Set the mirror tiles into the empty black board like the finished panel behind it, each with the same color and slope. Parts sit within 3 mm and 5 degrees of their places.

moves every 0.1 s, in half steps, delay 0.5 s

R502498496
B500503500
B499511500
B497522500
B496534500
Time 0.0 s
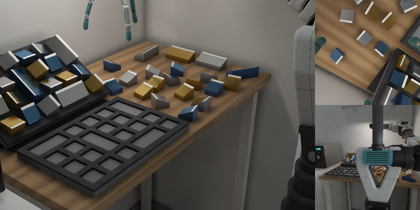C528 R469619605500600500444500417175t500404700i583548700m417548700e559562622

B495544500
B494553499
B492560499
B492565500
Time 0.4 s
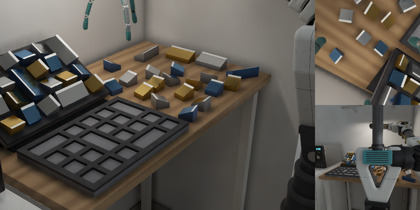C528 R469619604500600499444499417175t500404700i583548700m417548700e558562621

B491568500
R501498502 B491569500
B491569499
B492567500
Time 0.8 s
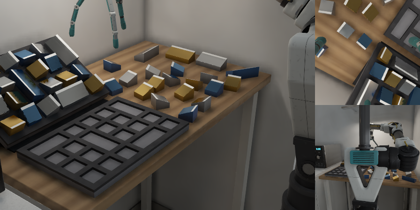C528 R459619586500600500444500417175t500404700i583548700m417548700e549562604

B492564500
B493558500
B494551500
B495542500
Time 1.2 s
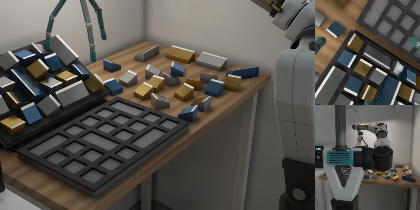C528 R446619560500600500444500417175t500404700i583548700m417548700e537562580

B496531500
B498520500
B499509500
hold
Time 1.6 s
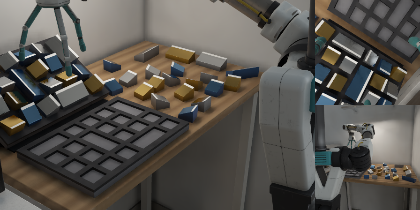C528 R434619537500600500444500417175t500404700i583548700m417548700e526562557

hold
hold
hold
hold
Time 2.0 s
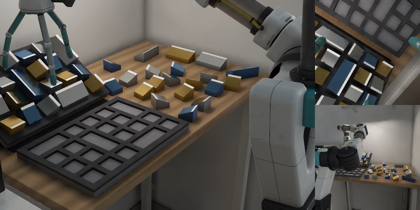C528 R429619526500600500444500417175t500404700i583548700m417548700e520562545

hold
hold
hold
hold
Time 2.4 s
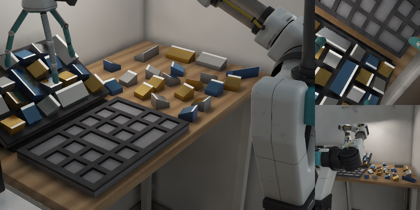C528 R430619528500600499444500417175t500404700i583548700m417548700e520562545

hold
hold
R502500496
Re497498497
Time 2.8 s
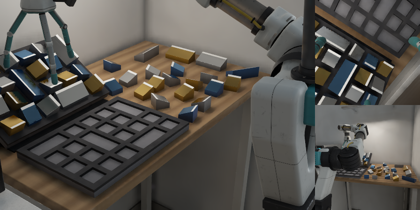C528 R429619527500600500444500417175t500404700i583548700m417548700e519562544

Re497494497
Re497490497
R500500497e497490497
Re497488497
R500502497e499484496
Re500482497
Re500480497
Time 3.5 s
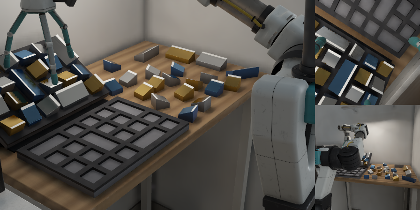C528 R429619527500600500444500417175t500404700i583548700m417548700e519561544

Re499480498
Re499478498
Re499478498
Re499478498
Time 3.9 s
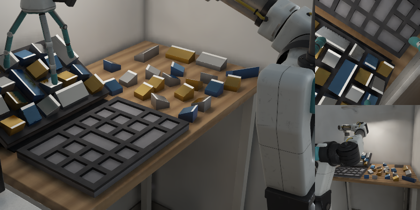C528 R429619527500600500444500417175t500404700i583548700m417548700e520559544

Re497480500
Re498478501
Re498474501
Re497472500
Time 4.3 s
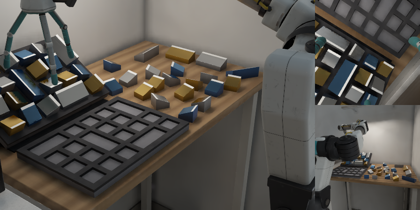C528 R429620527500600500444500417175t500404700i583548700m417548700e520554544

R502498496e497472500
Re497474500
Re497476500
Re496478501
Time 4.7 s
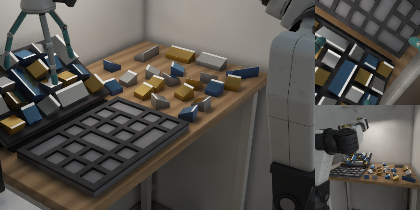C528 R429620527500600500444500417175t500404700i583548700m417548700e520550544

Re496476501
R502496499e496474501
Re496478501
Re497484500
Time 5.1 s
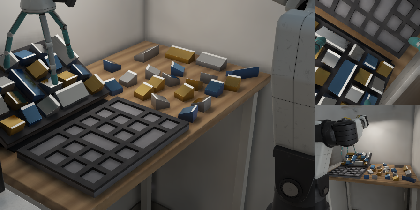C528 R429620527500600500444500417175t500404700i583548700m417548700e520545545

R502498496e496490498
Re496492498
hold
hold
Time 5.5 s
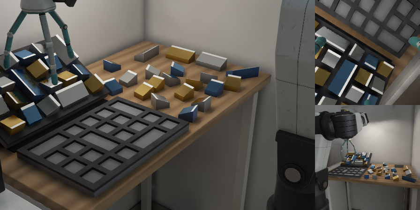C528 R429619527500600500444500417175t500404700i583548700m417548700e520540545

hold
hold
hold
R508488501500498500500
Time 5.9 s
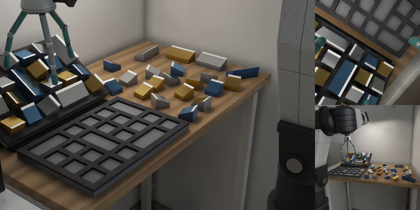C528 R429620527500600500444500417175t500404700i583548700m417548700e520537545

R519480507500494500500
R546464526500484500500
R575452541500474500500e563462573
R601442559500466500500e588454593
R616440564500462500500e601454596
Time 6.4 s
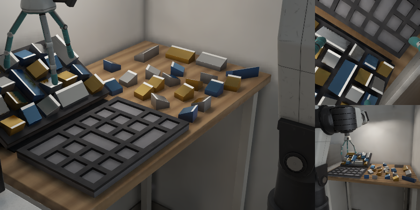C528 R429620527500600500444500417175t500404700i583548700m417548700e520537545

R621440567500460500500e609462593
R621440567500460500500e610470585
R614440565502462499500e608476573
R602442557502464499500e598480558
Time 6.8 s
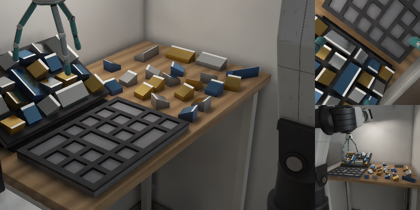C528 R437614532500600500452500412175t500404700i583548700m417548700e525533552

R578452541500474497500
R549464524500482497500
R523480509
hold
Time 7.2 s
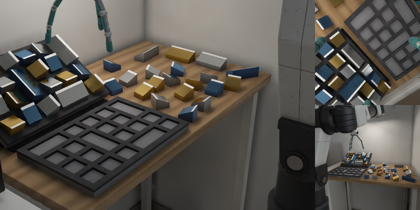C528 R457604544499600500473500404175t500404700i583548700m417548700e544525569

hold
hold
hold
hold
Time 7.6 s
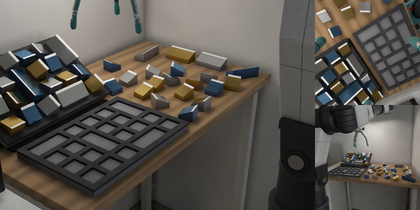C528 R470597551499600500488500401175t500404700i583548700m417548700e558522577

hold
R500496494
R500494494
hold
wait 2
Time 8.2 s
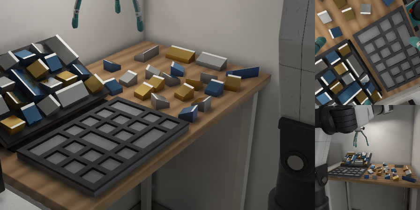C528 R470597552500600500489500401175t500404700i583548700m417548700e558522577

R503498497500508500500t500502500i498499500m502499500
R510498499500518500500t500508500i493496500m507496500
R521498506500542500500t500512500i490494500m510494500
R533502514500566500500t500511500i490495500m510495500e536490514
R544520520501590502500t500511500i491495500m509495500e545494519
R551544522500604500500t500511500i491495500m509495500e551500522
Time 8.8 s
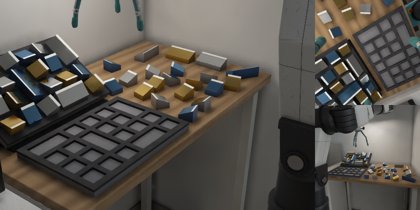C528 R470596551500600500489500401175t500404700i583548700m417548700e558522577

R555574524500610500500t500511500i491494500m509494500e549514526
R553596525500612500500t500511500i491494500m509494500e545526527
R553612525500612500500t500511500i491494500m510494500e540534529
R553618525500614500500t500511500i490495500m510495500e539538527
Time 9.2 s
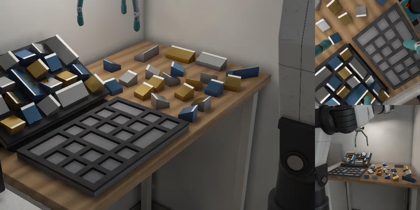C528 R473596552500600500470500405154t500416700i572542700m428542700e561521578

R555618524500614500500t500511500i490495500m510495500e535540525
R555616524500614500500t500511500i490495500m510494500e535544525
R554616522500612500500t500511500i490494500m510494500e534546524
R551616522500608500500t500512500i490494500m510494500e530550522
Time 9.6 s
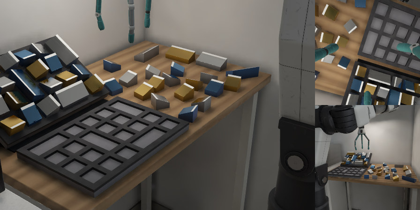C528 R481607557500600500421500439127t500431700i561535700m439535700e569522582

R545616519500594500500t500512500i490494500m510494500
R536610514501574502500t500501500i496498500m504498500e521576521
R522588507501546502500t500508498i489494498m511494498e518570518
R513560502501524502500t500503500i498499500m502499500
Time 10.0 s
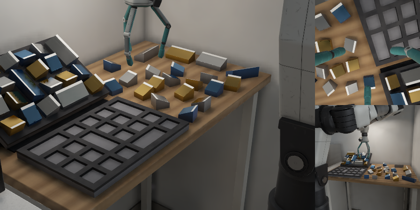C528 R490627562500600500400500500097t500446700i548528700m452528700e575528586

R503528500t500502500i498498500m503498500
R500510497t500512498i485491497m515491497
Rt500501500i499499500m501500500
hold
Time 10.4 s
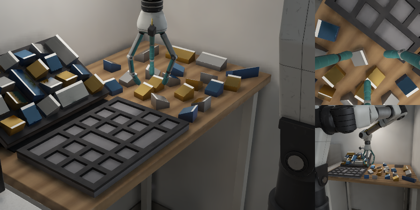C528 R498646566501600500415500553071t500459700i537521700m464521700e578537589

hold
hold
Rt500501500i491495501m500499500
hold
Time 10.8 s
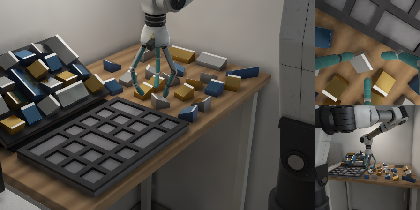C528 R499654566500600500422500562055t500465699i529517699m472516699e579543590

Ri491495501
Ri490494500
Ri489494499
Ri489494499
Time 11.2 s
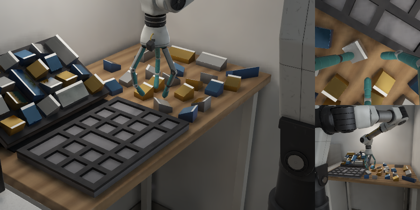C528 R499654566500600500422500562060t500463699i532518699m469519699e579543590

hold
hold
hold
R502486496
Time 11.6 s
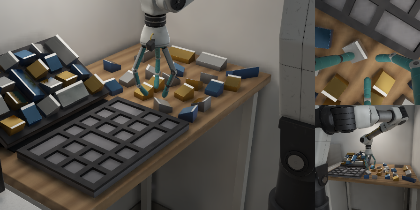C528 R499654566500600500422500562050t500464699i520512701m469518699e579543590

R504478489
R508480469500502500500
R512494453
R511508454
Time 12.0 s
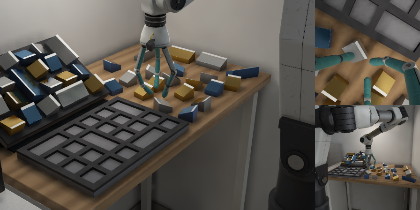C528 R499654566500600500421500562042t500464699i509506699m469518699e579543590

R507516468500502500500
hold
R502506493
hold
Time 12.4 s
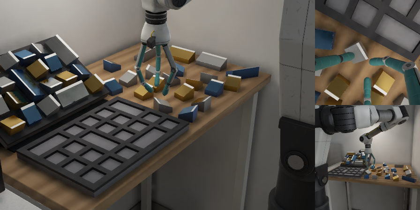C528 R500652564500600500422500562042t500464699i509505699m469518699e580542590

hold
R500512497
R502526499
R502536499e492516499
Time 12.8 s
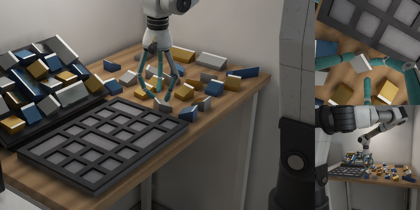C528 R501654559500600500422500563042t500464699i509505699m469518699e578544590

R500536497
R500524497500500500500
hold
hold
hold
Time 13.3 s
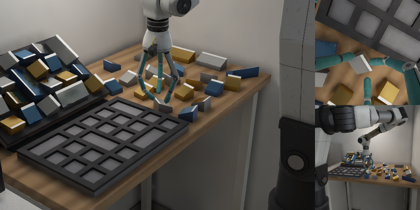C528 R501656559500600500423500563042t500464699i509505699m469518699e578545590

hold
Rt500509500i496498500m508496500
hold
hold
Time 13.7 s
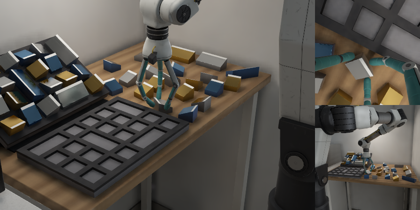C528 R501661559500600500423500563042t500464699i509505699m469518699e576547590

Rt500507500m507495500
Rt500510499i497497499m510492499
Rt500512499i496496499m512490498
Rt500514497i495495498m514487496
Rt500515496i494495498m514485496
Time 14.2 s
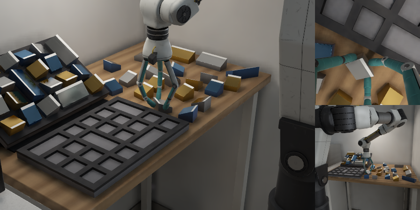C528 R501661559500600500423500563034t500470700i507504700m473516700e577547590

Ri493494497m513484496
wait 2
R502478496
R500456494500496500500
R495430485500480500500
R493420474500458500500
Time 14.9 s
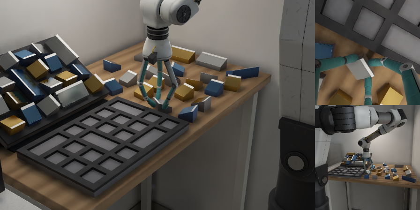C528 R501661559500600500423500563031t500472700i506504700m474516701e576547590

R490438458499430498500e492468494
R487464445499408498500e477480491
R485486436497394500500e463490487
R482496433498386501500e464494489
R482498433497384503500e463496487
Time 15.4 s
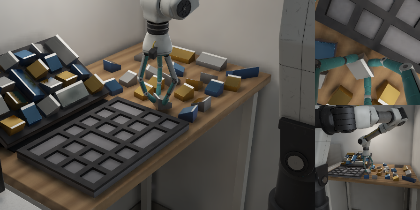C528 R501656559500600500421500561031t500472700i506504700m473516701e578544590

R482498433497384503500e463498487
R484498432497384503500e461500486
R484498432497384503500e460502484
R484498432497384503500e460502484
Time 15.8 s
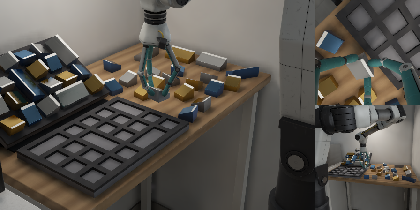C528 R499648551500600499402501519031t500472700i506504700m473516701e574540589

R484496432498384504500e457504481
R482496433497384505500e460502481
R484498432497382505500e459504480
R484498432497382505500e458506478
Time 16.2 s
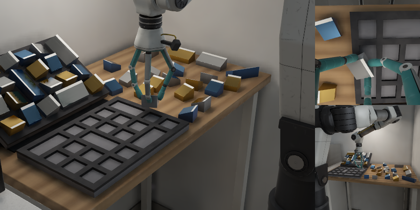C528 R496648541500600498411499454031t500472700i506504700m473516701e567539586

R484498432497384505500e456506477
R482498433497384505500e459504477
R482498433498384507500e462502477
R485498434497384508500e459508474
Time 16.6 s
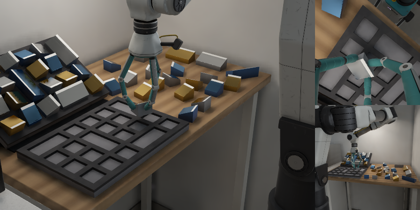C528 R493648530500600496459497409031t500472700i506504700m473516701e560539583

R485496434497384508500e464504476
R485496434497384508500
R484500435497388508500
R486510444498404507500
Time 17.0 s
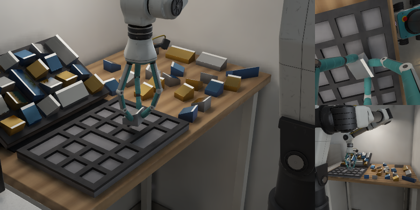C528 R490648519501600495525495403031t500472700i506504700m473516701e552539579

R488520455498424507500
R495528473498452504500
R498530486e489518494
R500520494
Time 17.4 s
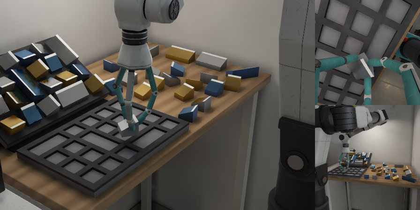C528 R487648508500600493580495440031t500472700i506504700m473516701e545540574

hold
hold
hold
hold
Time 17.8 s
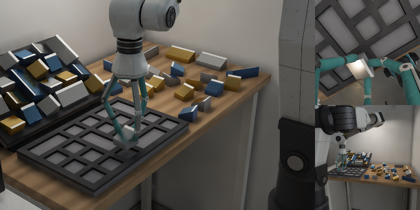C528 R485651500501600492599498484031t500472700i506504700m473516701e539543570

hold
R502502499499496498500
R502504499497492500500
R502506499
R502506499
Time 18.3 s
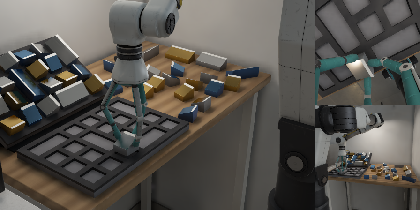C528 R485654500501600492599498487031t500472700i506504700m473516701e538544570

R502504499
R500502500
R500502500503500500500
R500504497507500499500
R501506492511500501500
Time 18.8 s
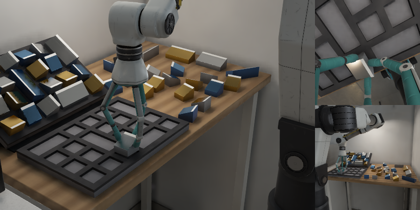C528 R485654500501600490600498490031t500472700i506504700m473516701e539545570

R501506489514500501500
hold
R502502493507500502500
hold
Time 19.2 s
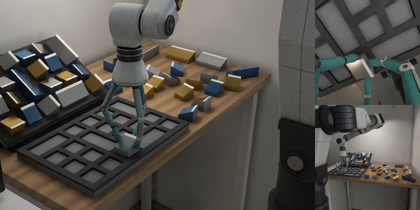C528 R485655500501600490600498491031t500472700i506504700m473516701e539546570

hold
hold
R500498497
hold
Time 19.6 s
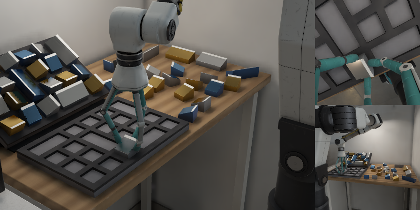C528 R485657500501600497600499491031t500472700i506504700m473516701e535545567

Rt500488500i504502500m496502500
Ri505503500m495503500
Rt500488500i507504500m493504500
Ri502501500m497502500
Rt500502500i499499500m500500499
Rt500504500m502499499
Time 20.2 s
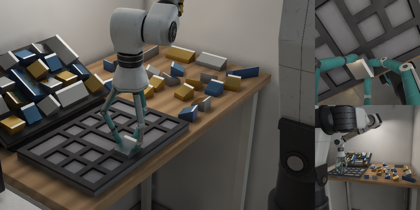C528 R485657500500600498600500491031t500472700i506504700m473516701e535545567

Rt500504500
hold
Rt500501499
Rm500500499
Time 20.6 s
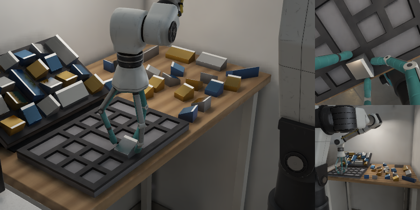C528 R485657500500600498600500491049t500459700i511507700m467519701e535545567

Rt500501500
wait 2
R502480499
R505460503
R512444524500502500500
R526446549500504500500
R543462587500508500500e581472557
R558480616502512499500e607478572
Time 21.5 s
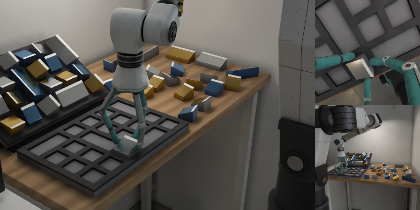C528 R485657500500600498600500491042t500465700i509506700m469518699e535545567

R566492635502514499500e622488574
R570496643502514499500e636494573
R570498643502512499500e640502564
R571498644502512499500e641502553
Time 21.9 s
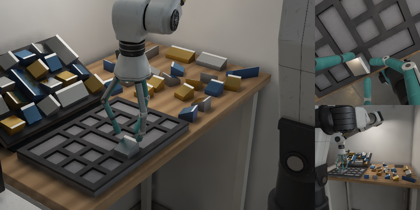C528 R487650503500600498599500490042t500465700i509506700m469518699e539540570

R572498642503514500500
R570498643503514500500
R572498642503514500500e644538529
R571498644502514499500e642540521
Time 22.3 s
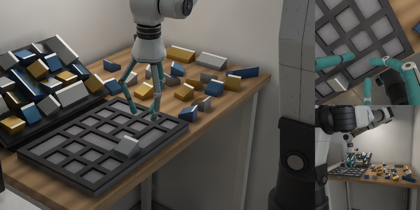C528 R497647524500600498599500483042t500465700i509506700m469518699e559538582

R571498644502514499500
R569502639502512499500
R559514618504510499500
R546530590504508499500e562540499
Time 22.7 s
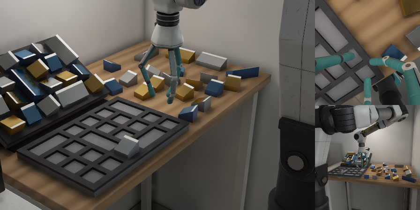C528 R508647549499600498597500475042t500465700i509506700m469518699e583539590

R528536555
R513534528
R504522507
hold
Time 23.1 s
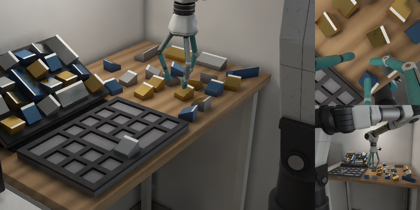C528 R520648573500600498595500468042t500465700i509506700m469518699e605545593

hold
hold
hold
R500512497500502500500
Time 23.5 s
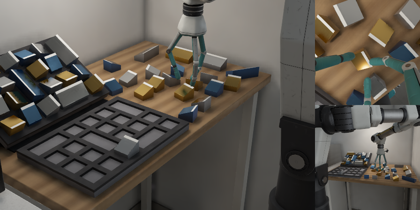C528 R526653586500600500594500465042t500465700i509506700m469518699e613550593

R499526498
R500536497
R500532497
R502522496
hold
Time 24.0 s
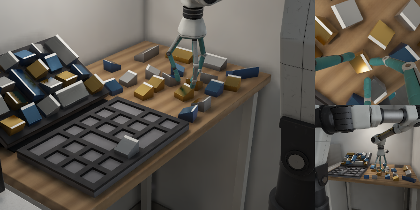C528 R526655586500600500593500464042t500465700i509506700m469518699e612550593

hold
hold
hold
Rt500509500i496498500m508495501
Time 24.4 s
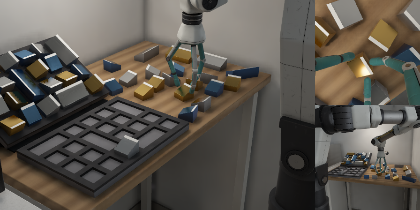C528 R526660586500600500593500464042t500465700i509506700m469518699e611552593

hold
Rm506496500
Rt500507499i498498499m507495498
Rt500509498i497497498m511492497
Rt500512497i496496497m513490496
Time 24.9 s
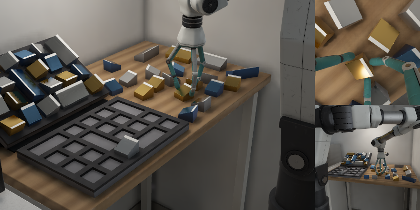C528 R526661586500600500593500464042t500465700i509506700m469518699e610553593

Rt500513496i494496497m515487495
Rt500515496i493495497m514486495
Rt500516496i491494497m513484495
hold
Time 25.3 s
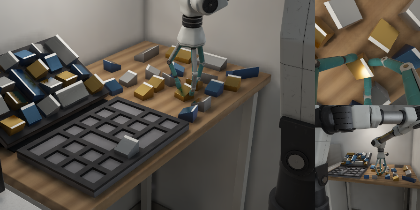C528 R526661586500600500593500464033t500470700i507504700m473516700e611553593

hold
R499478496
R498456491
R492430472498496501500
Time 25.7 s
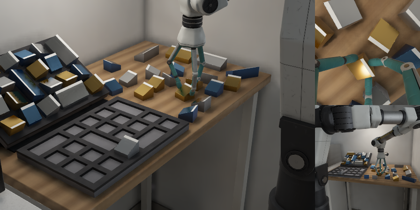C528 R526661586500600500593500464031t500472699i507504699m475517700e611553593

R484420445497492500500
R474438406496488498500e469472500
R464464378495484497500
R458486356493482498500
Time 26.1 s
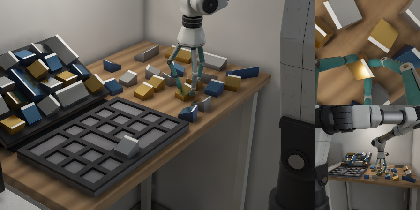C528 R526661586500600500593500464031t500472699i506504700m474516700e611553593

R456494351492480499500
R457496349492480499500e407490496
R459500354492480499500
R466510374493482498500
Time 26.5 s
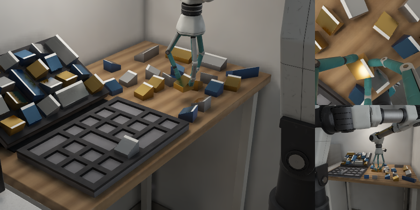C528 R524650579500600499594500467031t500472699i506504700m474516700e610549593

R474522399493486498500
R485530436
R493528467
R500520487498498501500
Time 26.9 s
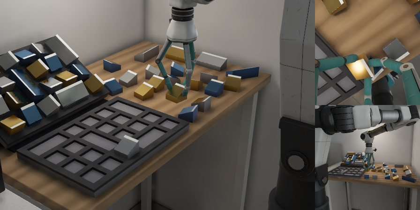C528 R517648555501600495597498477031t500472699i506504700m473516700e596547593

hold
hold
hold
hold
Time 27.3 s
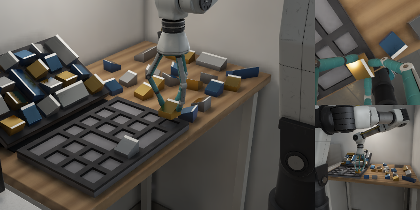C528 R512651537503600492599496486031t500472699i506504700m473516700e581548591

R500500500500496503500
R500502500500494503500
R501504502500494503500
R502504499
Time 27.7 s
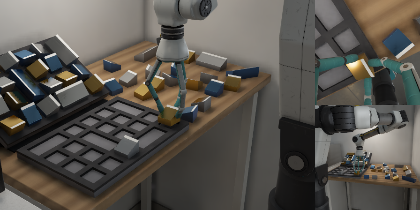C528 R512654536503600491599496487031t500472699i506504700m473516700e580549591

R500502500
R500502500
R499502498504500502500
R500504494507500502500
R501506492513500502500
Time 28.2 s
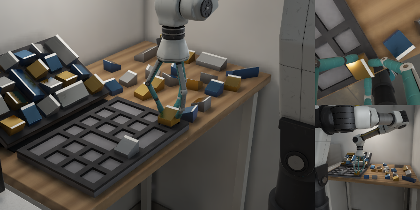C528 R512655536502600491599497490031t500472699i506504700m473516700e580550591

R501506492514500501500
R501504492511500501500
hold
hold
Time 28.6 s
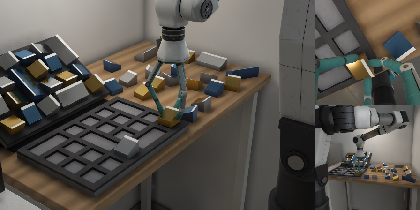C528 R512656536502600491599498490031t500473699i506504700m473516700e581550591

hold
Rt500491500i503502500m497502500
R500498497t500487500i504503500m496503500
Rt500487500i506503500m494503500
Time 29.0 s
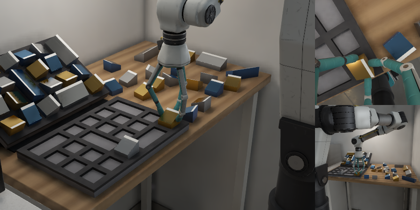C528 R512657536501600498600499490031t500473699i506504700m473516700e577551591

Rt500495500i502501500m497502500
Rt500503500i500499500m500499500
Rt500505500
Ri499499500
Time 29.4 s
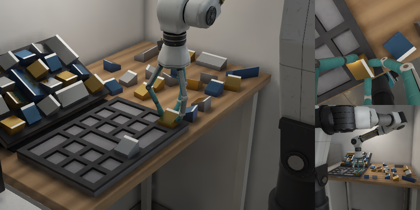C528 R512657536501600499600499490033t500471699i506504700m473517700e577551591

hold
hold
R500478497
R498460504e514472501
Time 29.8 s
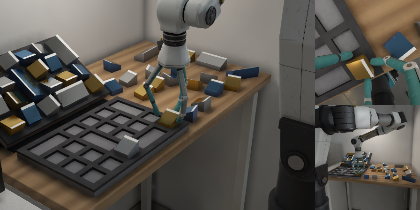C528 R512657536501600499599499490046t500461699i510507700m468519700e577551591

R491444523500504500500
R483446551500506500500
R469462590500512500500
R458480620501514502500
R452492641503518500500
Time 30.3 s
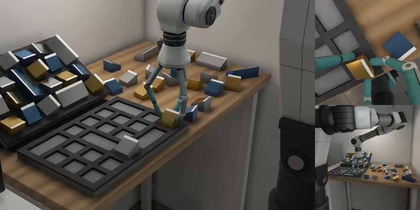C528 R512657536501600499599499490042t500464699i509506700m469518700e577551591

R451496648503518500500e515498503
R451498648503518500500
R449500644501518502500
R458514623501514502500
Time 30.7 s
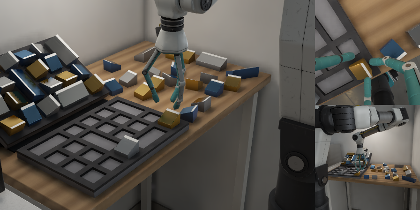C528 R509648543500600499599499487042t500464699i509506700m469518700e581545591

R467528597501512502500
R481536558
R491534526503504500500
R498522507
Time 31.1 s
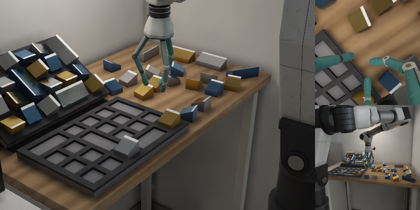C528 R501648568500600499597500477042t500464699i509506700m469518700e584545592

hold
hold
hold
hold
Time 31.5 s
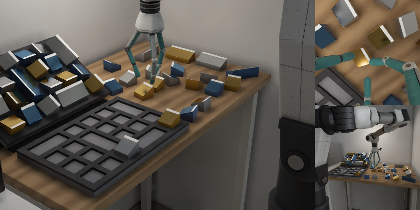C528 R495652586500600499595500470042t500464699i509506700m469518700e582548591

R499510496e494504500
R499524496e490508498
R499534496
R500536497
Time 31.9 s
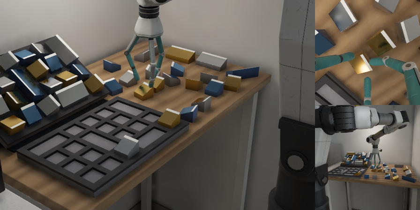C528 R495655587500600500595500469042t500464699i509506700m469518700e581550591

R502520499
hold
hold
hold
Rt500509500i496498500m508495499
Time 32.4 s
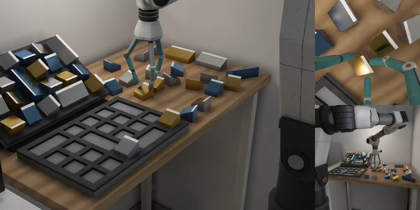C528 R494658587500600500595500469042t500464699i509506700m469518700e579551591

hold
Ri497498500
Rt500507500i498498500m507495500
Rt500510499i497497499m510492499
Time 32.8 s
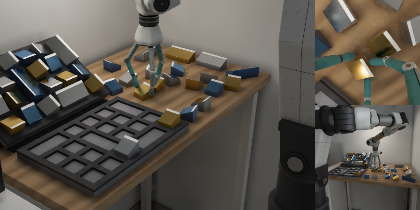C528 R494661587500600500595500469042t500464699i509506700m469518700e579552591

Rt500513498i496496498m512490498
Rt500514497i495495497m513487496
Rt500516497i494494497m514486496
Rt500517495i493493496m513484495
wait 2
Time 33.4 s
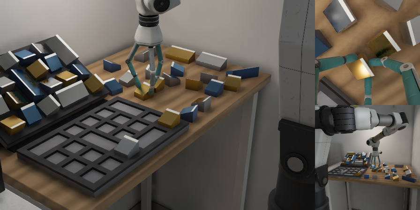C528 R494661587500600500595500469032t500471700i507504700m474517701e579552591

hold
R499478496500498500500
R498456491
R489430472
R478420447497496500500
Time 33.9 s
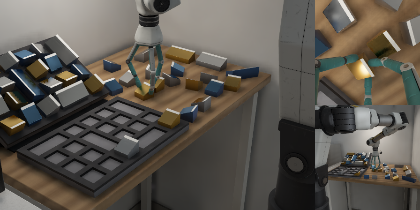C528 R494661587500600500595500469031t500473700i506504700m474517701e579552591

R464438415497492500500e467472489
R453464387496490498500e443482483
R446486370496488498500e428490478
R442494362493488498500e418500473
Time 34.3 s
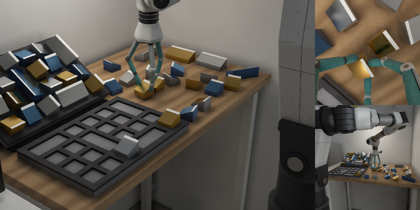C528 R494658587500600500595500470031t500473700i506504699m473516701e580551591

R441498361493488498500e413498466
R441498361493488498500
R441498361494488500500
R445500365494488500500
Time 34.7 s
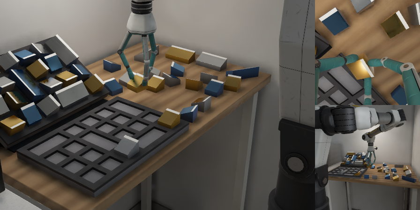C528 R488648573500600498597499474031t500473700i506504699m473516701e575546590

R453508384494490502500e429516461
R464520409496492501500e446518468
R477528443e466518479
R490528469e478518487
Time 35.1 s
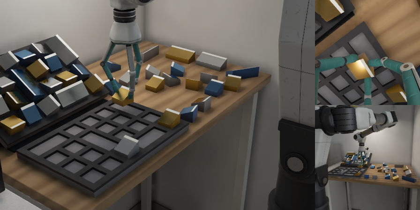C528 R478648550502600495598497481031t500473700i506504699m473516701e561545584

R498518489498498501500
R502508496
hold
hold
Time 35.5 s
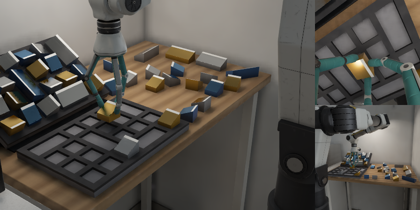C528 R471651532502600492599497487031t500473700i506504699m473516701e548548577

hold
R502502499497500503500
R503504500494500502500
R503506500
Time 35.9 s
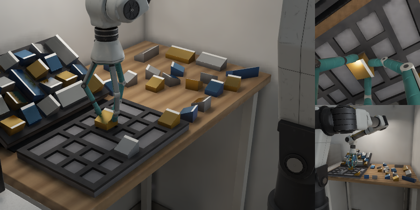C528 R470654529502600492599497488031t500473700i506504699m473516701e545550575

R502504499
R499504498
R500502500
R500502500504500502500
R502504496507500502500
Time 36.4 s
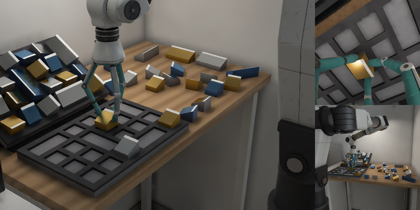C528 R470654530501600490599498488031t500473700i506504699m473516701e546550576

R501506492513500502500
R501506489513500502500
R501504492510500502500
hold
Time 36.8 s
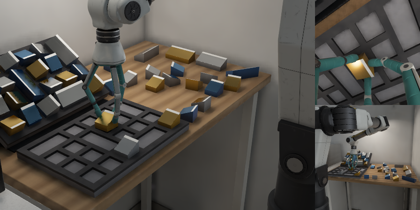C528 R470655530501599489599498488031t500473700i506504699m473516701e546551577

R500498497503500500500
hold
hold
Rt500489500i503502500m497502500
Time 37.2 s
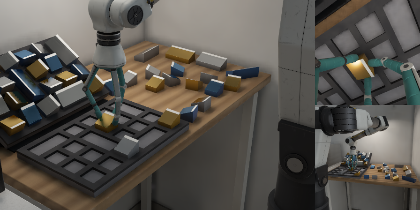C528 R470657530500600494599499488031t500473700i506504699m473516701e545551576

Rt500488500i504503500m496502500
Rt500487500i505503500m494503500
Rt500494500i502501500m496502500
Rt500501500i500499500m499500500
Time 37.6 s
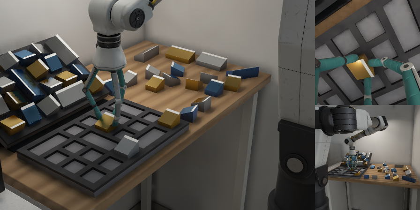C528 R470657529499600496599500488031t500473700i506504699m473516701e544551575

Rt500504500m501499499
Rt500504500
Rt500503500m501499499
hold
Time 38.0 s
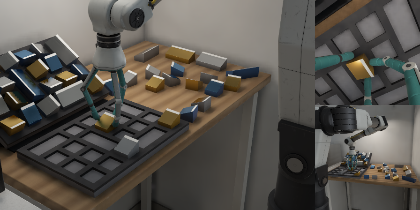C528 R470657529499600496599500488045t500461699i510506699m470518701e544551575

hold
hold
R503480497
R507460499500504500500
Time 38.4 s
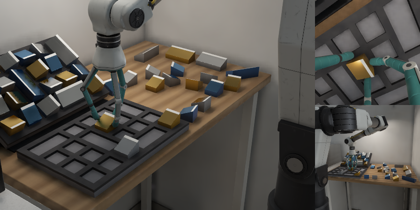C528 R470657529499600496599500488043t500463699i510506699m469518700e544551575

R525444505500516497500
R549446514499532493500e541464523
R582462525498554486500e556468531
R607478535498572483500e574474540
R626492539500584479500e585484543
R633496541503588476500e593488544
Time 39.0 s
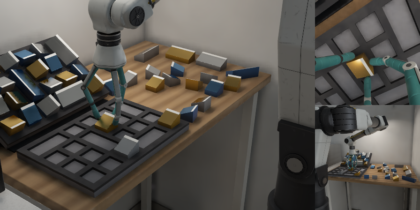C528 R470655530499600496599500488042t500464699i510506699m469518700e545549576

R634498543506590476500e595492540
R633498541508590475500e597492536
R634500543509590474500e597490530
R629500540510586475500
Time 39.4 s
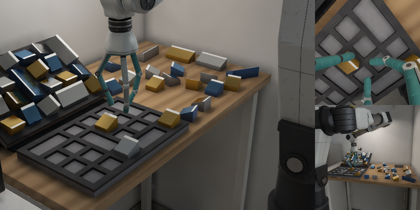C528 R481648533504600495593495463042t500464699i510506699m469518700e553544580

R612512533510574478500
R587522525510558481500
R553532515508536488500
R526530506
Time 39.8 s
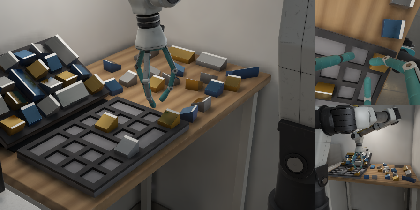C528 R504648541513599493561486422042t500464699i510506699m469518700e569542587

R508522501
hold
R500502497500500500500
hold
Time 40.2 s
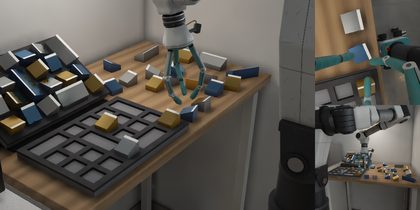C528 R524649547522597490519486403042t500464699i510506699m469518700e584542591

hold
R499512496
R499526496
R500536497
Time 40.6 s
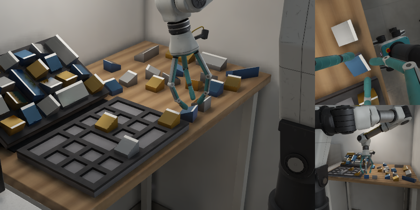C528 R528654548524597490511487401042t500464699i510506699m469518700e585544591

R500534497
R502522499
Re500500500
hold
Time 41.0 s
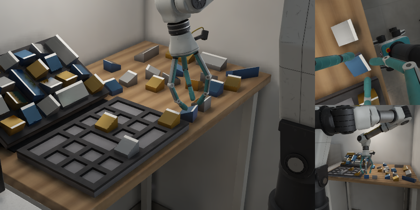C528 R528655548524597490511487401042t500464699i510506699m469518700e585544592

R500498497
hold
hold
Rt500509500i496498500m507496500
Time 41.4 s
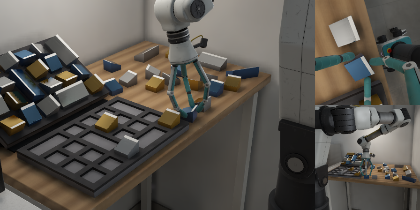C528 R528660548524597490511487401042t500464699i510506699m469518700e583547592

hold
hold
Rt500507499i497498500m507495499
Rt500509499i495496500m511492499
Rt500512499i493495499m513489498
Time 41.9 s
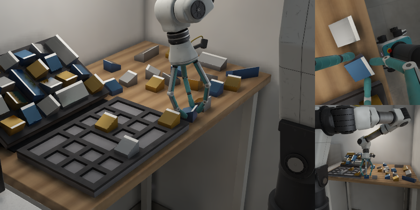C528 R528660548524597490511487401041t500465700i509505699m470518700e583547591

Rt500513498i492494498m513487497
Rt500515497i491493496m513486496
Rt500515496i491493495m513485496
hold
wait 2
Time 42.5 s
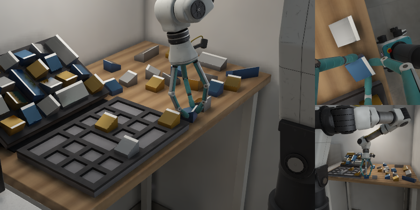C528 R528660548524597490511487401032t500472701i507504701m474517701e583547591

R499480496
R493456495
R474416491500502500500
R449390486500504503500
R414394476500508503500e455448481
R386420469500512503500e421460473
R367454464500514503500e396476465
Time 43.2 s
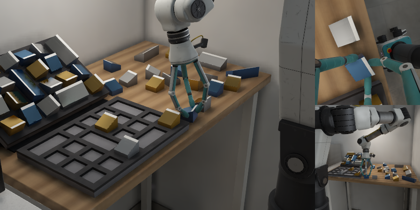C528 R528659548524597490511487401031t500472700i506504700m473516701e583546591

R358480464498516504500e391496462
R358494464500516506500e393508458
R358498464498516507500e398514455
R358498464498514507500e398516448
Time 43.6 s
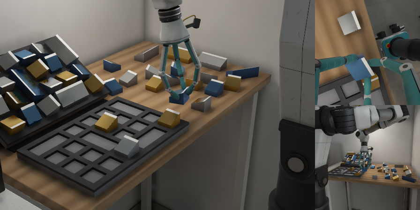C528 R518643546522597489508487401031t500472700i506504700m473516701e581540590

R358498464498514507500
R364504464500514506500
R373516466500514506500
R403542473500512506500
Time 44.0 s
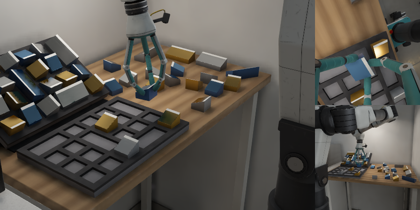C528 R495640540519597487500487401031t500472700i506504700m473516701e563537583

R433566481e447554463
R468568490e469546479
R488554495e481532487
R497528497
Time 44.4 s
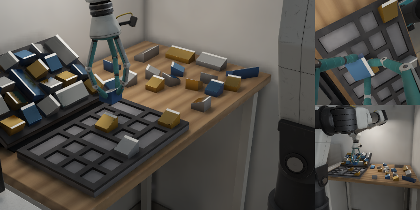C528 R471640535516598484492485401031t500472700i506504700m473516701e545540574

hold
hold
hold
hold
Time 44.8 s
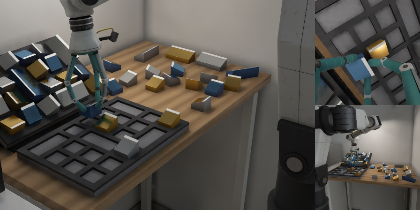C528 R459650532514598483488485402031t500472700i506504700m473516701e534548566

R505502496505500509500
R507504496507498515500
R509506495507498515500
R506504495
R505504496
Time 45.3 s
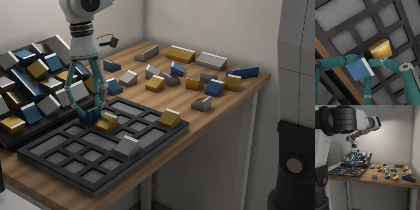C528 R459653532513598483488485402031t500472700i506504700m473516701e534550566

hold
R503502497500500497500
R499504496502498493500
R495506497504498489500
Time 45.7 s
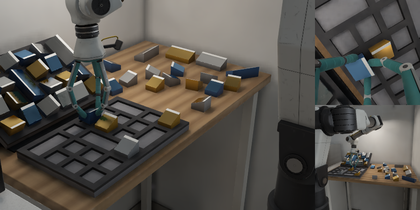C528 R460654532506599487490487401031t500472700i506504700m473516701e536548568

R492508497502500487500
R495504497502500490500
hold
R500498497
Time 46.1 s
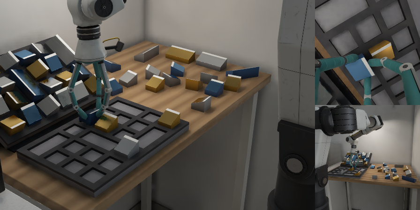C528 R460655532506599487490488401031t500472700i506504700m473516701e537548569

hold
hold
Rt500489500i503502500m497502500
Rt500488500i504503500m496503500
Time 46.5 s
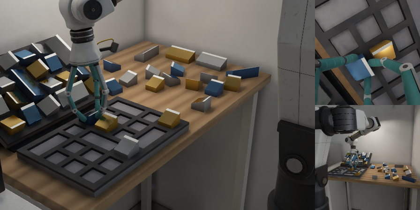C528 R459656532513598488490489401031t500472700i506504700m473516701e533550565

Rt500487500i505503500m494503500
Rt500494500i502501500m497502500
Rt500501500i500499500m501499500
Rt500504500i498498501
Rt500504500i497497501m503498500
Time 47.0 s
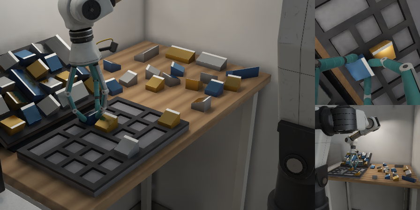C528 R459656532513598488490490401033t500471700i506504700m473516701e532550565

Ri499499501
Rt500501500i500500499m501500500
Ri501501499
hold
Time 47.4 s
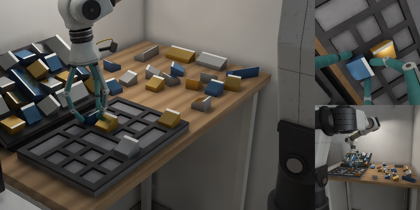C528 R459656532513598488490490401046t500459700i509506700m468518701e532550565

hold
R502478499500502500500t500501500m499500499
R504460502500504500500i501500500
R517448520501518502500e523464520
R534452542504534502500
R557466575505556503500t500500499m499500499
R573482601505574503500e602466573
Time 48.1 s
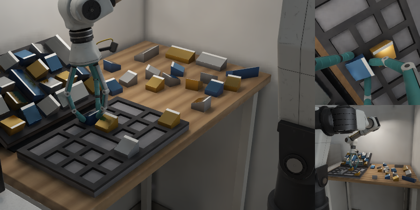C528 R459656532513598488490490401041t500463700i508505700m471517701e532550565

R585494617504588505500e616474577
R590498623503592503500e625480572
R590498623501594504500t500501500e630486565
R590496623498594504500e635494558
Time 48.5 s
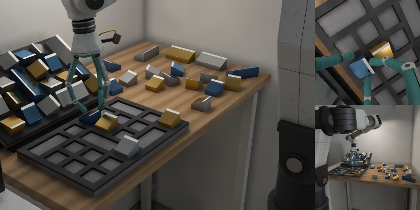C528 R461649535512599488482490402041t500464700i509505700m470517700e536545568

R590498623495596504500e635500550
R590498623493594504500e638518545
R588498624493594504500e638532537
R590498623490594503500e635536529
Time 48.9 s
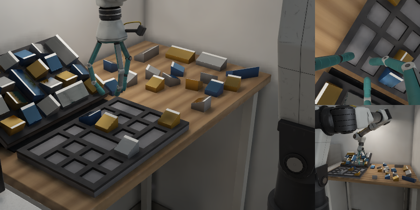C528 R473648553503599487440492420042t500464699i509505700m469517700e554540580

R590498623489594502500e626530518
R586500619486590502500e616526509
R573510603486576502500e589536505
R558522580489560502500e568538502
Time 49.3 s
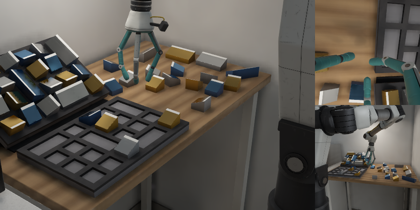C528 R488648574493599486408488463041t500465699i509505700m469517700e577539589

R536530548493538501500e538534501
R518530521
R505520503
hold
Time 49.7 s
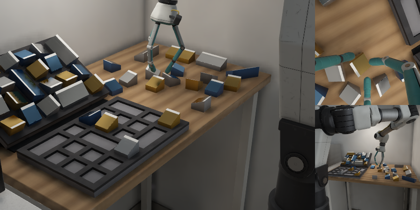C528 R502648595484598485402486517041t500465699i509505700m469517700e599544593

R500500497
hold
hold
R500510497
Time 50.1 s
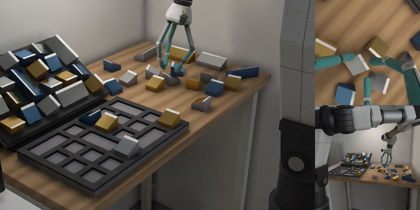C528 R509652606479596485411487544041t500465699i509505700m469517700e608549593

R499524496
R499536496
R499534496
R502524496
hold
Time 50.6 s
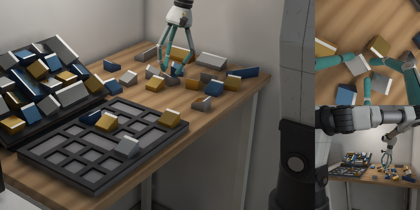C528 R509654606479597485411487544041t500465699i509505700m469517700e608550593

R502502496
hold
hold
Rt500509500i497498500m508496500
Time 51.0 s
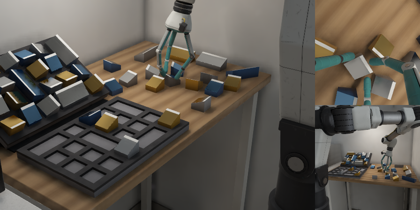C528 R509659606479597485411487544041t500465699i509505700m469517700e606552593

hold
hold
Rt500507500i497498499m507495499
Rt500509499i495497498m510492498
Rt500512498i493497497m513489497
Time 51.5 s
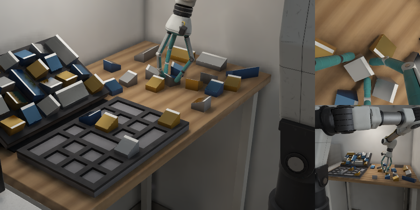C528 R509660606479597485411487544041t500465699i509505700m469517700e606552594

Rt500513497i492495496m513487496
Rt500515496i491494496m513485495
Rt500516496i490493496m513484496
hold
hold
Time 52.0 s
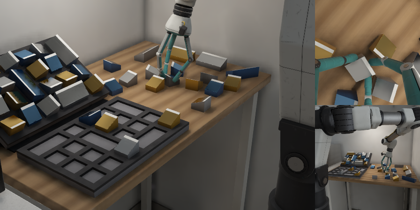C528 R509660606479597485411487544033t500471700i507504700m474517700e606552594

R500478497
R500456497
R498434494e516478497
R494426484e509474498
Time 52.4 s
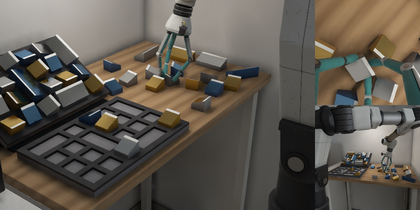C528 R509660606479597485411487544031t500472700i506504700m474516700e606552594

R476442460502496499500
R455468436502490499500
R433488407504486499500
R419496390504484499500e425486499
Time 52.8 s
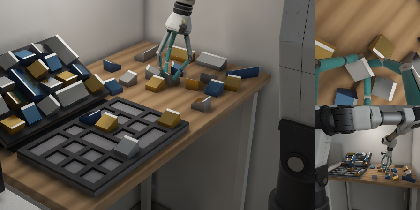C528 R509658606479597485411487544031t500472700i505504700m472515701e607552593

R413496377504482499500e412488496
R413496374504482499500e406484491
R412496373504482502500e402488487
R410498374504482502500
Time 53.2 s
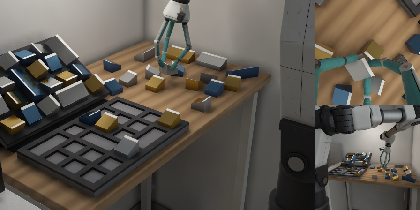C528 R506648602479597485410487542031t500472700i505504700m472515701e606548593

R412498376503482500500
R412496376503482500500
R412496376504482499500e389494463
R415498380506482500500e390496458
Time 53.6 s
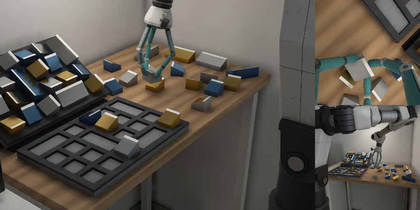C528 R492648583481597486406487533031t500472700i505504700m472515701e592545593

R427506394503484500500e404502459
R444516416501488502500
R467524449501492502500
R483524475
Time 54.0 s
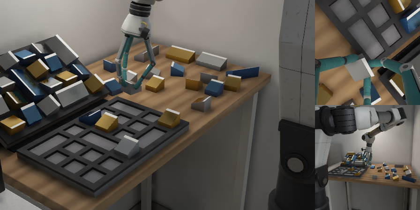C528 R477648563483598486404486523031t500472700i505504700m472515701e574544589

hold
R502508496
hold
hold
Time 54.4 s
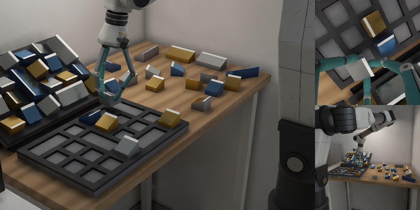C528 R464650545485598487402487513031t500472700i505504700m472515701e556544582

hold
R499500493507494499500
R498504491513490497500
R497506490513490497500
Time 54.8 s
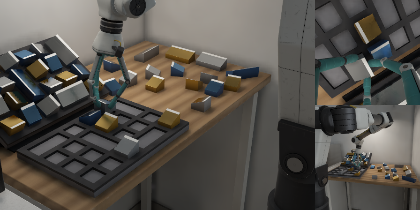C528 R462653542484598487402486511031t500472700i505504700m472515701e553546580

hold
R500502494
R503502495
R502504496497500500500
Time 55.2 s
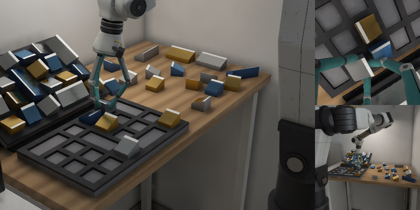C528 R462653542485598488401486510031t500472700i505504700m472515701e553546580

R500504497494500500500
R500506503490500498500
R500506506487500498500
hold
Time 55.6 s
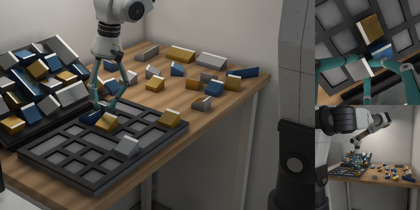C528 R462654542486599492401487506031t500472700i505504700m472515701e550545578

R500500500494500500500
hold
hold
R500498497t500489500i508505500m497502500
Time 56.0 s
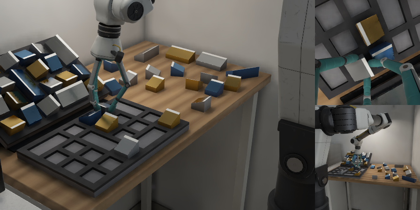C528 R462656542487598489401488506031t500472700i505504700m472515701e550547579

Rt500488500i508504499m496503500
Rt500488500i507504499m494503500
Ri507504501m497502500
Rt500501500i507504502m501499500
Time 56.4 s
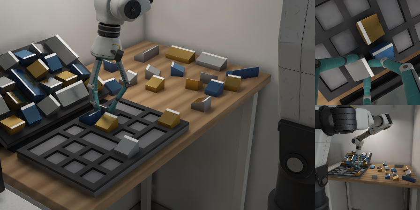C528 R462656542487598485401488506031t500472700i505504700m472515701e551548580

Rt500503500i507504504
Rt500504500i503502503
Ri501500503m501499500
Ri501499503
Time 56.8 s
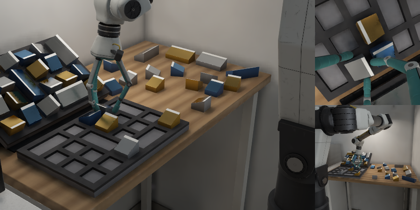C528 R462656542487598485401488507047t500460700i510507698m467518701e551548580

hold
hold
Ri506500500
Ri508501499
Ri508501498
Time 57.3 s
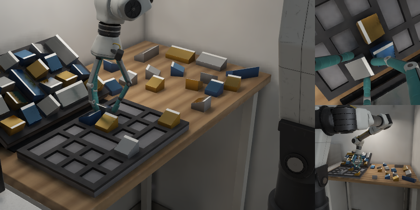C528 R462656542487598485401488507044t500463700i510508700m469517701e551548580

Ri509503499
Ri508504500
R500494494i507504503
R502484496i501502503
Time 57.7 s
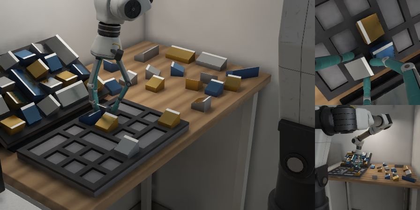C528 R462656542487598485401488507042t500463700i509506701m469516701e551548580

R500470497i495499502e507484502
R500454497500502500500i492497502e506474500
R499440508499512498500i496498501
R502432524497526497500i501499500m500501499
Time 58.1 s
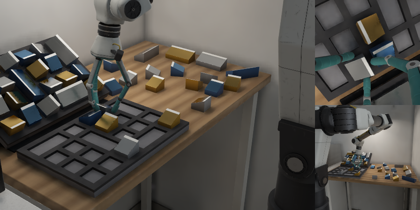C528 R462656542487598485401488507045t500463700i512507697m469516701e551548580

R502440548496548495500i504500499
R503462571495572494500e529478512
R503482590493590492500t500501500
R504494600493598492500i501500500
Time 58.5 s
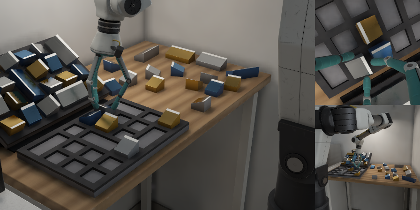C528 R462653542487598485401488507042t500463700i509507700m469516701e552546580

R502496601492600494500
R504498602492602494500e522498510
R504498602490602495500e521498509
R502498601490602498500e516496507
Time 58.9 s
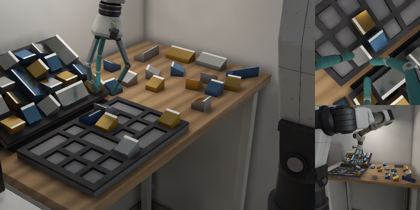C528 R462643549486598486405491529043t500463700i510506699m469517700e556541581

R502498601489602499500e518504508
R502500601490602501500e514504507
R503516590490592501500e507512505
R503540574491576502500
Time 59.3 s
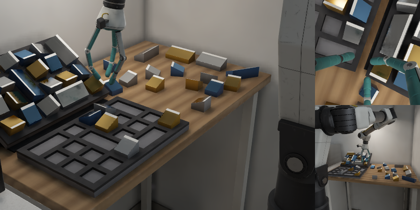C528 R462643566483598490436497577043t500464700i511506699m469517700e560540583

R500554550493554501500
R502554527496532501500
R501538510
hold
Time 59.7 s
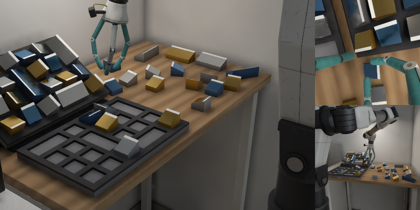C528 R462643584480598494490504599043t500464700i511506699m469517700e563540584

hold
hold
hold
Rt500498499i496498500m498502499
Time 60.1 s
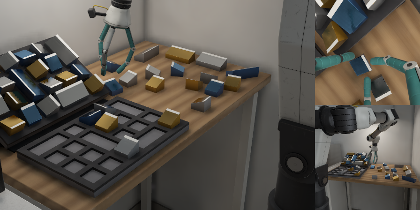C528 R462650595478598497526509596043t500464700i511506699m469517700e563544585

hold
Rm498501500
hold
hold
hold
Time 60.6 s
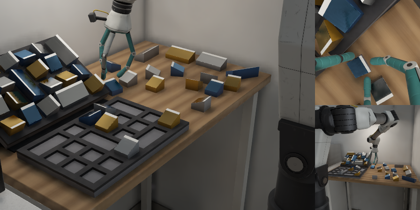C528 R462653595478598498528509596043t500464700i511506699m469517700e562545585

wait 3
R502510496
R502522496
R502536496
R502538496
R502534496
R500524497
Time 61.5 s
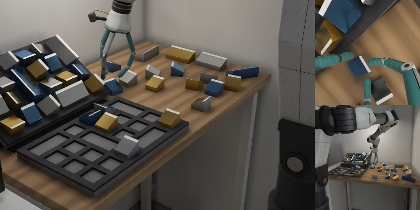C528 R462653595478598498528509596043t500462699i507504699m467519700e562545585

R502514499e492506497
Re495500497
hold
R502498496
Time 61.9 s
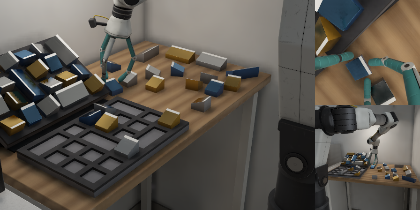C528 R462658595478598497528509596043t500462699i507504699m467519700e561548585

hold
hold
Rt500509501i496497499m508496500
hold
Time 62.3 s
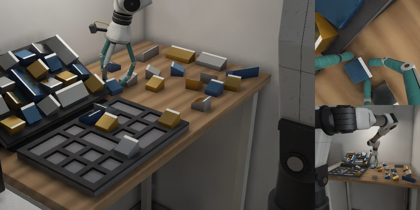C528 R462662595478598497528509596043t500462699i507504699m467519700e560549585

Rt500507500
Rt500504499i498499499m504497499
Rt500505499i497499498m506495499
Rt500507498i495498497m508493498
Rt500508498i494498497m510491498
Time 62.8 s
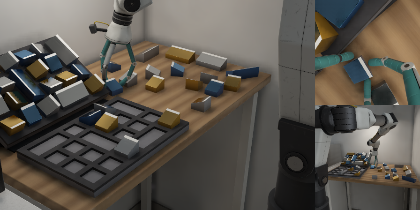C528 R462662595478598498528509596040t500464699i506504699m469518700e560549584

Rt500508498i494497497m512489497
Rt500509498i493496497m513488496
hold
hold
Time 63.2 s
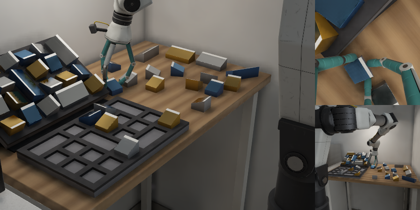C528 R462662595478598498528509596032t500470700i504502698m473517700e560549584

R502478496
R501454492
R505414472501498502500
R510386447501496502500
R517388412501492502500e537432503
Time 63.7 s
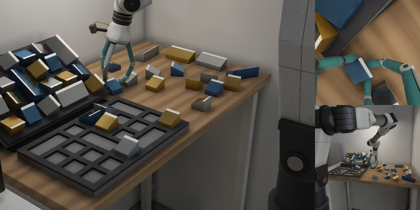C528 R462662595478598498528509596030t500471699i503502698m474516700e560549584

R522410384500490503500e534438500
R526448364500488503500e524452498
R526474359500488503500e516476500
R528492357500488503500e512502505
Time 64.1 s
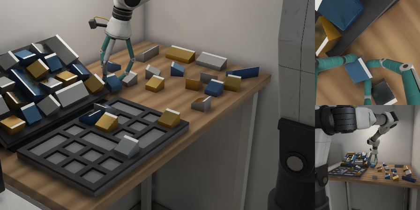C528 R462656594478597498527509596030t500470699i503502697m473516700e562546585

R526498359501488504500e505516506
R526508362500490506500e497516503
R524520371500490506500
R519550396498492504500e481544503
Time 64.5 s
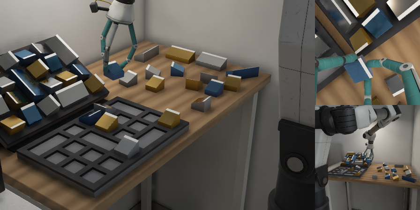C528 R465640578476597497522508597030t500470699i503502697m473516700e568535585

R512572429498494501500e484572509
R507574462
R504556483
R502530493
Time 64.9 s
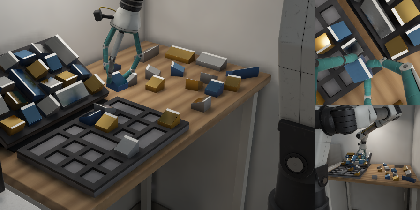C528 R470640555474597497516508598030t500470699i503502697m473516700e569535585

hold
hold
hold
hold
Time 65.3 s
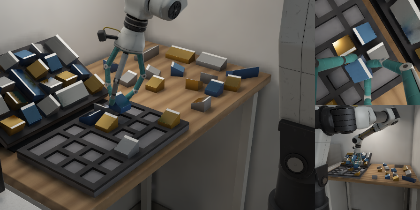C528 R472650541473596495512509599030t500470699i503502697m473516700e565543586

R498500501498498494500
R497504503494496490500
R494504502
R497504500
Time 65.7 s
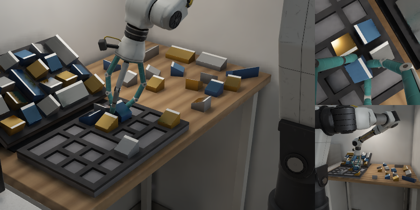C528 R472654540473596495512509599030t500470699i503502697m473516700e564547586

R503502497
R506502498
R503504497500500497500
R500506497501500492500
R495508497502500487500
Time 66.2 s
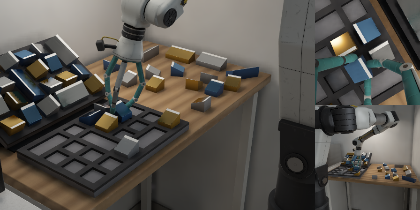C528 R472655541477597492511511599030t500470699i503502697m473516700e563546585

R493508495502500487500
R495506497502500490500
R497502497
hold
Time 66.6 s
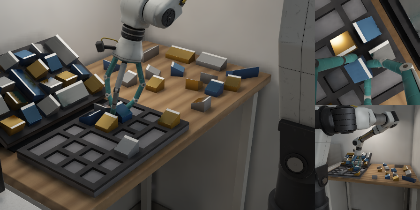C528 R472656541478597491511511599030t500470699i503502697m473516700e563547585

hold
Rt500495500i504502502m492505500
Rt500491501i506504504m488507500
Rt500489501i508504505m488507500
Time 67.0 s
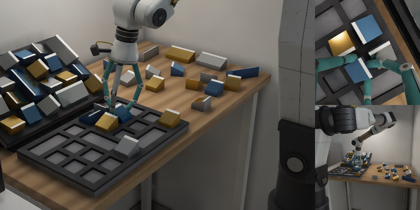C528 R472657541484598492511510599030t500470699i503502697m473516700e558546583

Rt500494501i509505505m495503500
Rt500498500i511506504m503498500
Rt500504499i512507503m505497500
Rt500508499i511508502m505497500
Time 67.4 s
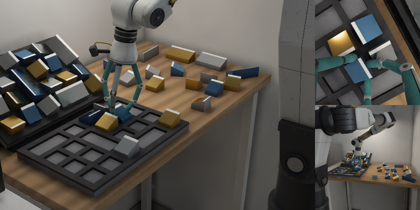C528 R472658541485599492511509599031t500469699i503502697m472516700e557546583

Rt500511499i510507501
Rt500509499i510507501
Rt500501500i511505502
Rt500496501i511504504
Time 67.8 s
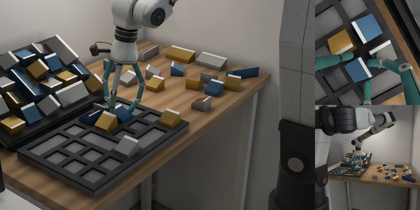C528 R472657541485599492511509599045t500462700i504502700m463522700e557546583

Rt500492501i509501504
Rt500491501i506498504
Rt500497500i505498503
Rt500500499i505499503
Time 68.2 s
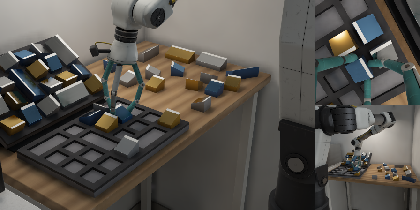C528 R472657540485599492511509599036t500471699i505505698m467519700e557546583

Rt500503499i506501503
R499496496t500505499i507503503
R499486496t500504500i509505503e502486499
R499472496t500501500i510507502e506482500
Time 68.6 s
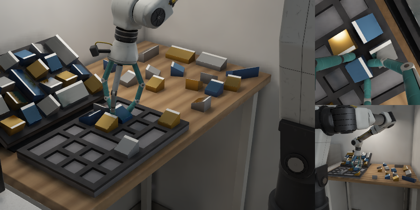C528 R472657541485599492511509599040t500465700i505502698m467519700e557546583

R499456498500498500500t500498501i509507501e508476501
R511450509502490499500i507506500e521474506
R529454528504474499500i501502499
R557466551509452498500i494496499
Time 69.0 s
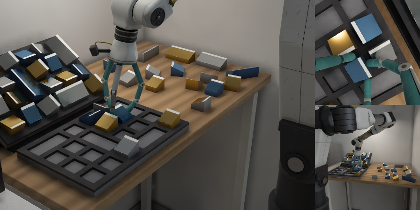C528 R472657541485599492511509599037t500467699i504502699m467519700e557546583

R581478576513430500500i493495499
R601490596514414498500e608492537
R611496605516404497500i497498500e617496534
R614498608515400495500i499499500e617502529
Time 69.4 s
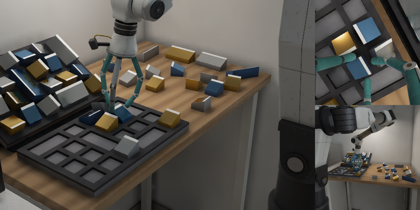C528 R472652541485599492510509599045t500467700i513509701m467519700e558542583

R613498606515400495500e623524526
R613498606513400494500e623532521
R614498608513398494500e620532513
R613498606510398494500e616528506
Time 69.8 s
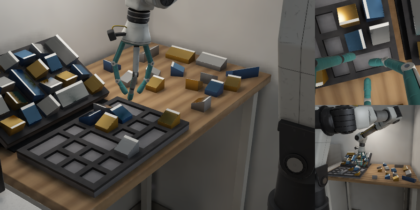C528 R483648553488599494476503597040t500466700i507504699m467519700e572540588

R611498605509398492500e613532500
R601506596508408493500e597534496
R585520580506424492500
R560532554505446493500
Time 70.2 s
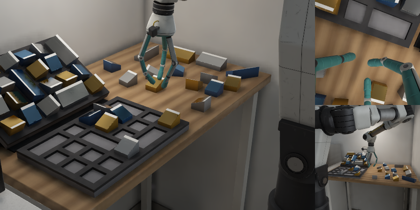C528 R502648571492600496428497569039t500466700i506504699m467519700e592542592

R533536529503468495500
R513530510
hold
hold
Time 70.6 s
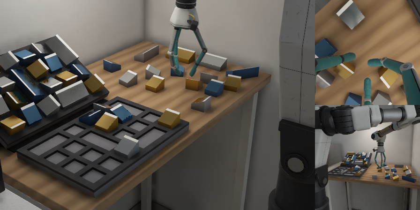C528 R521648590497600498402497518039t500466700i506504699m467519700e611547593

hold
hold
Rt500498500i504502500m502499500
R500498497
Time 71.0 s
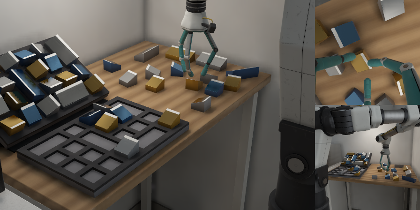C528 R529654597500600500400500494039t500466700i506504699m467519700e616550592

hold
hold
hold
hold
hold
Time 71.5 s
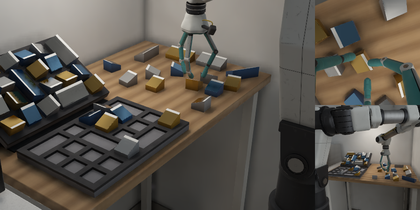C528 R529655597500600500400500494040t500466700i506504699m468519700e616551592

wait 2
R500510497
R499524496
R499536496
R500534497
R500522497
hold
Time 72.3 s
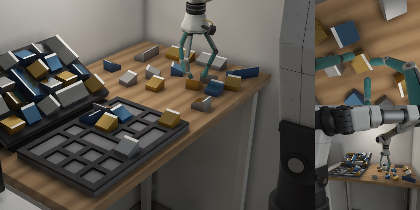C528 R529655597500600500400500494042t500465700i509506699m469518700e616551592

R500500497501502502500
hold
hold
hold
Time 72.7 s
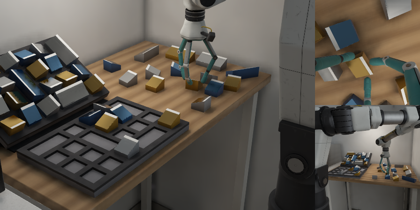C528 R529660597501600500400501494042t500465700i509506699m469518700e614552593

Rt500509500i496498500m508495500
hold
Ri497498500
Rt500506499i498498500m507495499
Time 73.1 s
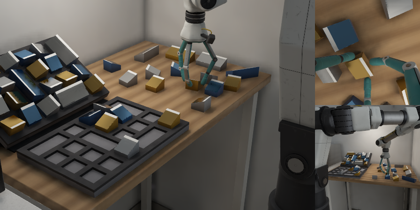C528 R529661597500600500400500494042t500465700i509506699m469518700e614553593

Rt500509498i496497499m511492497
Rt500512497i495496499m513490496
Rt500514497i493495498m514488496
Rt500516496i492495497m514486495
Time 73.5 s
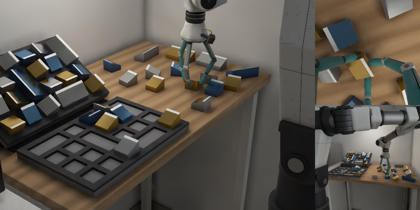C528 R529661597500600500400500495034t500470700i507504700m473516701e614553593

Rt500517496i491494496m513485496
hold
hold
R500478497
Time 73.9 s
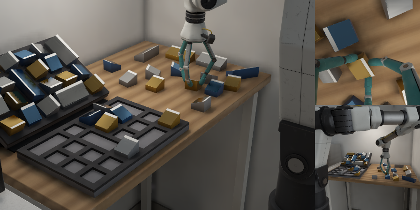C528 R529661597500600500400500495032t500471700i507504700m475517700e614553593

R498456491500498500500
R488420471500490500500
R476400441500482500500
R456414403498470501500
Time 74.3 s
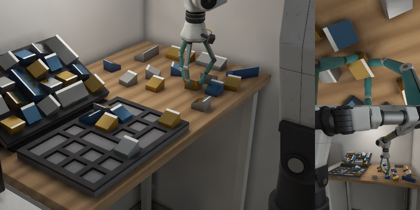C528 R529661597500600500400500495031t500472700i506504700m474516701e614553593

R441444374500462503500
R433476355500454503500
R429490347500452503500e402482503
R431496343500452503500e394482499
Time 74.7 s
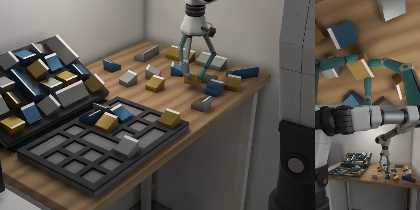C528 R528654595500600500400500492031t500472700i506504700m473516701e615552593

R431498343500452503500e383482493
R431498343500452503500e378490486
R430498344500452503500e370492477
R430498344500452503500e364494467
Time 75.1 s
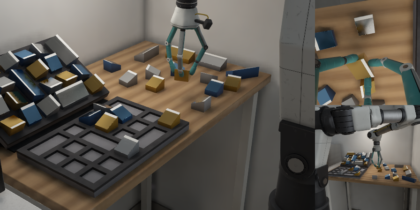C528 R519645575498600500405498470031t500472700i506504700m473516701e608548593

R431498343500452503500e364496459
R431498343500452503500e362500447
R431498343500452503500e364500437
R430498344500452503500e371500429
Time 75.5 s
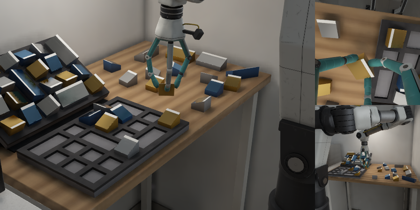C528 R507644550497600500416498445031t500472700i506504700m473516701e588545592

R430496344500452506500e374502418
R431498343501452504500
R431496343501452504500
R431500346501452504500
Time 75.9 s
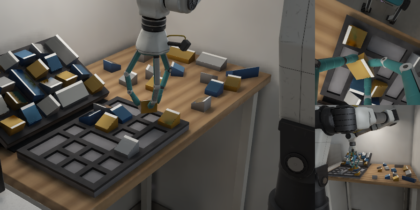C528 R495645524496600499435497424031t500472700i506504700m473516701e563543585

R432504350501452504500e404516395
R445524371501460504500e420522400
R457542397500468503500
R475550437500480503500
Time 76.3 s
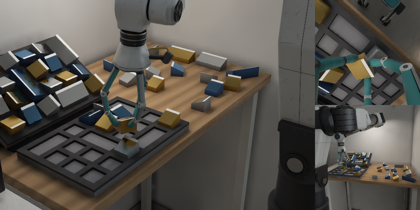C528 R483644498495600499458497409031t500472700i506504700m473516701e540543571

R487542469
R497526490
hold
hold
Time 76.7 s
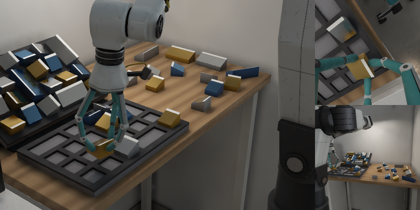C528 R472647474494600498483497401031t500472700i506505700m473516701e523546553

hold
R502502496500498503500
R502506496501496504500
R503508497
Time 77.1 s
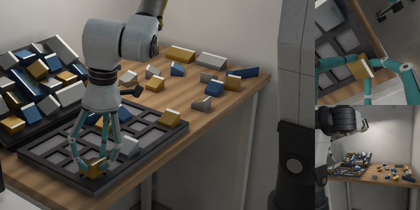C528 R469654469493600498490497401031t500472700i506505700m473516701e518551546

R502506499
R503504497
R503502497
R503504497500500497500
R500504497502500493500
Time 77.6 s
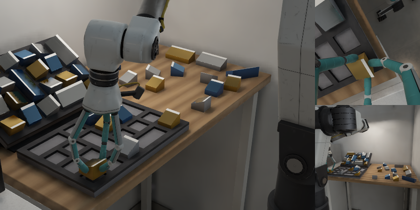C528 R469654469492600497491497400031t500472700i506505700m473516701e518552546

R495506497504500489500
R493508495502500487500
R495506497502500490500
hold
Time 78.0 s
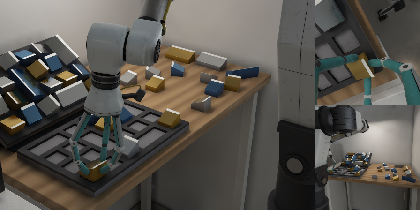C528 R469655469491600498492497400031t500472700i506505700m473516701e518552546

hold
hold
hold
hold
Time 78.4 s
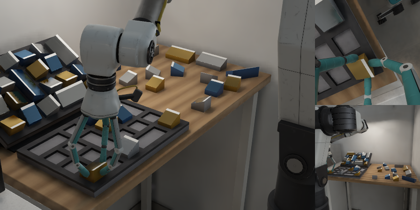C528 R469657469496600499492499400031t500473700i506505700m473516701e516553544

hold
R503500497
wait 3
R500500497t500489500i503502500m497502500
Rt500488500i504503500m496503500
Rt500488500i506503500m494503500
Ri502501500m497502500
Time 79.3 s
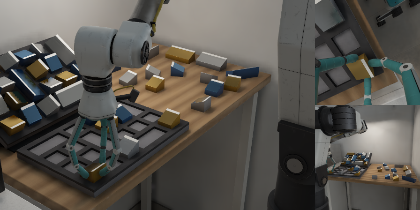C528 R469657469498600499491499400031t500473700i505505700m473516701e516554543

Rt500501500i500499500m500500499
Rt500504500m501499499
hold
Ri500499500
Rt500501500
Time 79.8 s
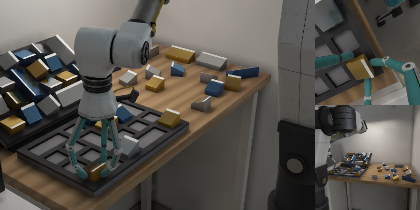C528 R469657469498600499491499400045t500461700i509507700m469519701e516554543

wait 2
R502480499
R505460503
R517444520499500498500
R532446544499500496500e533462551
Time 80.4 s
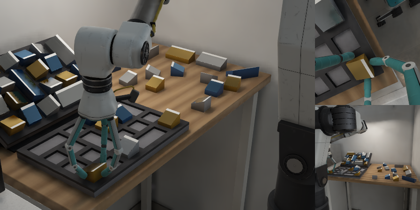C528 R469657469498600499491499400043t500464700i510506700m469518700e516554543

R554462575498498494500e554468578
R570478600496498493500e571476595
R583494616495498491500e588490609
R590498623495500491500e601494611
R591498625495500491500e608494605
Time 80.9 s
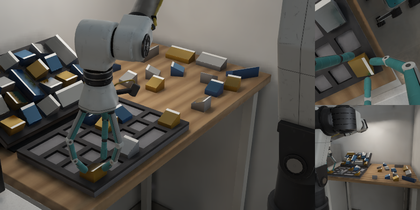C528 R470652470498600499491499400043t500464700i510506700m469518700e517551545

R591498625497500490500e613494595
R591498622495498488500e618496586
R590500623495498488500e626496579
R589498622497498490500e635496574
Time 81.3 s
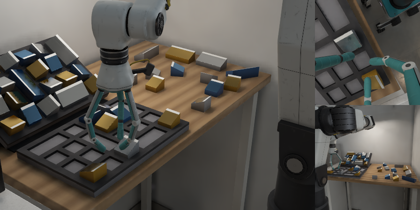C528 R480648484502600497492497400043t500464700i510506700m469518700e528546559

R590498623497500490500e637500564
R590498623497500490500e639502554
R590498623497500490500e638504545
R590500623495498491500e641504535
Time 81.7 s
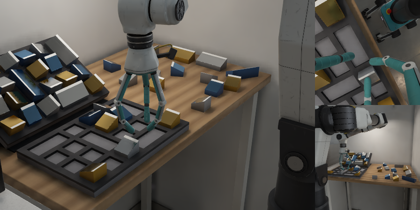C528 R496648506507600494492494400043t500464700i510506700m469518700e547545576

R589498622495498491500
R589500622497498490500
R586500619497500490500
R576510601498500491500
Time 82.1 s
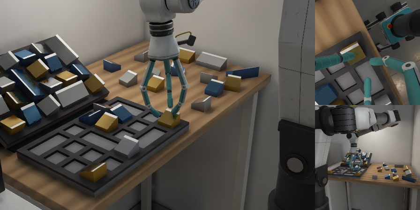C528 R511648527512599490492491401043t500464700i510506700m469518700e569545588

R559522578498500494500e572516501
R536530545
R517530523
R505522506
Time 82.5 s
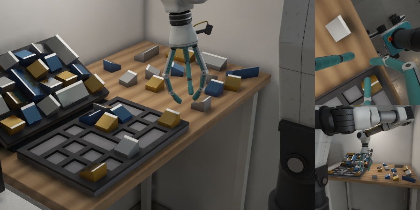C528 R526648548517598487493488401043t500464700i510506700m469518700e593546593

R502510499502500499500
hold
hold
hold
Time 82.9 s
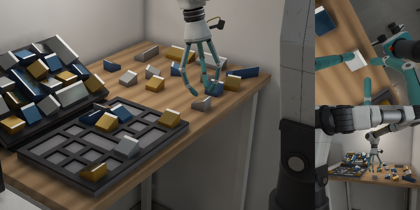C528 R538651563520597485492486401043t500464700i510506700m469518700e606549593

hold
hold
R497496497
hold
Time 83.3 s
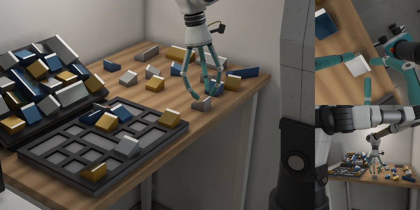C528 R538654564521597485492487401043t500464700i510506700m469518700e606550593

hold
R500496497
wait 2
R500512497
R500526497
R500536497
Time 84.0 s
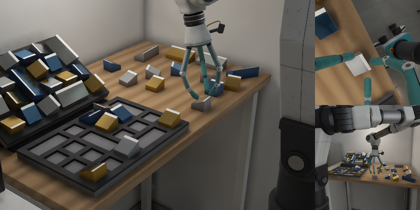C528 R538654564521597485492487401043t500464700i510506700m469518700e606550593

R500534497
R502524496
hold
R502502496
hold
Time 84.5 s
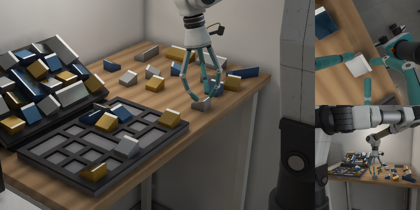C528 R538656564521597485492487401043t500464700i510506700m469518700e605551594

hold
Rt500509500i496498500m508495500
hold
hold
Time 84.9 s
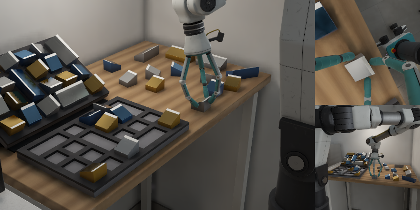C528 R538660564521597485492487401043t500464700i510506700m469518700e604553594

Rt500507499i496498499m507495499
Rt500510499i494496498m510492498
Rt500512498i493495497m513489496
Rt500514497i491494496m515487496
Rt500515496i490492495m514486496
Rt500516495i489491494m514485495
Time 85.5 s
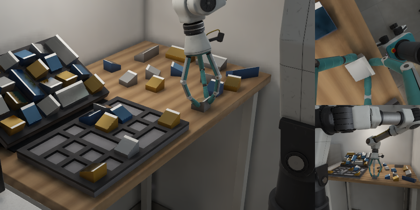C528 R538660564521597485492487401033t500471700i507505700m474516700e604553594

hold
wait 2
R500480497
R493456495500496500500
R471416485501486502500e487466498
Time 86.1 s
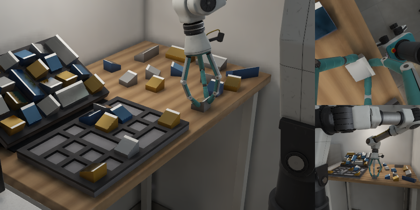C528 R538660564521597485492487401031t500472700i506504700m474516700e604553594

R442388473500472503500e456448495
R403392454498454507500e414444492
R371418439498438510500e374454485
R351454431498426510500e344470475
R341480426499422508500e331484463
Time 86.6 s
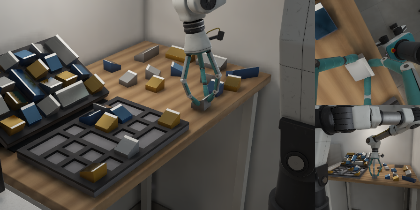C528 R538658564521597485492487401031t500472699i506504699m473516700e605552594

R341494426498420507500e332500452
R341498426498422507500e341504441
R343498424498422507500
R341496426500422506500
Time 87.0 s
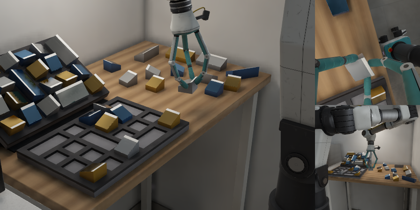C528 R525642558521597489515486402031t500472699i506504699m473516700e592543592

R344498426500420503500
R342498427500420500500e366522396
R349506429500422500500e371528387
R358516433502428499500e390532384
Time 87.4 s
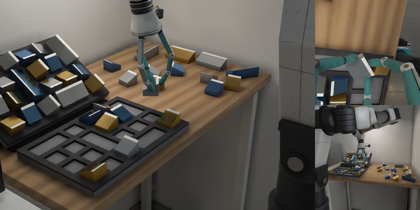C528 R498640547520598498557486419031t500472699i506504699m473515700e563541585

R391544446502444499500e415546401
R426566463501462502500
R462570483501480502500
R486554493
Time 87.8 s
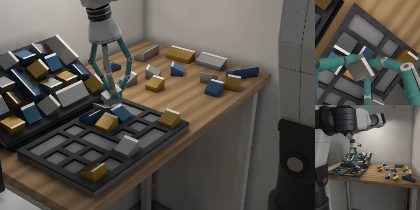C528 R471640536518598506587486453031t500472699i506504699m473515700e538545570

R497528500
hold
R502502499
hold
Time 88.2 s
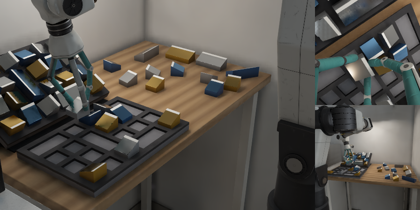C528 R450646527517598512598485486031t500472699i506504699m473515700e521551552

hold
hold
hold
R502500499493498501500
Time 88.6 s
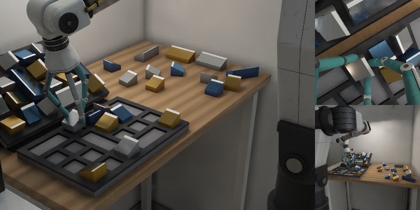C528 R448653526516598513598485489031t500472699i506504699m473515700e520556550

R502502499489498502500
R503504500489498502500
R503504497
R502502499
R500502497
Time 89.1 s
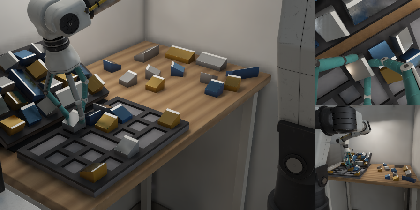C528 R449653526516598513598486489031t500472699i506504699m473515700e520556550

R500502497503500500500
R502504496507500502500
R501506492510500502500
R501506489513500502500
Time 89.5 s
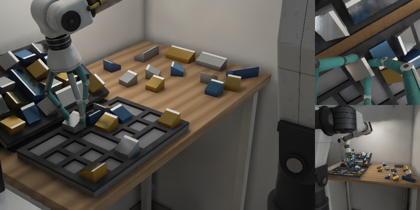C528 R449654526515599507599486491031t500472699i506504699m473515700e521557552

R502504490510500502500
hold
hold
hold
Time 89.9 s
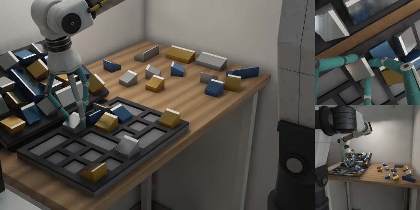C528 R449655527514599509599487491031t500472699i506504699m473515700e521558552

R500498497
hold
Rt500488500i507504500m496502500
Ri509505500m495503500
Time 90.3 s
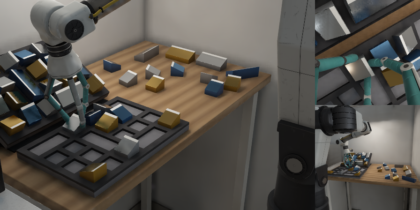C528 R449656526513598514599488490031t500472699i506504699m473515700e520557551

Rt500487500i509505500m493504500
Rt500497500i503502500m497502500
Rt500503500i498499500m501500500
Rt500506500i495497501m503498500
Ri497498501
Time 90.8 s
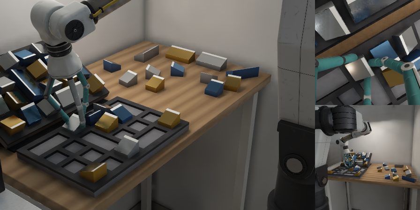C528 R449656526513598514599488490037t500467699i508505699m472516700e520558551

Rm501499499
Ri501500500m500500499
hold
hold
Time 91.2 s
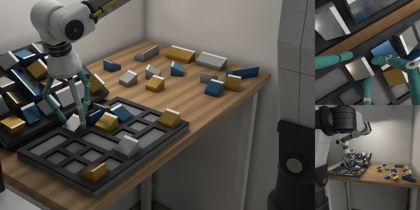C528 R449656526513598514599488490047t500462699i513508699m468518700e520558551

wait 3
R503500497502500499500
hold
hold
Ri501501500
Ri501502500
Ri502502500
R500494497i502503501
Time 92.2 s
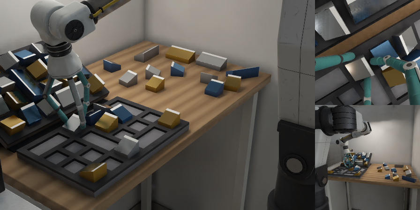C528 R449656526513598514599488490043t500465699i511506700m469517699e520558551

R502478499
R505460503500502500500e508472509
R520450520500512503500
R541452544502524506500i499499500
R566466577502540509500i499498499
R589482603503552510500e593474602
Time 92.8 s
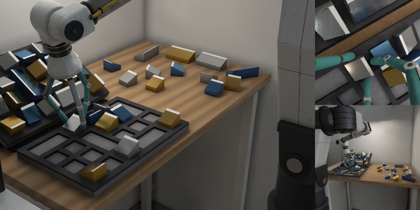C528 R449656526514598514599488490043t500465699i512507699m469517699e520558550

R604492621502560511500e612476609
R611498626503564510500e620484603
R611496626502566511500e630488596
R611498626503566510500e630494584
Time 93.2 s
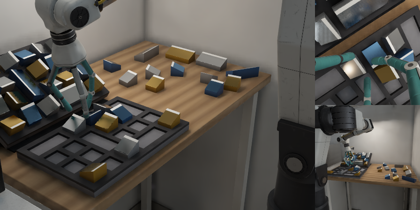C528 R453649530513598514598490482044t500465699i512508700m469517699e523552554

R610496627502566509500e635496574
R611498626502566509500e640500564
R610498627501568510500e639504554
R611498626501568510500e638508545
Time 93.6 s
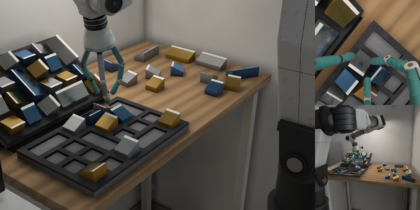C528 R469648550510599511587497450043t500465699i511507699m469517699e541548572

R610496627501566507500e635510534
R610496627501566507500e631508524
R610498627501566507500e625512517
R611498626501566507500e621512509
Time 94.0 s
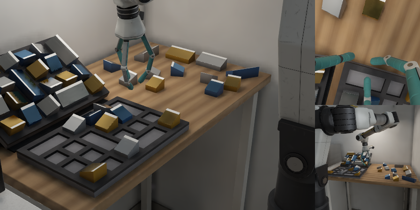C528 R487648572508599509562502421043t500465699i511507699m469517699e564547586

R610496627500566506500e613514503
R611498626498566507500e599516499
R610498627497568505500e588518495
R610498627498568504500e576514493
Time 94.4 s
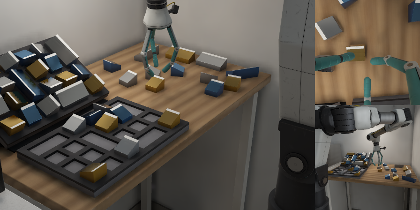C528 R505648594506600506527504404043t500465699i511507699m469517699e587548592

R610496627498566504500e566514491
R607500622498564504500e547512494
R591512603498554504500
R572528581500544503500
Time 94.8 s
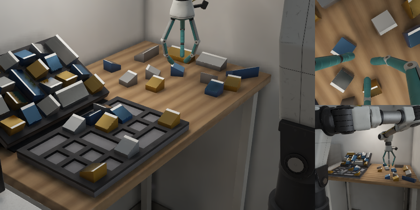C528 R524648615503600503489503401043t500465699i511507699m469517699e606550593

R545536549501526502500
R522534523502514499500
R507520505
hold
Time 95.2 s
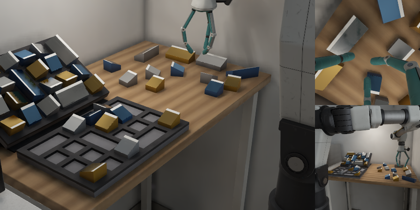C528 R542648637501600500452500412043t500465699i511507699m469517699e618552592

hold
hold
hold
hold
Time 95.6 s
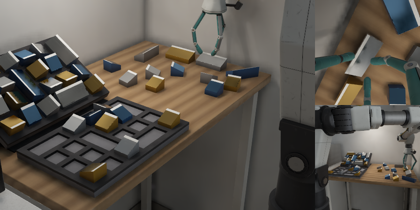C528 R549654645500600500439500421043t500465699i511507699m469517699e621554592

R499496496
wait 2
R499496496t500495500i511506500m494504500
hold
Ri511507501
Ri512507501
Ri512507500
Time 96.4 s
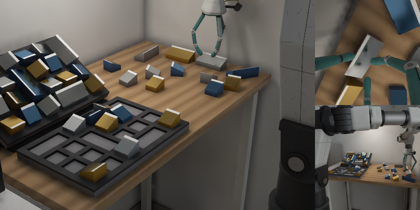C528 R549655645501600500439500421043t500465699i511507699m469517699e620555592

Ri511506499
hold
Ri503502500
hold
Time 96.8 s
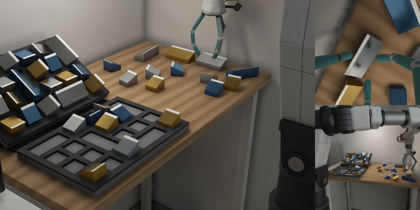C528 R549655645501600500439500421060t500460699i524514700m464521699e620555592

hold
R499510496
R497524497500502500500
R497538497
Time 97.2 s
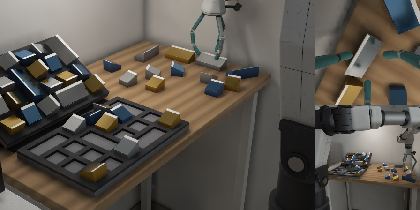C528 R549655645501600500439500421070t500460699i536521699m464521699e620555592

R500542497
R502536496
R502526496501500502500
R499514496
hold
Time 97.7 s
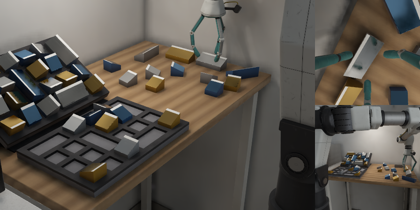C528 R548657645500600500438500421070t500460699i537521699m464521699e619555592

hold
hold
R502496496
hold
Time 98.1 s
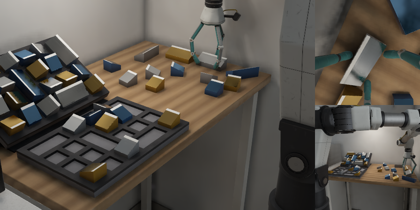C528 R548663645500600500438500421070t500460699i537521699m464521699e617557592

hold
hold
R503496497
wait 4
Rt500505500i492495500m507496500
hold
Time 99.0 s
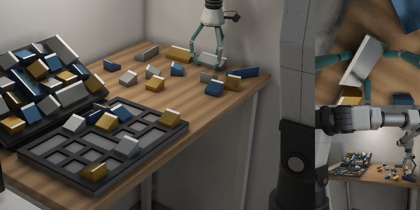C528 R548664645500600500438500421070t500460699i537521699m464521699e617557592

hold
Ri497498500m504498500
Rt500503501i496497500m505496500
Rt500504501i496496500m505495500
Rt500505500i496496499m504495499
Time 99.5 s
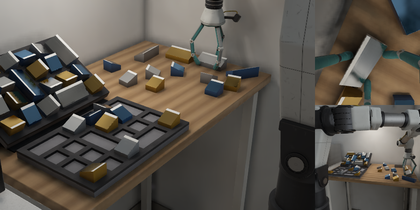C528 R549664645500600500438500421063t500463699i533519700m467519700e618557592

Rt500506499
Rt500507497i498496498m502495498
hold
hold
hold
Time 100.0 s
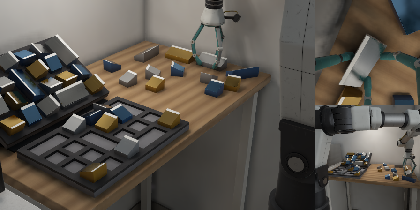C528 R548664645500600500438500421055t500463701i528517700m472517700e618557592

hold
R500476494
R498454489500498500500e506486500
R488414468500490500500e519474494
R478388440500480500500e529472494
R465396401499466498500e530476492
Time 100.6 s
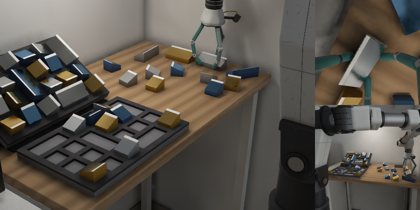C528 R549664645500600500438500421055t500464699i528517699m472517699e618558592

R453426369499456498500e523482493
R445460347497450500500
R440482341497446500500
R440492338496444498500
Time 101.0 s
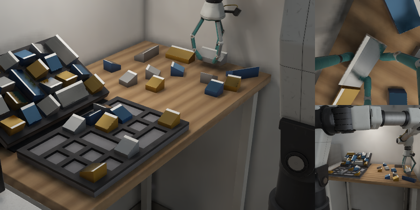C528 R548656643500600500440500420055t500464699i528517699m472516699e619555592

R440496338496444498500
R439498337497444500500e457488508
R440498338497446500500
R440496338496444501500
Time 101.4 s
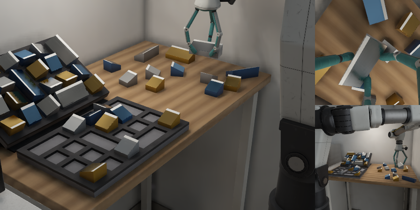C528 R540645622500600500462500408055t500464699i528517699m472516699e624552591

R440496338496446501500
R441496337496444501500e409486504
R441498337496446501500
R441496337496444501500
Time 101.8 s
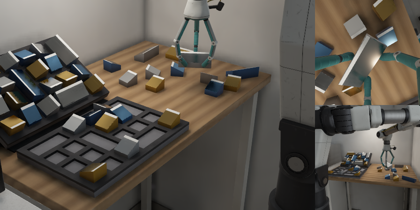C528 R529644596501600499493499400055t500464699i528517699m472516699e619551592

R440498338496446501500
R440498338496444501500e370488480
R440498338496446501500
R441500340496446501500
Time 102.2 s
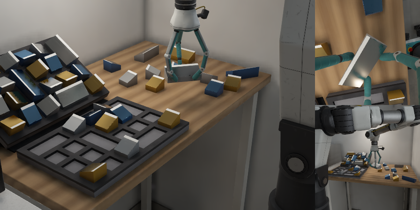C528 R519644569502600498525497403055t500464699i528517699m472516699e606549593

R442510344496448501500
R452536367497454503500
R461560394497464503500e404540459
R480564433497478503500
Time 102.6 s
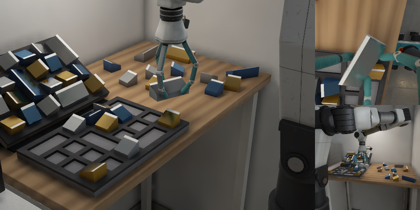C528 R509645542503600497554496416055t500464699i528517699m472516699e585547592

R491550465
R500528487498496501500
hold
hold
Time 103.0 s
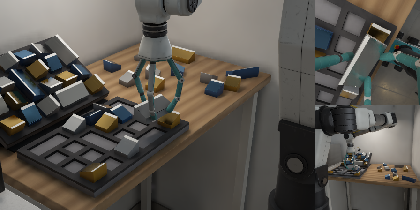C528 R500648518503600496576495435055t500464699i528517699m472516699e560547584

hold
hold
hold
R499498498
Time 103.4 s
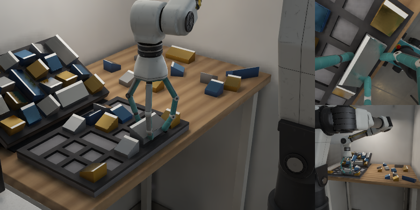C528 R498656512503600495581494441055t500464699i528517699m472516699e552553581

hold
R499500498
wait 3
R502498499
R502500499503500500500
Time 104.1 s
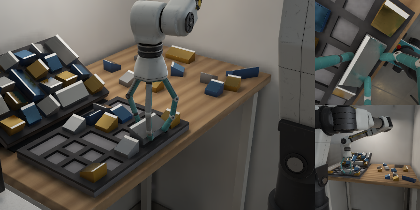C528 R498656512503600495581494441055t500464699i528517699m472516699e552553581

R503502497
R503502497
R502502499
R500502503
R500504500501500502500
R500506497505500503500
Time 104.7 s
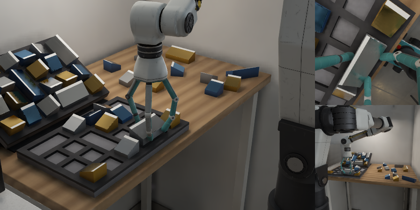C528 R498657512503600495581494441055t500464699i528517699m472516699e552554581

R502506493507500505500
R503506492510500505500
R502504493507500505500
hold
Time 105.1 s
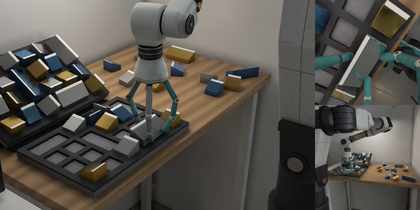C528 R498658512503600496581495441055t500464699i528517699m472516699e552554580

hold
hold
hold
hold
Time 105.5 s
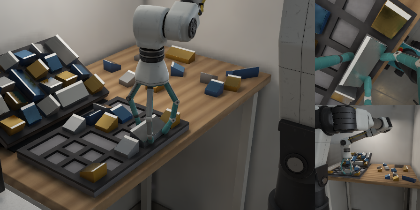C528 R498659512501600499581499441055t500464699i528517699m472517699e551555580

R500500497
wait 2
R500494497
R502486499
R502482499495500497500
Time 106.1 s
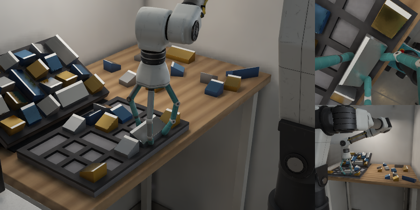C528 R498659512500600501581501441055t500464699i528517698m472517699e550555579

R499480498489500494500
hold
R499490498
hold
hold
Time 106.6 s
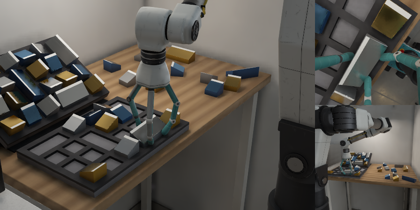C528 R498659512500600501581500441055t500464699i528517698m472517699e550555580

hold
hold
R500500497497502503500
R500502497495502504500
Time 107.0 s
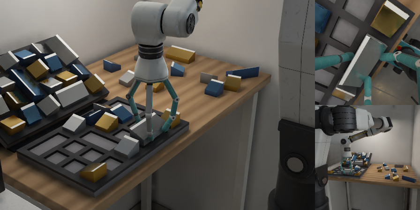C528 R498657512503600496581495441055t500464699i528517698m472517699e552554580

R500504497
R500504497
R502502499
R500502500501500502500
R500504500503500503500
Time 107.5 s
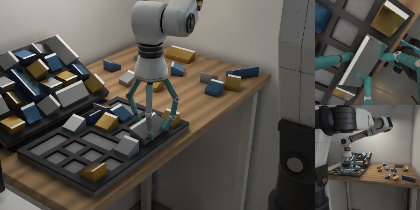C528 R498657512502600495581495441055t500464699i528517698m472517699e552554581

R502506496504500505500
R503506495507500505500
R503506492510500505500
hold
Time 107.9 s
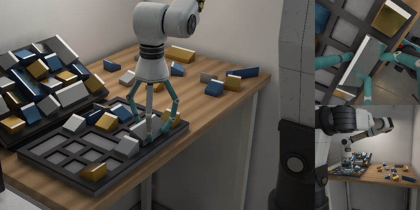C528 R498658512501600494580495441055t500464699i528517698m472517699e554555581

hold
R500498497501500502500
hold
hold
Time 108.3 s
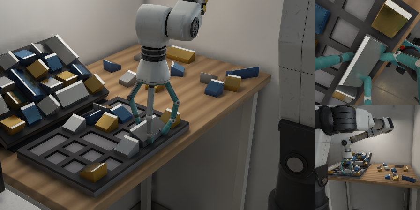C528 R498659512499600496580499441055t500464699i528517698m472517699e554555581

hold
Rt500496500i507504500m487507500
Rt500494500i510506500m487508500
Rt500493500i512507500m486508500
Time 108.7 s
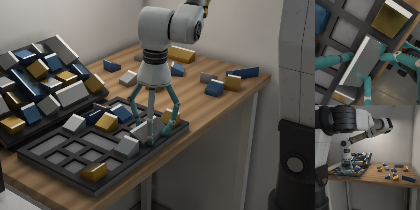C528 R498659512498600499580501441055t500464699i528517698m472517699e552556581

Rt500498500i504502500m497502500
Rt500501501i497498501m503498501
Rt500503501i495496501
Ri496497501m503497501
Ri497497500m502498500
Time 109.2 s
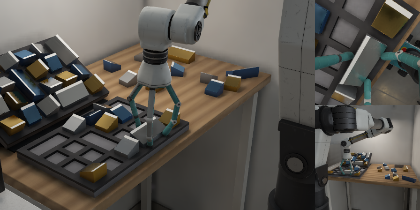C528 R498659512497600498580501441068t500461699i533520699m463522699e553556581

R500500497i496497500
Ri496496500
Ri499499500
hold
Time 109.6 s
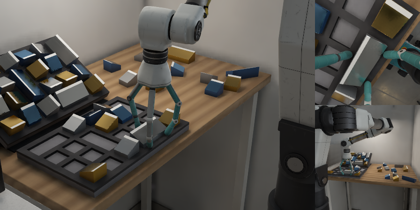C528 R498659512497600499580501441071t500459699i535521699m462523700e553556581

Ri501502500
Ri503503500
R500488497i504504501
R502470499i504504501
R503446513502506499500i502501501e520458511
R509430538502512499500i499498500
R511436575503524497500i498497499
R519460611505534496500i498498499
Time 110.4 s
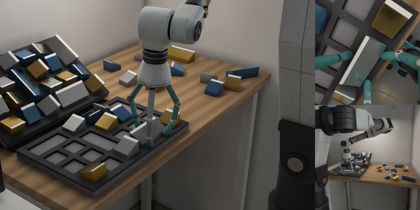C528 R498659512497600499580501441066t500460700i532519699m463521700e553556581

R522482639506544495500
R525494652506548495500
R526498657509550495500e597496530
R525498658509548495500e588494522
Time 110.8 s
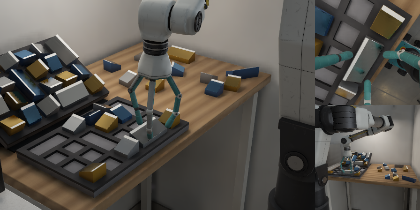C528 R498652514498600499579501439069t500460700i535521700m463521700e555551582

R525498655510548497500e581496517
R524496656510548497500e573500514
R525496655510550497500e566506512
R525496658511550498500e555506508
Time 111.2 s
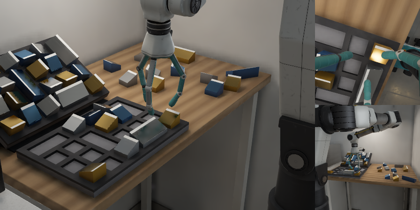C528 R501648535500600502563501423067t500460700i533519699m463521700e570547588

R524498656511550498500e545506506
R525498658513548500500e535506504
R525498658513548500500e527508503
R525498658513548500500e520506501
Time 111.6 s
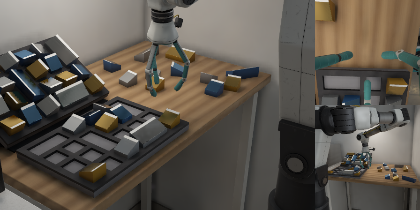C528 R506648562503600506540504408067t500460700i533519699m463521700e584547592

R526498657513548500500e508506501
R524498656514548501500
R524496656514548501500
R525498655515548503500
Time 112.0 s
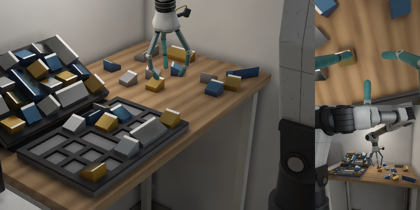C528 R510648589507599509512509401067t500460700i533519699m463521700e592547593

R525498655515548503500e469516498
R525496655515548503500e454516495
R522502639514542504500e445520494
R518514616513534502500
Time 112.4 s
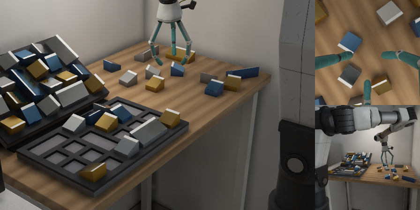C528 R514648617510599513484515402067t500460700i533519699m463521700e594548593

R514526578510524502500
R508530543507514502500
R503524516
hold
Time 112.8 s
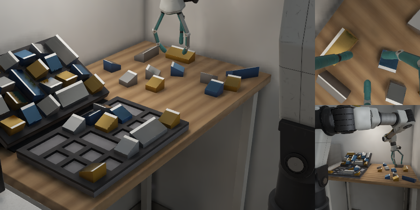C528 R519648644514598517457521412067t500460700i533519699m463521700e589551593

hold
R502498496
hold
hold
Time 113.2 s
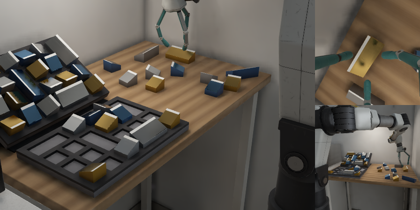C528 R521652660515597519443525422067t500460700i533519699m463521700e582555592

hold
hold
R502494493
hold
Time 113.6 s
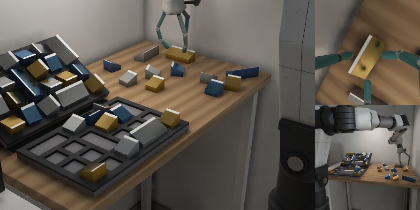C528 R521654661515597520443525422067t500460700i533519699m463521700e581556592

hold
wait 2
Rt500497500i505503500m498501500
hold
hold
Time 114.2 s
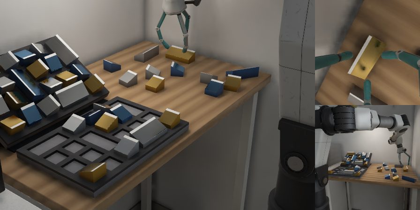C528 R521654661515597520443526422067t500460700i533519699m463521700e582556592

Ri502501500
hold
hold
hold
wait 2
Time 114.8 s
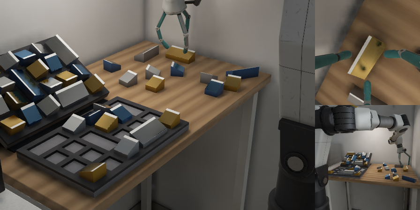C528 R521654661515597520443525422075t500458700i538522699m462522700e582556592

R499510496
R497524497
R497538497
R499540496
R502534496
R503526495
R502514496
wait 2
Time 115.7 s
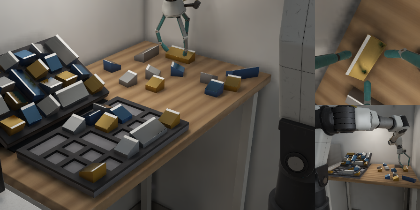C528 R521657661515597520443525422075t500458700i538522699m462522700e580558592

hold
hold
Rt500505500i490495500m509495500
hold
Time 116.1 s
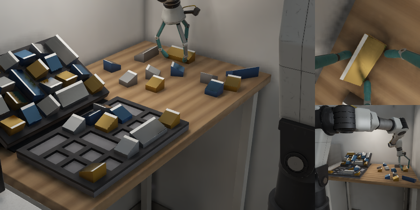C528 R521663661515597520443525422075t500458700i538522699m462522700e579561591

hold
Ri498498500m503498500
Rt500503500i498497500m504497499
Ri497496500m505496499
Rt500504499i497496500m505496498
Rt500505499i497496500m504496499
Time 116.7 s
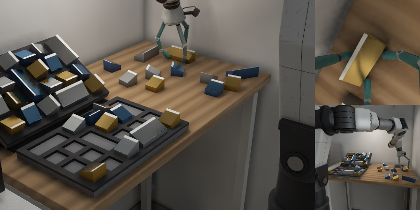C528 R521663661515597520443525422062t500461700i531518699m468518700e579561591

Rt500507499
Rt500508499m500498501
Ri499497499m498498501
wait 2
R500480494
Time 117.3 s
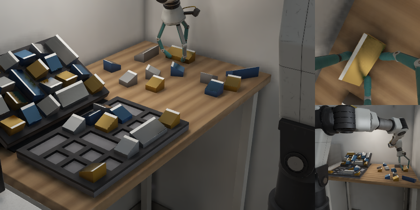C528 R521663661515597520443525422056t500461700i528516700m473516699e579561591

R498456491e500476500
R487416472500494500500
R474382446499486498500
R455362407496474498500
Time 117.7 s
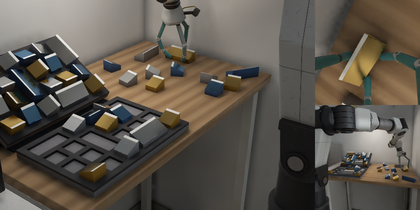C528 R521663661515597520443525422056t500462700i528517700m472517700e579561591

R441362379493466498500
R430396360493462498500e510450497
R426434353493460498500e490464495
R425468351493460498500e478474493
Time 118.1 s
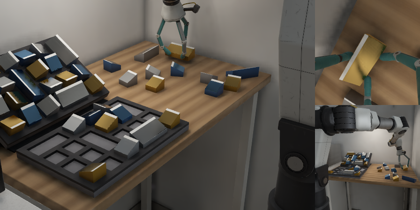C528 R520658660515597521443525422056t500462699i528517700m472517700e580557592

R423486352493458498500e469486492
R425494351493458501500e461490491
R425496351493458501500e454494489
R423496350494460500500e444490484
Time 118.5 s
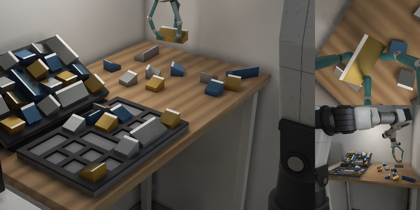C528 R511637643512597520457524413056t500463699i528517700m472517700e586547592

R423496350494458500500
R423498350494458500500
R423496352496458501500e432498476
R425496354497458500500e424496470
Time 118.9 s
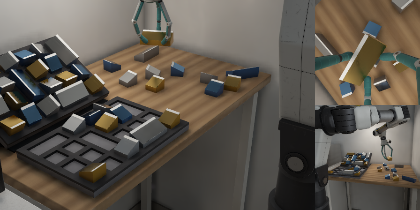C528 R498633619508598520480521404056t500463699i528517700m472517700e582543591

R426496353498458501500e420496466
R425498351498458501500e419498461
R425498351498458501500e417500455
R423496352498458501500e414502450
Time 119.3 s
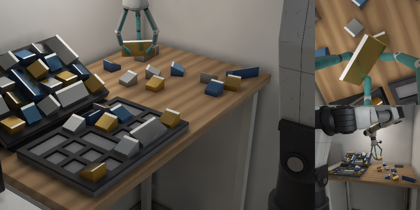C528 R485633594504598518503518402056t500463699i528517700m472517700e572541588

R423496352498460501500e411506442
R425496351498460501500e411506437
R425498351498458501500e414506431
R425500351500458503500e414510424
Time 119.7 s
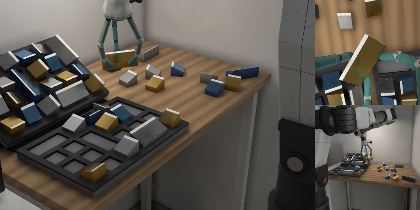C528 R472633570499598517527517405056t500463699i528517700m472517700e558540582

R426510353501458502500e416514417
R426536353503458503500e416532411
R428566358503460503500e418552407
R437594378503466503500e427570412
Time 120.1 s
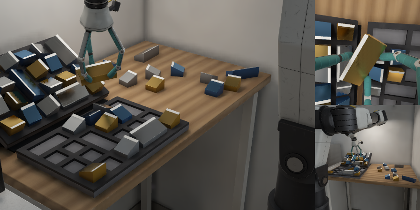C528 R458633545495599516549516414056t500463699i528517700m472517700e543540572

R452600404501474502500e446570428
R470584441500484503500e467556452
R487560469500490503500
R497528490
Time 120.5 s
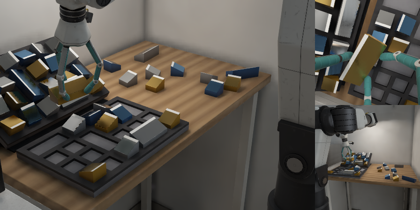C528 R445635521491599515568517428056t500463699i528517700m472517700e528542558

hold
hold
hold
hold
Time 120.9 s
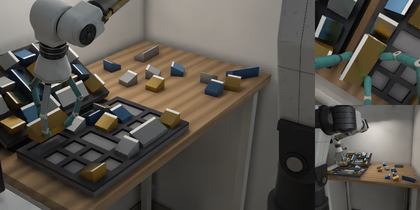C528 R436651503488598514579518441056t500463699i528517700m472517700e517553544

hold
R502498499
hold
hold
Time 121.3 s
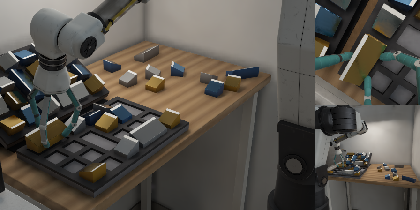C528 R435655502487598513580518443056t500463699i528517700m472517700e516555544

R500500500497500500500
R498502501494500500500
R498504501
R499504498
R499502496
R496502495
R499504496501500502500
R502506496501500504500
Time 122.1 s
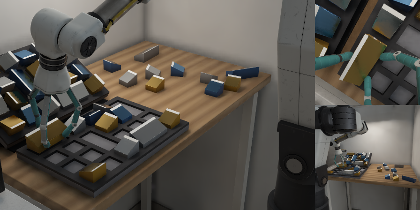C528 R435655503487598512580518442056t500463699i528517700m472517700e517556544

R505508496502500509500
R506510498503500510500
hold
R502504499501500504500
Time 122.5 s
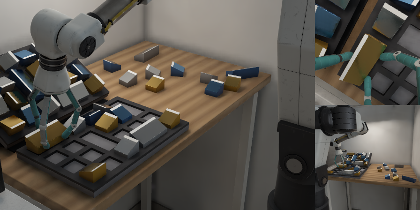C528 R435656503487599511580517442056t500463699i528517700m472517700e517557545

hold
hold
hold
R502492499
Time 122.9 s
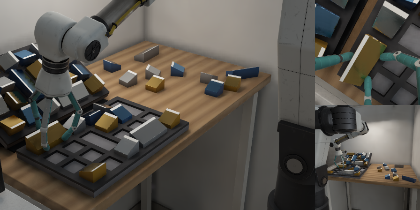C528 R435658502483598512579520442056t500464699i528518700m472517700e517557546

R500484500
R497480500499500493500
R497478500498500489500
R497484497498500489500
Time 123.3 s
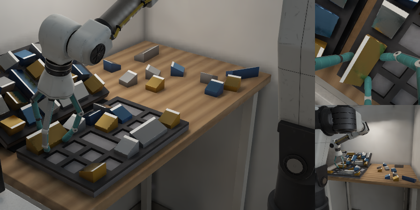C528 R435658502482598512579522443056t500464699i528518699m471518700e518557546

hold
hold
hold
R502496496
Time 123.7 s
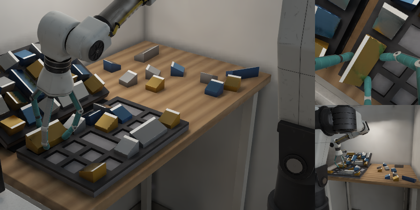C528 R435656503483598512579520442056t500464699i528518699m471517700e518557547

hold
hold
R499498498495500488500
R496498501490500479500
R496500498490500479500
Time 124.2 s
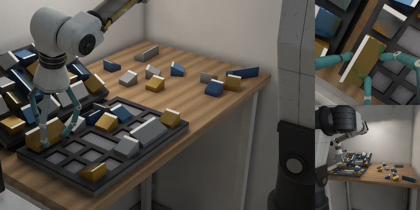C528 R435655503487599511580517442056t500464699i528518699m471517700e517556545

hold
R502502496
R502500499
R499502498
R496502498
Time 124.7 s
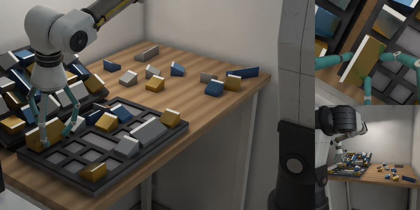C528 R435655503494600508581509442056t500464699i528518699m471517700e516557543

R499504496501500504500
R502506496502500506500
R506508498502500509500
R506508498502500509500
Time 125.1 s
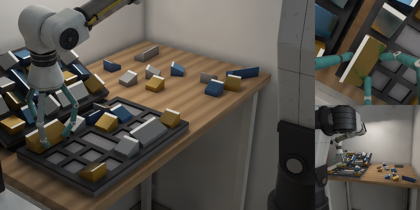C528 R435656503497600506581506442056t500464699i528518699m471517700e515558541

R506506498502500509500e503496510
hold
hold
hold
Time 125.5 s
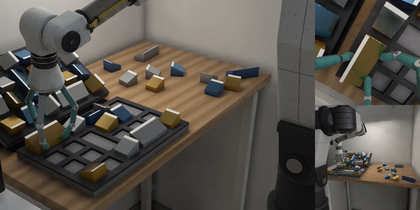C528 R435657503495600506581508442056t500464699i528518699m471517700e515559542

hold
Rt500494500i511507500m493504500
Rt500490500i514508500m487507500
Rt500487500i514508500m486508500
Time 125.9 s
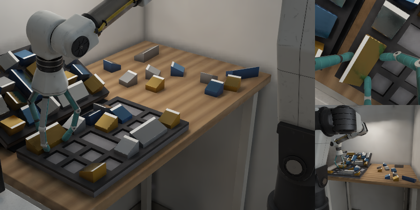C528 R435658503491599508581512442056t500464699i528518699m471517700e516558544

Rt500497500i506503500m495503500
Rt500503500i499498500m503498499
Rt500505500i496497500
Rt500503500m504498500
hold
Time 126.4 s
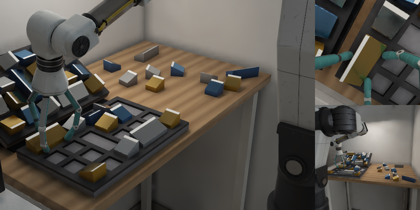C528 R435658503491599508581512442071t500458699i537523700m465521700e516558544

Ri499499500
hold
hold
R502480499
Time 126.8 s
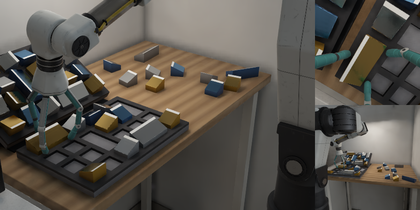C528 R435658503491599508581512442077t500456699i540524700m462522699e516558544

R504456502500502500500
R511416522499512498500
R522388547500524497500e527436537
R535390583499540496500e541430554
R547412610500552494500
R555448629500562494500
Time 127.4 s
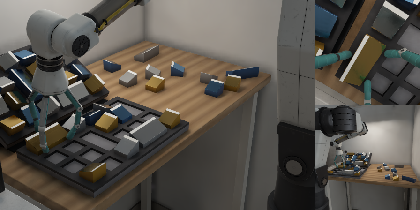C528 R435657503491599507581512442074t500458699i539522700m464521700e516558544

R558474638502566496500
R557492640503568495500e558490564
R559498639505568496500e559490560
R559498639506568495500e556492552
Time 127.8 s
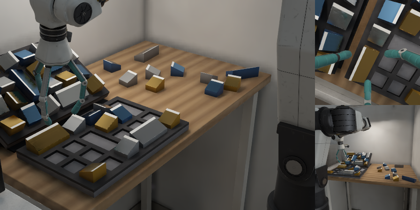C528 R439641512493599508571511431074t500458699i539522700m464522700e520549550

R560498638507568496500e556494550
R559498639509568498500e555494545
R556498639509566498500
R558498638509566498500
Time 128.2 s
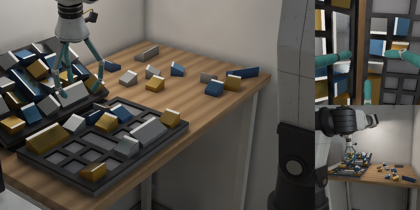C528 R449636535499599510541510409074t500458699i539522700m464521700e531544562

R558498638511566498500
R559498639511566498500e540504529
R559502639514566498500e538502523
R558516638514566501500e528510521
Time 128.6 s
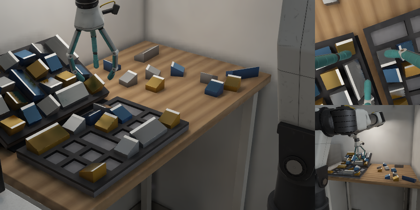C528 R459636559505599513503513401074t500458699i539522700m464521700e541542571

R558540632516564500500
R550568613513554500500
R539586588511542501500
R523578554508526501500
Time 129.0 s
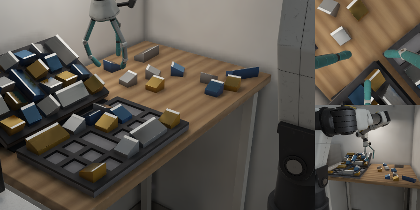C528 R469637583512598515466518408074t500458699i539522700m464521700e549543577

R511558525
R504528505
hold
R502500496
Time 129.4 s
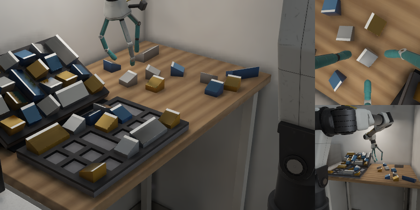C528 R478644605518597517436524427074t500458699i539522700m464521700e553546580

hold
hold
hold
Rt500511501i492495500m506496500
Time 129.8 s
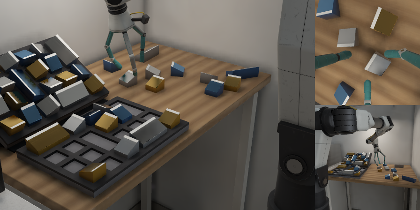C528 R481654610519597518430526433074t500458699i539522700m464521700e553553581

Rt500510502
Rt500510501
Rt500512500
Rt500513499
Rt500513499
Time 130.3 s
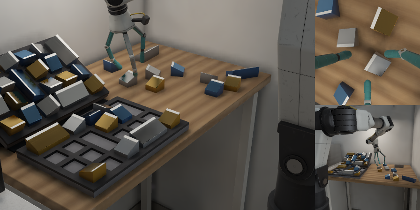C528 R481654610519597518430526433074t500458699i539522700m464521700e553553581

Rt500509499
hold
hold
Rt500501500
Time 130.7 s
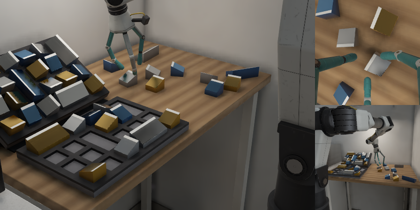C528 R481654610519597518430526433053t500472701i531518700m469518700e553553581

hold
hold
R500510497
R502524496
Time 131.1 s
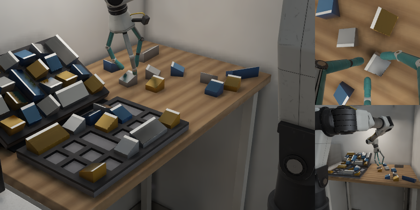C528 R481654610519597518430526433044t500486700i531518700m469518700e553553581

R502534496e488520495
R502532496
R502522496
hold
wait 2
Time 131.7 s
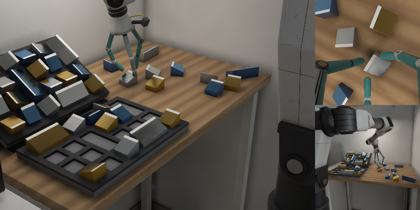C528 R481656610519597518430526433043t500487700i531518700m469518700e553554581

R500496497
hold
Rt500507500i492496500m508496500
hold
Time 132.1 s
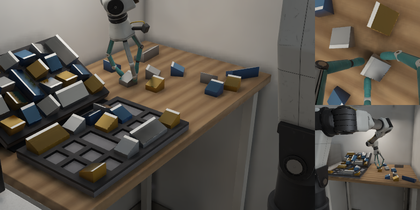C528 R481660610519597518430526433043t500487700i531518700m469518700e552556580

hold
Rt500503499i493496499m507496498
Rt500505499i490494498m510494497
Rt500506498i486493497m513492496
Rt500508498i484492496m516492496
Rt500509497i482492496m517492496
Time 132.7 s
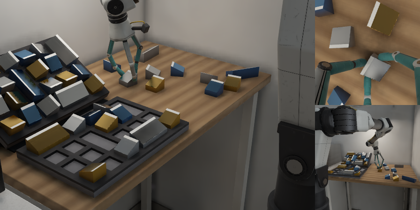C528 R481660610519597518430526433034t500492700i527515700m473516700e552556580

Rt500510496i482493495m518494495
hold
hold
hold
R502478496
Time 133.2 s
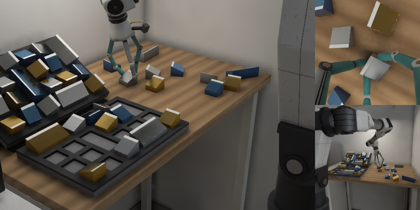C528 R481660610519597518430526433032t500492700i526514700m474514700e552556580

R502456490500502500500
R501414467498512501500
R502388438497526503500e515438503
R502392395495544504500e516434500
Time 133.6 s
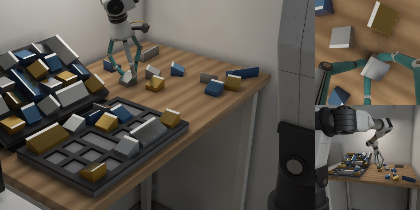C528 R481660610519597518430526433031t500493700i526514700m474515700e552556580

R503418363494558505500e509448498
R505454340493568504500e503464495
R504478333491572502500e493478492
R504492330492574499500e485486489
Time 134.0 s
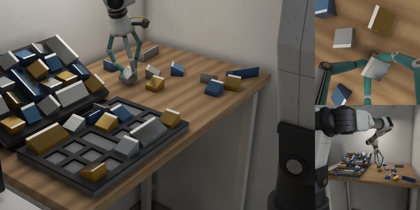C528 R481655609519597517429526434031t500494699i526515700m474515700e553553581

R503496329492574499500e482492489
R505498327492576497500e476490484
R505498327492576494500
R506498329492574491500
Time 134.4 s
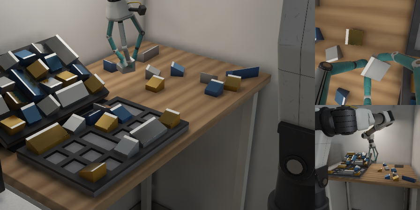C528 R481640589519598509412521457031t500494699i526515700m474515700e555543581

R504500330492572488500e465492475
R504506336494570487500
R503514347494566487500
R503540381495552488500
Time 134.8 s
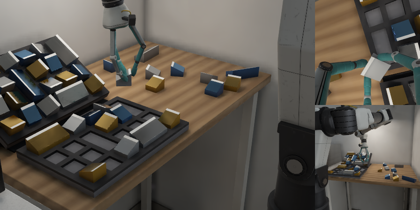C528 R481640560521598497402520496031t500494699i526515700m474515700e553540579

R503564418496536493500
R503568458496520495500e481536493
R501554480
R502530493
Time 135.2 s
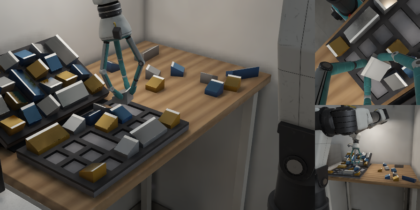C528 R482640531522596484410527535031t500494699i526515700m474515700e546538574

hold
hold
hold
hold
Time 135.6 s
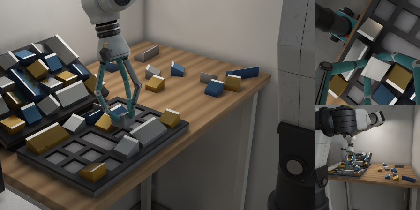C528 R483648515523594476423532555031t500494699i526515700m474515700e540542571

R503502497507500508500
R505504496510500512500
R506506495510500512500
R503504495
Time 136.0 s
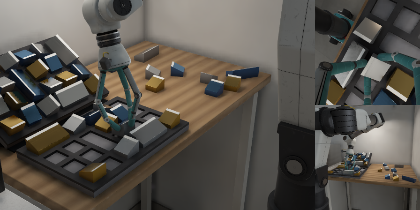C528 R483652514522594475424533556031t500494699i526515700m474515700e540544570

R502504499
R498502501
R500504500503500500500
R502506496507500502500
R501510492513500502500
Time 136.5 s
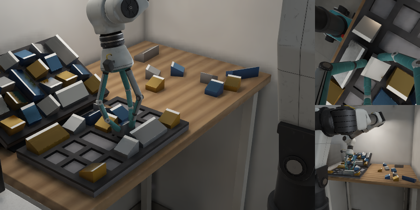C528 R483653514518596479422527557031t500494699i526515700m474515700e541542571

R502510490514500504500
R501506492
R500502494506500500500
hold
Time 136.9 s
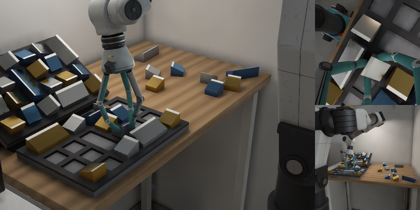C528 R483654514517597480422525557031t500494699i526514700m474515700e541542571

R500498497
hold
hold
Rt500496500i507504500m493504500
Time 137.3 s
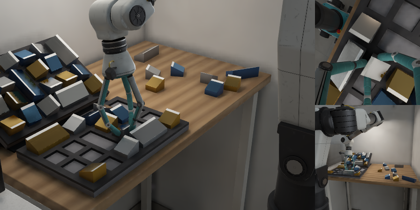C528 R483656514515598486422520559031t500494699i526514700m474515700e538541569

Rt500494500i511506500m490506500
Rt500493500i512507500m488507500
Rt500498500i504502500m496502500
Rt500500501i496498500m503498500
Rt500503501i494496500m506496500
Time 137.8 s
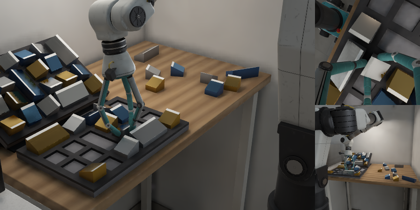C528 R483656514516598487422520559031t500493699i526515700m474515700e538540568

Rt500505502i495497500m505497500
Rt500504501
Rt500501500i499500500m501500500
Rt500499498
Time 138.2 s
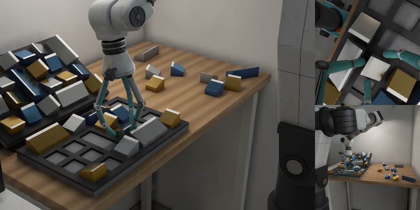C528 R483656514516598487422520559050t500489699i536520700m464521700e538540568

Rt500495498
Rt500495498
Rt500499500
Rt500502501
Rt500505502
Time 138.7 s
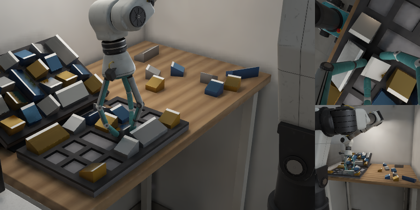C528 R483656514516598487422520559039t500493701i530517700m470517700e538540568

Rt500503501
R500494497t500501500m499500500
R500484497t500499499
R500470497t500498498
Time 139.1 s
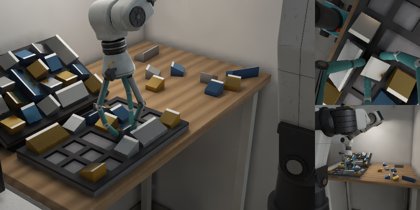C528 R483656514516598487422520559041t500489698i530517700m470517700e538540568

R502458499t500499499
R505456512501492502500
R509462535501480502500t500501501e526478515
R516472568503462503500e538484526
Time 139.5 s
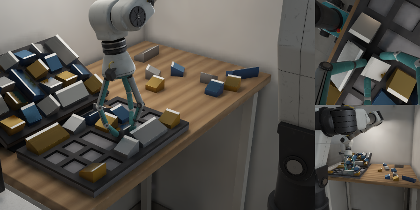C528 R483656514516598487422520559039t500492700i530517700m470517700e538540568

R524484601504446505500e550494536
R529492626504434505500e563502546
R533496640504426505500i501501499e566506546
R534498644504424502500
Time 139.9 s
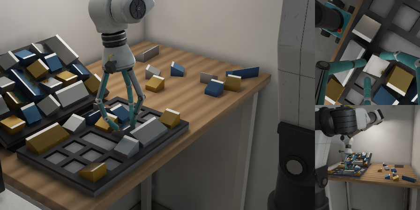C528 R483651514516598487421520558040t500491699i530517700m469517700e540538569

R533498643506422500500
R533498643506422498500
R533498643506422498500e561508532
R533498643506424495500e558506527
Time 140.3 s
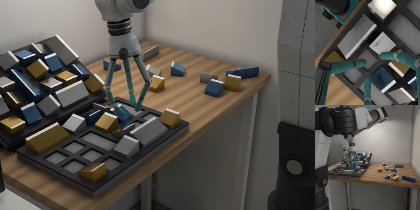C528 R486647529516599493408517536040t500492699i530517700m469517700e547535574

R533498643505424493500e555506524
R535498642506424492500e552516524
R533498640506424489500e558534527
R531506629506430489500
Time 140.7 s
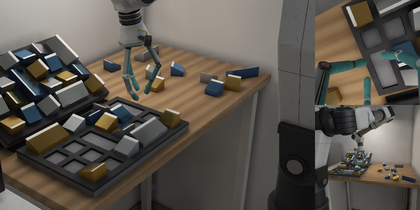C528 R492648554516599502401516493040t500492699i531518699m469517700e559537582

R526518607505442490500
R519528574503460492500
R510532539503476495500
R503526513
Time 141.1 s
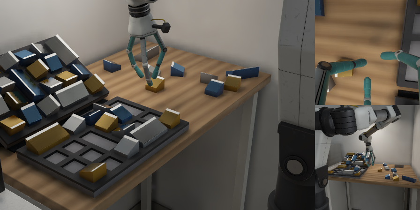C528 R497648579516598511414519453040t500492699i531518699m469517700e568538586

hold
R500504497
hold
hold
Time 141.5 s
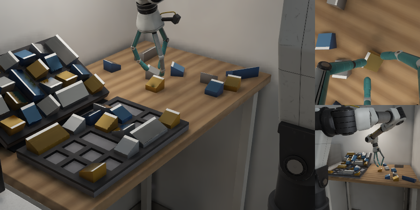C528 R502650599516597519437525426040t500492700i531518699m469517700e575544589

hold
hold
hold
R499496496
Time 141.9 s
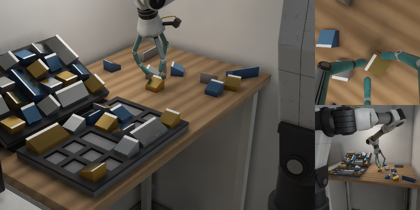C528 R502654602516597520441526424040t500492699i531518699m469517700e575546589

hold
hold
hold
Rt500495500
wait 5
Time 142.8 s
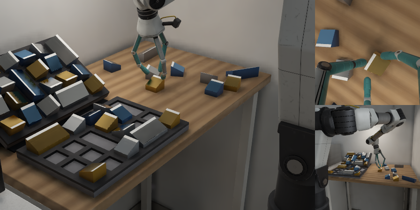C528 R502654602516597521441526424041t500491700i531518699m469517700e575546589

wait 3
R502512496
R502524496
R502534496e501536504
R500532497e504536505
R500522497e507532505
Re501516502
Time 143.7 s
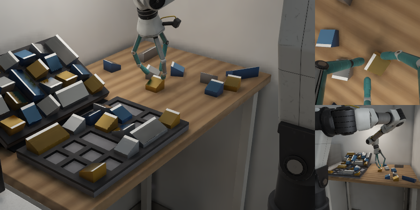C528 R502654602516597521441526424044t500487700i531518699m469517700e575546589

R500500497
hold
hold
hold
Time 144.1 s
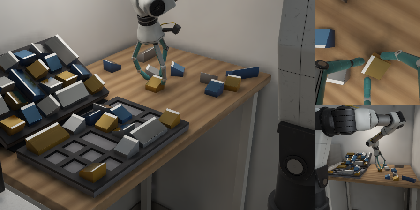C528 R502659601516597520441526424044t500487700i531518699m469517700e574550590

Rt500507500i492495500m508496500
hold
hold
Rt500504499i492497500m507497499
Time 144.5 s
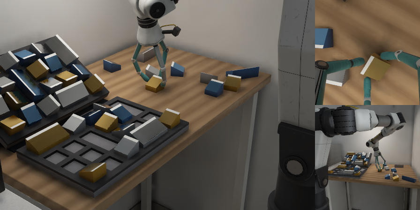C528 R502660601516597520441526424044t500487700i531518699m469517700e574551590

Rt500506499i489495499m510495498
Rt500507498i486494498m513493497
Rt500508497i484493497m515492496
Rt500509496i482493495m517492495
Rt500510496
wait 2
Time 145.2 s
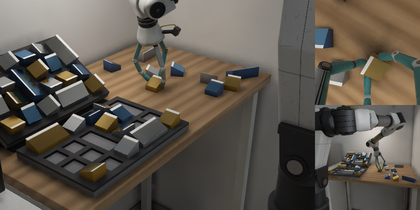C528 R502660601516597520441526424032t500492700i526515701m474515700e574551590

R502478496
R501458492500504503500
R496434471498516504500
R494426444498532507500
R487442408495552510500e493474495
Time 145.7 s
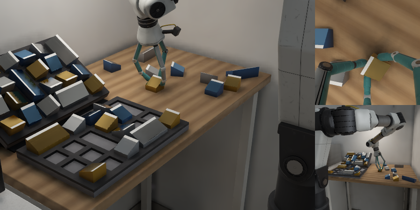C528 R502660601516597520441526424031t500493700i526514700m474514700e574551590

R484468380494570511500e481484493
R481488361492582509500e471492491
R480496354492588509500e468500490
R480496351491590508500e468504490
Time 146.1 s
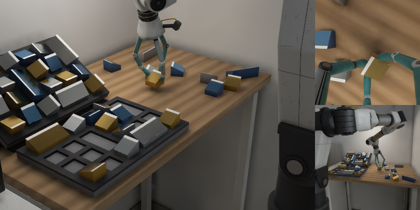C528 R502654599516597519437525427031t500493699i526515700m474514700e576549590

R482496350491590505500e467502489
R483496351490592501500e463504487
R481498353490592498500e457502484
R481498353489590496500e456504482
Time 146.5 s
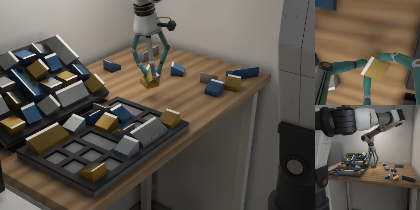C528 R499648580515598510412518456031t500493699i526515700m474514700e574545589

R481500358490588495500e453502479
R484506377492576494500
R488512403493560492500
R493520437496536495500
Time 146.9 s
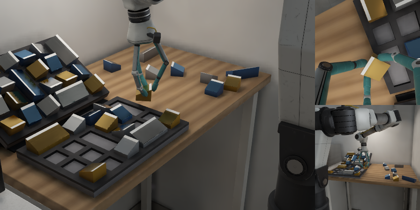C528 R496648554515599497401515505031t500493699i526515700m474514700e567545587

R498522467496518498500
R500516487
hold
R502502499
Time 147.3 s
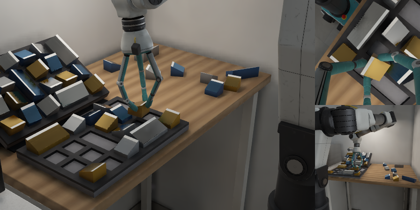C528 R492649531514598486415519549031t500493699i526515700m474514700e559545583

hold
hold
hold
hold
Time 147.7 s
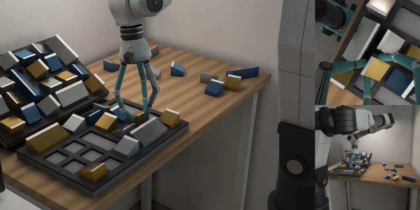C528 R492652525513598482422521558031t500493699i526515700m474514700e556548582

R505500496507498508500
R506504495509496513500
R506504495509496513500
R505504496505496509500
R503502497
R504502499
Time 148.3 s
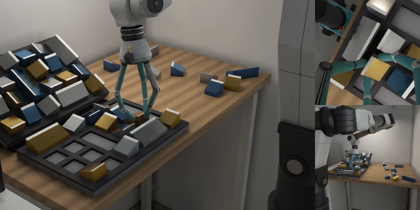C528 R492653526513597482422521558031t500493699i526515700m474514700e556548582

R503502497500500497500
R500504497502500493500
R495506497501500489500
R492508497502500487500
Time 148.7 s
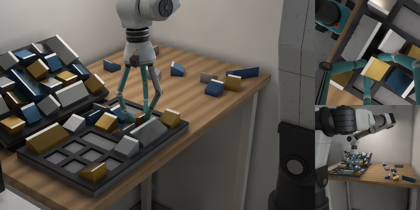C528 R492654525507599486419514557031t500493699i526515700m474514700e558548583

R495506497502500490500
hold
hold
hold
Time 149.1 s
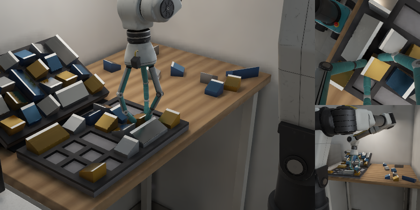C528 R493654526508599487419514557031t500493699i526515700m474514700e557548583

hold
hold
hold
hold
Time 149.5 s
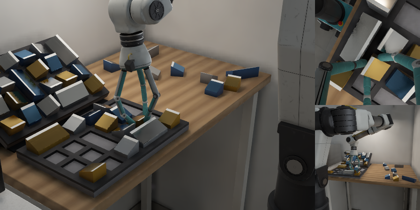C528 R492656526514598488420519557031t500493699i526515700m474514700e553549581

hold
Rt500496500i504502500m493504500
Rt500494500i505503500m490506500
Rt500492500i506504500m488507500
Rt500497500m496502500
Rt500499501i503501500m504498500
R502500496t500502502i501499501m506496500
Rt500504502i500497501m505497500
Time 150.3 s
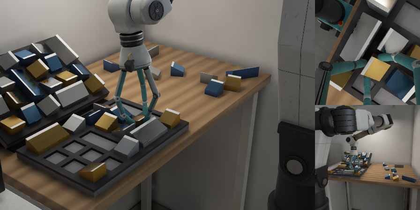C528 R492656526514598488420519557033t500493699i526516700m473515700e553549581

Rt500505502i498496501
Rt500502500i497496501
Rt500499499i497498500
Rt500494498i499501499
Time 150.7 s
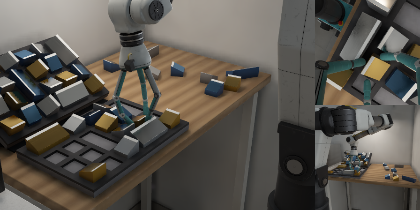C528 R492656526514598488420518557044t500489699i529518700m465519700e553549581

Rt500496498i499503498
Rt500500499i499505497
Ri499505498
Rt500502501
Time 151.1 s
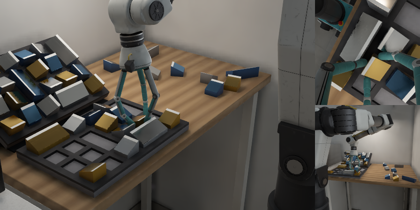C528 R492656526514598488420519557036t500493701i528515701m470516700e553549581

Ri500501501
R500492497i500497502
R500482497t500499500i499493503
R502470499t500499500i499495502
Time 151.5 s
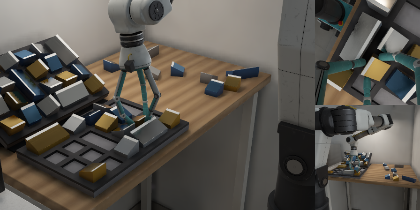C528 R492656526514598488420518557038t500490699i527517700m470516700e553549581

R502460499i500499500
R511458509500492500500i500502499e523472509
R525464526498480504500
R548474553498464507500i501501499m500501500
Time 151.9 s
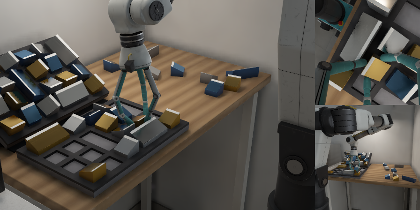C528 R492656526514598488420519557038t500492700i528519700m470516700e553549581

R573486582498446510500
R590492602498434513500e634504551
R598498611498426513500e645506546
R599498612499424514500e650510537
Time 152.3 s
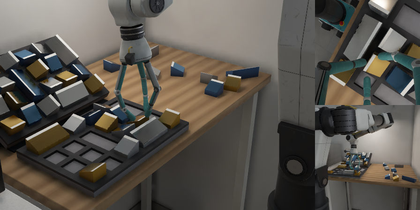C528 R493651526514598488420518557037t500491700i528515701m470516700e555546581

R599498612500422513500e653516527
R601498614500422513500e656518516
R601498614501420510500
R599498615503420510500
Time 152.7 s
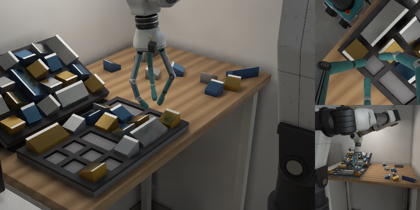C528 R502648538512599490407514533038t500491700i528516700m470517700e570545588

R599498612503420510500
R601496614505422509500
R599498612505422509500
R590506602505430506500
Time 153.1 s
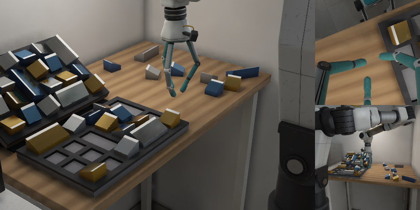C528 R519648558507599493401506490038t500491700i528516700m470517700e595546593

R575522584507442505500
R552534558505458503500
R530538532
R510528512503488500500
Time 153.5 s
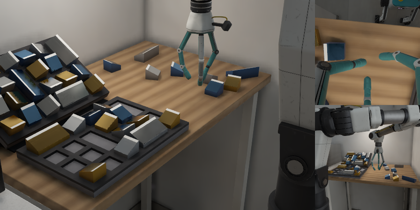C528 R535648578503600496415500447038t500491700i528516700m470517700e621552591

R503516500
hold
hold
hold
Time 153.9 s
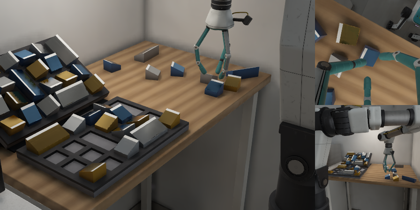C528 R548651594500600499439499421038t500491700i528516700m470517700e637557587

Rt500498500i502501499
hold
Rm499501500
Ri501501500
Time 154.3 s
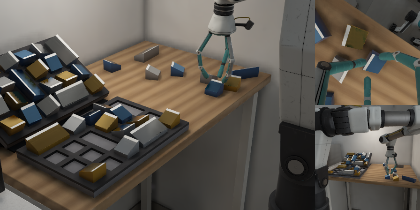C528 R550655596500600500443500418038t500491700i528516700m470517700e638558586

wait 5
R500512497
R499526496
R500534497
R500532497
R500522497
hold
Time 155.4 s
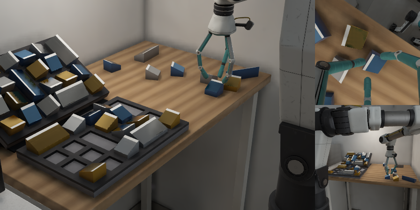C528 R550655596500600500443500418042t500489700i531518699m469518700e638558586

hold
hold
hold
Rt500504500i493496500m508495499
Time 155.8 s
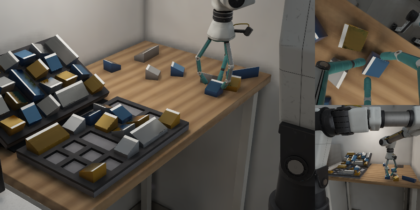C528 R549660596500600500443500418042t500489700i531518699m469518700e637559587

hold
Ri494496500m506496500
Rt500502500i493496500m507497500
Rt500504499i489495499m510496499
Rt500505499i486494499m513495498
Rt500507498i484494497m516494496
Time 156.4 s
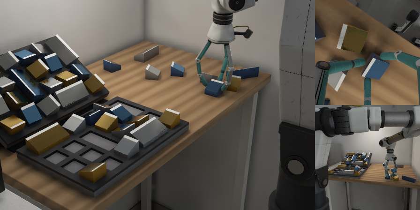C528 R549661595500600500443500418039t500490700i529517699m471517700e636559587

Rt500507498i483494496m518494496
Rt500508497i483495496
hold
hold
R499478496
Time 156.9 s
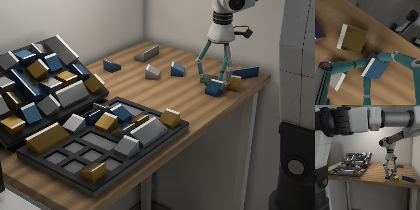C528 R549661595500600500443500418032t500493700i526514701m474514701e636559587

R496456493500498500500
R483420475500492500500
R467400452500482500500e489474502
R442414418499468498500
R423444392499458498500
R412476376496450498500
R406490370497448500500e386468527
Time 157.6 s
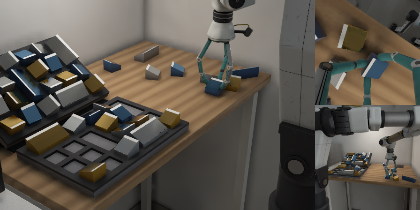C528 R549659595500600500443500418031t500494700i526515701m474514701e637559587

R407496367496448501500e372468520
R405498365496448501500e364468514
R407498367496448501500e359474505
R404498366496446501500
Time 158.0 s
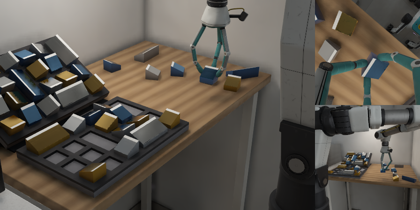C528 R541645585500600500456500410031t500494700i526515701m474514701e631554589

R405498368497446503500
R405498365497446503500
R407496367495448504500e358492467
R407496367494448502500e355494454
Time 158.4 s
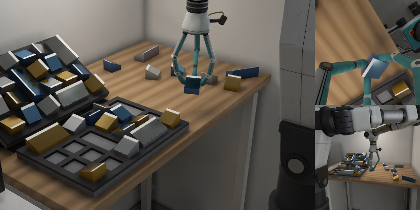C528 R526645563501600498484498401031t500494700i526515701m474514701e609549593

R407496367495448504500e361496446
R407498367497446503500e366500439
R407498367495446504500e371508429
R405498368495448504500e378510423
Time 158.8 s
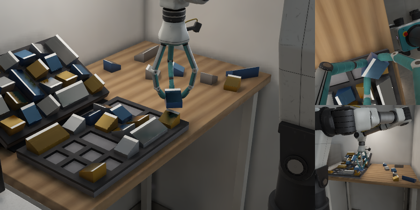C528 R510645541501600497516497401031t500494700i526515701m474514701e582546591

R406500370495448504500e386514416
R409504373495450504500
R423522389497456503500
R440542412498466504500
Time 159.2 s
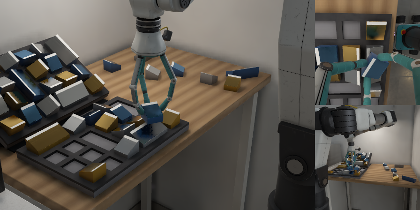C528 R494645519502600495545495411031t500494700i526515701m474514701e557544582

R464552446498480504500
R482544473498490504500
R495526491
hold
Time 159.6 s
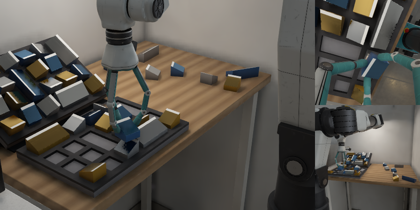C528 R478645498502600493570494428031t500494700i526515701m474514701e536546567

hold
hold
R499502498498498494500
R497506500495496491500
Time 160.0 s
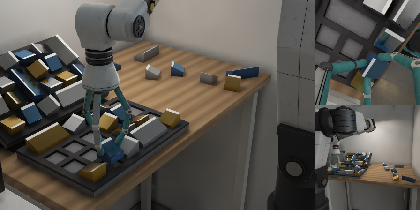C528 R470652486502600492580494440031t500494700i526515701m474514701e526553558

R496508498494496490500
R499506498
R500504500
R500502500502500499500
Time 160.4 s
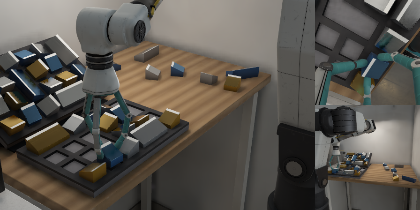C528 R470654486501600492580494441031t500494700i526515701m474514701e526554558

R502504499506502500500e496492495
R500506494508500501500
R501506492513500502500
R502506490513500502500
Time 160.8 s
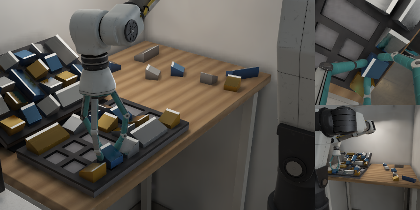C528 R469655486506599489581489442031t500494700i526515701m474514701e526556558

R502504493510500502500
hold
hold
hold
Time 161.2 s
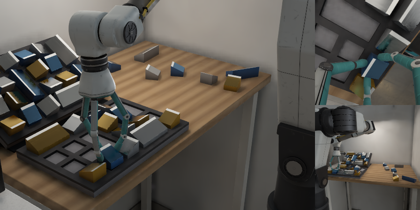C528 R469656487506599491581490442031t500494700i526515701m474514701e525555557

Rt500492500i507504500m496502500
Rt500492499i511506500m495503500
Rt500492499i512507500m493504500
Rt500499500i504502500m496503500
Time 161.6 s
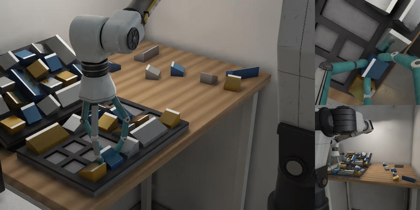C528 R469657486505600497581494441031t500494699i526515701m474514701e523554554

Rt500502501i497498500m497501500
Rt500503501i493495501m499500501
Rt500502500i493495500m500498501
Ri498498500m501497502
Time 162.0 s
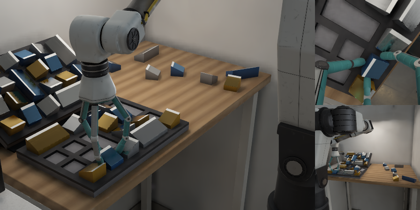C528 R469657486505600497581494442043t500487699i533519701m471516701e523554554

Rt500501500i501501500m502496501
Ri502502500m503496500
Rm502499499
Rm501502498
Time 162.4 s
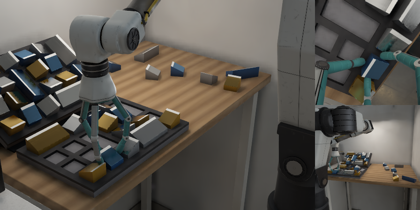C528 R469657487505600497581494442040t500488699i529517701m471517701e523554554

Rm500505498
Rm500506497
Rm499505498
Rm499502500
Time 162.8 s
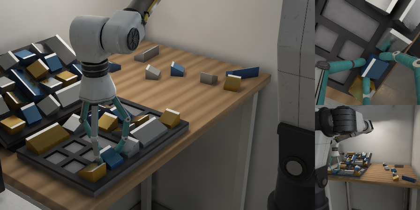C528 R469657486505600497581494442037t500489699i529517701m472513702e523554554

R502492496m499498502
R502484496m500496502
R500470497m501493503
R502458499500502500500m502493502
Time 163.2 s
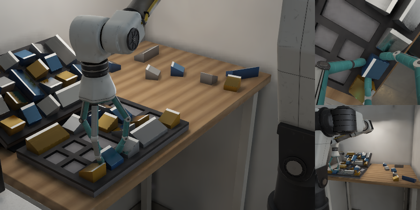C528 R469657486505600497581494442039t500489699i529517701m472518699e523554554

R506452513501512502500i501500499m501499500
R514456535503530500500m500503498
R524468571504556502500e552466558
R536482609504582505500m498503498
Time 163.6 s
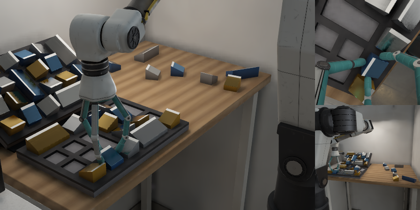C528 R470656486505600497581494442039t500489699i529517701m471516701e523554554

R545492635505600506500
R551496649504612507500i501500499
R554498652502616506500e619494593
R554498652501616507500e625494585
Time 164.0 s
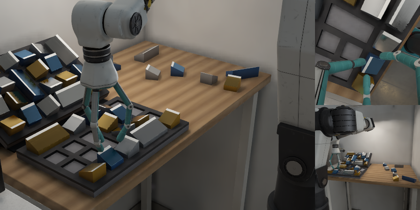C528 R471649490504600497575495434038t500489699i530517700m473515701e525550556

R554498652498616507500e632498577
R552498650497616508500e635504568
R552500650497616508500e636514560
R551498651494616508500e634512548
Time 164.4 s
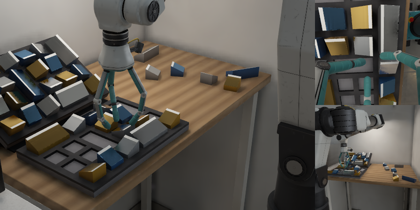C528 R477647512499600498528498404040t500489699i530517700m471517699e539546571

R551500651494616508500
R551498651492616509500
R552498653489616509500
R552498653488616510500e615520514
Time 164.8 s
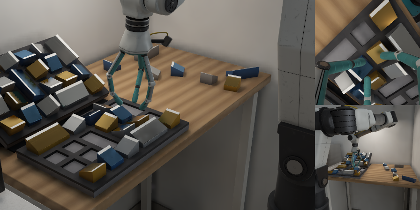C528 R486647538494600499462496408040t500489699i531517699m471517699e561546584

R552498653486616512500e607520508
R551498651485616510500e598514503
R552498653484616512500e587516499
R552498653481614511500
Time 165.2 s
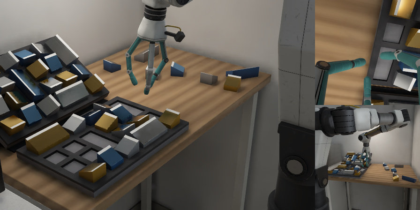C528 R494648564488599500413490452040t500489699i531517699m471517699e583548592

R554498652481614511500
R552496650479612513500
R547504634481602511500
R538516612482584510500e519512497
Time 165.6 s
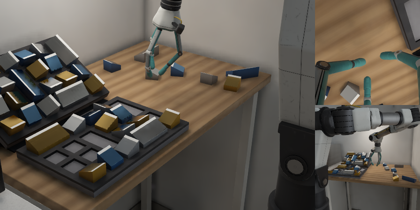C528 R502648590483598501403483517040t500489699i531517699m471517699e602551594

R527526577488558508500e503508500
R515530542494534505500
R506524516
hold
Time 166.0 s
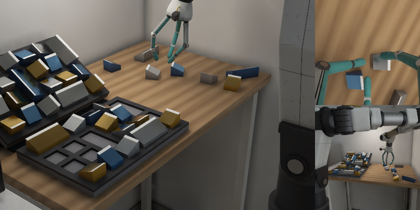C528 R510648616477597502436483575040t500489699i531517699m471517699e613554593

hold
R500498497502500499500
hold
hold
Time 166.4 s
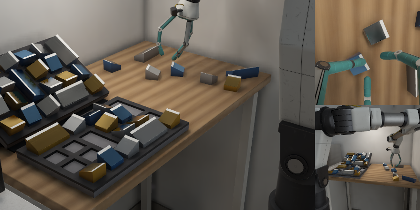C528 R515652629474597503465488593040t500489699i531517699m471517699e615556593

Rt500490500i489494500m498501500
Ri490495501
Rt500490500i490495501
Rt500489500i490494500
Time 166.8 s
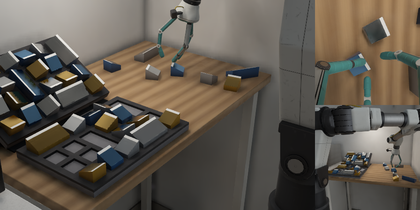C528 R515654630474597504466487593040t500489699i531517699m471517699e615556593

Rt500488500i490494499
Rt500489500
hold
hold
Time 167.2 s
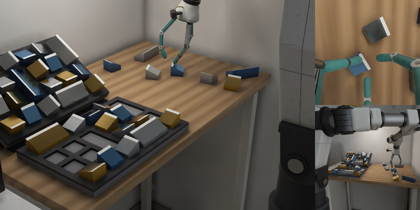C528 R515654630475597504466487593041t500480699i522513700m469517699e615556593

hold
R500512494
R500524494
R500536494500502500500
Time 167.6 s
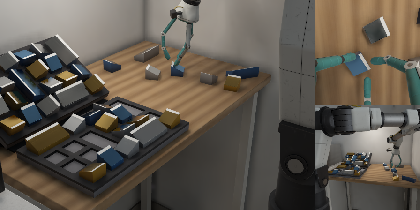C528 R515654630475597504466487593043t500466700i512507699m469518699e615556593

R500534497
R499522496
hold
R502500496
hold
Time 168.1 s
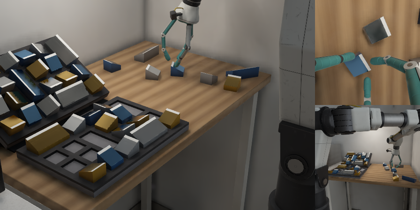C528 R515655630475597504466487593043t500465699i511506699m469518699e615557593

hold
Rt500509500i494497500m508496500
hold
hold
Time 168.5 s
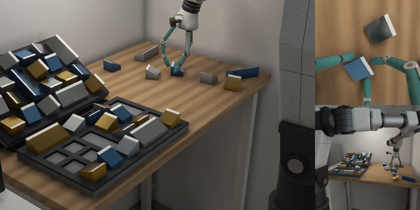C528 R514660630475597504466487593043t500465699i511506699m469518699e613558593

Rt500506500i497498500m508494500
Rt500508499i495496499m511491499
Rt500511498i493495498m511490498
Rt500513497i491494497m513487497
Rt500515496i489494496m514486496
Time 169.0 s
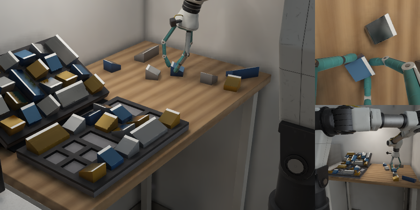C528 R515660630475597504466487593034t500470700i508505700m473517700e614558593

Rt500516496i488493495m513485496
hold
hold
R499478496
R499458490500498500500
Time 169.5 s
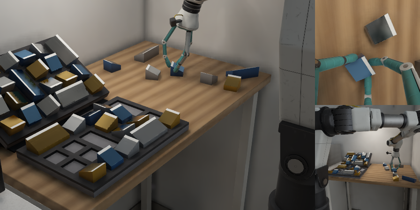C528 R515660630475597504466487593032t500471700i507504701m474516701e614558593

R492434470502490499500
R489426441500480497500
R480442403500468494500e502480499
R473466373501458492500e490484501
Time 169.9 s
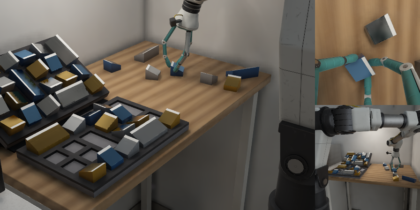C528 R515660630475597504466487593032t500472700i506504700m474516701e613558593

R467488351501450492500e471488504
R464496344501448492500e461492504
R465496343499446493500e461492504
R465496343498446494500e450492503
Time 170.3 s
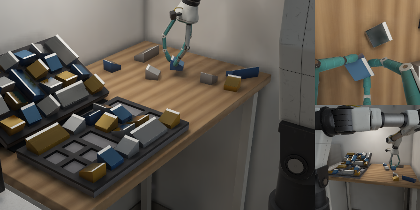C528 R514652626475597503462487592032t500472700i505504700m472515701e615556593

R465496340496446495500e444490503
R465498340496446495500
R464496341495446497500
R465498343496446498500
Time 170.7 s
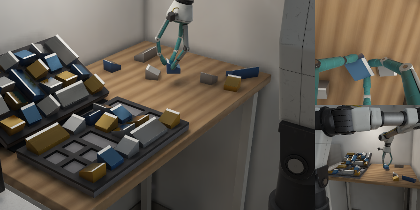C528 R509648604479598498439489579032t500472700i505504700m472515701e612554593

R466498344494446500500e418494494
R467500349494448500500
R472506369494456500500
R478514395496466501500
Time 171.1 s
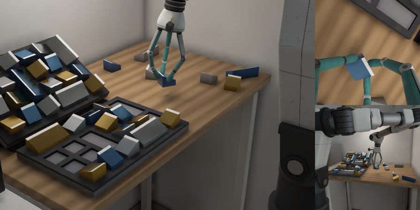C528 R503648577484598491418491556032t500472700i505504700m472515701e603552594

R488522434496480501500
R495522467
R500516487498496501500
hold
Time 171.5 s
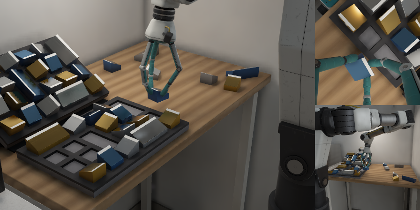C528 R498648551489598485404493528032t500472700i505504700m472515701e588551593

R500502497
hold
hold
R499500493507496499500
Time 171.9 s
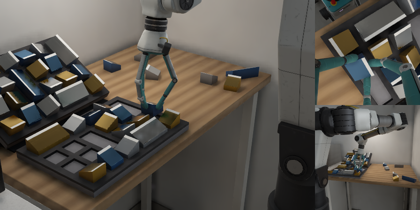C528 R495651537491598481401494513032t500472700i505504700m472515701e579553591

R497504490514490498500
R498504489
R496504493509494498500
R499502496
R497502497
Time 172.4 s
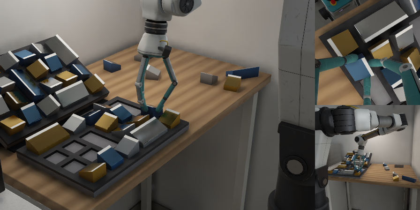C528 R495653537491598480401493513032t500472700i505504700m472515701e579554591

R500504497500500503500
R502504499499500508500
R507506499499500511500
R507506499499500514500
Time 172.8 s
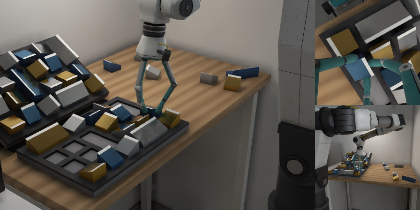C528 R494654536493599486401494508032t500472700i505504700m472515701e575553590

R507506499
hold
R500500497500500503500
R500498497
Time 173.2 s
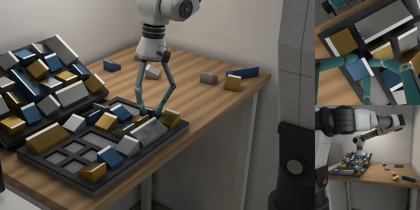C528 R494655536492599486401493508031t500472700i505504700m472515701e575554590

hold
hold
Rt500488500i507504500m496502500
Ri509505500m495503500
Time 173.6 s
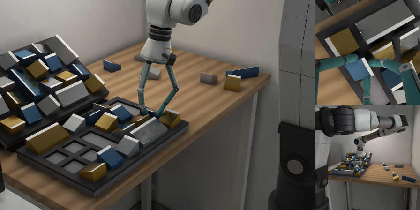C528 R495656536486598486401487508031t500472700i505504700m472515701e579556591

Rt500488499i508505499m493504500
Rt500489499i503502500m497502500
Rt500492500i498499501m502499500
Rt500495502i496498502
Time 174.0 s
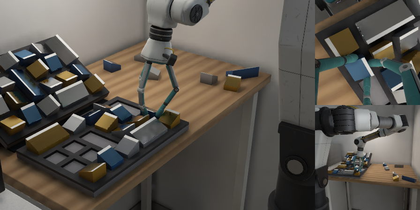C528 R495656536485598485401486508032t500471700i505504700m472515701e580556592

Rt500500503i496498501m503498500
Rt500505503i498499500
Rt500507502
Rt500507500
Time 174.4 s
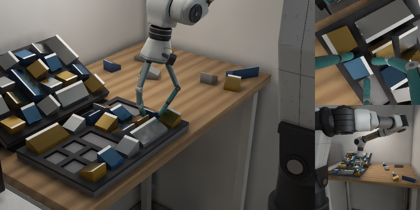C528 R494656537485598486401486508049t500461698i513508699m466518701e580556591

Rt500504498
Rt500499498
Rt500494497
Rt500493497
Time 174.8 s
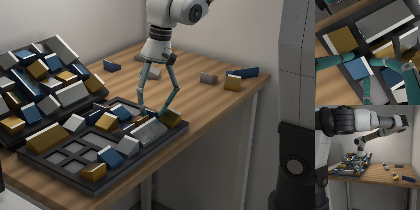C528 R495656537485598485401486507041t500465702i509506701m469516701e580556591

R500488497t500493499e506490500
R502468499t500494502e508478501
R502450511500502497500t500498503
R504438536500506497500t500504503
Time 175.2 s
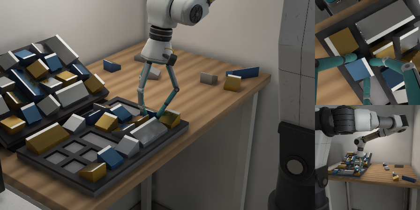C528 R495656536485598485401486508038t500468700i508506700m470516701e580556592

R507446570502512496500t500504501i501500500
R510464607502516493500t500503499i502500499m500501499
R514482633503520492500e553490507
R515494646505520490500t500501499m499502498e544494505
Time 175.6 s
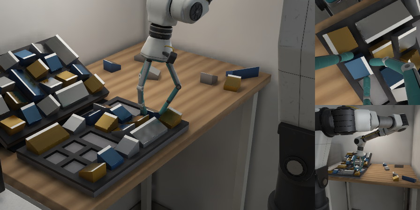C528 R495654537485598485401486508043t500461699i508506700m470516701e580555591

R516498650505522490500i501501500e538498504
R514498651505522490500t500501500e525498502
R514496651506522492500i501500500
R514498651508522491500
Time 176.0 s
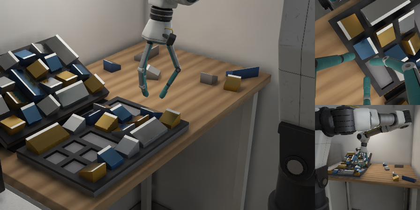C528 R496646549487598487402489514041t500465700i510506700m470516701e586550592

R514496651508524491500
R514496651508524491500
R516498650506524492500e479504500
R516496650509522492500e472500498
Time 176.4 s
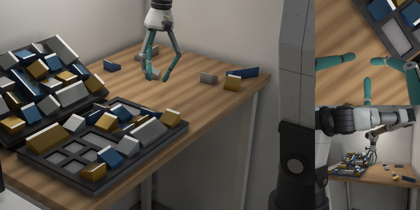C528 R498646575491599490404494526042t500466700i511507700m469518699e593549593

R515496646508522493500
R512498637508520493500
R511498611506516495500
R507498576506512495500
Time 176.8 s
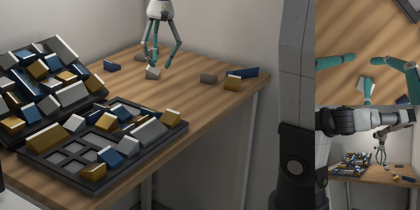C528 R501646601495600494408498539042t500467700i511506700m469518699e593550593

R505494540
hold
hold
hold
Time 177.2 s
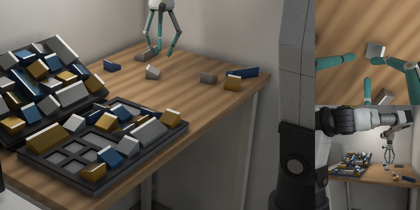C528 R503646626499600498413500550042t500467700i511506700m469518699e588550593

R500498497501500502500
hold
hold
B501500500
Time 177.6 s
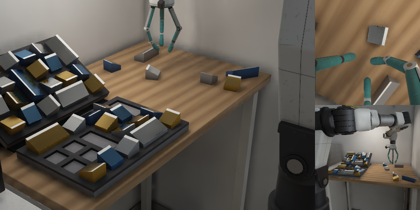C528 R504646634500600500415501553042t500467700i511506700m469518699e584552592

B507495500
B519485500
B532475501
B540468501
B541468501
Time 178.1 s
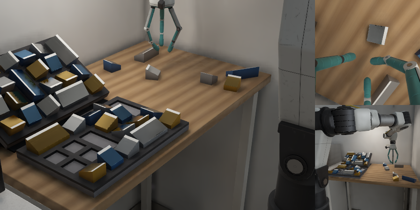C528 R504646635500600500415500553042t500467700i511506700m469518699e585552592

B535472500
B524482500
hold
R496486480
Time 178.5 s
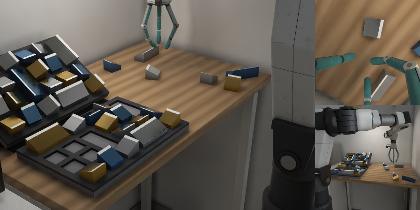C528 R501645641500600501415499553042t500467700i511506700m469518699e582552600

hold
hold
hold
hold
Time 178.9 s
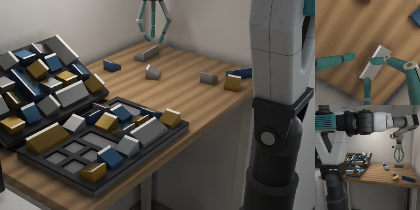C528 R496647662500600499415500553042t500467700i511506700m469518699e577552618

hold
hold
hold
hold
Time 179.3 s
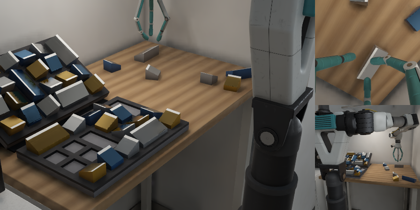C528 R495645658500600501415500553042t500467700i511506700m469518699e575551618

hold
R494496505t500501500i517510500m503498500
R486502517t500496500i521513500m498501500
R472520535t500490500i522513500m493504500
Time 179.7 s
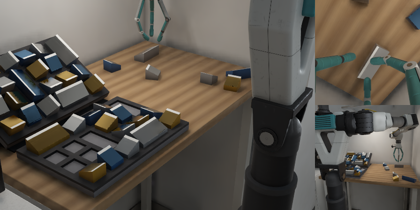C528 R496646660500600500415500553042t500467700i511506700m469518699e576552618

R464540544t500489500i513508500m492505500
R469548537i507504500
R481542521
R494524505
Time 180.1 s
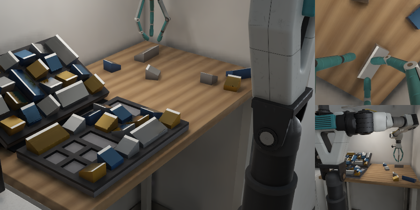C528 R495646660500600500415500553044t500467700i515509700m469517699e576552618

hold
hold
hold
hold
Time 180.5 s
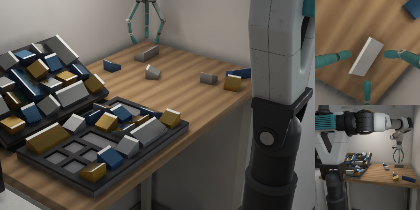C528 R490651667500600499415500553074t500456700i537522700m463521699e565557616

hold
R503496497
R503494497
hold
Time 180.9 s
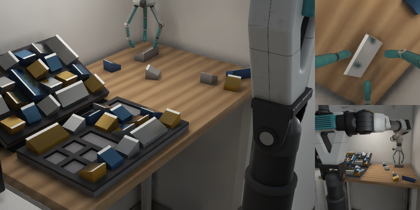C528 R489655668500600500415500553075t500456700i538522700m462522699e562559615

hold
R502496496
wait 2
Rt500504500i499499500m501499500
hold
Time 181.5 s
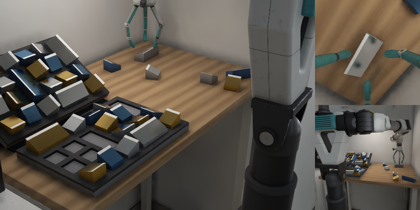C528 R489654668500600500415500553075t500456700i538522700m462522699e563559615

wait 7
R503510495
R503526495
R503540495
R502544496
R500536497e475522492
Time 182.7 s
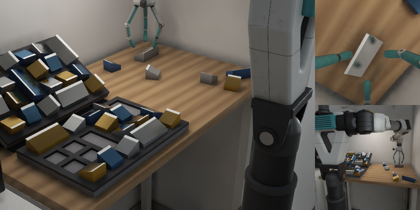C528 R489654668500600500415500553072t500459700i537522700m463521699e563559615

R502528496
hold
R502504496
hold
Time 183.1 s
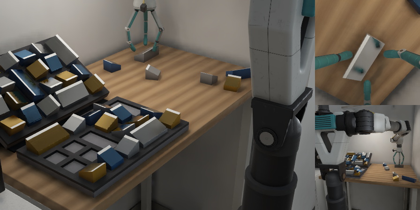C528 R489659668500600500415500553072t500459700i537522700m463521699e562561615

hold
hold
Rt500505500i492495500m508496500
hold
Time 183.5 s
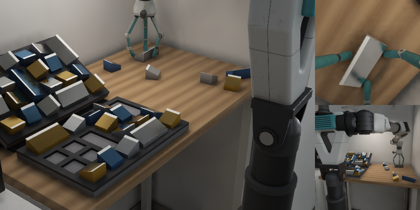C528 R489664668500600500415500553072t500459700i537522700m463521699e560563614

hold
Rt500502500i497498500m503498500
Rt500503499i496497499m503497500
Rt500505499i494497499m504496500
Rt500506499i494496499m504496500
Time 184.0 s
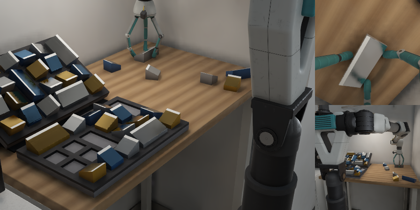C528 R490664668500600500415500553063t500462700i533519700m467519699e560563614

Rt500507499m504495500
Ri498496499
Rt500508499i500496499m502496499
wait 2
R500476494
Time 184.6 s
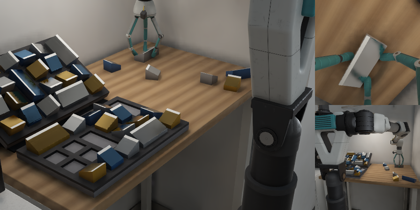C528 R490664668500600500415500553055t500463699i527517699m472517700e560563614

R501454489500498500500
R498420470500490500500
R497400442500480500500
R493414403500466500500e551448514
R490446372498454501500e550462512
R487478350498446501500e542478509
R485492344498444501500e529490506
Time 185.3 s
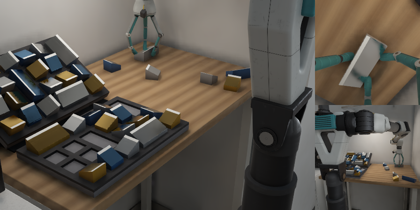C528 R489662668500600500415500553055t500464699i528517699m472517700e561562614

R486496343498442501500e521490503
R485496341498442501500e508490501
R487498340498442501500
R485496341498444501500
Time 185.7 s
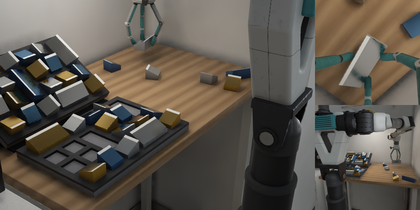C528 R488649655499600500408499538055t500464699i528517699m472517700e570553617

R485496341497444503500
R486496343497444503500e471498494
R486498343497442503500e464498492
R486496343500442503500e456492488
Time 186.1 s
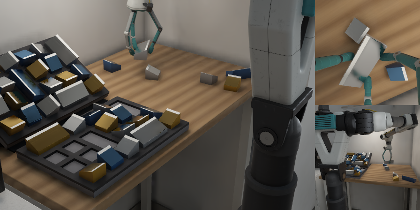C528 R486648630499600500400499506055t500464699i528517699m472517700e575551618

R486496343500442503500e449498486
R486496343500442503500e439498481
R485498344500444503500e434498478
R486502349500446503500
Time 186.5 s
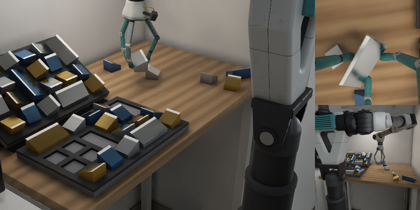C528 R483648604498600499404497474055t500464699i528517699m472517700e572550617

R489518370500454503500
R491536397500462503500
R496544434
R498540467500488500500
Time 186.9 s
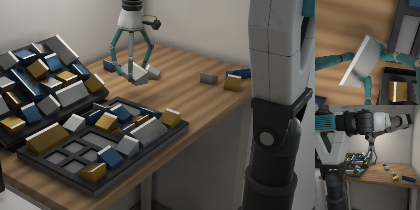C528 R480648578497600498418496443055t500464699i528517699m472517700e563549615

R501524489
hold
hold
hold
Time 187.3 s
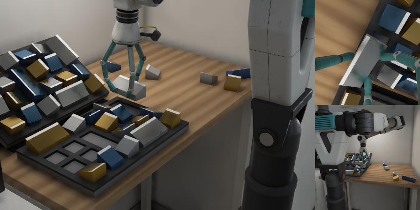C528 R478651556496600497437495422055t500464699i528517699m472517700e551550610

R502498496
hold
R500500497500500503500
R499504498
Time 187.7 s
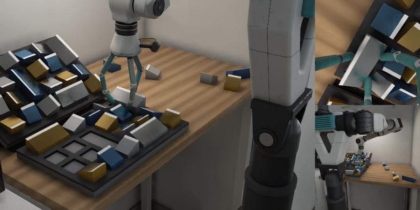C528 R478656552496600497441495419055t500464699i528517699m472517700e548554609

R499506498501502504500
R499506498
R500504497
R503502497500500500500
R504502499
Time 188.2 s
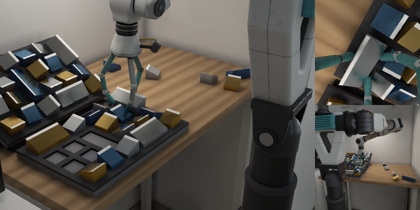C528 R478657552495600497441495419055t500464699i528517699m472517700e548554609

R503504497502500496500
R499504496505500493500
R496504493506500492500
R495502494506500492500
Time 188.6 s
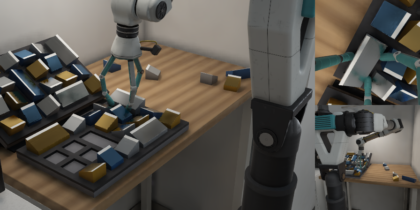C528 R477658552494600497441494420055t500464699i528517699m472517700e548555609

hold
hold
hold
hold
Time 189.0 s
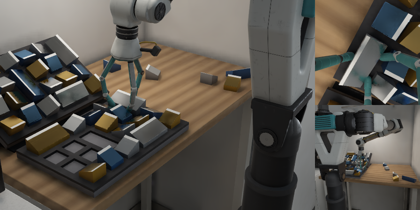C528 R478659552496600498441496420055t500464699i528517699m472517700e547556609

hold
R500498497
hold
hold
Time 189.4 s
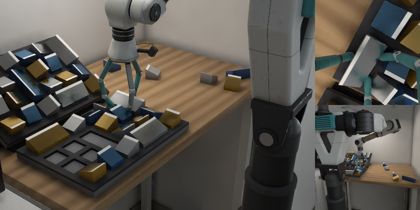C528 R477660552499600500441500420055t500464700i528517699m472517700e544555607

Rt500496500i507504500m490506500
R500498497t500494500i511506500m487507500
Rt500493500i512507500m487507500
R500500497t500498500i509507500m495504500
Rt500502500i502505500m501502500
Rt500504500i495503500m507501500
Rt500505500i488501501m512499500
Rt500506500i486500501m514497500
Rt500506500i486498500m511495500
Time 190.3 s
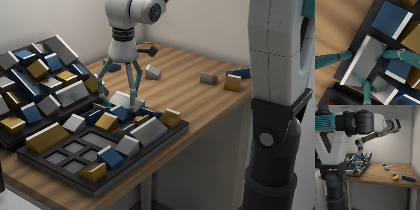C528 R477660552499600500441500420074t500458700i537521699m461522700e544555607

R497500497500500500500t500501500i489497500m499498500
Rt500497500i496497499m491500500
R500500497t500494500i504497499m484500500
Rt500493500i513498499m488501500
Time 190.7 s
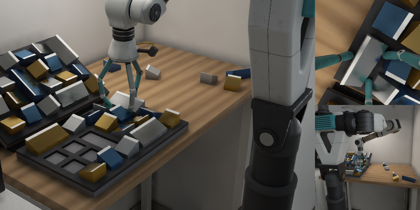C528 R477660552499600500441500419063t500462700i532521699m470522700e544555607

Ri515498499m494502500
Rt500497500i516499499m502502500
R502488499t500502500i511501500m508502500
R500470500t500506500i502503501m511501500
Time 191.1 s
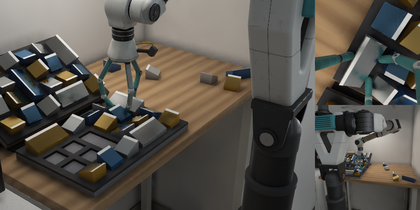C528 R477660552499600500441499419056t500463700i523518699m469519700e544555607

R496440514500506500500t500506500i490504502m508500500e515458505
R490406538500518500500t500502500i484503501m500499500
R482402574500534500500t500499500i491499500m496498500
R473426613500548500500t500498500i499497500m495499500
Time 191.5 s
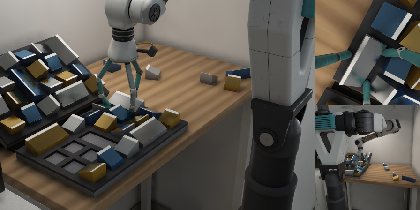C528 R477660552499600500441500419074t500457699i540517698m462521700e544555607

R467462639499560498500t500498500
R464484655499566498500i502499500m498500500e536502517
R462494659500568500500t500499500e523508512
R462496659502568499500i501500500e510506505
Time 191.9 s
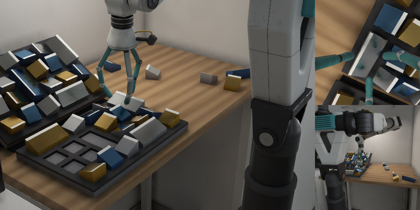C528 R476650556499600500437499423062t500463700i531522700m470521700e546550607

R462498659503568500500e501510502
R461498660503568500500e489512496
R462500659503568500500e477516491
R464504658503568500500
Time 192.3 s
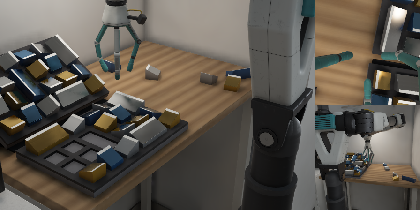C528 R471643579500600499414499448065t500461699i532519700m466520700e553546611

R467522642502562499500
R471550617501552502500
R481564582501536502500
R491560545503520500500
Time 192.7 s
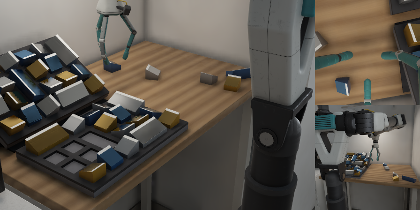C528 R464643606500600500401500485065t500460699i532519700m466520700e554548611

R497538518
R498516501503502500500
R500504497
R502498496
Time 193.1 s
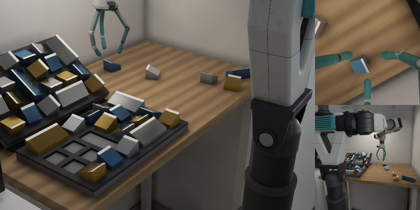C528 R459648629501600499402501520065t500460699i532519700m466520700e547553608

hold
hold
hold
hold
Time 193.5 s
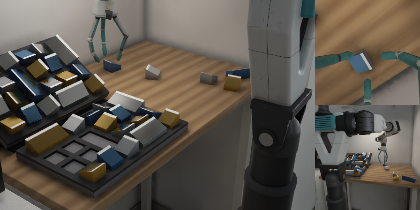C528 R458655633501600500403501525065t500460699i532519700m466520700e543559606

hold
R502496496
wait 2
Rt500504500i489493500m503498500
Ri491494501
Ri491495501m503498500
Ri490494500
Ri489494500
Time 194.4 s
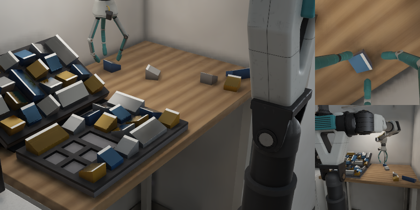C528 R458655633500600500403500525065t500460699i532519700m466520700e544559606

Ri489494499
hold
hold
hold
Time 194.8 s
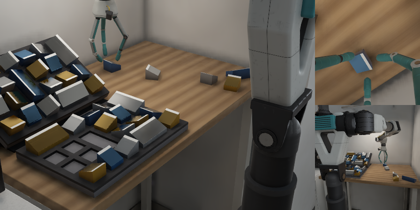C528 R458655633500600500403500525053t500464700i523513700m468518700e544559606

R502510496
R502524496e489512494
R502534496
R502534496
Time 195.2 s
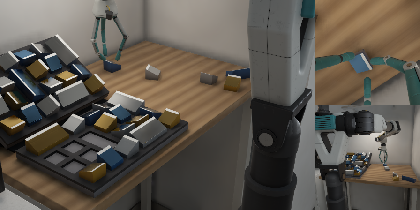C528 R458655633500600500403500525043t500464699i510506700m469518700e544559606

R502522496
hold
hold
hold
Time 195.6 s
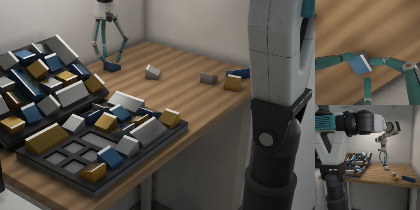C528 R458657633500600500403500525043t500464699i510506700m469518700e543559606

Rt500509500i496497500m508495500
hold
Ri497498500
Rt500507500m507495499
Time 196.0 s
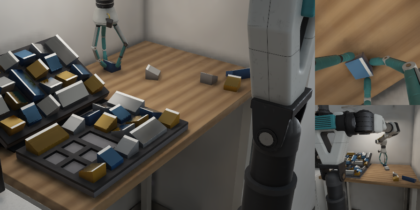C528 R458661633500600500403500525043t500464699i510506700m469518700e542561606

Rt500510499i497499499m510493498
Rt500512498i496498499m513490497
Rt500514497i495498499m515487496
Rt500515496i494496498m514485496
Ri493495497m513484495
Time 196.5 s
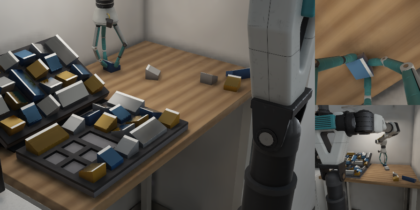C528 R458661633500600500403500525033t500470700i507504700m473516700e542561606

hold
hold
R502480496
R502458490500496500500
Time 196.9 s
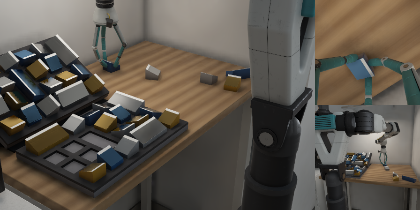C528 R458661633500600500403500525032t500472700i507504700m475517700e542561606

R498418467498480501500
R495384439498460501500e516440510
R489360396498432501500e519426507
R485354363498410501500e513422500
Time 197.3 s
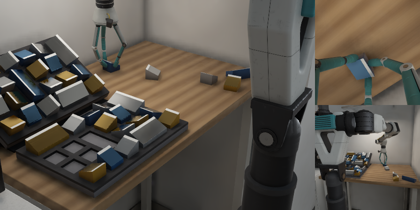C528 R458661633500600500403500525031t500472700i506504700m474517700e542561606

R484364340497396500500e501432492
R484382331497390500500e490444485
R483420330497388500500e475464480
R483456330497386500500
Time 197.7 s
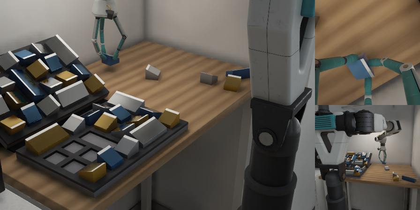C528 R457651629500600500401500517031t500472700i506504700m474517700e545556607

R483484330496386501500
R483494330497386503500e451506471
R483498330495386504500e447508466
R483498330495386504500e441506459
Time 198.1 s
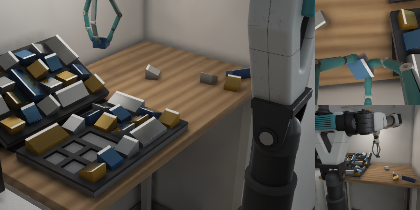C528 R455628605499600499407499462031t500473700i506504700m474517700e546543607

R483498330495386504500e436512453
R482498331497388505500e432510445
R482500331497388505500e428514438
R483506330497386505500e429518432
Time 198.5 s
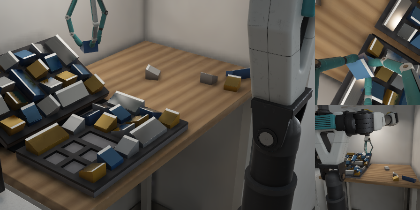C528 R452623577500600497450498414031t500473700i506504700m474517700e540541602

R483530330497386505500e425534425
R483560330495386507500e425548419
R482588331495388507500e427562412
R484606337495392507500
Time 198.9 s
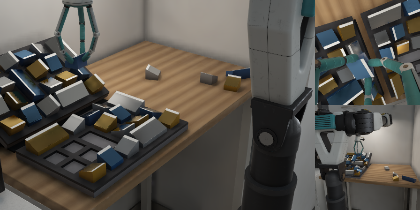C528 R449623549501600495513495401031t500473700i506504700m474517700e529542594

R487612359495406507500
R491608389495426507500
R494586431497454505500
R497560466498476504500
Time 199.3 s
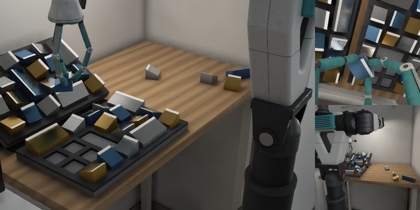C528 R446627521501600494571495430031t500473700i506504700m474517700e517546582

R500530487
R502512496
hold
hold
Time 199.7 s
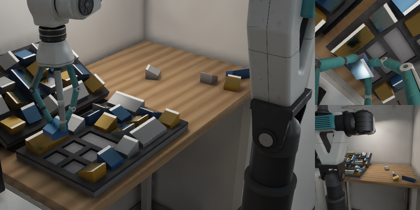C528 R443646497502600493598496479031t500473700i506504700m474517700e506558566

hold
hold
hold
R500498500
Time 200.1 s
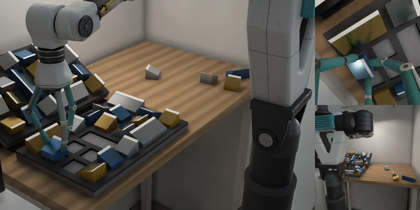C528 R442653493501600492599498490031t500473700i506504700m474517700e505564563

R501500502
hold
hold
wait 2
R502500496500498500500
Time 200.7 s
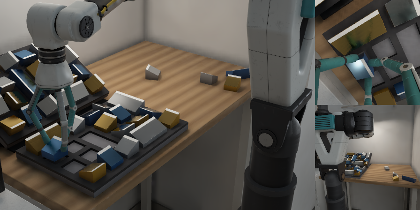C528 R442654493501600492599498490031t500473700i506504700m474517700e505564563

R503502497498498501500
R503504497
R502506499
R502504499500498500500
R500502500
R502502499504498502500
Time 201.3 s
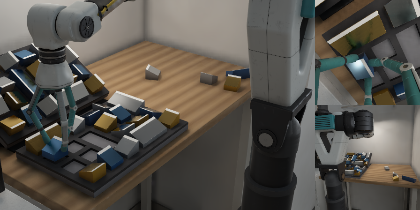C528 R443654493501600492599498490031t500473700i506504700m474517700e505564564

R502504496507500502500e493492485
R502506493513500502500
R502506490513500502500
R501506492511500501500
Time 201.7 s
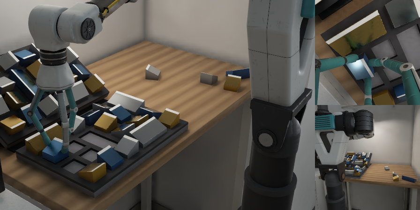C528 R443655493501600491600498491031t500473700i506504700m474517700e505565564

hold
hold
hold
hold
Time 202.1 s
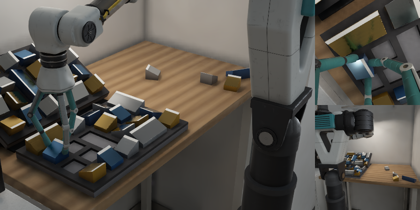C528 R443656493500600495600500491031t500473700i506504700m474517700e504564563

hold
hold
R502500496
hold
hold
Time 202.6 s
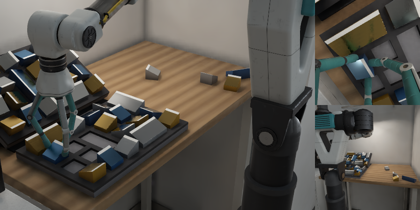C528 R443657493500600499600500491031t500473700i506504700m474517700e503563560

Rt500488500i504502500m496502500
Ri505503500m495503500
Rt500487500i506504500m493504500
Rt500495500i502501500m496502500
Rt500499500i499499500m501499500
Rt500502500i497498500m503498500
Rt500504500
Rt500505500
R503498497t500502500
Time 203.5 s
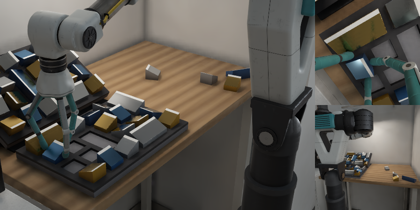C528 R443657493500600499600500491045t500462700i511507700m469519700e503563560

Rm499500499
Rt500499500i501500500
Rt500499500
R500498497
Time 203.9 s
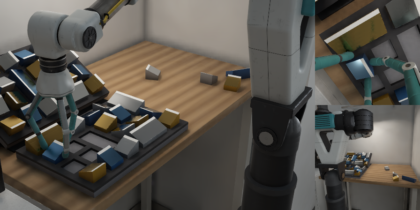C528 R443657493500600499600500491042t500463700i509506700m470518700e503563560

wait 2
R502478499500502500500
R503456503500506500500
R508428519500520500500
R518416540500540500500
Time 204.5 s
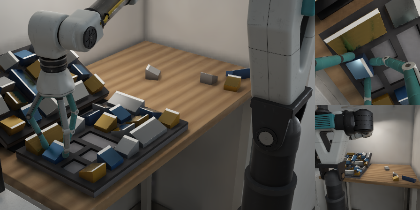C528 R443657493500600499600500491042t500465700i509505700m470518699e503563560

R529430570500568500500e533454569
R538458594499590498500e545466583
R544484610499604498500e555480592
R547494616500612497500e564486593
R548498617500614497500e567490590
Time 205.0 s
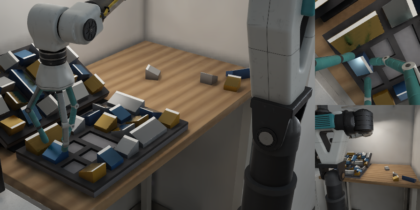C528 R443652494500600499599500488042t500465700i509505700m470518699e504560562

R549498616500614497500e571494586
R547496616500614497500e577490584
R548502614500614497500e575496575
R547500616502616499500e581496573
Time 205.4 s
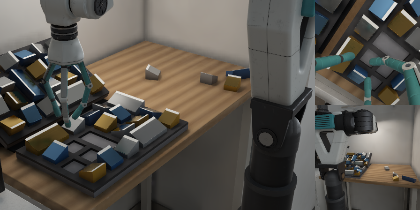C528 R448643507499600499584500446042t500465700i509505700m470518699e511554575

R547498616502616499500e581498567
R547500616502616499500e587498565
R547498616500614497500e588498559
R547498616499614498500e588498553
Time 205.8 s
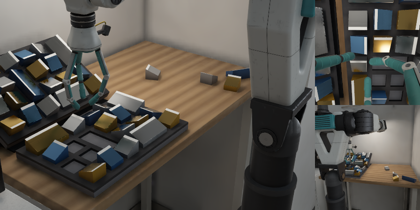C528 R456643527499600499533499406042t500465700i509505700m470518699e523552590

R545496614499614498500e590498549
R547496616502614499500e587498543
R547498616502614499500e585498538
R547498616502614499500
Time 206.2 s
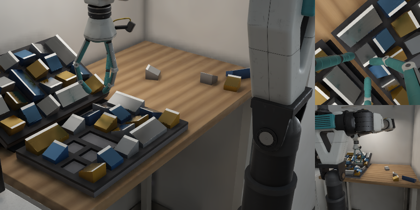C528 R464643547499600499468499405042t500465700i509505700m470518699e537551602

R547498616502614499500
R547498616502614499500
R547498616502614499500e576504521
R547498616500614500500e570500517
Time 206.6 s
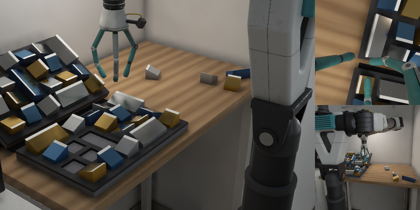C528 R472643567499600499416499445042t500465700i509505700m470518699e551551610

R547498616500614500500
R545502614500614500500
R544510610502610499500
R538536594502594499500
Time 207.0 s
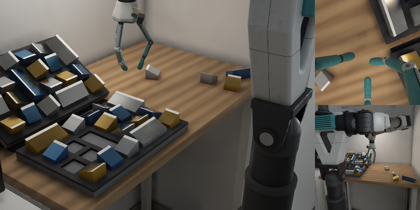C528 R479643587500600500400500508042t500465700i509505700m470518699e565551615

R530558575502574499500e522526505
R518564545502546499500e510522502
R510550521503524500500
R503528503
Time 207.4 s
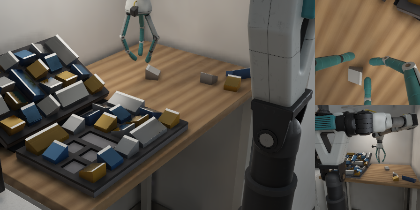C528 R487643607499600499426500567042t500465700i509505700m470518699e577551618

hold
R500502497500500500500
hold
hold
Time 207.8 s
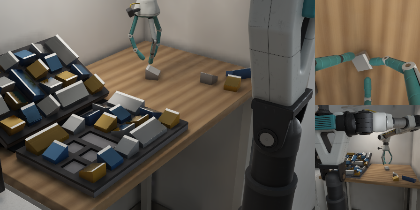C528 R493651621500600499465501594042t500465700i509505700m470518699e582555619

hold
hold
hold
R500494497
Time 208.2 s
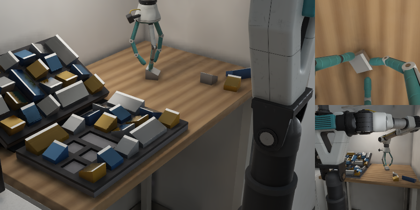C528 R493655622500600500469500595042t500465700i509505700m470518699e581556619

hold
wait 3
R499510496
R499524496
R499536496
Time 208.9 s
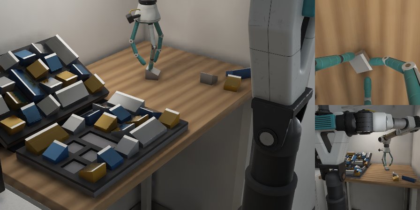C528 R493655622500600500469500595042t500465700i509505700m470518699e581556619

R502534496
R503524497
hold
hold
hold
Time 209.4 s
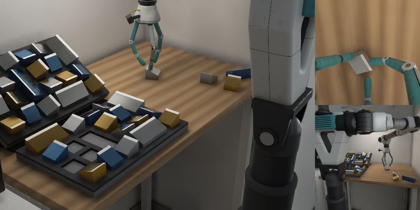C528 R493656622500600500469500595042t500465700i509505700m470518699e581557619

hold
Rt500509500i496498500m507495500
hold
Rm506496500
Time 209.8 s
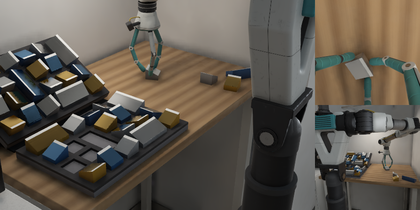C528 R493661622500600500469500595042t500465700i509505700m470518699e580559619

Rt500507499m507495499
Rt500509498i498498499m511492498
Rt500511497i497497498m513490497
Rt500513497i495496498m513488497
Rt500514496i494496497m512485496
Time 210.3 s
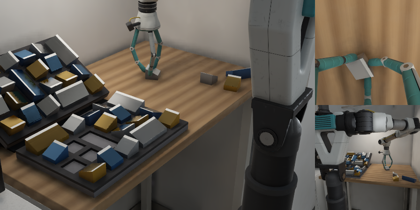C528 R493661622500600500469500595033t500470700i507504700m473516700e580559619

Rt500515496i493495496m512483495
hold
hold
R500478494
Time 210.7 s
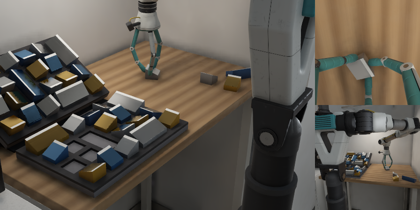C528 R493661622500600500469500595032t500472700i507504700m475517700e580559619

R498456491501502502500
R489414472501506502500
R478386447500508503500e499456498
R464378415500514503500e480450496
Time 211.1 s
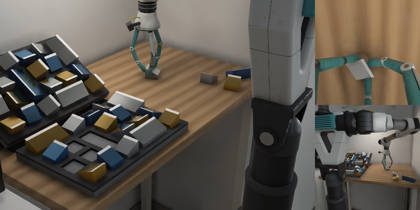C528 R493661622500600500469500595031t500472699i506504699m474516700e580559619

R452394389498518501500e461452491
R443430369498522501500e446468489
R442464362500522503500e432482485
R443488360500522503500e423490481
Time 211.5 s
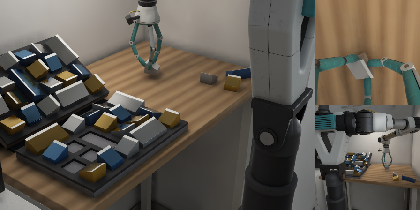C528 R492653620500600500470500596031t500472699i505504699m473516700e581557619

R441494361500522503500
R441496361498522504500
R441498361498522504500
R441498361498522504500e411498463
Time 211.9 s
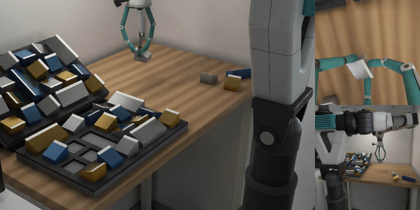C528 R484637603498600500480500598031t500472699i505504699m473516700e576549618

R442498362498524504500e408498458
R445498368498522504500e409496452
R451498381498520504500e422500456
R464498412498514504500
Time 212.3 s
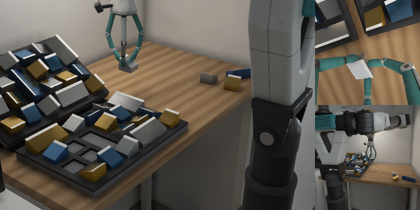C528 R474637580496600500493499600031t500472699i505504699m473516700e562548614

R477498443498510501500
hold
R498498489
R502498496498500501500
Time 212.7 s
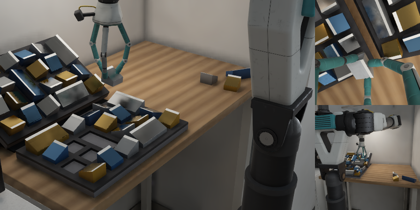C528 R464637558495600501506500600031t500472699i505504699m473516700e546547607

hold
R500496497
hold
B497502500
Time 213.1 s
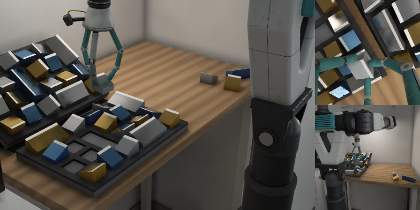C528 R460637548494600500512500599031t500472699i505504699m473516700e537547601

B488511500
B476523500
B466532500
B463536501
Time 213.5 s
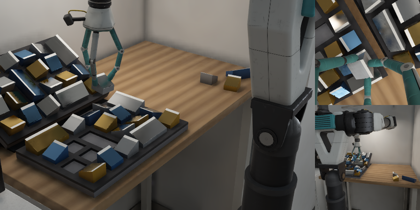C528 R460637548493600500512501599031t500472699i505504699m473516700e538547602

B466533501
R497500500502500499500 B474525500
B486512500
B495507500
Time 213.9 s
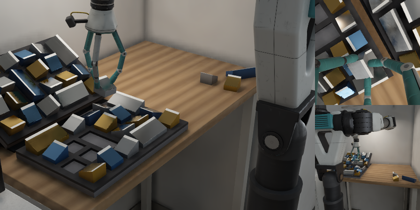C528 R463637542493600499512502599031t500472699i505504699m473516700e539547596

B498514500
B495531500
R501496489 B492548501
B490559501
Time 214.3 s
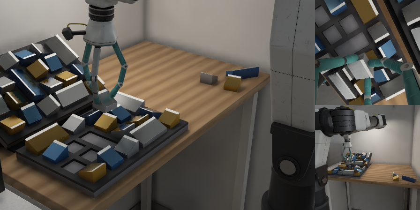C528 R464636520494600501511500599031t500472699i505504699m473516700e541547576

B489563501
B489560500
B490552500
B492540500
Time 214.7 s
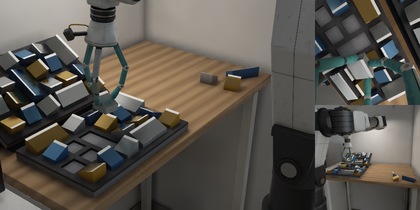C528 R464637518493600499512502599031t500472699i505504699m473516700e541547571

B494526501
B497511501
hold
hold
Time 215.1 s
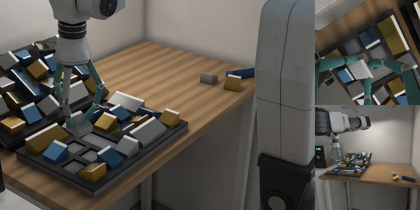C528 R450637489494600501511500599031t500472699i505504699m473516700e528547546

hold
hold
hold
hold
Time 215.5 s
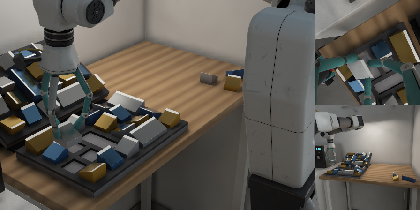C528 R447637480494600501511500599031t500472699i505504699m473516700e526547536

hold
hold
hold
hold
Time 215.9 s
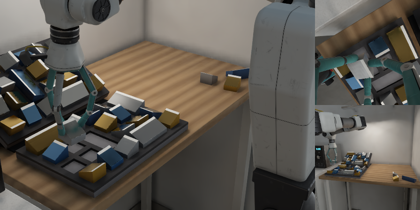C528 R449637483493600500511501599031t500472699i505504699m473516700e526547536

R502514499 B500500500
R502534499
R503566500
R504584502
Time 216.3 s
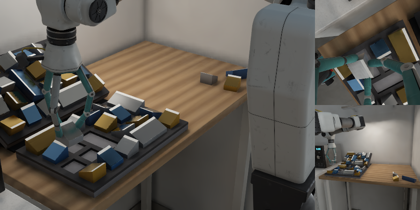C528 R448637481494600500511501599031t500472699i505504699m473516700e525547535

R506580500
R506558500
R502530499
hold
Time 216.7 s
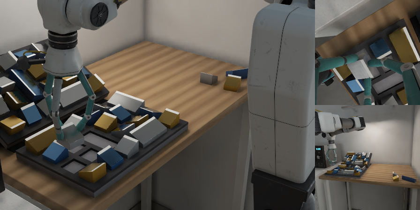C528 R448640482494600500511501599031t500472699i505504699m473516700e525549536

R500502497
hold
hold
hold
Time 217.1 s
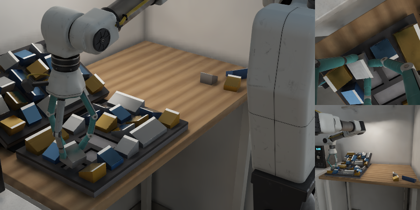C528 R449652482494600500511501599031t500472699i505504699m473516700e524556536

hold
hold
R499498496
Re500496500
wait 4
R499500498498496494500
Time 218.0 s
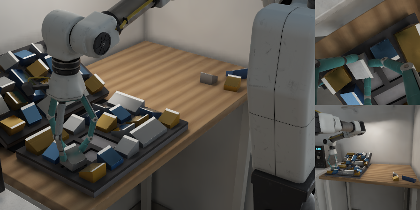C528 R449653482494600500511501599031t500472699i505504699m473516700e524557536

R496502498495490491500
R496504498495490491500
R499504498
R504504499
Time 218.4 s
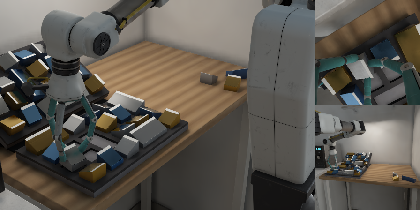C528 R448654482494600500511501599031t500472699i505504699m473516700e524557535

hold
R503504497502500496500
R499506496501500492500
R495510497502500487500
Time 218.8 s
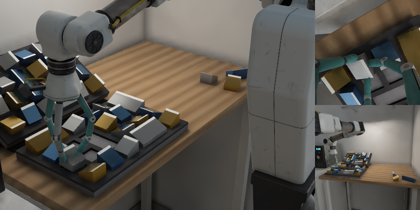C528 R448654482498600497507503600031t500472699i505504699m473516700e523557535

R492510497502500487500
R495508497502500490500
hold
Rt500501500i501499501m506497499
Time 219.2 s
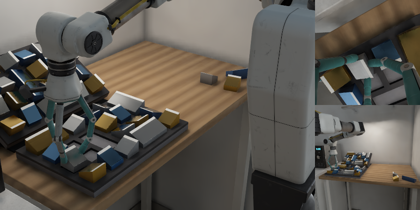C528 R449655482499600497506503600031t500472699i505504699m473516700e523558534

Rt500502500i501499502m509494498
Rt500504500i501498503m513492497
Rt500507500m516489496
Rt500492500i504501502m507495498
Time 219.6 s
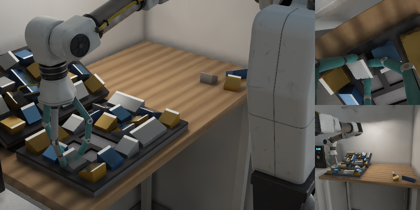C528 R448657482506600498506501600031t500472699i505504698m473516700e519559531

Rt500490499i506503500m504497498
Rt500492498i506505498m501499498
Rt500496499i505507498m498502499
Rt500501500i505508498m495503500
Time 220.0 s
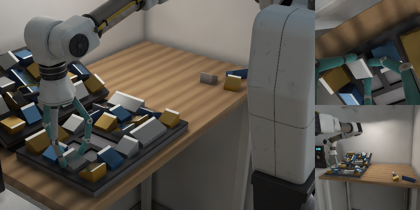C528 R448657482506600498507501600032t500470700i506503701m474516700e518559531

Rt500503501i504508501m493504502
Ri504508504
Ri498503503m500500501
Ri495499502m503498500
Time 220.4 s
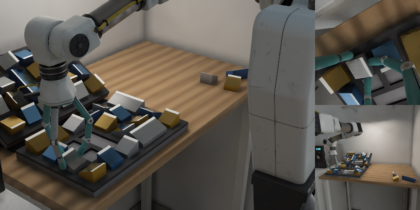C528 R448657482506600498506501600039t500461699i508503698m474516699e518559531

Ri495497502
Ri498496502
Ri503497502m501499500
Ri506498501
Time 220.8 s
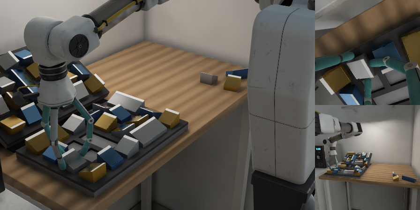C528 R448657482506600498506501600043t500463700i507506697m467520701e518559531

Ri509500500
R502498496i509501499
R500490497i507504498
R500478497i504508499
R499462498i501510501
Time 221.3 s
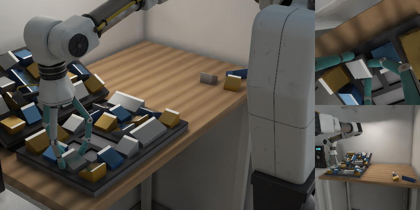C528 R448657483506600498506501600038t500463700i504503700m470518701e518559531

R504452502500502500500i498510503e509472508
R521452519501508502500i492504502
R542460540504516502500i495497502
R573476569505524503500t500501500i499494500m499500499
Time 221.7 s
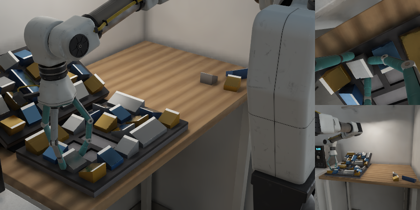C528 R448657482506600498506501600041t500463700i510501698m471517701e518559531

R595488595507532502500i503494499e608482568
R612496612508538503500e631486572
R619498617508540503500e642492567
R619498617507540505500i501500500m499500500e651498560
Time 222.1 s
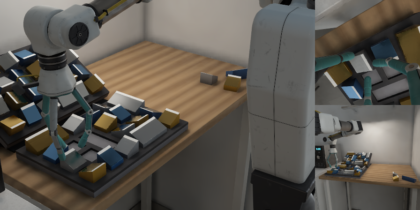C528 R449650483506600498508501600044t500463700i509513700m471517701e520555532

R619498617507540505500e655502549
R619498617507540505500e659506538
R619498617508542506500e665510527
R619496617508542506500e666512515
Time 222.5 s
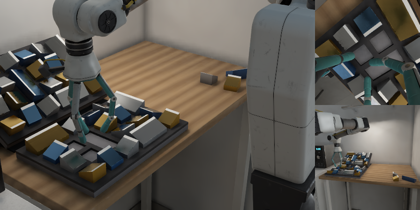C528 R462648498504600501524498597041t500464700i508505700m470517700e536551543

R619498617508542506500
R617496618508540506500
R617498618507540505500
R617500618505540506500
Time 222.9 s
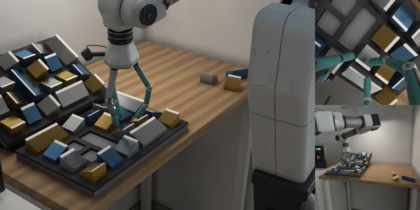C528 R482648518501600504546496589041t500464700i509505699m469517700e562551552

R617498618507540508500
R619498620507540508500
R620496618505540509500
R619498620505540509500
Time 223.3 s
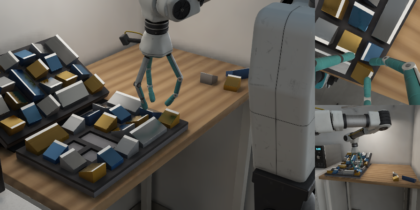C528 R501647539498600508566495575041t500464700i509505700m469517700e590554553

R617498618506540510500
R617498618506540510500e585518448
R619498617506540510500e573520450
R617496618503540510500e561518458
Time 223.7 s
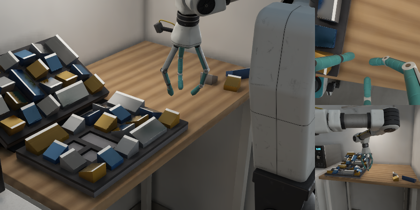C528 R521648559496599511582497558041t500464700i509505700m469517700e614558548

R615498612503540510500e548514464
R599508597502534509500e532508475
R578518575504526507500e521510482
R546526545504516505500e509506492
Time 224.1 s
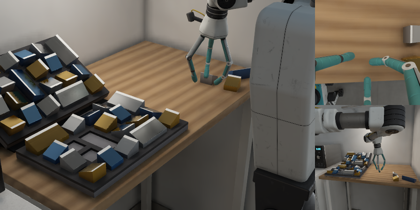C528 R541648580493599515593501537041t500464700i509505700m469517700e631561539

R524526522
R507518505
hold
hold
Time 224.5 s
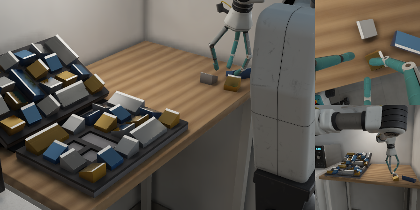C528 R559648600491598518599506515041t500464700i509505700m469517700e640563533

hold
hold
R499508496
R499522496500502500500
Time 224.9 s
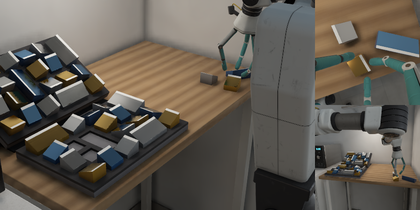C528 R565653606490598520599508508041t500464700i509505700m469517700e641564532

R499534496
R497538497
R500532497
R500524497
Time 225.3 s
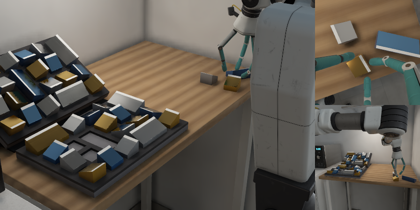C528 R565653606490597520599508508041t500464700i509505700m469517700e641564532

R500512497
hold
hold
hold
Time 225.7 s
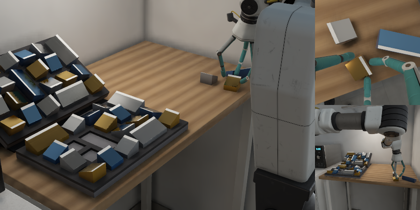C528 R565659606491598520599508507041t500464700i509505700m469517700e640564533

Rt500507500i494496499m506497500
hold
Ri495497499
Rt500504499i497499499m504497500
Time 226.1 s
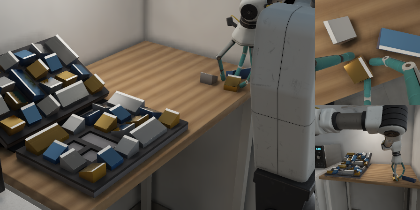C528 R565662606491597520599508508041t500464700i509505700m469517700e639563534

Rt500506498i496498498m506495499
Rt500508497i494497496m508493498
Rt500509497i493496496m510491497
Rt500509497i493495495m511490496
Rt500509498i492495496m512489496
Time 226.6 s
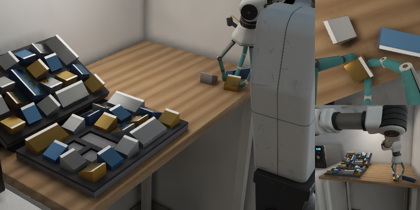C528 R565662606491597520599508508033t500469700i505503699m473516700e639563534

hold
hold
R499478496
R496456493500496500500
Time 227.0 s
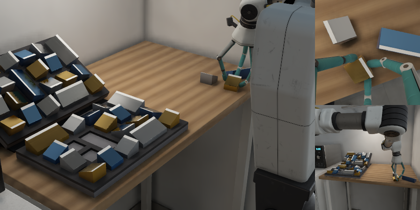C528 R565662606491597520599508508031t500471699i504503698m473516700e639563534

R482420476500486497500
R462398456498470494500
R435408427497450490500
R414440406495434485500
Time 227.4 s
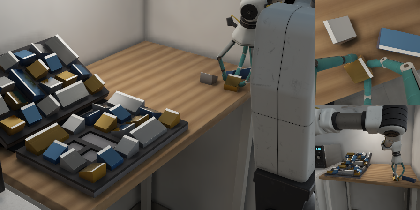C528 R565662606491598520599508508030t500470699i503502697m473516700e639563534

R401472390494424484500
R394490386494418484500
R392494384493416485500
R393498381492416488500
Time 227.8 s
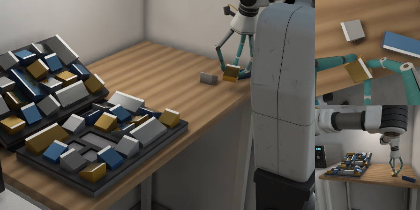C528 R561649602490598519598506517030t500470699i503502697m473516700e641563532

R393498381491416489500
R393496381491416492500
R394498380489416494500
R393496381490416495500
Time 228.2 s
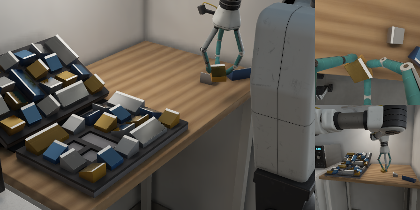C528 R545644584493599512582499557030t500470699i503502697m473516700e635561537

R394496383490416498500
R394498383490416498500
R394496383489416499500
R393498381489416502500
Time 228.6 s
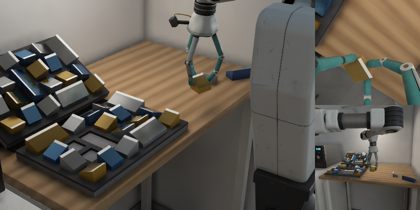C528 R527645565495600505545498589030t500470699i503502697m473516700e622559544

R393498381487416503500
R393498381487416506500
R394496383487416506500
R394496383487416509500
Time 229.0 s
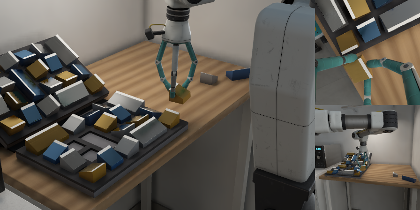C528 R509645545497600497498503600030t500470699i503502697m473516700e605558551

R394498383488416510500
R394498383486416512500
R395500381488418513500
R398504387486422515500
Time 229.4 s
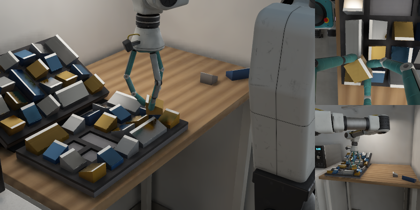C528 R491645525499599489451509587030t500470699i503502697m473516700e583558554

R414522403488432513500e387454460
R432542424489446512500
R458546454494466508500
R482544476
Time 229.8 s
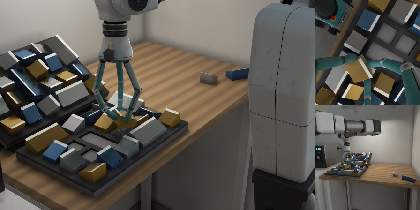C528 R474645505501598481416511553030t500470699i503502697m473515700e560560552

R495528491
R500512497
hold
R500496497501500502500
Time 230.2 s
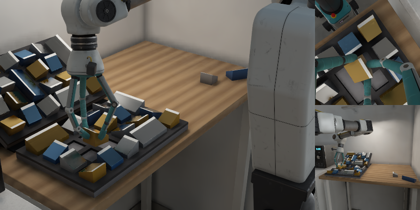C528 R459649490503597475402507517030t500470699i503502697m473516700e540557545

hold
hold
hold
R500502494506498495500
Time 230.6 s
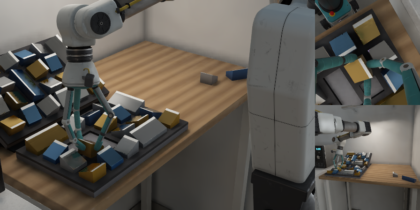C528 R458654488503597474401506512030t500470699i503502697m473515700e537559543

R499506493512494490500
R499508493
R498506494508496493500
R500504500
R501502502
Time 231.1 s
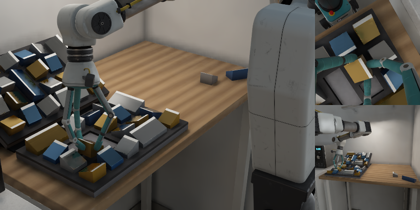C528 R458654488502597475401506512030t500470699i503502697m473515700e537559543

R502504499503500500500
R502506496507500502500
R502506490513500502500
R502506490513500502500
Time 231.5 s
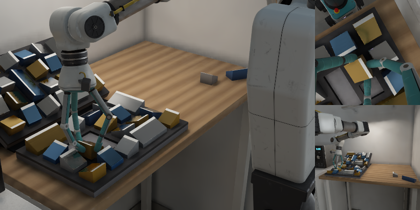C528 R458655488507598480401510510030t500470699i503502697m473515700e532559541

R501502492511500501500
hold
hold
hold
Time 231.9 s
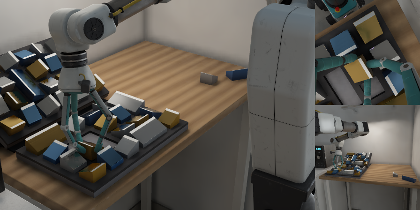C528 R458656488508598481401510510030t500470699i503502697m473516700e532559540

Rt500498501i504502502m492505500
Rt500497502i506504504m488507500
Rt500496502i508504504m488507499
Rt500498501i509505504m495503500
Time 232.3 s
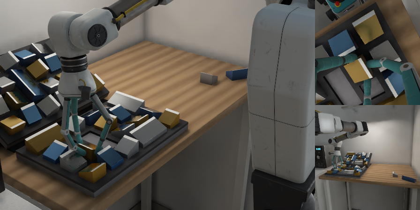C528 R458657488507599487401508511030t500470699i503502697m473515700e530558539

Rt500501499i509506503m503498500
Rt500503498i509506503m505497500
Ri509507503m505497500
Rt500501500
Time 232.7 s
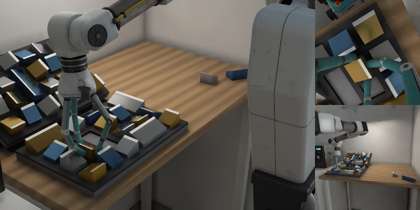C528 R458657488507599488401508511037t500468700i504502698m467519700e530558539

Ri509508502
Rt500500501
Ri508508501
Ri507507502
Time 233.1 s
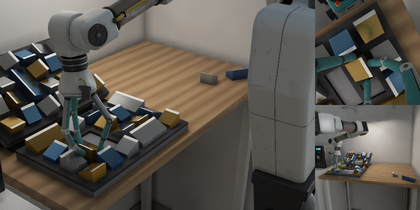C528 R458657488507599488401508511040t500468700i506503699m465520700e530558539

Ri506507503
Ri504506504
R498494494i501505503
R499486496i500504503
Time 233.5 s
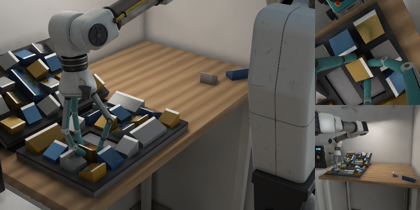C528 R458657488507599488401508511038t500469700i507504698m467519699e530558539

R500474497e505482503
R502458499500502500500i502502502e507474505
R511452509501508502500i502499500e525470513
R525454529501516502500i501497498e545476525
R547468560504530502500i499497498e575478538
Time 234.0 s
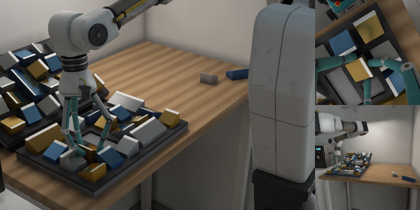C528 R458657488507599488401508511038t500469700i506504699m467519699e530558539

R568480592504544502500
R585492614505556503500
R593494626505560503500
R595496626505562503500e649502541
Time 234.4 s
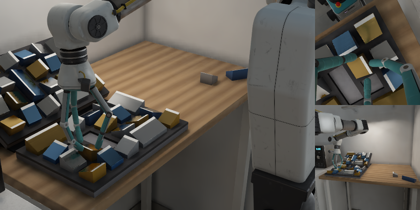C528 R458651488507599488401508512039t500469700i507506701m467519699e531554540

R595498626504562505500e647504530
R594498625504564505500e646504520
R594498625502564506500e645510510
R595498626501564504500e643514501
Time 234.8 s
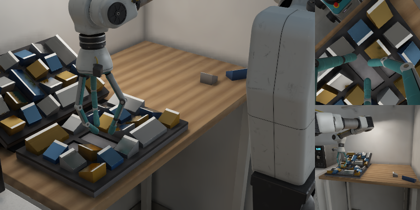C528 R467648501502599489406506533038t500469700i506504699m467519699e546552547

R594498628500562506500e637518493
R594498628500562506500
R594498628500562506500
R595500626498564507500
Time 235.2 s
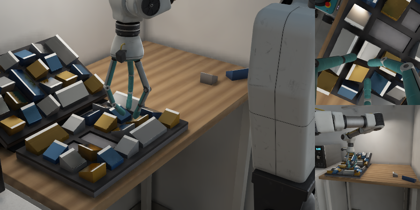C528 R483647523496600491424503565038t500469700i506504699m467519699e571552553

R594498628497564508500
R594498628497564508500
R594496628495562507500
R594496628494562508500
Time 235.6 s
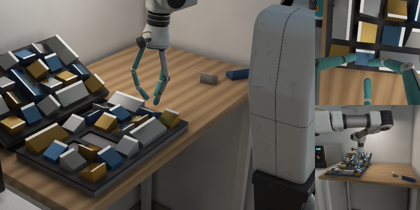C528 R498647545490599493452501588038t500469700i506504699m467519699e595554553

R594496628492562509500
R595498626492562509500
R594498625492562509500
R585502614492556509500
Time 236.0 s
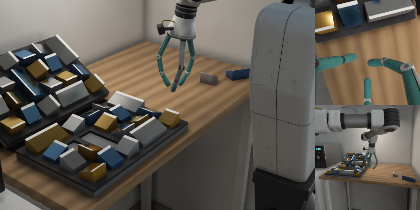C528 R513648567483599496487502599038t500469700i506504699m467519699e613558548

R571510595494546508500
R549520563495532507500
R529524533
R513520512500508500500
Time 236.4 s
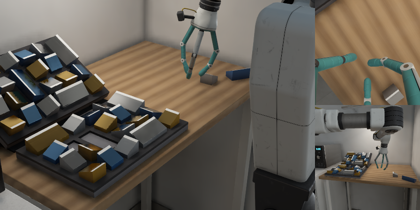C528 R528648589477597498523507597038t500469700i506504699m467519699e623559544

R503512500
hold
hold
hold
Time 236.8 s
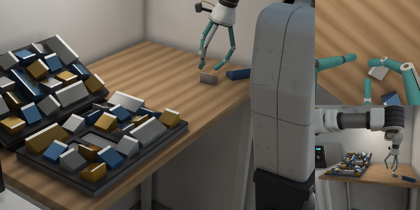C528 R541649607472596501548513586038t500469700i506504699m467519699e626560543

Rt500511500i509505500
Rt500509501
Rt500510501i510505500
Rt500511500i511506501
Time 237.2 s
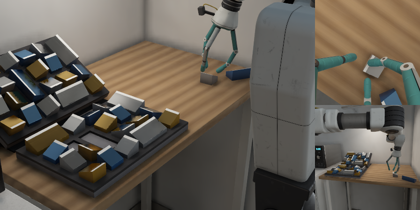C528 R542653609472596501551514585038t500469700i506504699m467519699e625560543

Rt500512499i511506501
Ri511507500
Ri511506500
hold
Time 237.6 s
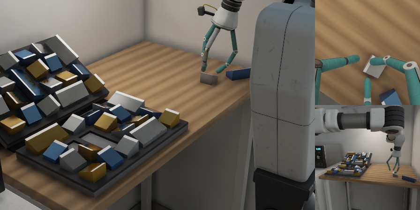C528 R542653609472596501551513585037t500477700i512507699m467519699e625560543

hold
hold
hold
R500510497
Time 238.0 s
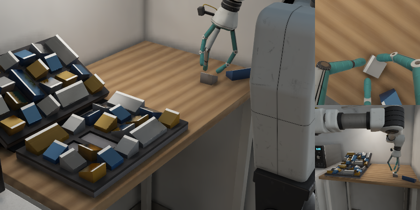C528 R542653609473596501551513585038t500490700i525515700m467519699e625560543

R500524497
R499540496
R499542496
R499536496
R502528496
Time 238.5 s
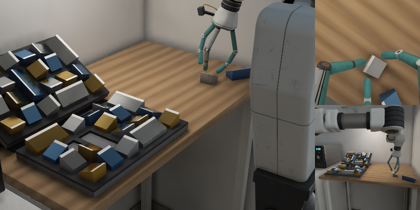C528 R542653609473596501551513585043t500491700i533518700m467519699e625560543

hold
hold
hold
hold
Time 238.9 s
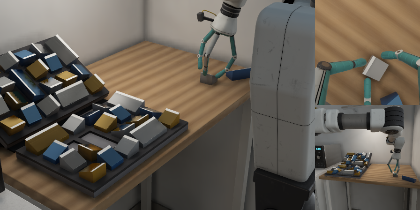C528 R542658609473596501551514585044t500491700i533518700m467519699e624561544

Rt500505499i492496500m508496500
hold
Rt500504499
Rt500502499i495498499m505497500
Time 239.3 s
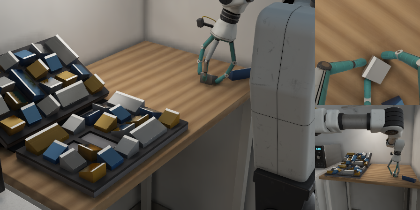C528 R542662609472596501551514585044t500491700i533518700m467519699e623561544

Rt500504498i493496498m507496499
Rt500505498i490495497m509494498
Rt500506498i488495497m511494498
Rt500507498i486494497m513493497
Ri485494497m515493496
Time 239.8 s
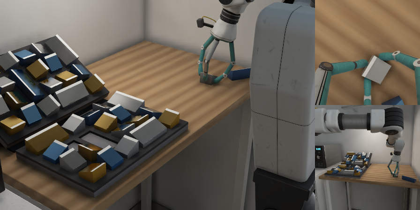C528 R542662609472596501551513585034t500494699i528516700m472516700e623561544

hold
hold
R499478496
R495456491500498500500
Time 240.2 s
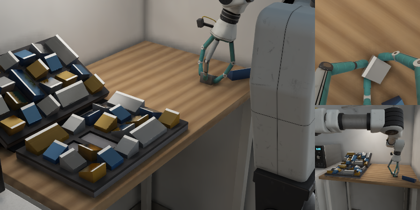C528 R542662609473596501551513585032t500495699i527515699m473515700e623561544

R481418474502490499500
R463394450500482497500
R435406419502468496500
R413438393502458493500
R399472376501450492500
R394488370501448492500
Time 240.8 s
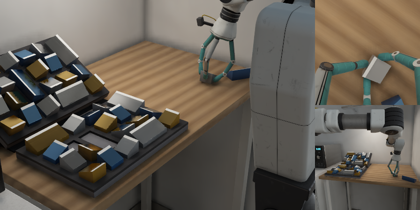C528 R542660609473596501551513585030t500496699i527515700m473514700e623561544

R394494367499448493500e435494529
R394496367498448494500e428492530
R394496367497446497500e417490529
R394498367497446497500e408492529
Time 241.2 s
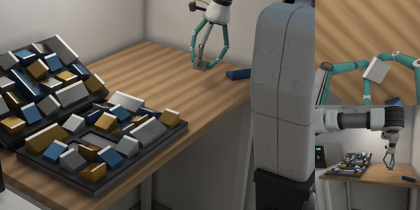C528 R533646598474597498538512592030t500496699i527515700m473514700e624559543

R394496367496446498500e403492525
R394496367496448498500
R394496367494448500500
R394498367493448501500
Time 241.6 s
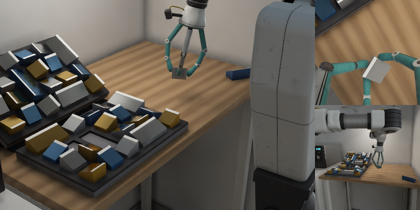C528 R516644576481598492510510599030t500496699i526515700m473514700e614559548

R394498367493448501500e373498506
R394498367491448502500e370498499
R394498367493448504500e365498490
R394498367491448505500
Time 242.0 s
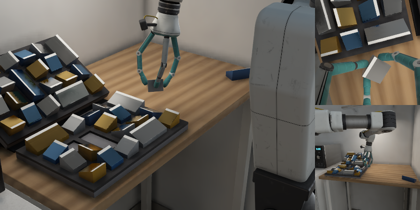C528 R498644554486598485479512597030t500496699i526515700m473514700e598557552

R395500369491448505500
R399504373490450506500
R412524391490456506500e388524465
R433546413491466505500
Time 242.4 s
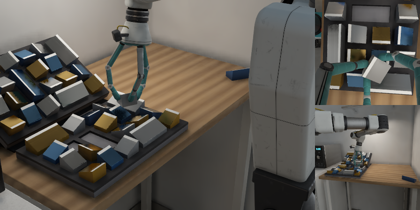C528 R480645532492597478451516586030t500496699i526515700m473514700e576557554

R459552446495480504500
R481544472
R495526491
hold
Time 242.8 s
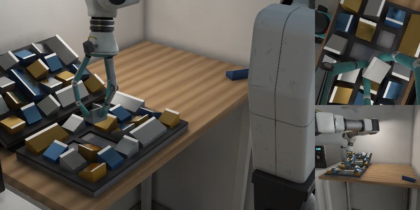C528 R463645510498596471428518567030t500496699i526515700m473514700e553558550

hold
R500498497
hold
hold
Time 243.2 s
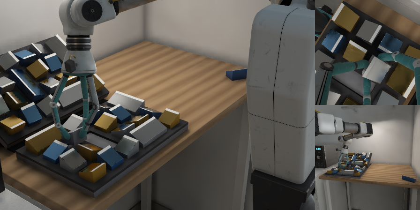C528 R454653498501594467418519554030t500496699i526515700m473514700e540563545

R500500494504498505500
R502502493507498508500
R502504493
R502502496
R500502500
R498502501
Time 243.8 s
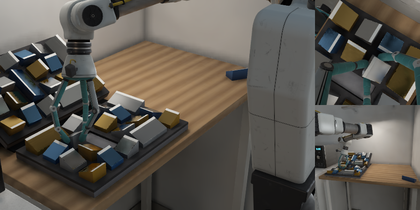C528 R454654498500594467418519554030t500496699i526515700m473514700e540564545

R500504500504500502500
R500504494508500501500
R502508490513500502500
R502508490514500501500
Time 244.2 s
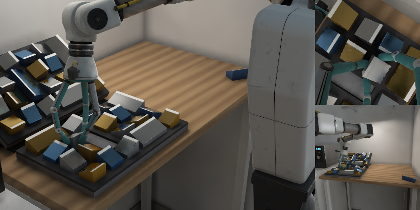C528 R454655498497595470417515554030t500496699i526515700m473514700e541564545

R501506492
hold
hold
hold
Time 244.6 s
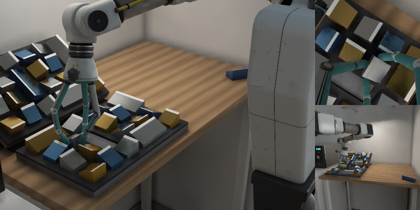C528 R454656499497596471417514554030t500496699i527515700m473514700e541564545

Rt500496501i503502500m495503500
Rt500494502i505503500m491505500
Rt500493503i506503500m489507500
Rt500496502i506504500m490506500
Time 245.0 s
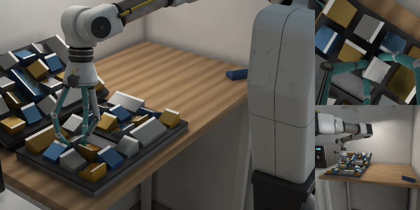C528 R454658498497597477417510555030t500496699i526515700m473514700e540564545

Rt500498501m495504500
Rt500500499i503502501m501500501
Rt500502498i500500501m507496501
R502502496t500503498i498498502m510494502
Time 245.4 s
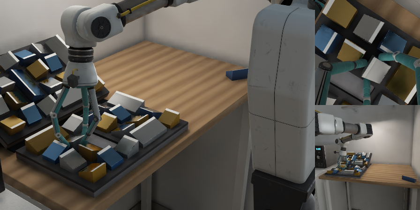C528 R454658498496597477417510555038t500493700i528516699m468517700e540564545

R502502496500500500500t500502500i495496501m510493501
Ri494494500m509494500
Rt500500501i494494499m504497499
Ri495496497m500500498
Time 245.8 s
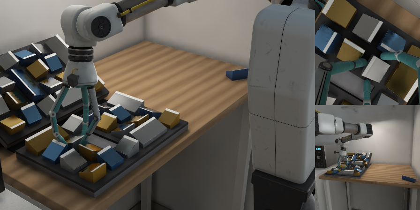C528 R454657498496597477417510555044t500492700i531519700m464520700e540564545

Rt500502500i497499497m496504497
Rt500503499i498501497m495506497
Ri499503498m493507498
R500492497t500503498i500504499m497502501
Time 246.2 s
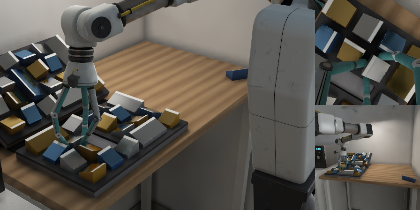C528 R454658498496597477417509555033t500493700i528515701m474513701e540564545

R500482497t500502498i500503501m501498502
R502468499
R502456499t500496502i500497502
R511450509t500497502i500497501
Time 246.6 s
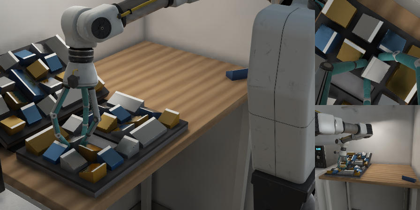C528 R454658498496597477417510555036t500494700i528516698m469517698e540564545

R528452526503498500500e538470517
R556464552503494500500t500501500e568474526
R581478578503490500500m500501500e591480532
R600490598503488500500
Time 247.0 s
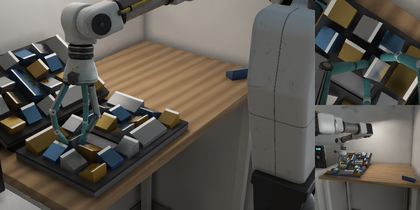C528 R454655498496597477417510555037t500496698i528519699m469517699e540563545

R611498608504488499500
R614498611506488500500
R611496610506488500500
R611496610506488500500e620494510
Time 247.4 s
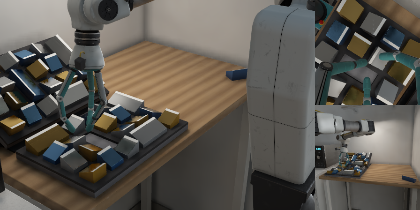C528 R459648503496598478416509553037t500493700i528516700m469517699e545559547

R611496610504488499500
R612496612504488499500
R614498611506488498500
R614498611507488499500
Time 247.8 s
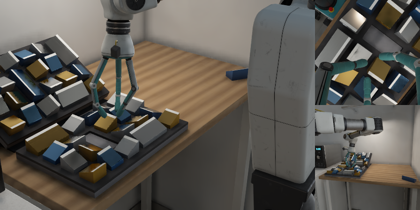C528 R477648522497598480412507548037t500493700i528516700m469517699e565558553

R614498611507488499500
R612498612506488500500
R612498612504488499500e578500483
R611498610504490499500e568498481
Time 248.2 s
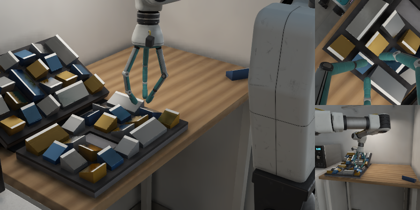C528 R496647541498598482409505542037t500493700i528516700m469517699e585557554

R611496610506488498500
R612498609506488498500
R614496611506488498500
R614498611504488499500
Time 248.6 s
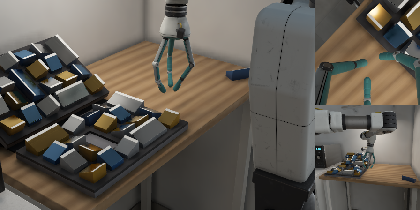C528 R515648561499599485407504535037t500493700i528516700m469517699e602558551

R614496611506488500500
R611496610506488500500
R612496612507488499500
R611496610506488498500
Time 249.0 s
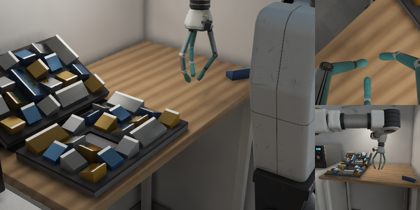C528 R533648580500599487404504529037t500493700i528516700m469517699e613558548

R611496610506488498500
R600504598506490498500
R585520580506492498500
R558530555504494499500e469504513
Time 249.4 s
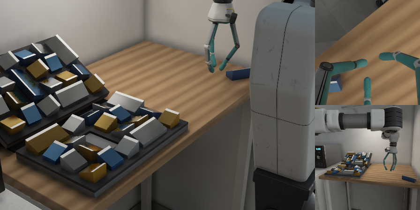C528 R552648599500599489403503523037t500493700i528516700m469517699e620559546

R533532529e472500513
R515524511e478500508
R504512499
hold
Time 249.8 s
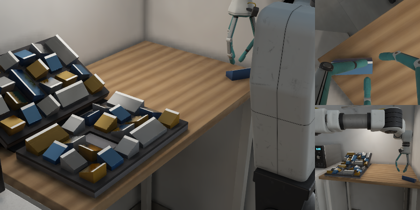C528 R570648618502600492401503516037t500493700i528516700m469517699e619560546

hold
hold
hold
hold
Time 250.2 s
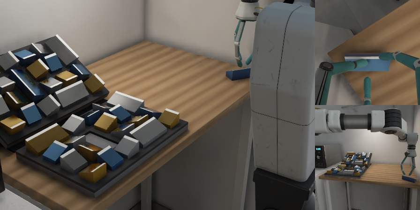C528 R576654624502600493401503514037t500493700i528516700m469517699e616560547

R499496496
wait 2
Rt500493498i508505499m496503500
R500496494t500493499i508505500
Rt500491500m497502500
Rt500488501
Rt500488501
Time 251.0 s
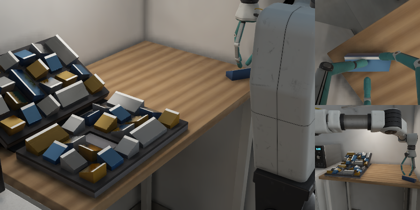C528 R576654624502600493401503514037t500493700i528516700m469517699e616560547

Rt500488500
Rt500488500
Rt500488500
Rt500488500
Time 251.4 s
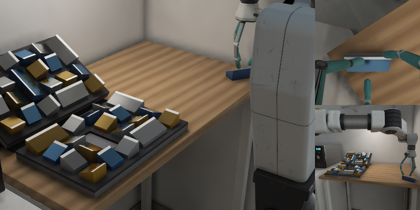C528 R576654624502600493401503514052t500484699i536521700m466520699e616560547

hold
hold
hold
hold
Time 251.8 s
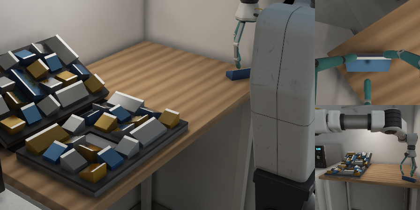C528 R576654624502600493401503514064t500467700i536521700m466520699e616560547

R499510496
R496524495
R496538495
R498540494
R500536494
R502526496
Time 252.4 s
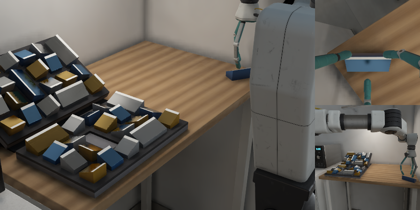C528 R576654624502600493401503514070t500457700i536521700m466520699e616560547

R502514496
hold
hold
hold
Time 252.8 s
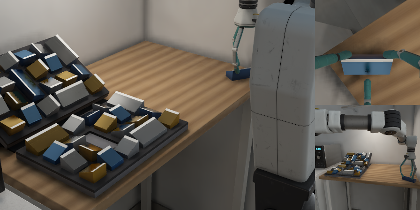C528 R575660624502600493401503514070t500457700i536521700m466520699e614561548

hold
hold
Rt500509500i493496500m504498500
hold
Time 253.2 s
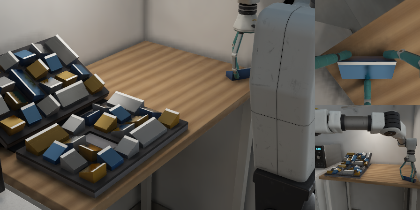C528 R575663624502600493401503514070t500457700i536521700m466520699e613562548

Rm503498500
Rt500503499i497498499
Rt500504499i496497499m503498500
Rt500505499i494497498m505497500
Rt500504500i494498499m506496500
Rm508495499
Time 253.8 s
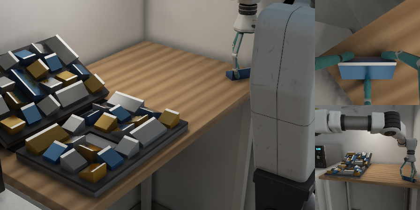C528 R575663624502600493401503514060t500464700i532518700m468519699e613562548

Rt500502501i496501500m509494499
hold
hold
hold
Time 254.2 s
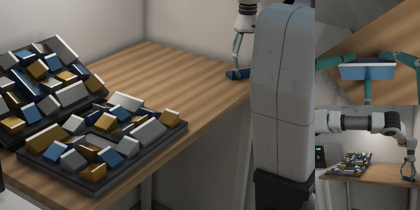C528 R575663624502600493401503514055t500468699i528515699m468519700e613562548

hold
R500478494
R497456490
R479416473500504500500
R457390450500510500500
R428398419500518500500
R406428396500524500500
R390464381498528501500
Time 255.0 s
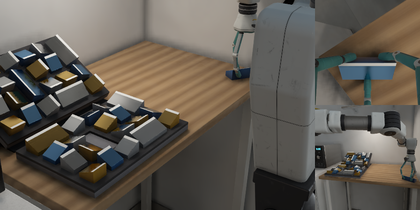C528 R575662624502600493401503514055t500468700i528515699m468519700e613562548

R383484376500530503500
R381492373498532504500
R382496372497532503500
R382496372497532503500e472496513
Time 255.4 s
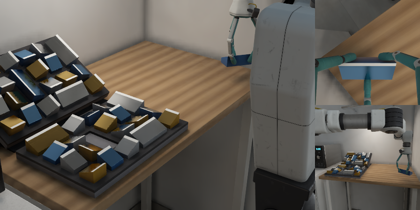C528 R567647615502600494402503521055t500468700i528515699m468518700e619559546

R382498372497530503500e463494518
R382496372498532501500e452494520
R382496372497532503500e441494524
R382496372497532503500e435496522
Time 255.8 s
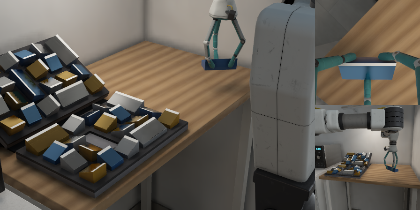C528 R548644595500600494407502537055t500468700i528515699m468518700e622559544

R383496373497530503500e425496523
R382496372497530503500e417494524
R383496373497530503500e406494520
R382496372497532503500e398494516
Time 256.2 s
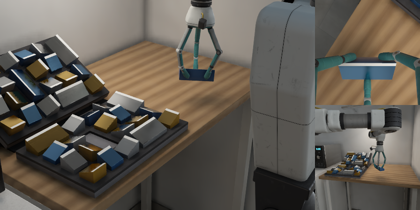C528 R528644575498600493415502553055t500468700i528515699m468518700e616558547

R383496373497532503500e390496513
R382498372497532503500e382498507
R382498372497530503500e377500501
R382496372497530503500e371500495
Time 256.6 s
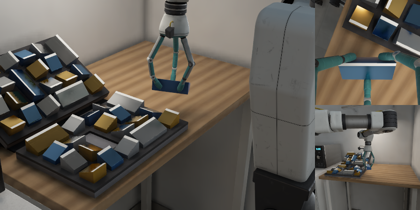C528 R508644554496600492426502567055t500468700i528515699m468518700e603557551

R385496375497530503500
R395500384497528503500
R411508400497524503500
R439532429498518501500
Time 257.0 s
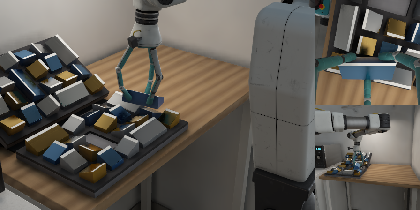C528 R488645533494599492439503579055t500468700i528515699m468518700e584556554

R465552459498510501500
R487560482e478528493
R498548494
R502528496
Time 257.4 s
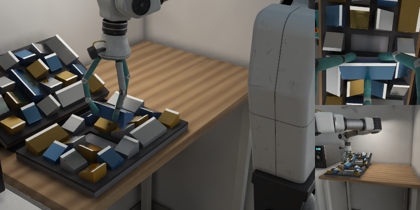C528 R469645513492599492453504588055t500468700i528515699m468518700e561556552

hold
R500500497
hold
hold
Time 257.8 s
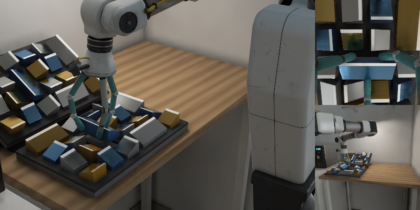C528 R462653506491599491459504591055t500468700i528515699m468518700e551561549

hold
hold
R502496499
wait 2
R502500499500500497500
R500502500
R499504498502500496500
R500504497
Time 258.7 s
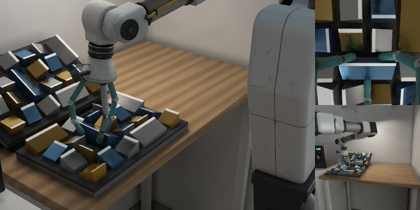C528 R462656506491599491459504591055t500468700i528515699m468518700e551562549

R503502497
R506500498
R505502496502500499500
R502506496502500496500
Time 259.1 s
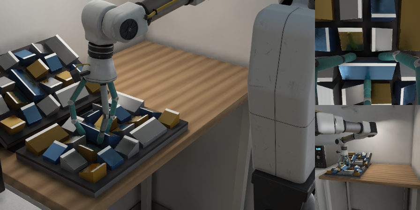C528 R463656506492599491459505591055t500468700i528515699m468518700e550562549

R499508496505500493500
R496508495505500490500
hold
hold
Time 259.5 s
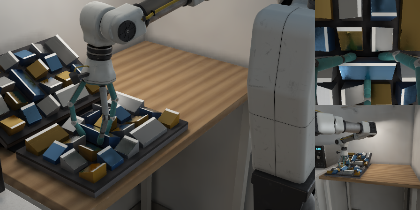C528 R463657507493599492459505591055t500468700i528515699m468518700e549563549

R500498497502500499500
Rt500498498i502503500m502499498
Ri503504500m503499497
Rt500497497i503505501
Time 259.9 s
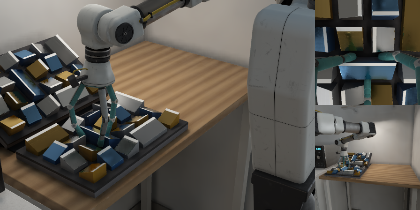C528 R463658506496600493459504591055t500468700i528515699m468518700e547563548

Rt500488499i513509500m499501499
Rt500484501i513508500m497502501
R500498497t500490503i510504499m495502503
Rt500503502i502497499m498501502
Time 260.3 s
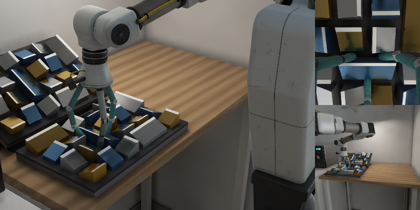C528 R463659506498600494459504591055t500467700i528515699m468518700e545563547

Rt500510502i497492500m501499501
Rt500512501i492488500m503498500
Rt500504500i491486500m504498499
Rt500499499i492489500m504497499
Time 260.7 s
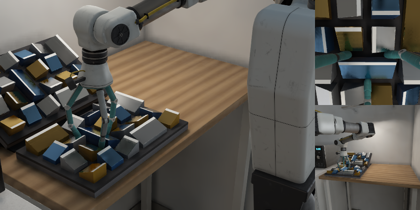C528 R463659507498600494459504591074t500455698i539524700m467520698e545563547

Rt500497499i497497500m502499499
Ri504507500m499500500
Ri509513501m498501501
Ri506509501
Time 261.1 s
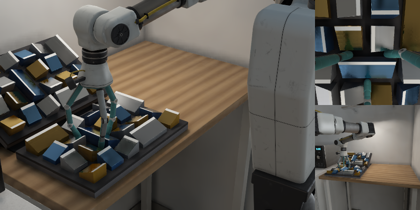C528 R463659507498600495459504591067t500462701i536519699m465520701e545563547

Rt500499500i503503500m499501500
Rm498502500
Rm497503500
Rm498501500
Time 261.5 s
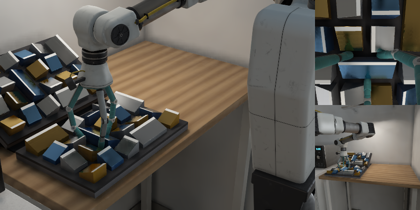C528 R463659506498600494459504591060t500461700i530512699m468518700e545563547

R500494497
R500484497
R500470497m500499500
R502456496m501499500
R497432487501496502500t500499500m501500500
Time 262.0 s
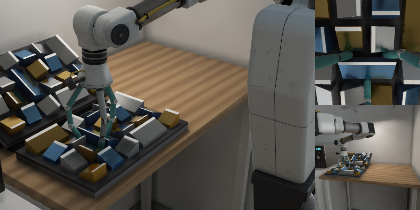C528 R463659506498600494459504591069t500460700i536521699m465520700e545563547

R488402471503488500500t500498500e489450496
R478374447504476499500e469432485
R469358424506466498500
R464356409507460496500
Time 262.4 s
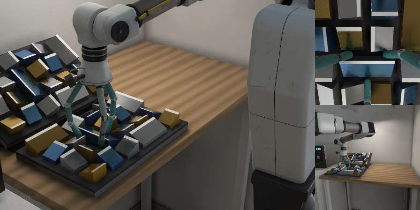C528 R463656506498600494459504591069t500460700i537521699m465520700e545562547

R462358406507458496500
R468380420506464498500
R479414444504474499500
R490452469502486499500
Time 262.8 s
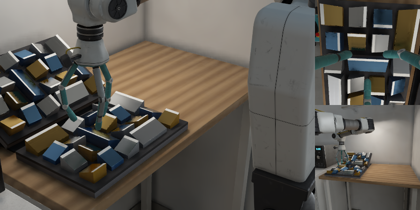C528 R460640502498600496452503588070t500458700i537521699m465520700e544555546

R497476487
hold
hold
R500498497
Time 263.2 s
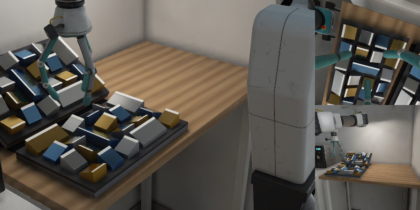C528 R454618488500600500434500575070t500458700i537521699m465520700e532543539

hold
hold
hold
R500500497
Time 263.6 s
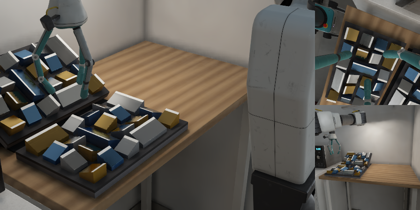C528 R454614486500600500431500572070t500458700i537521699m465520700e530540537

hold
hold
hold
hold
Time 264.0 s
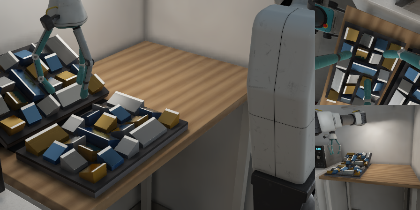C528 R454614486500600500431500572070t500458700i537521699m465520700e530540537

hold
hold
hold
hold
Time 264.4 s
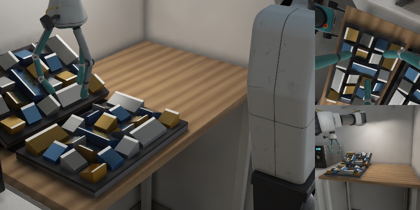C528 R453614486500600500431500572070t500458700i537521699m465520700e530540537

done
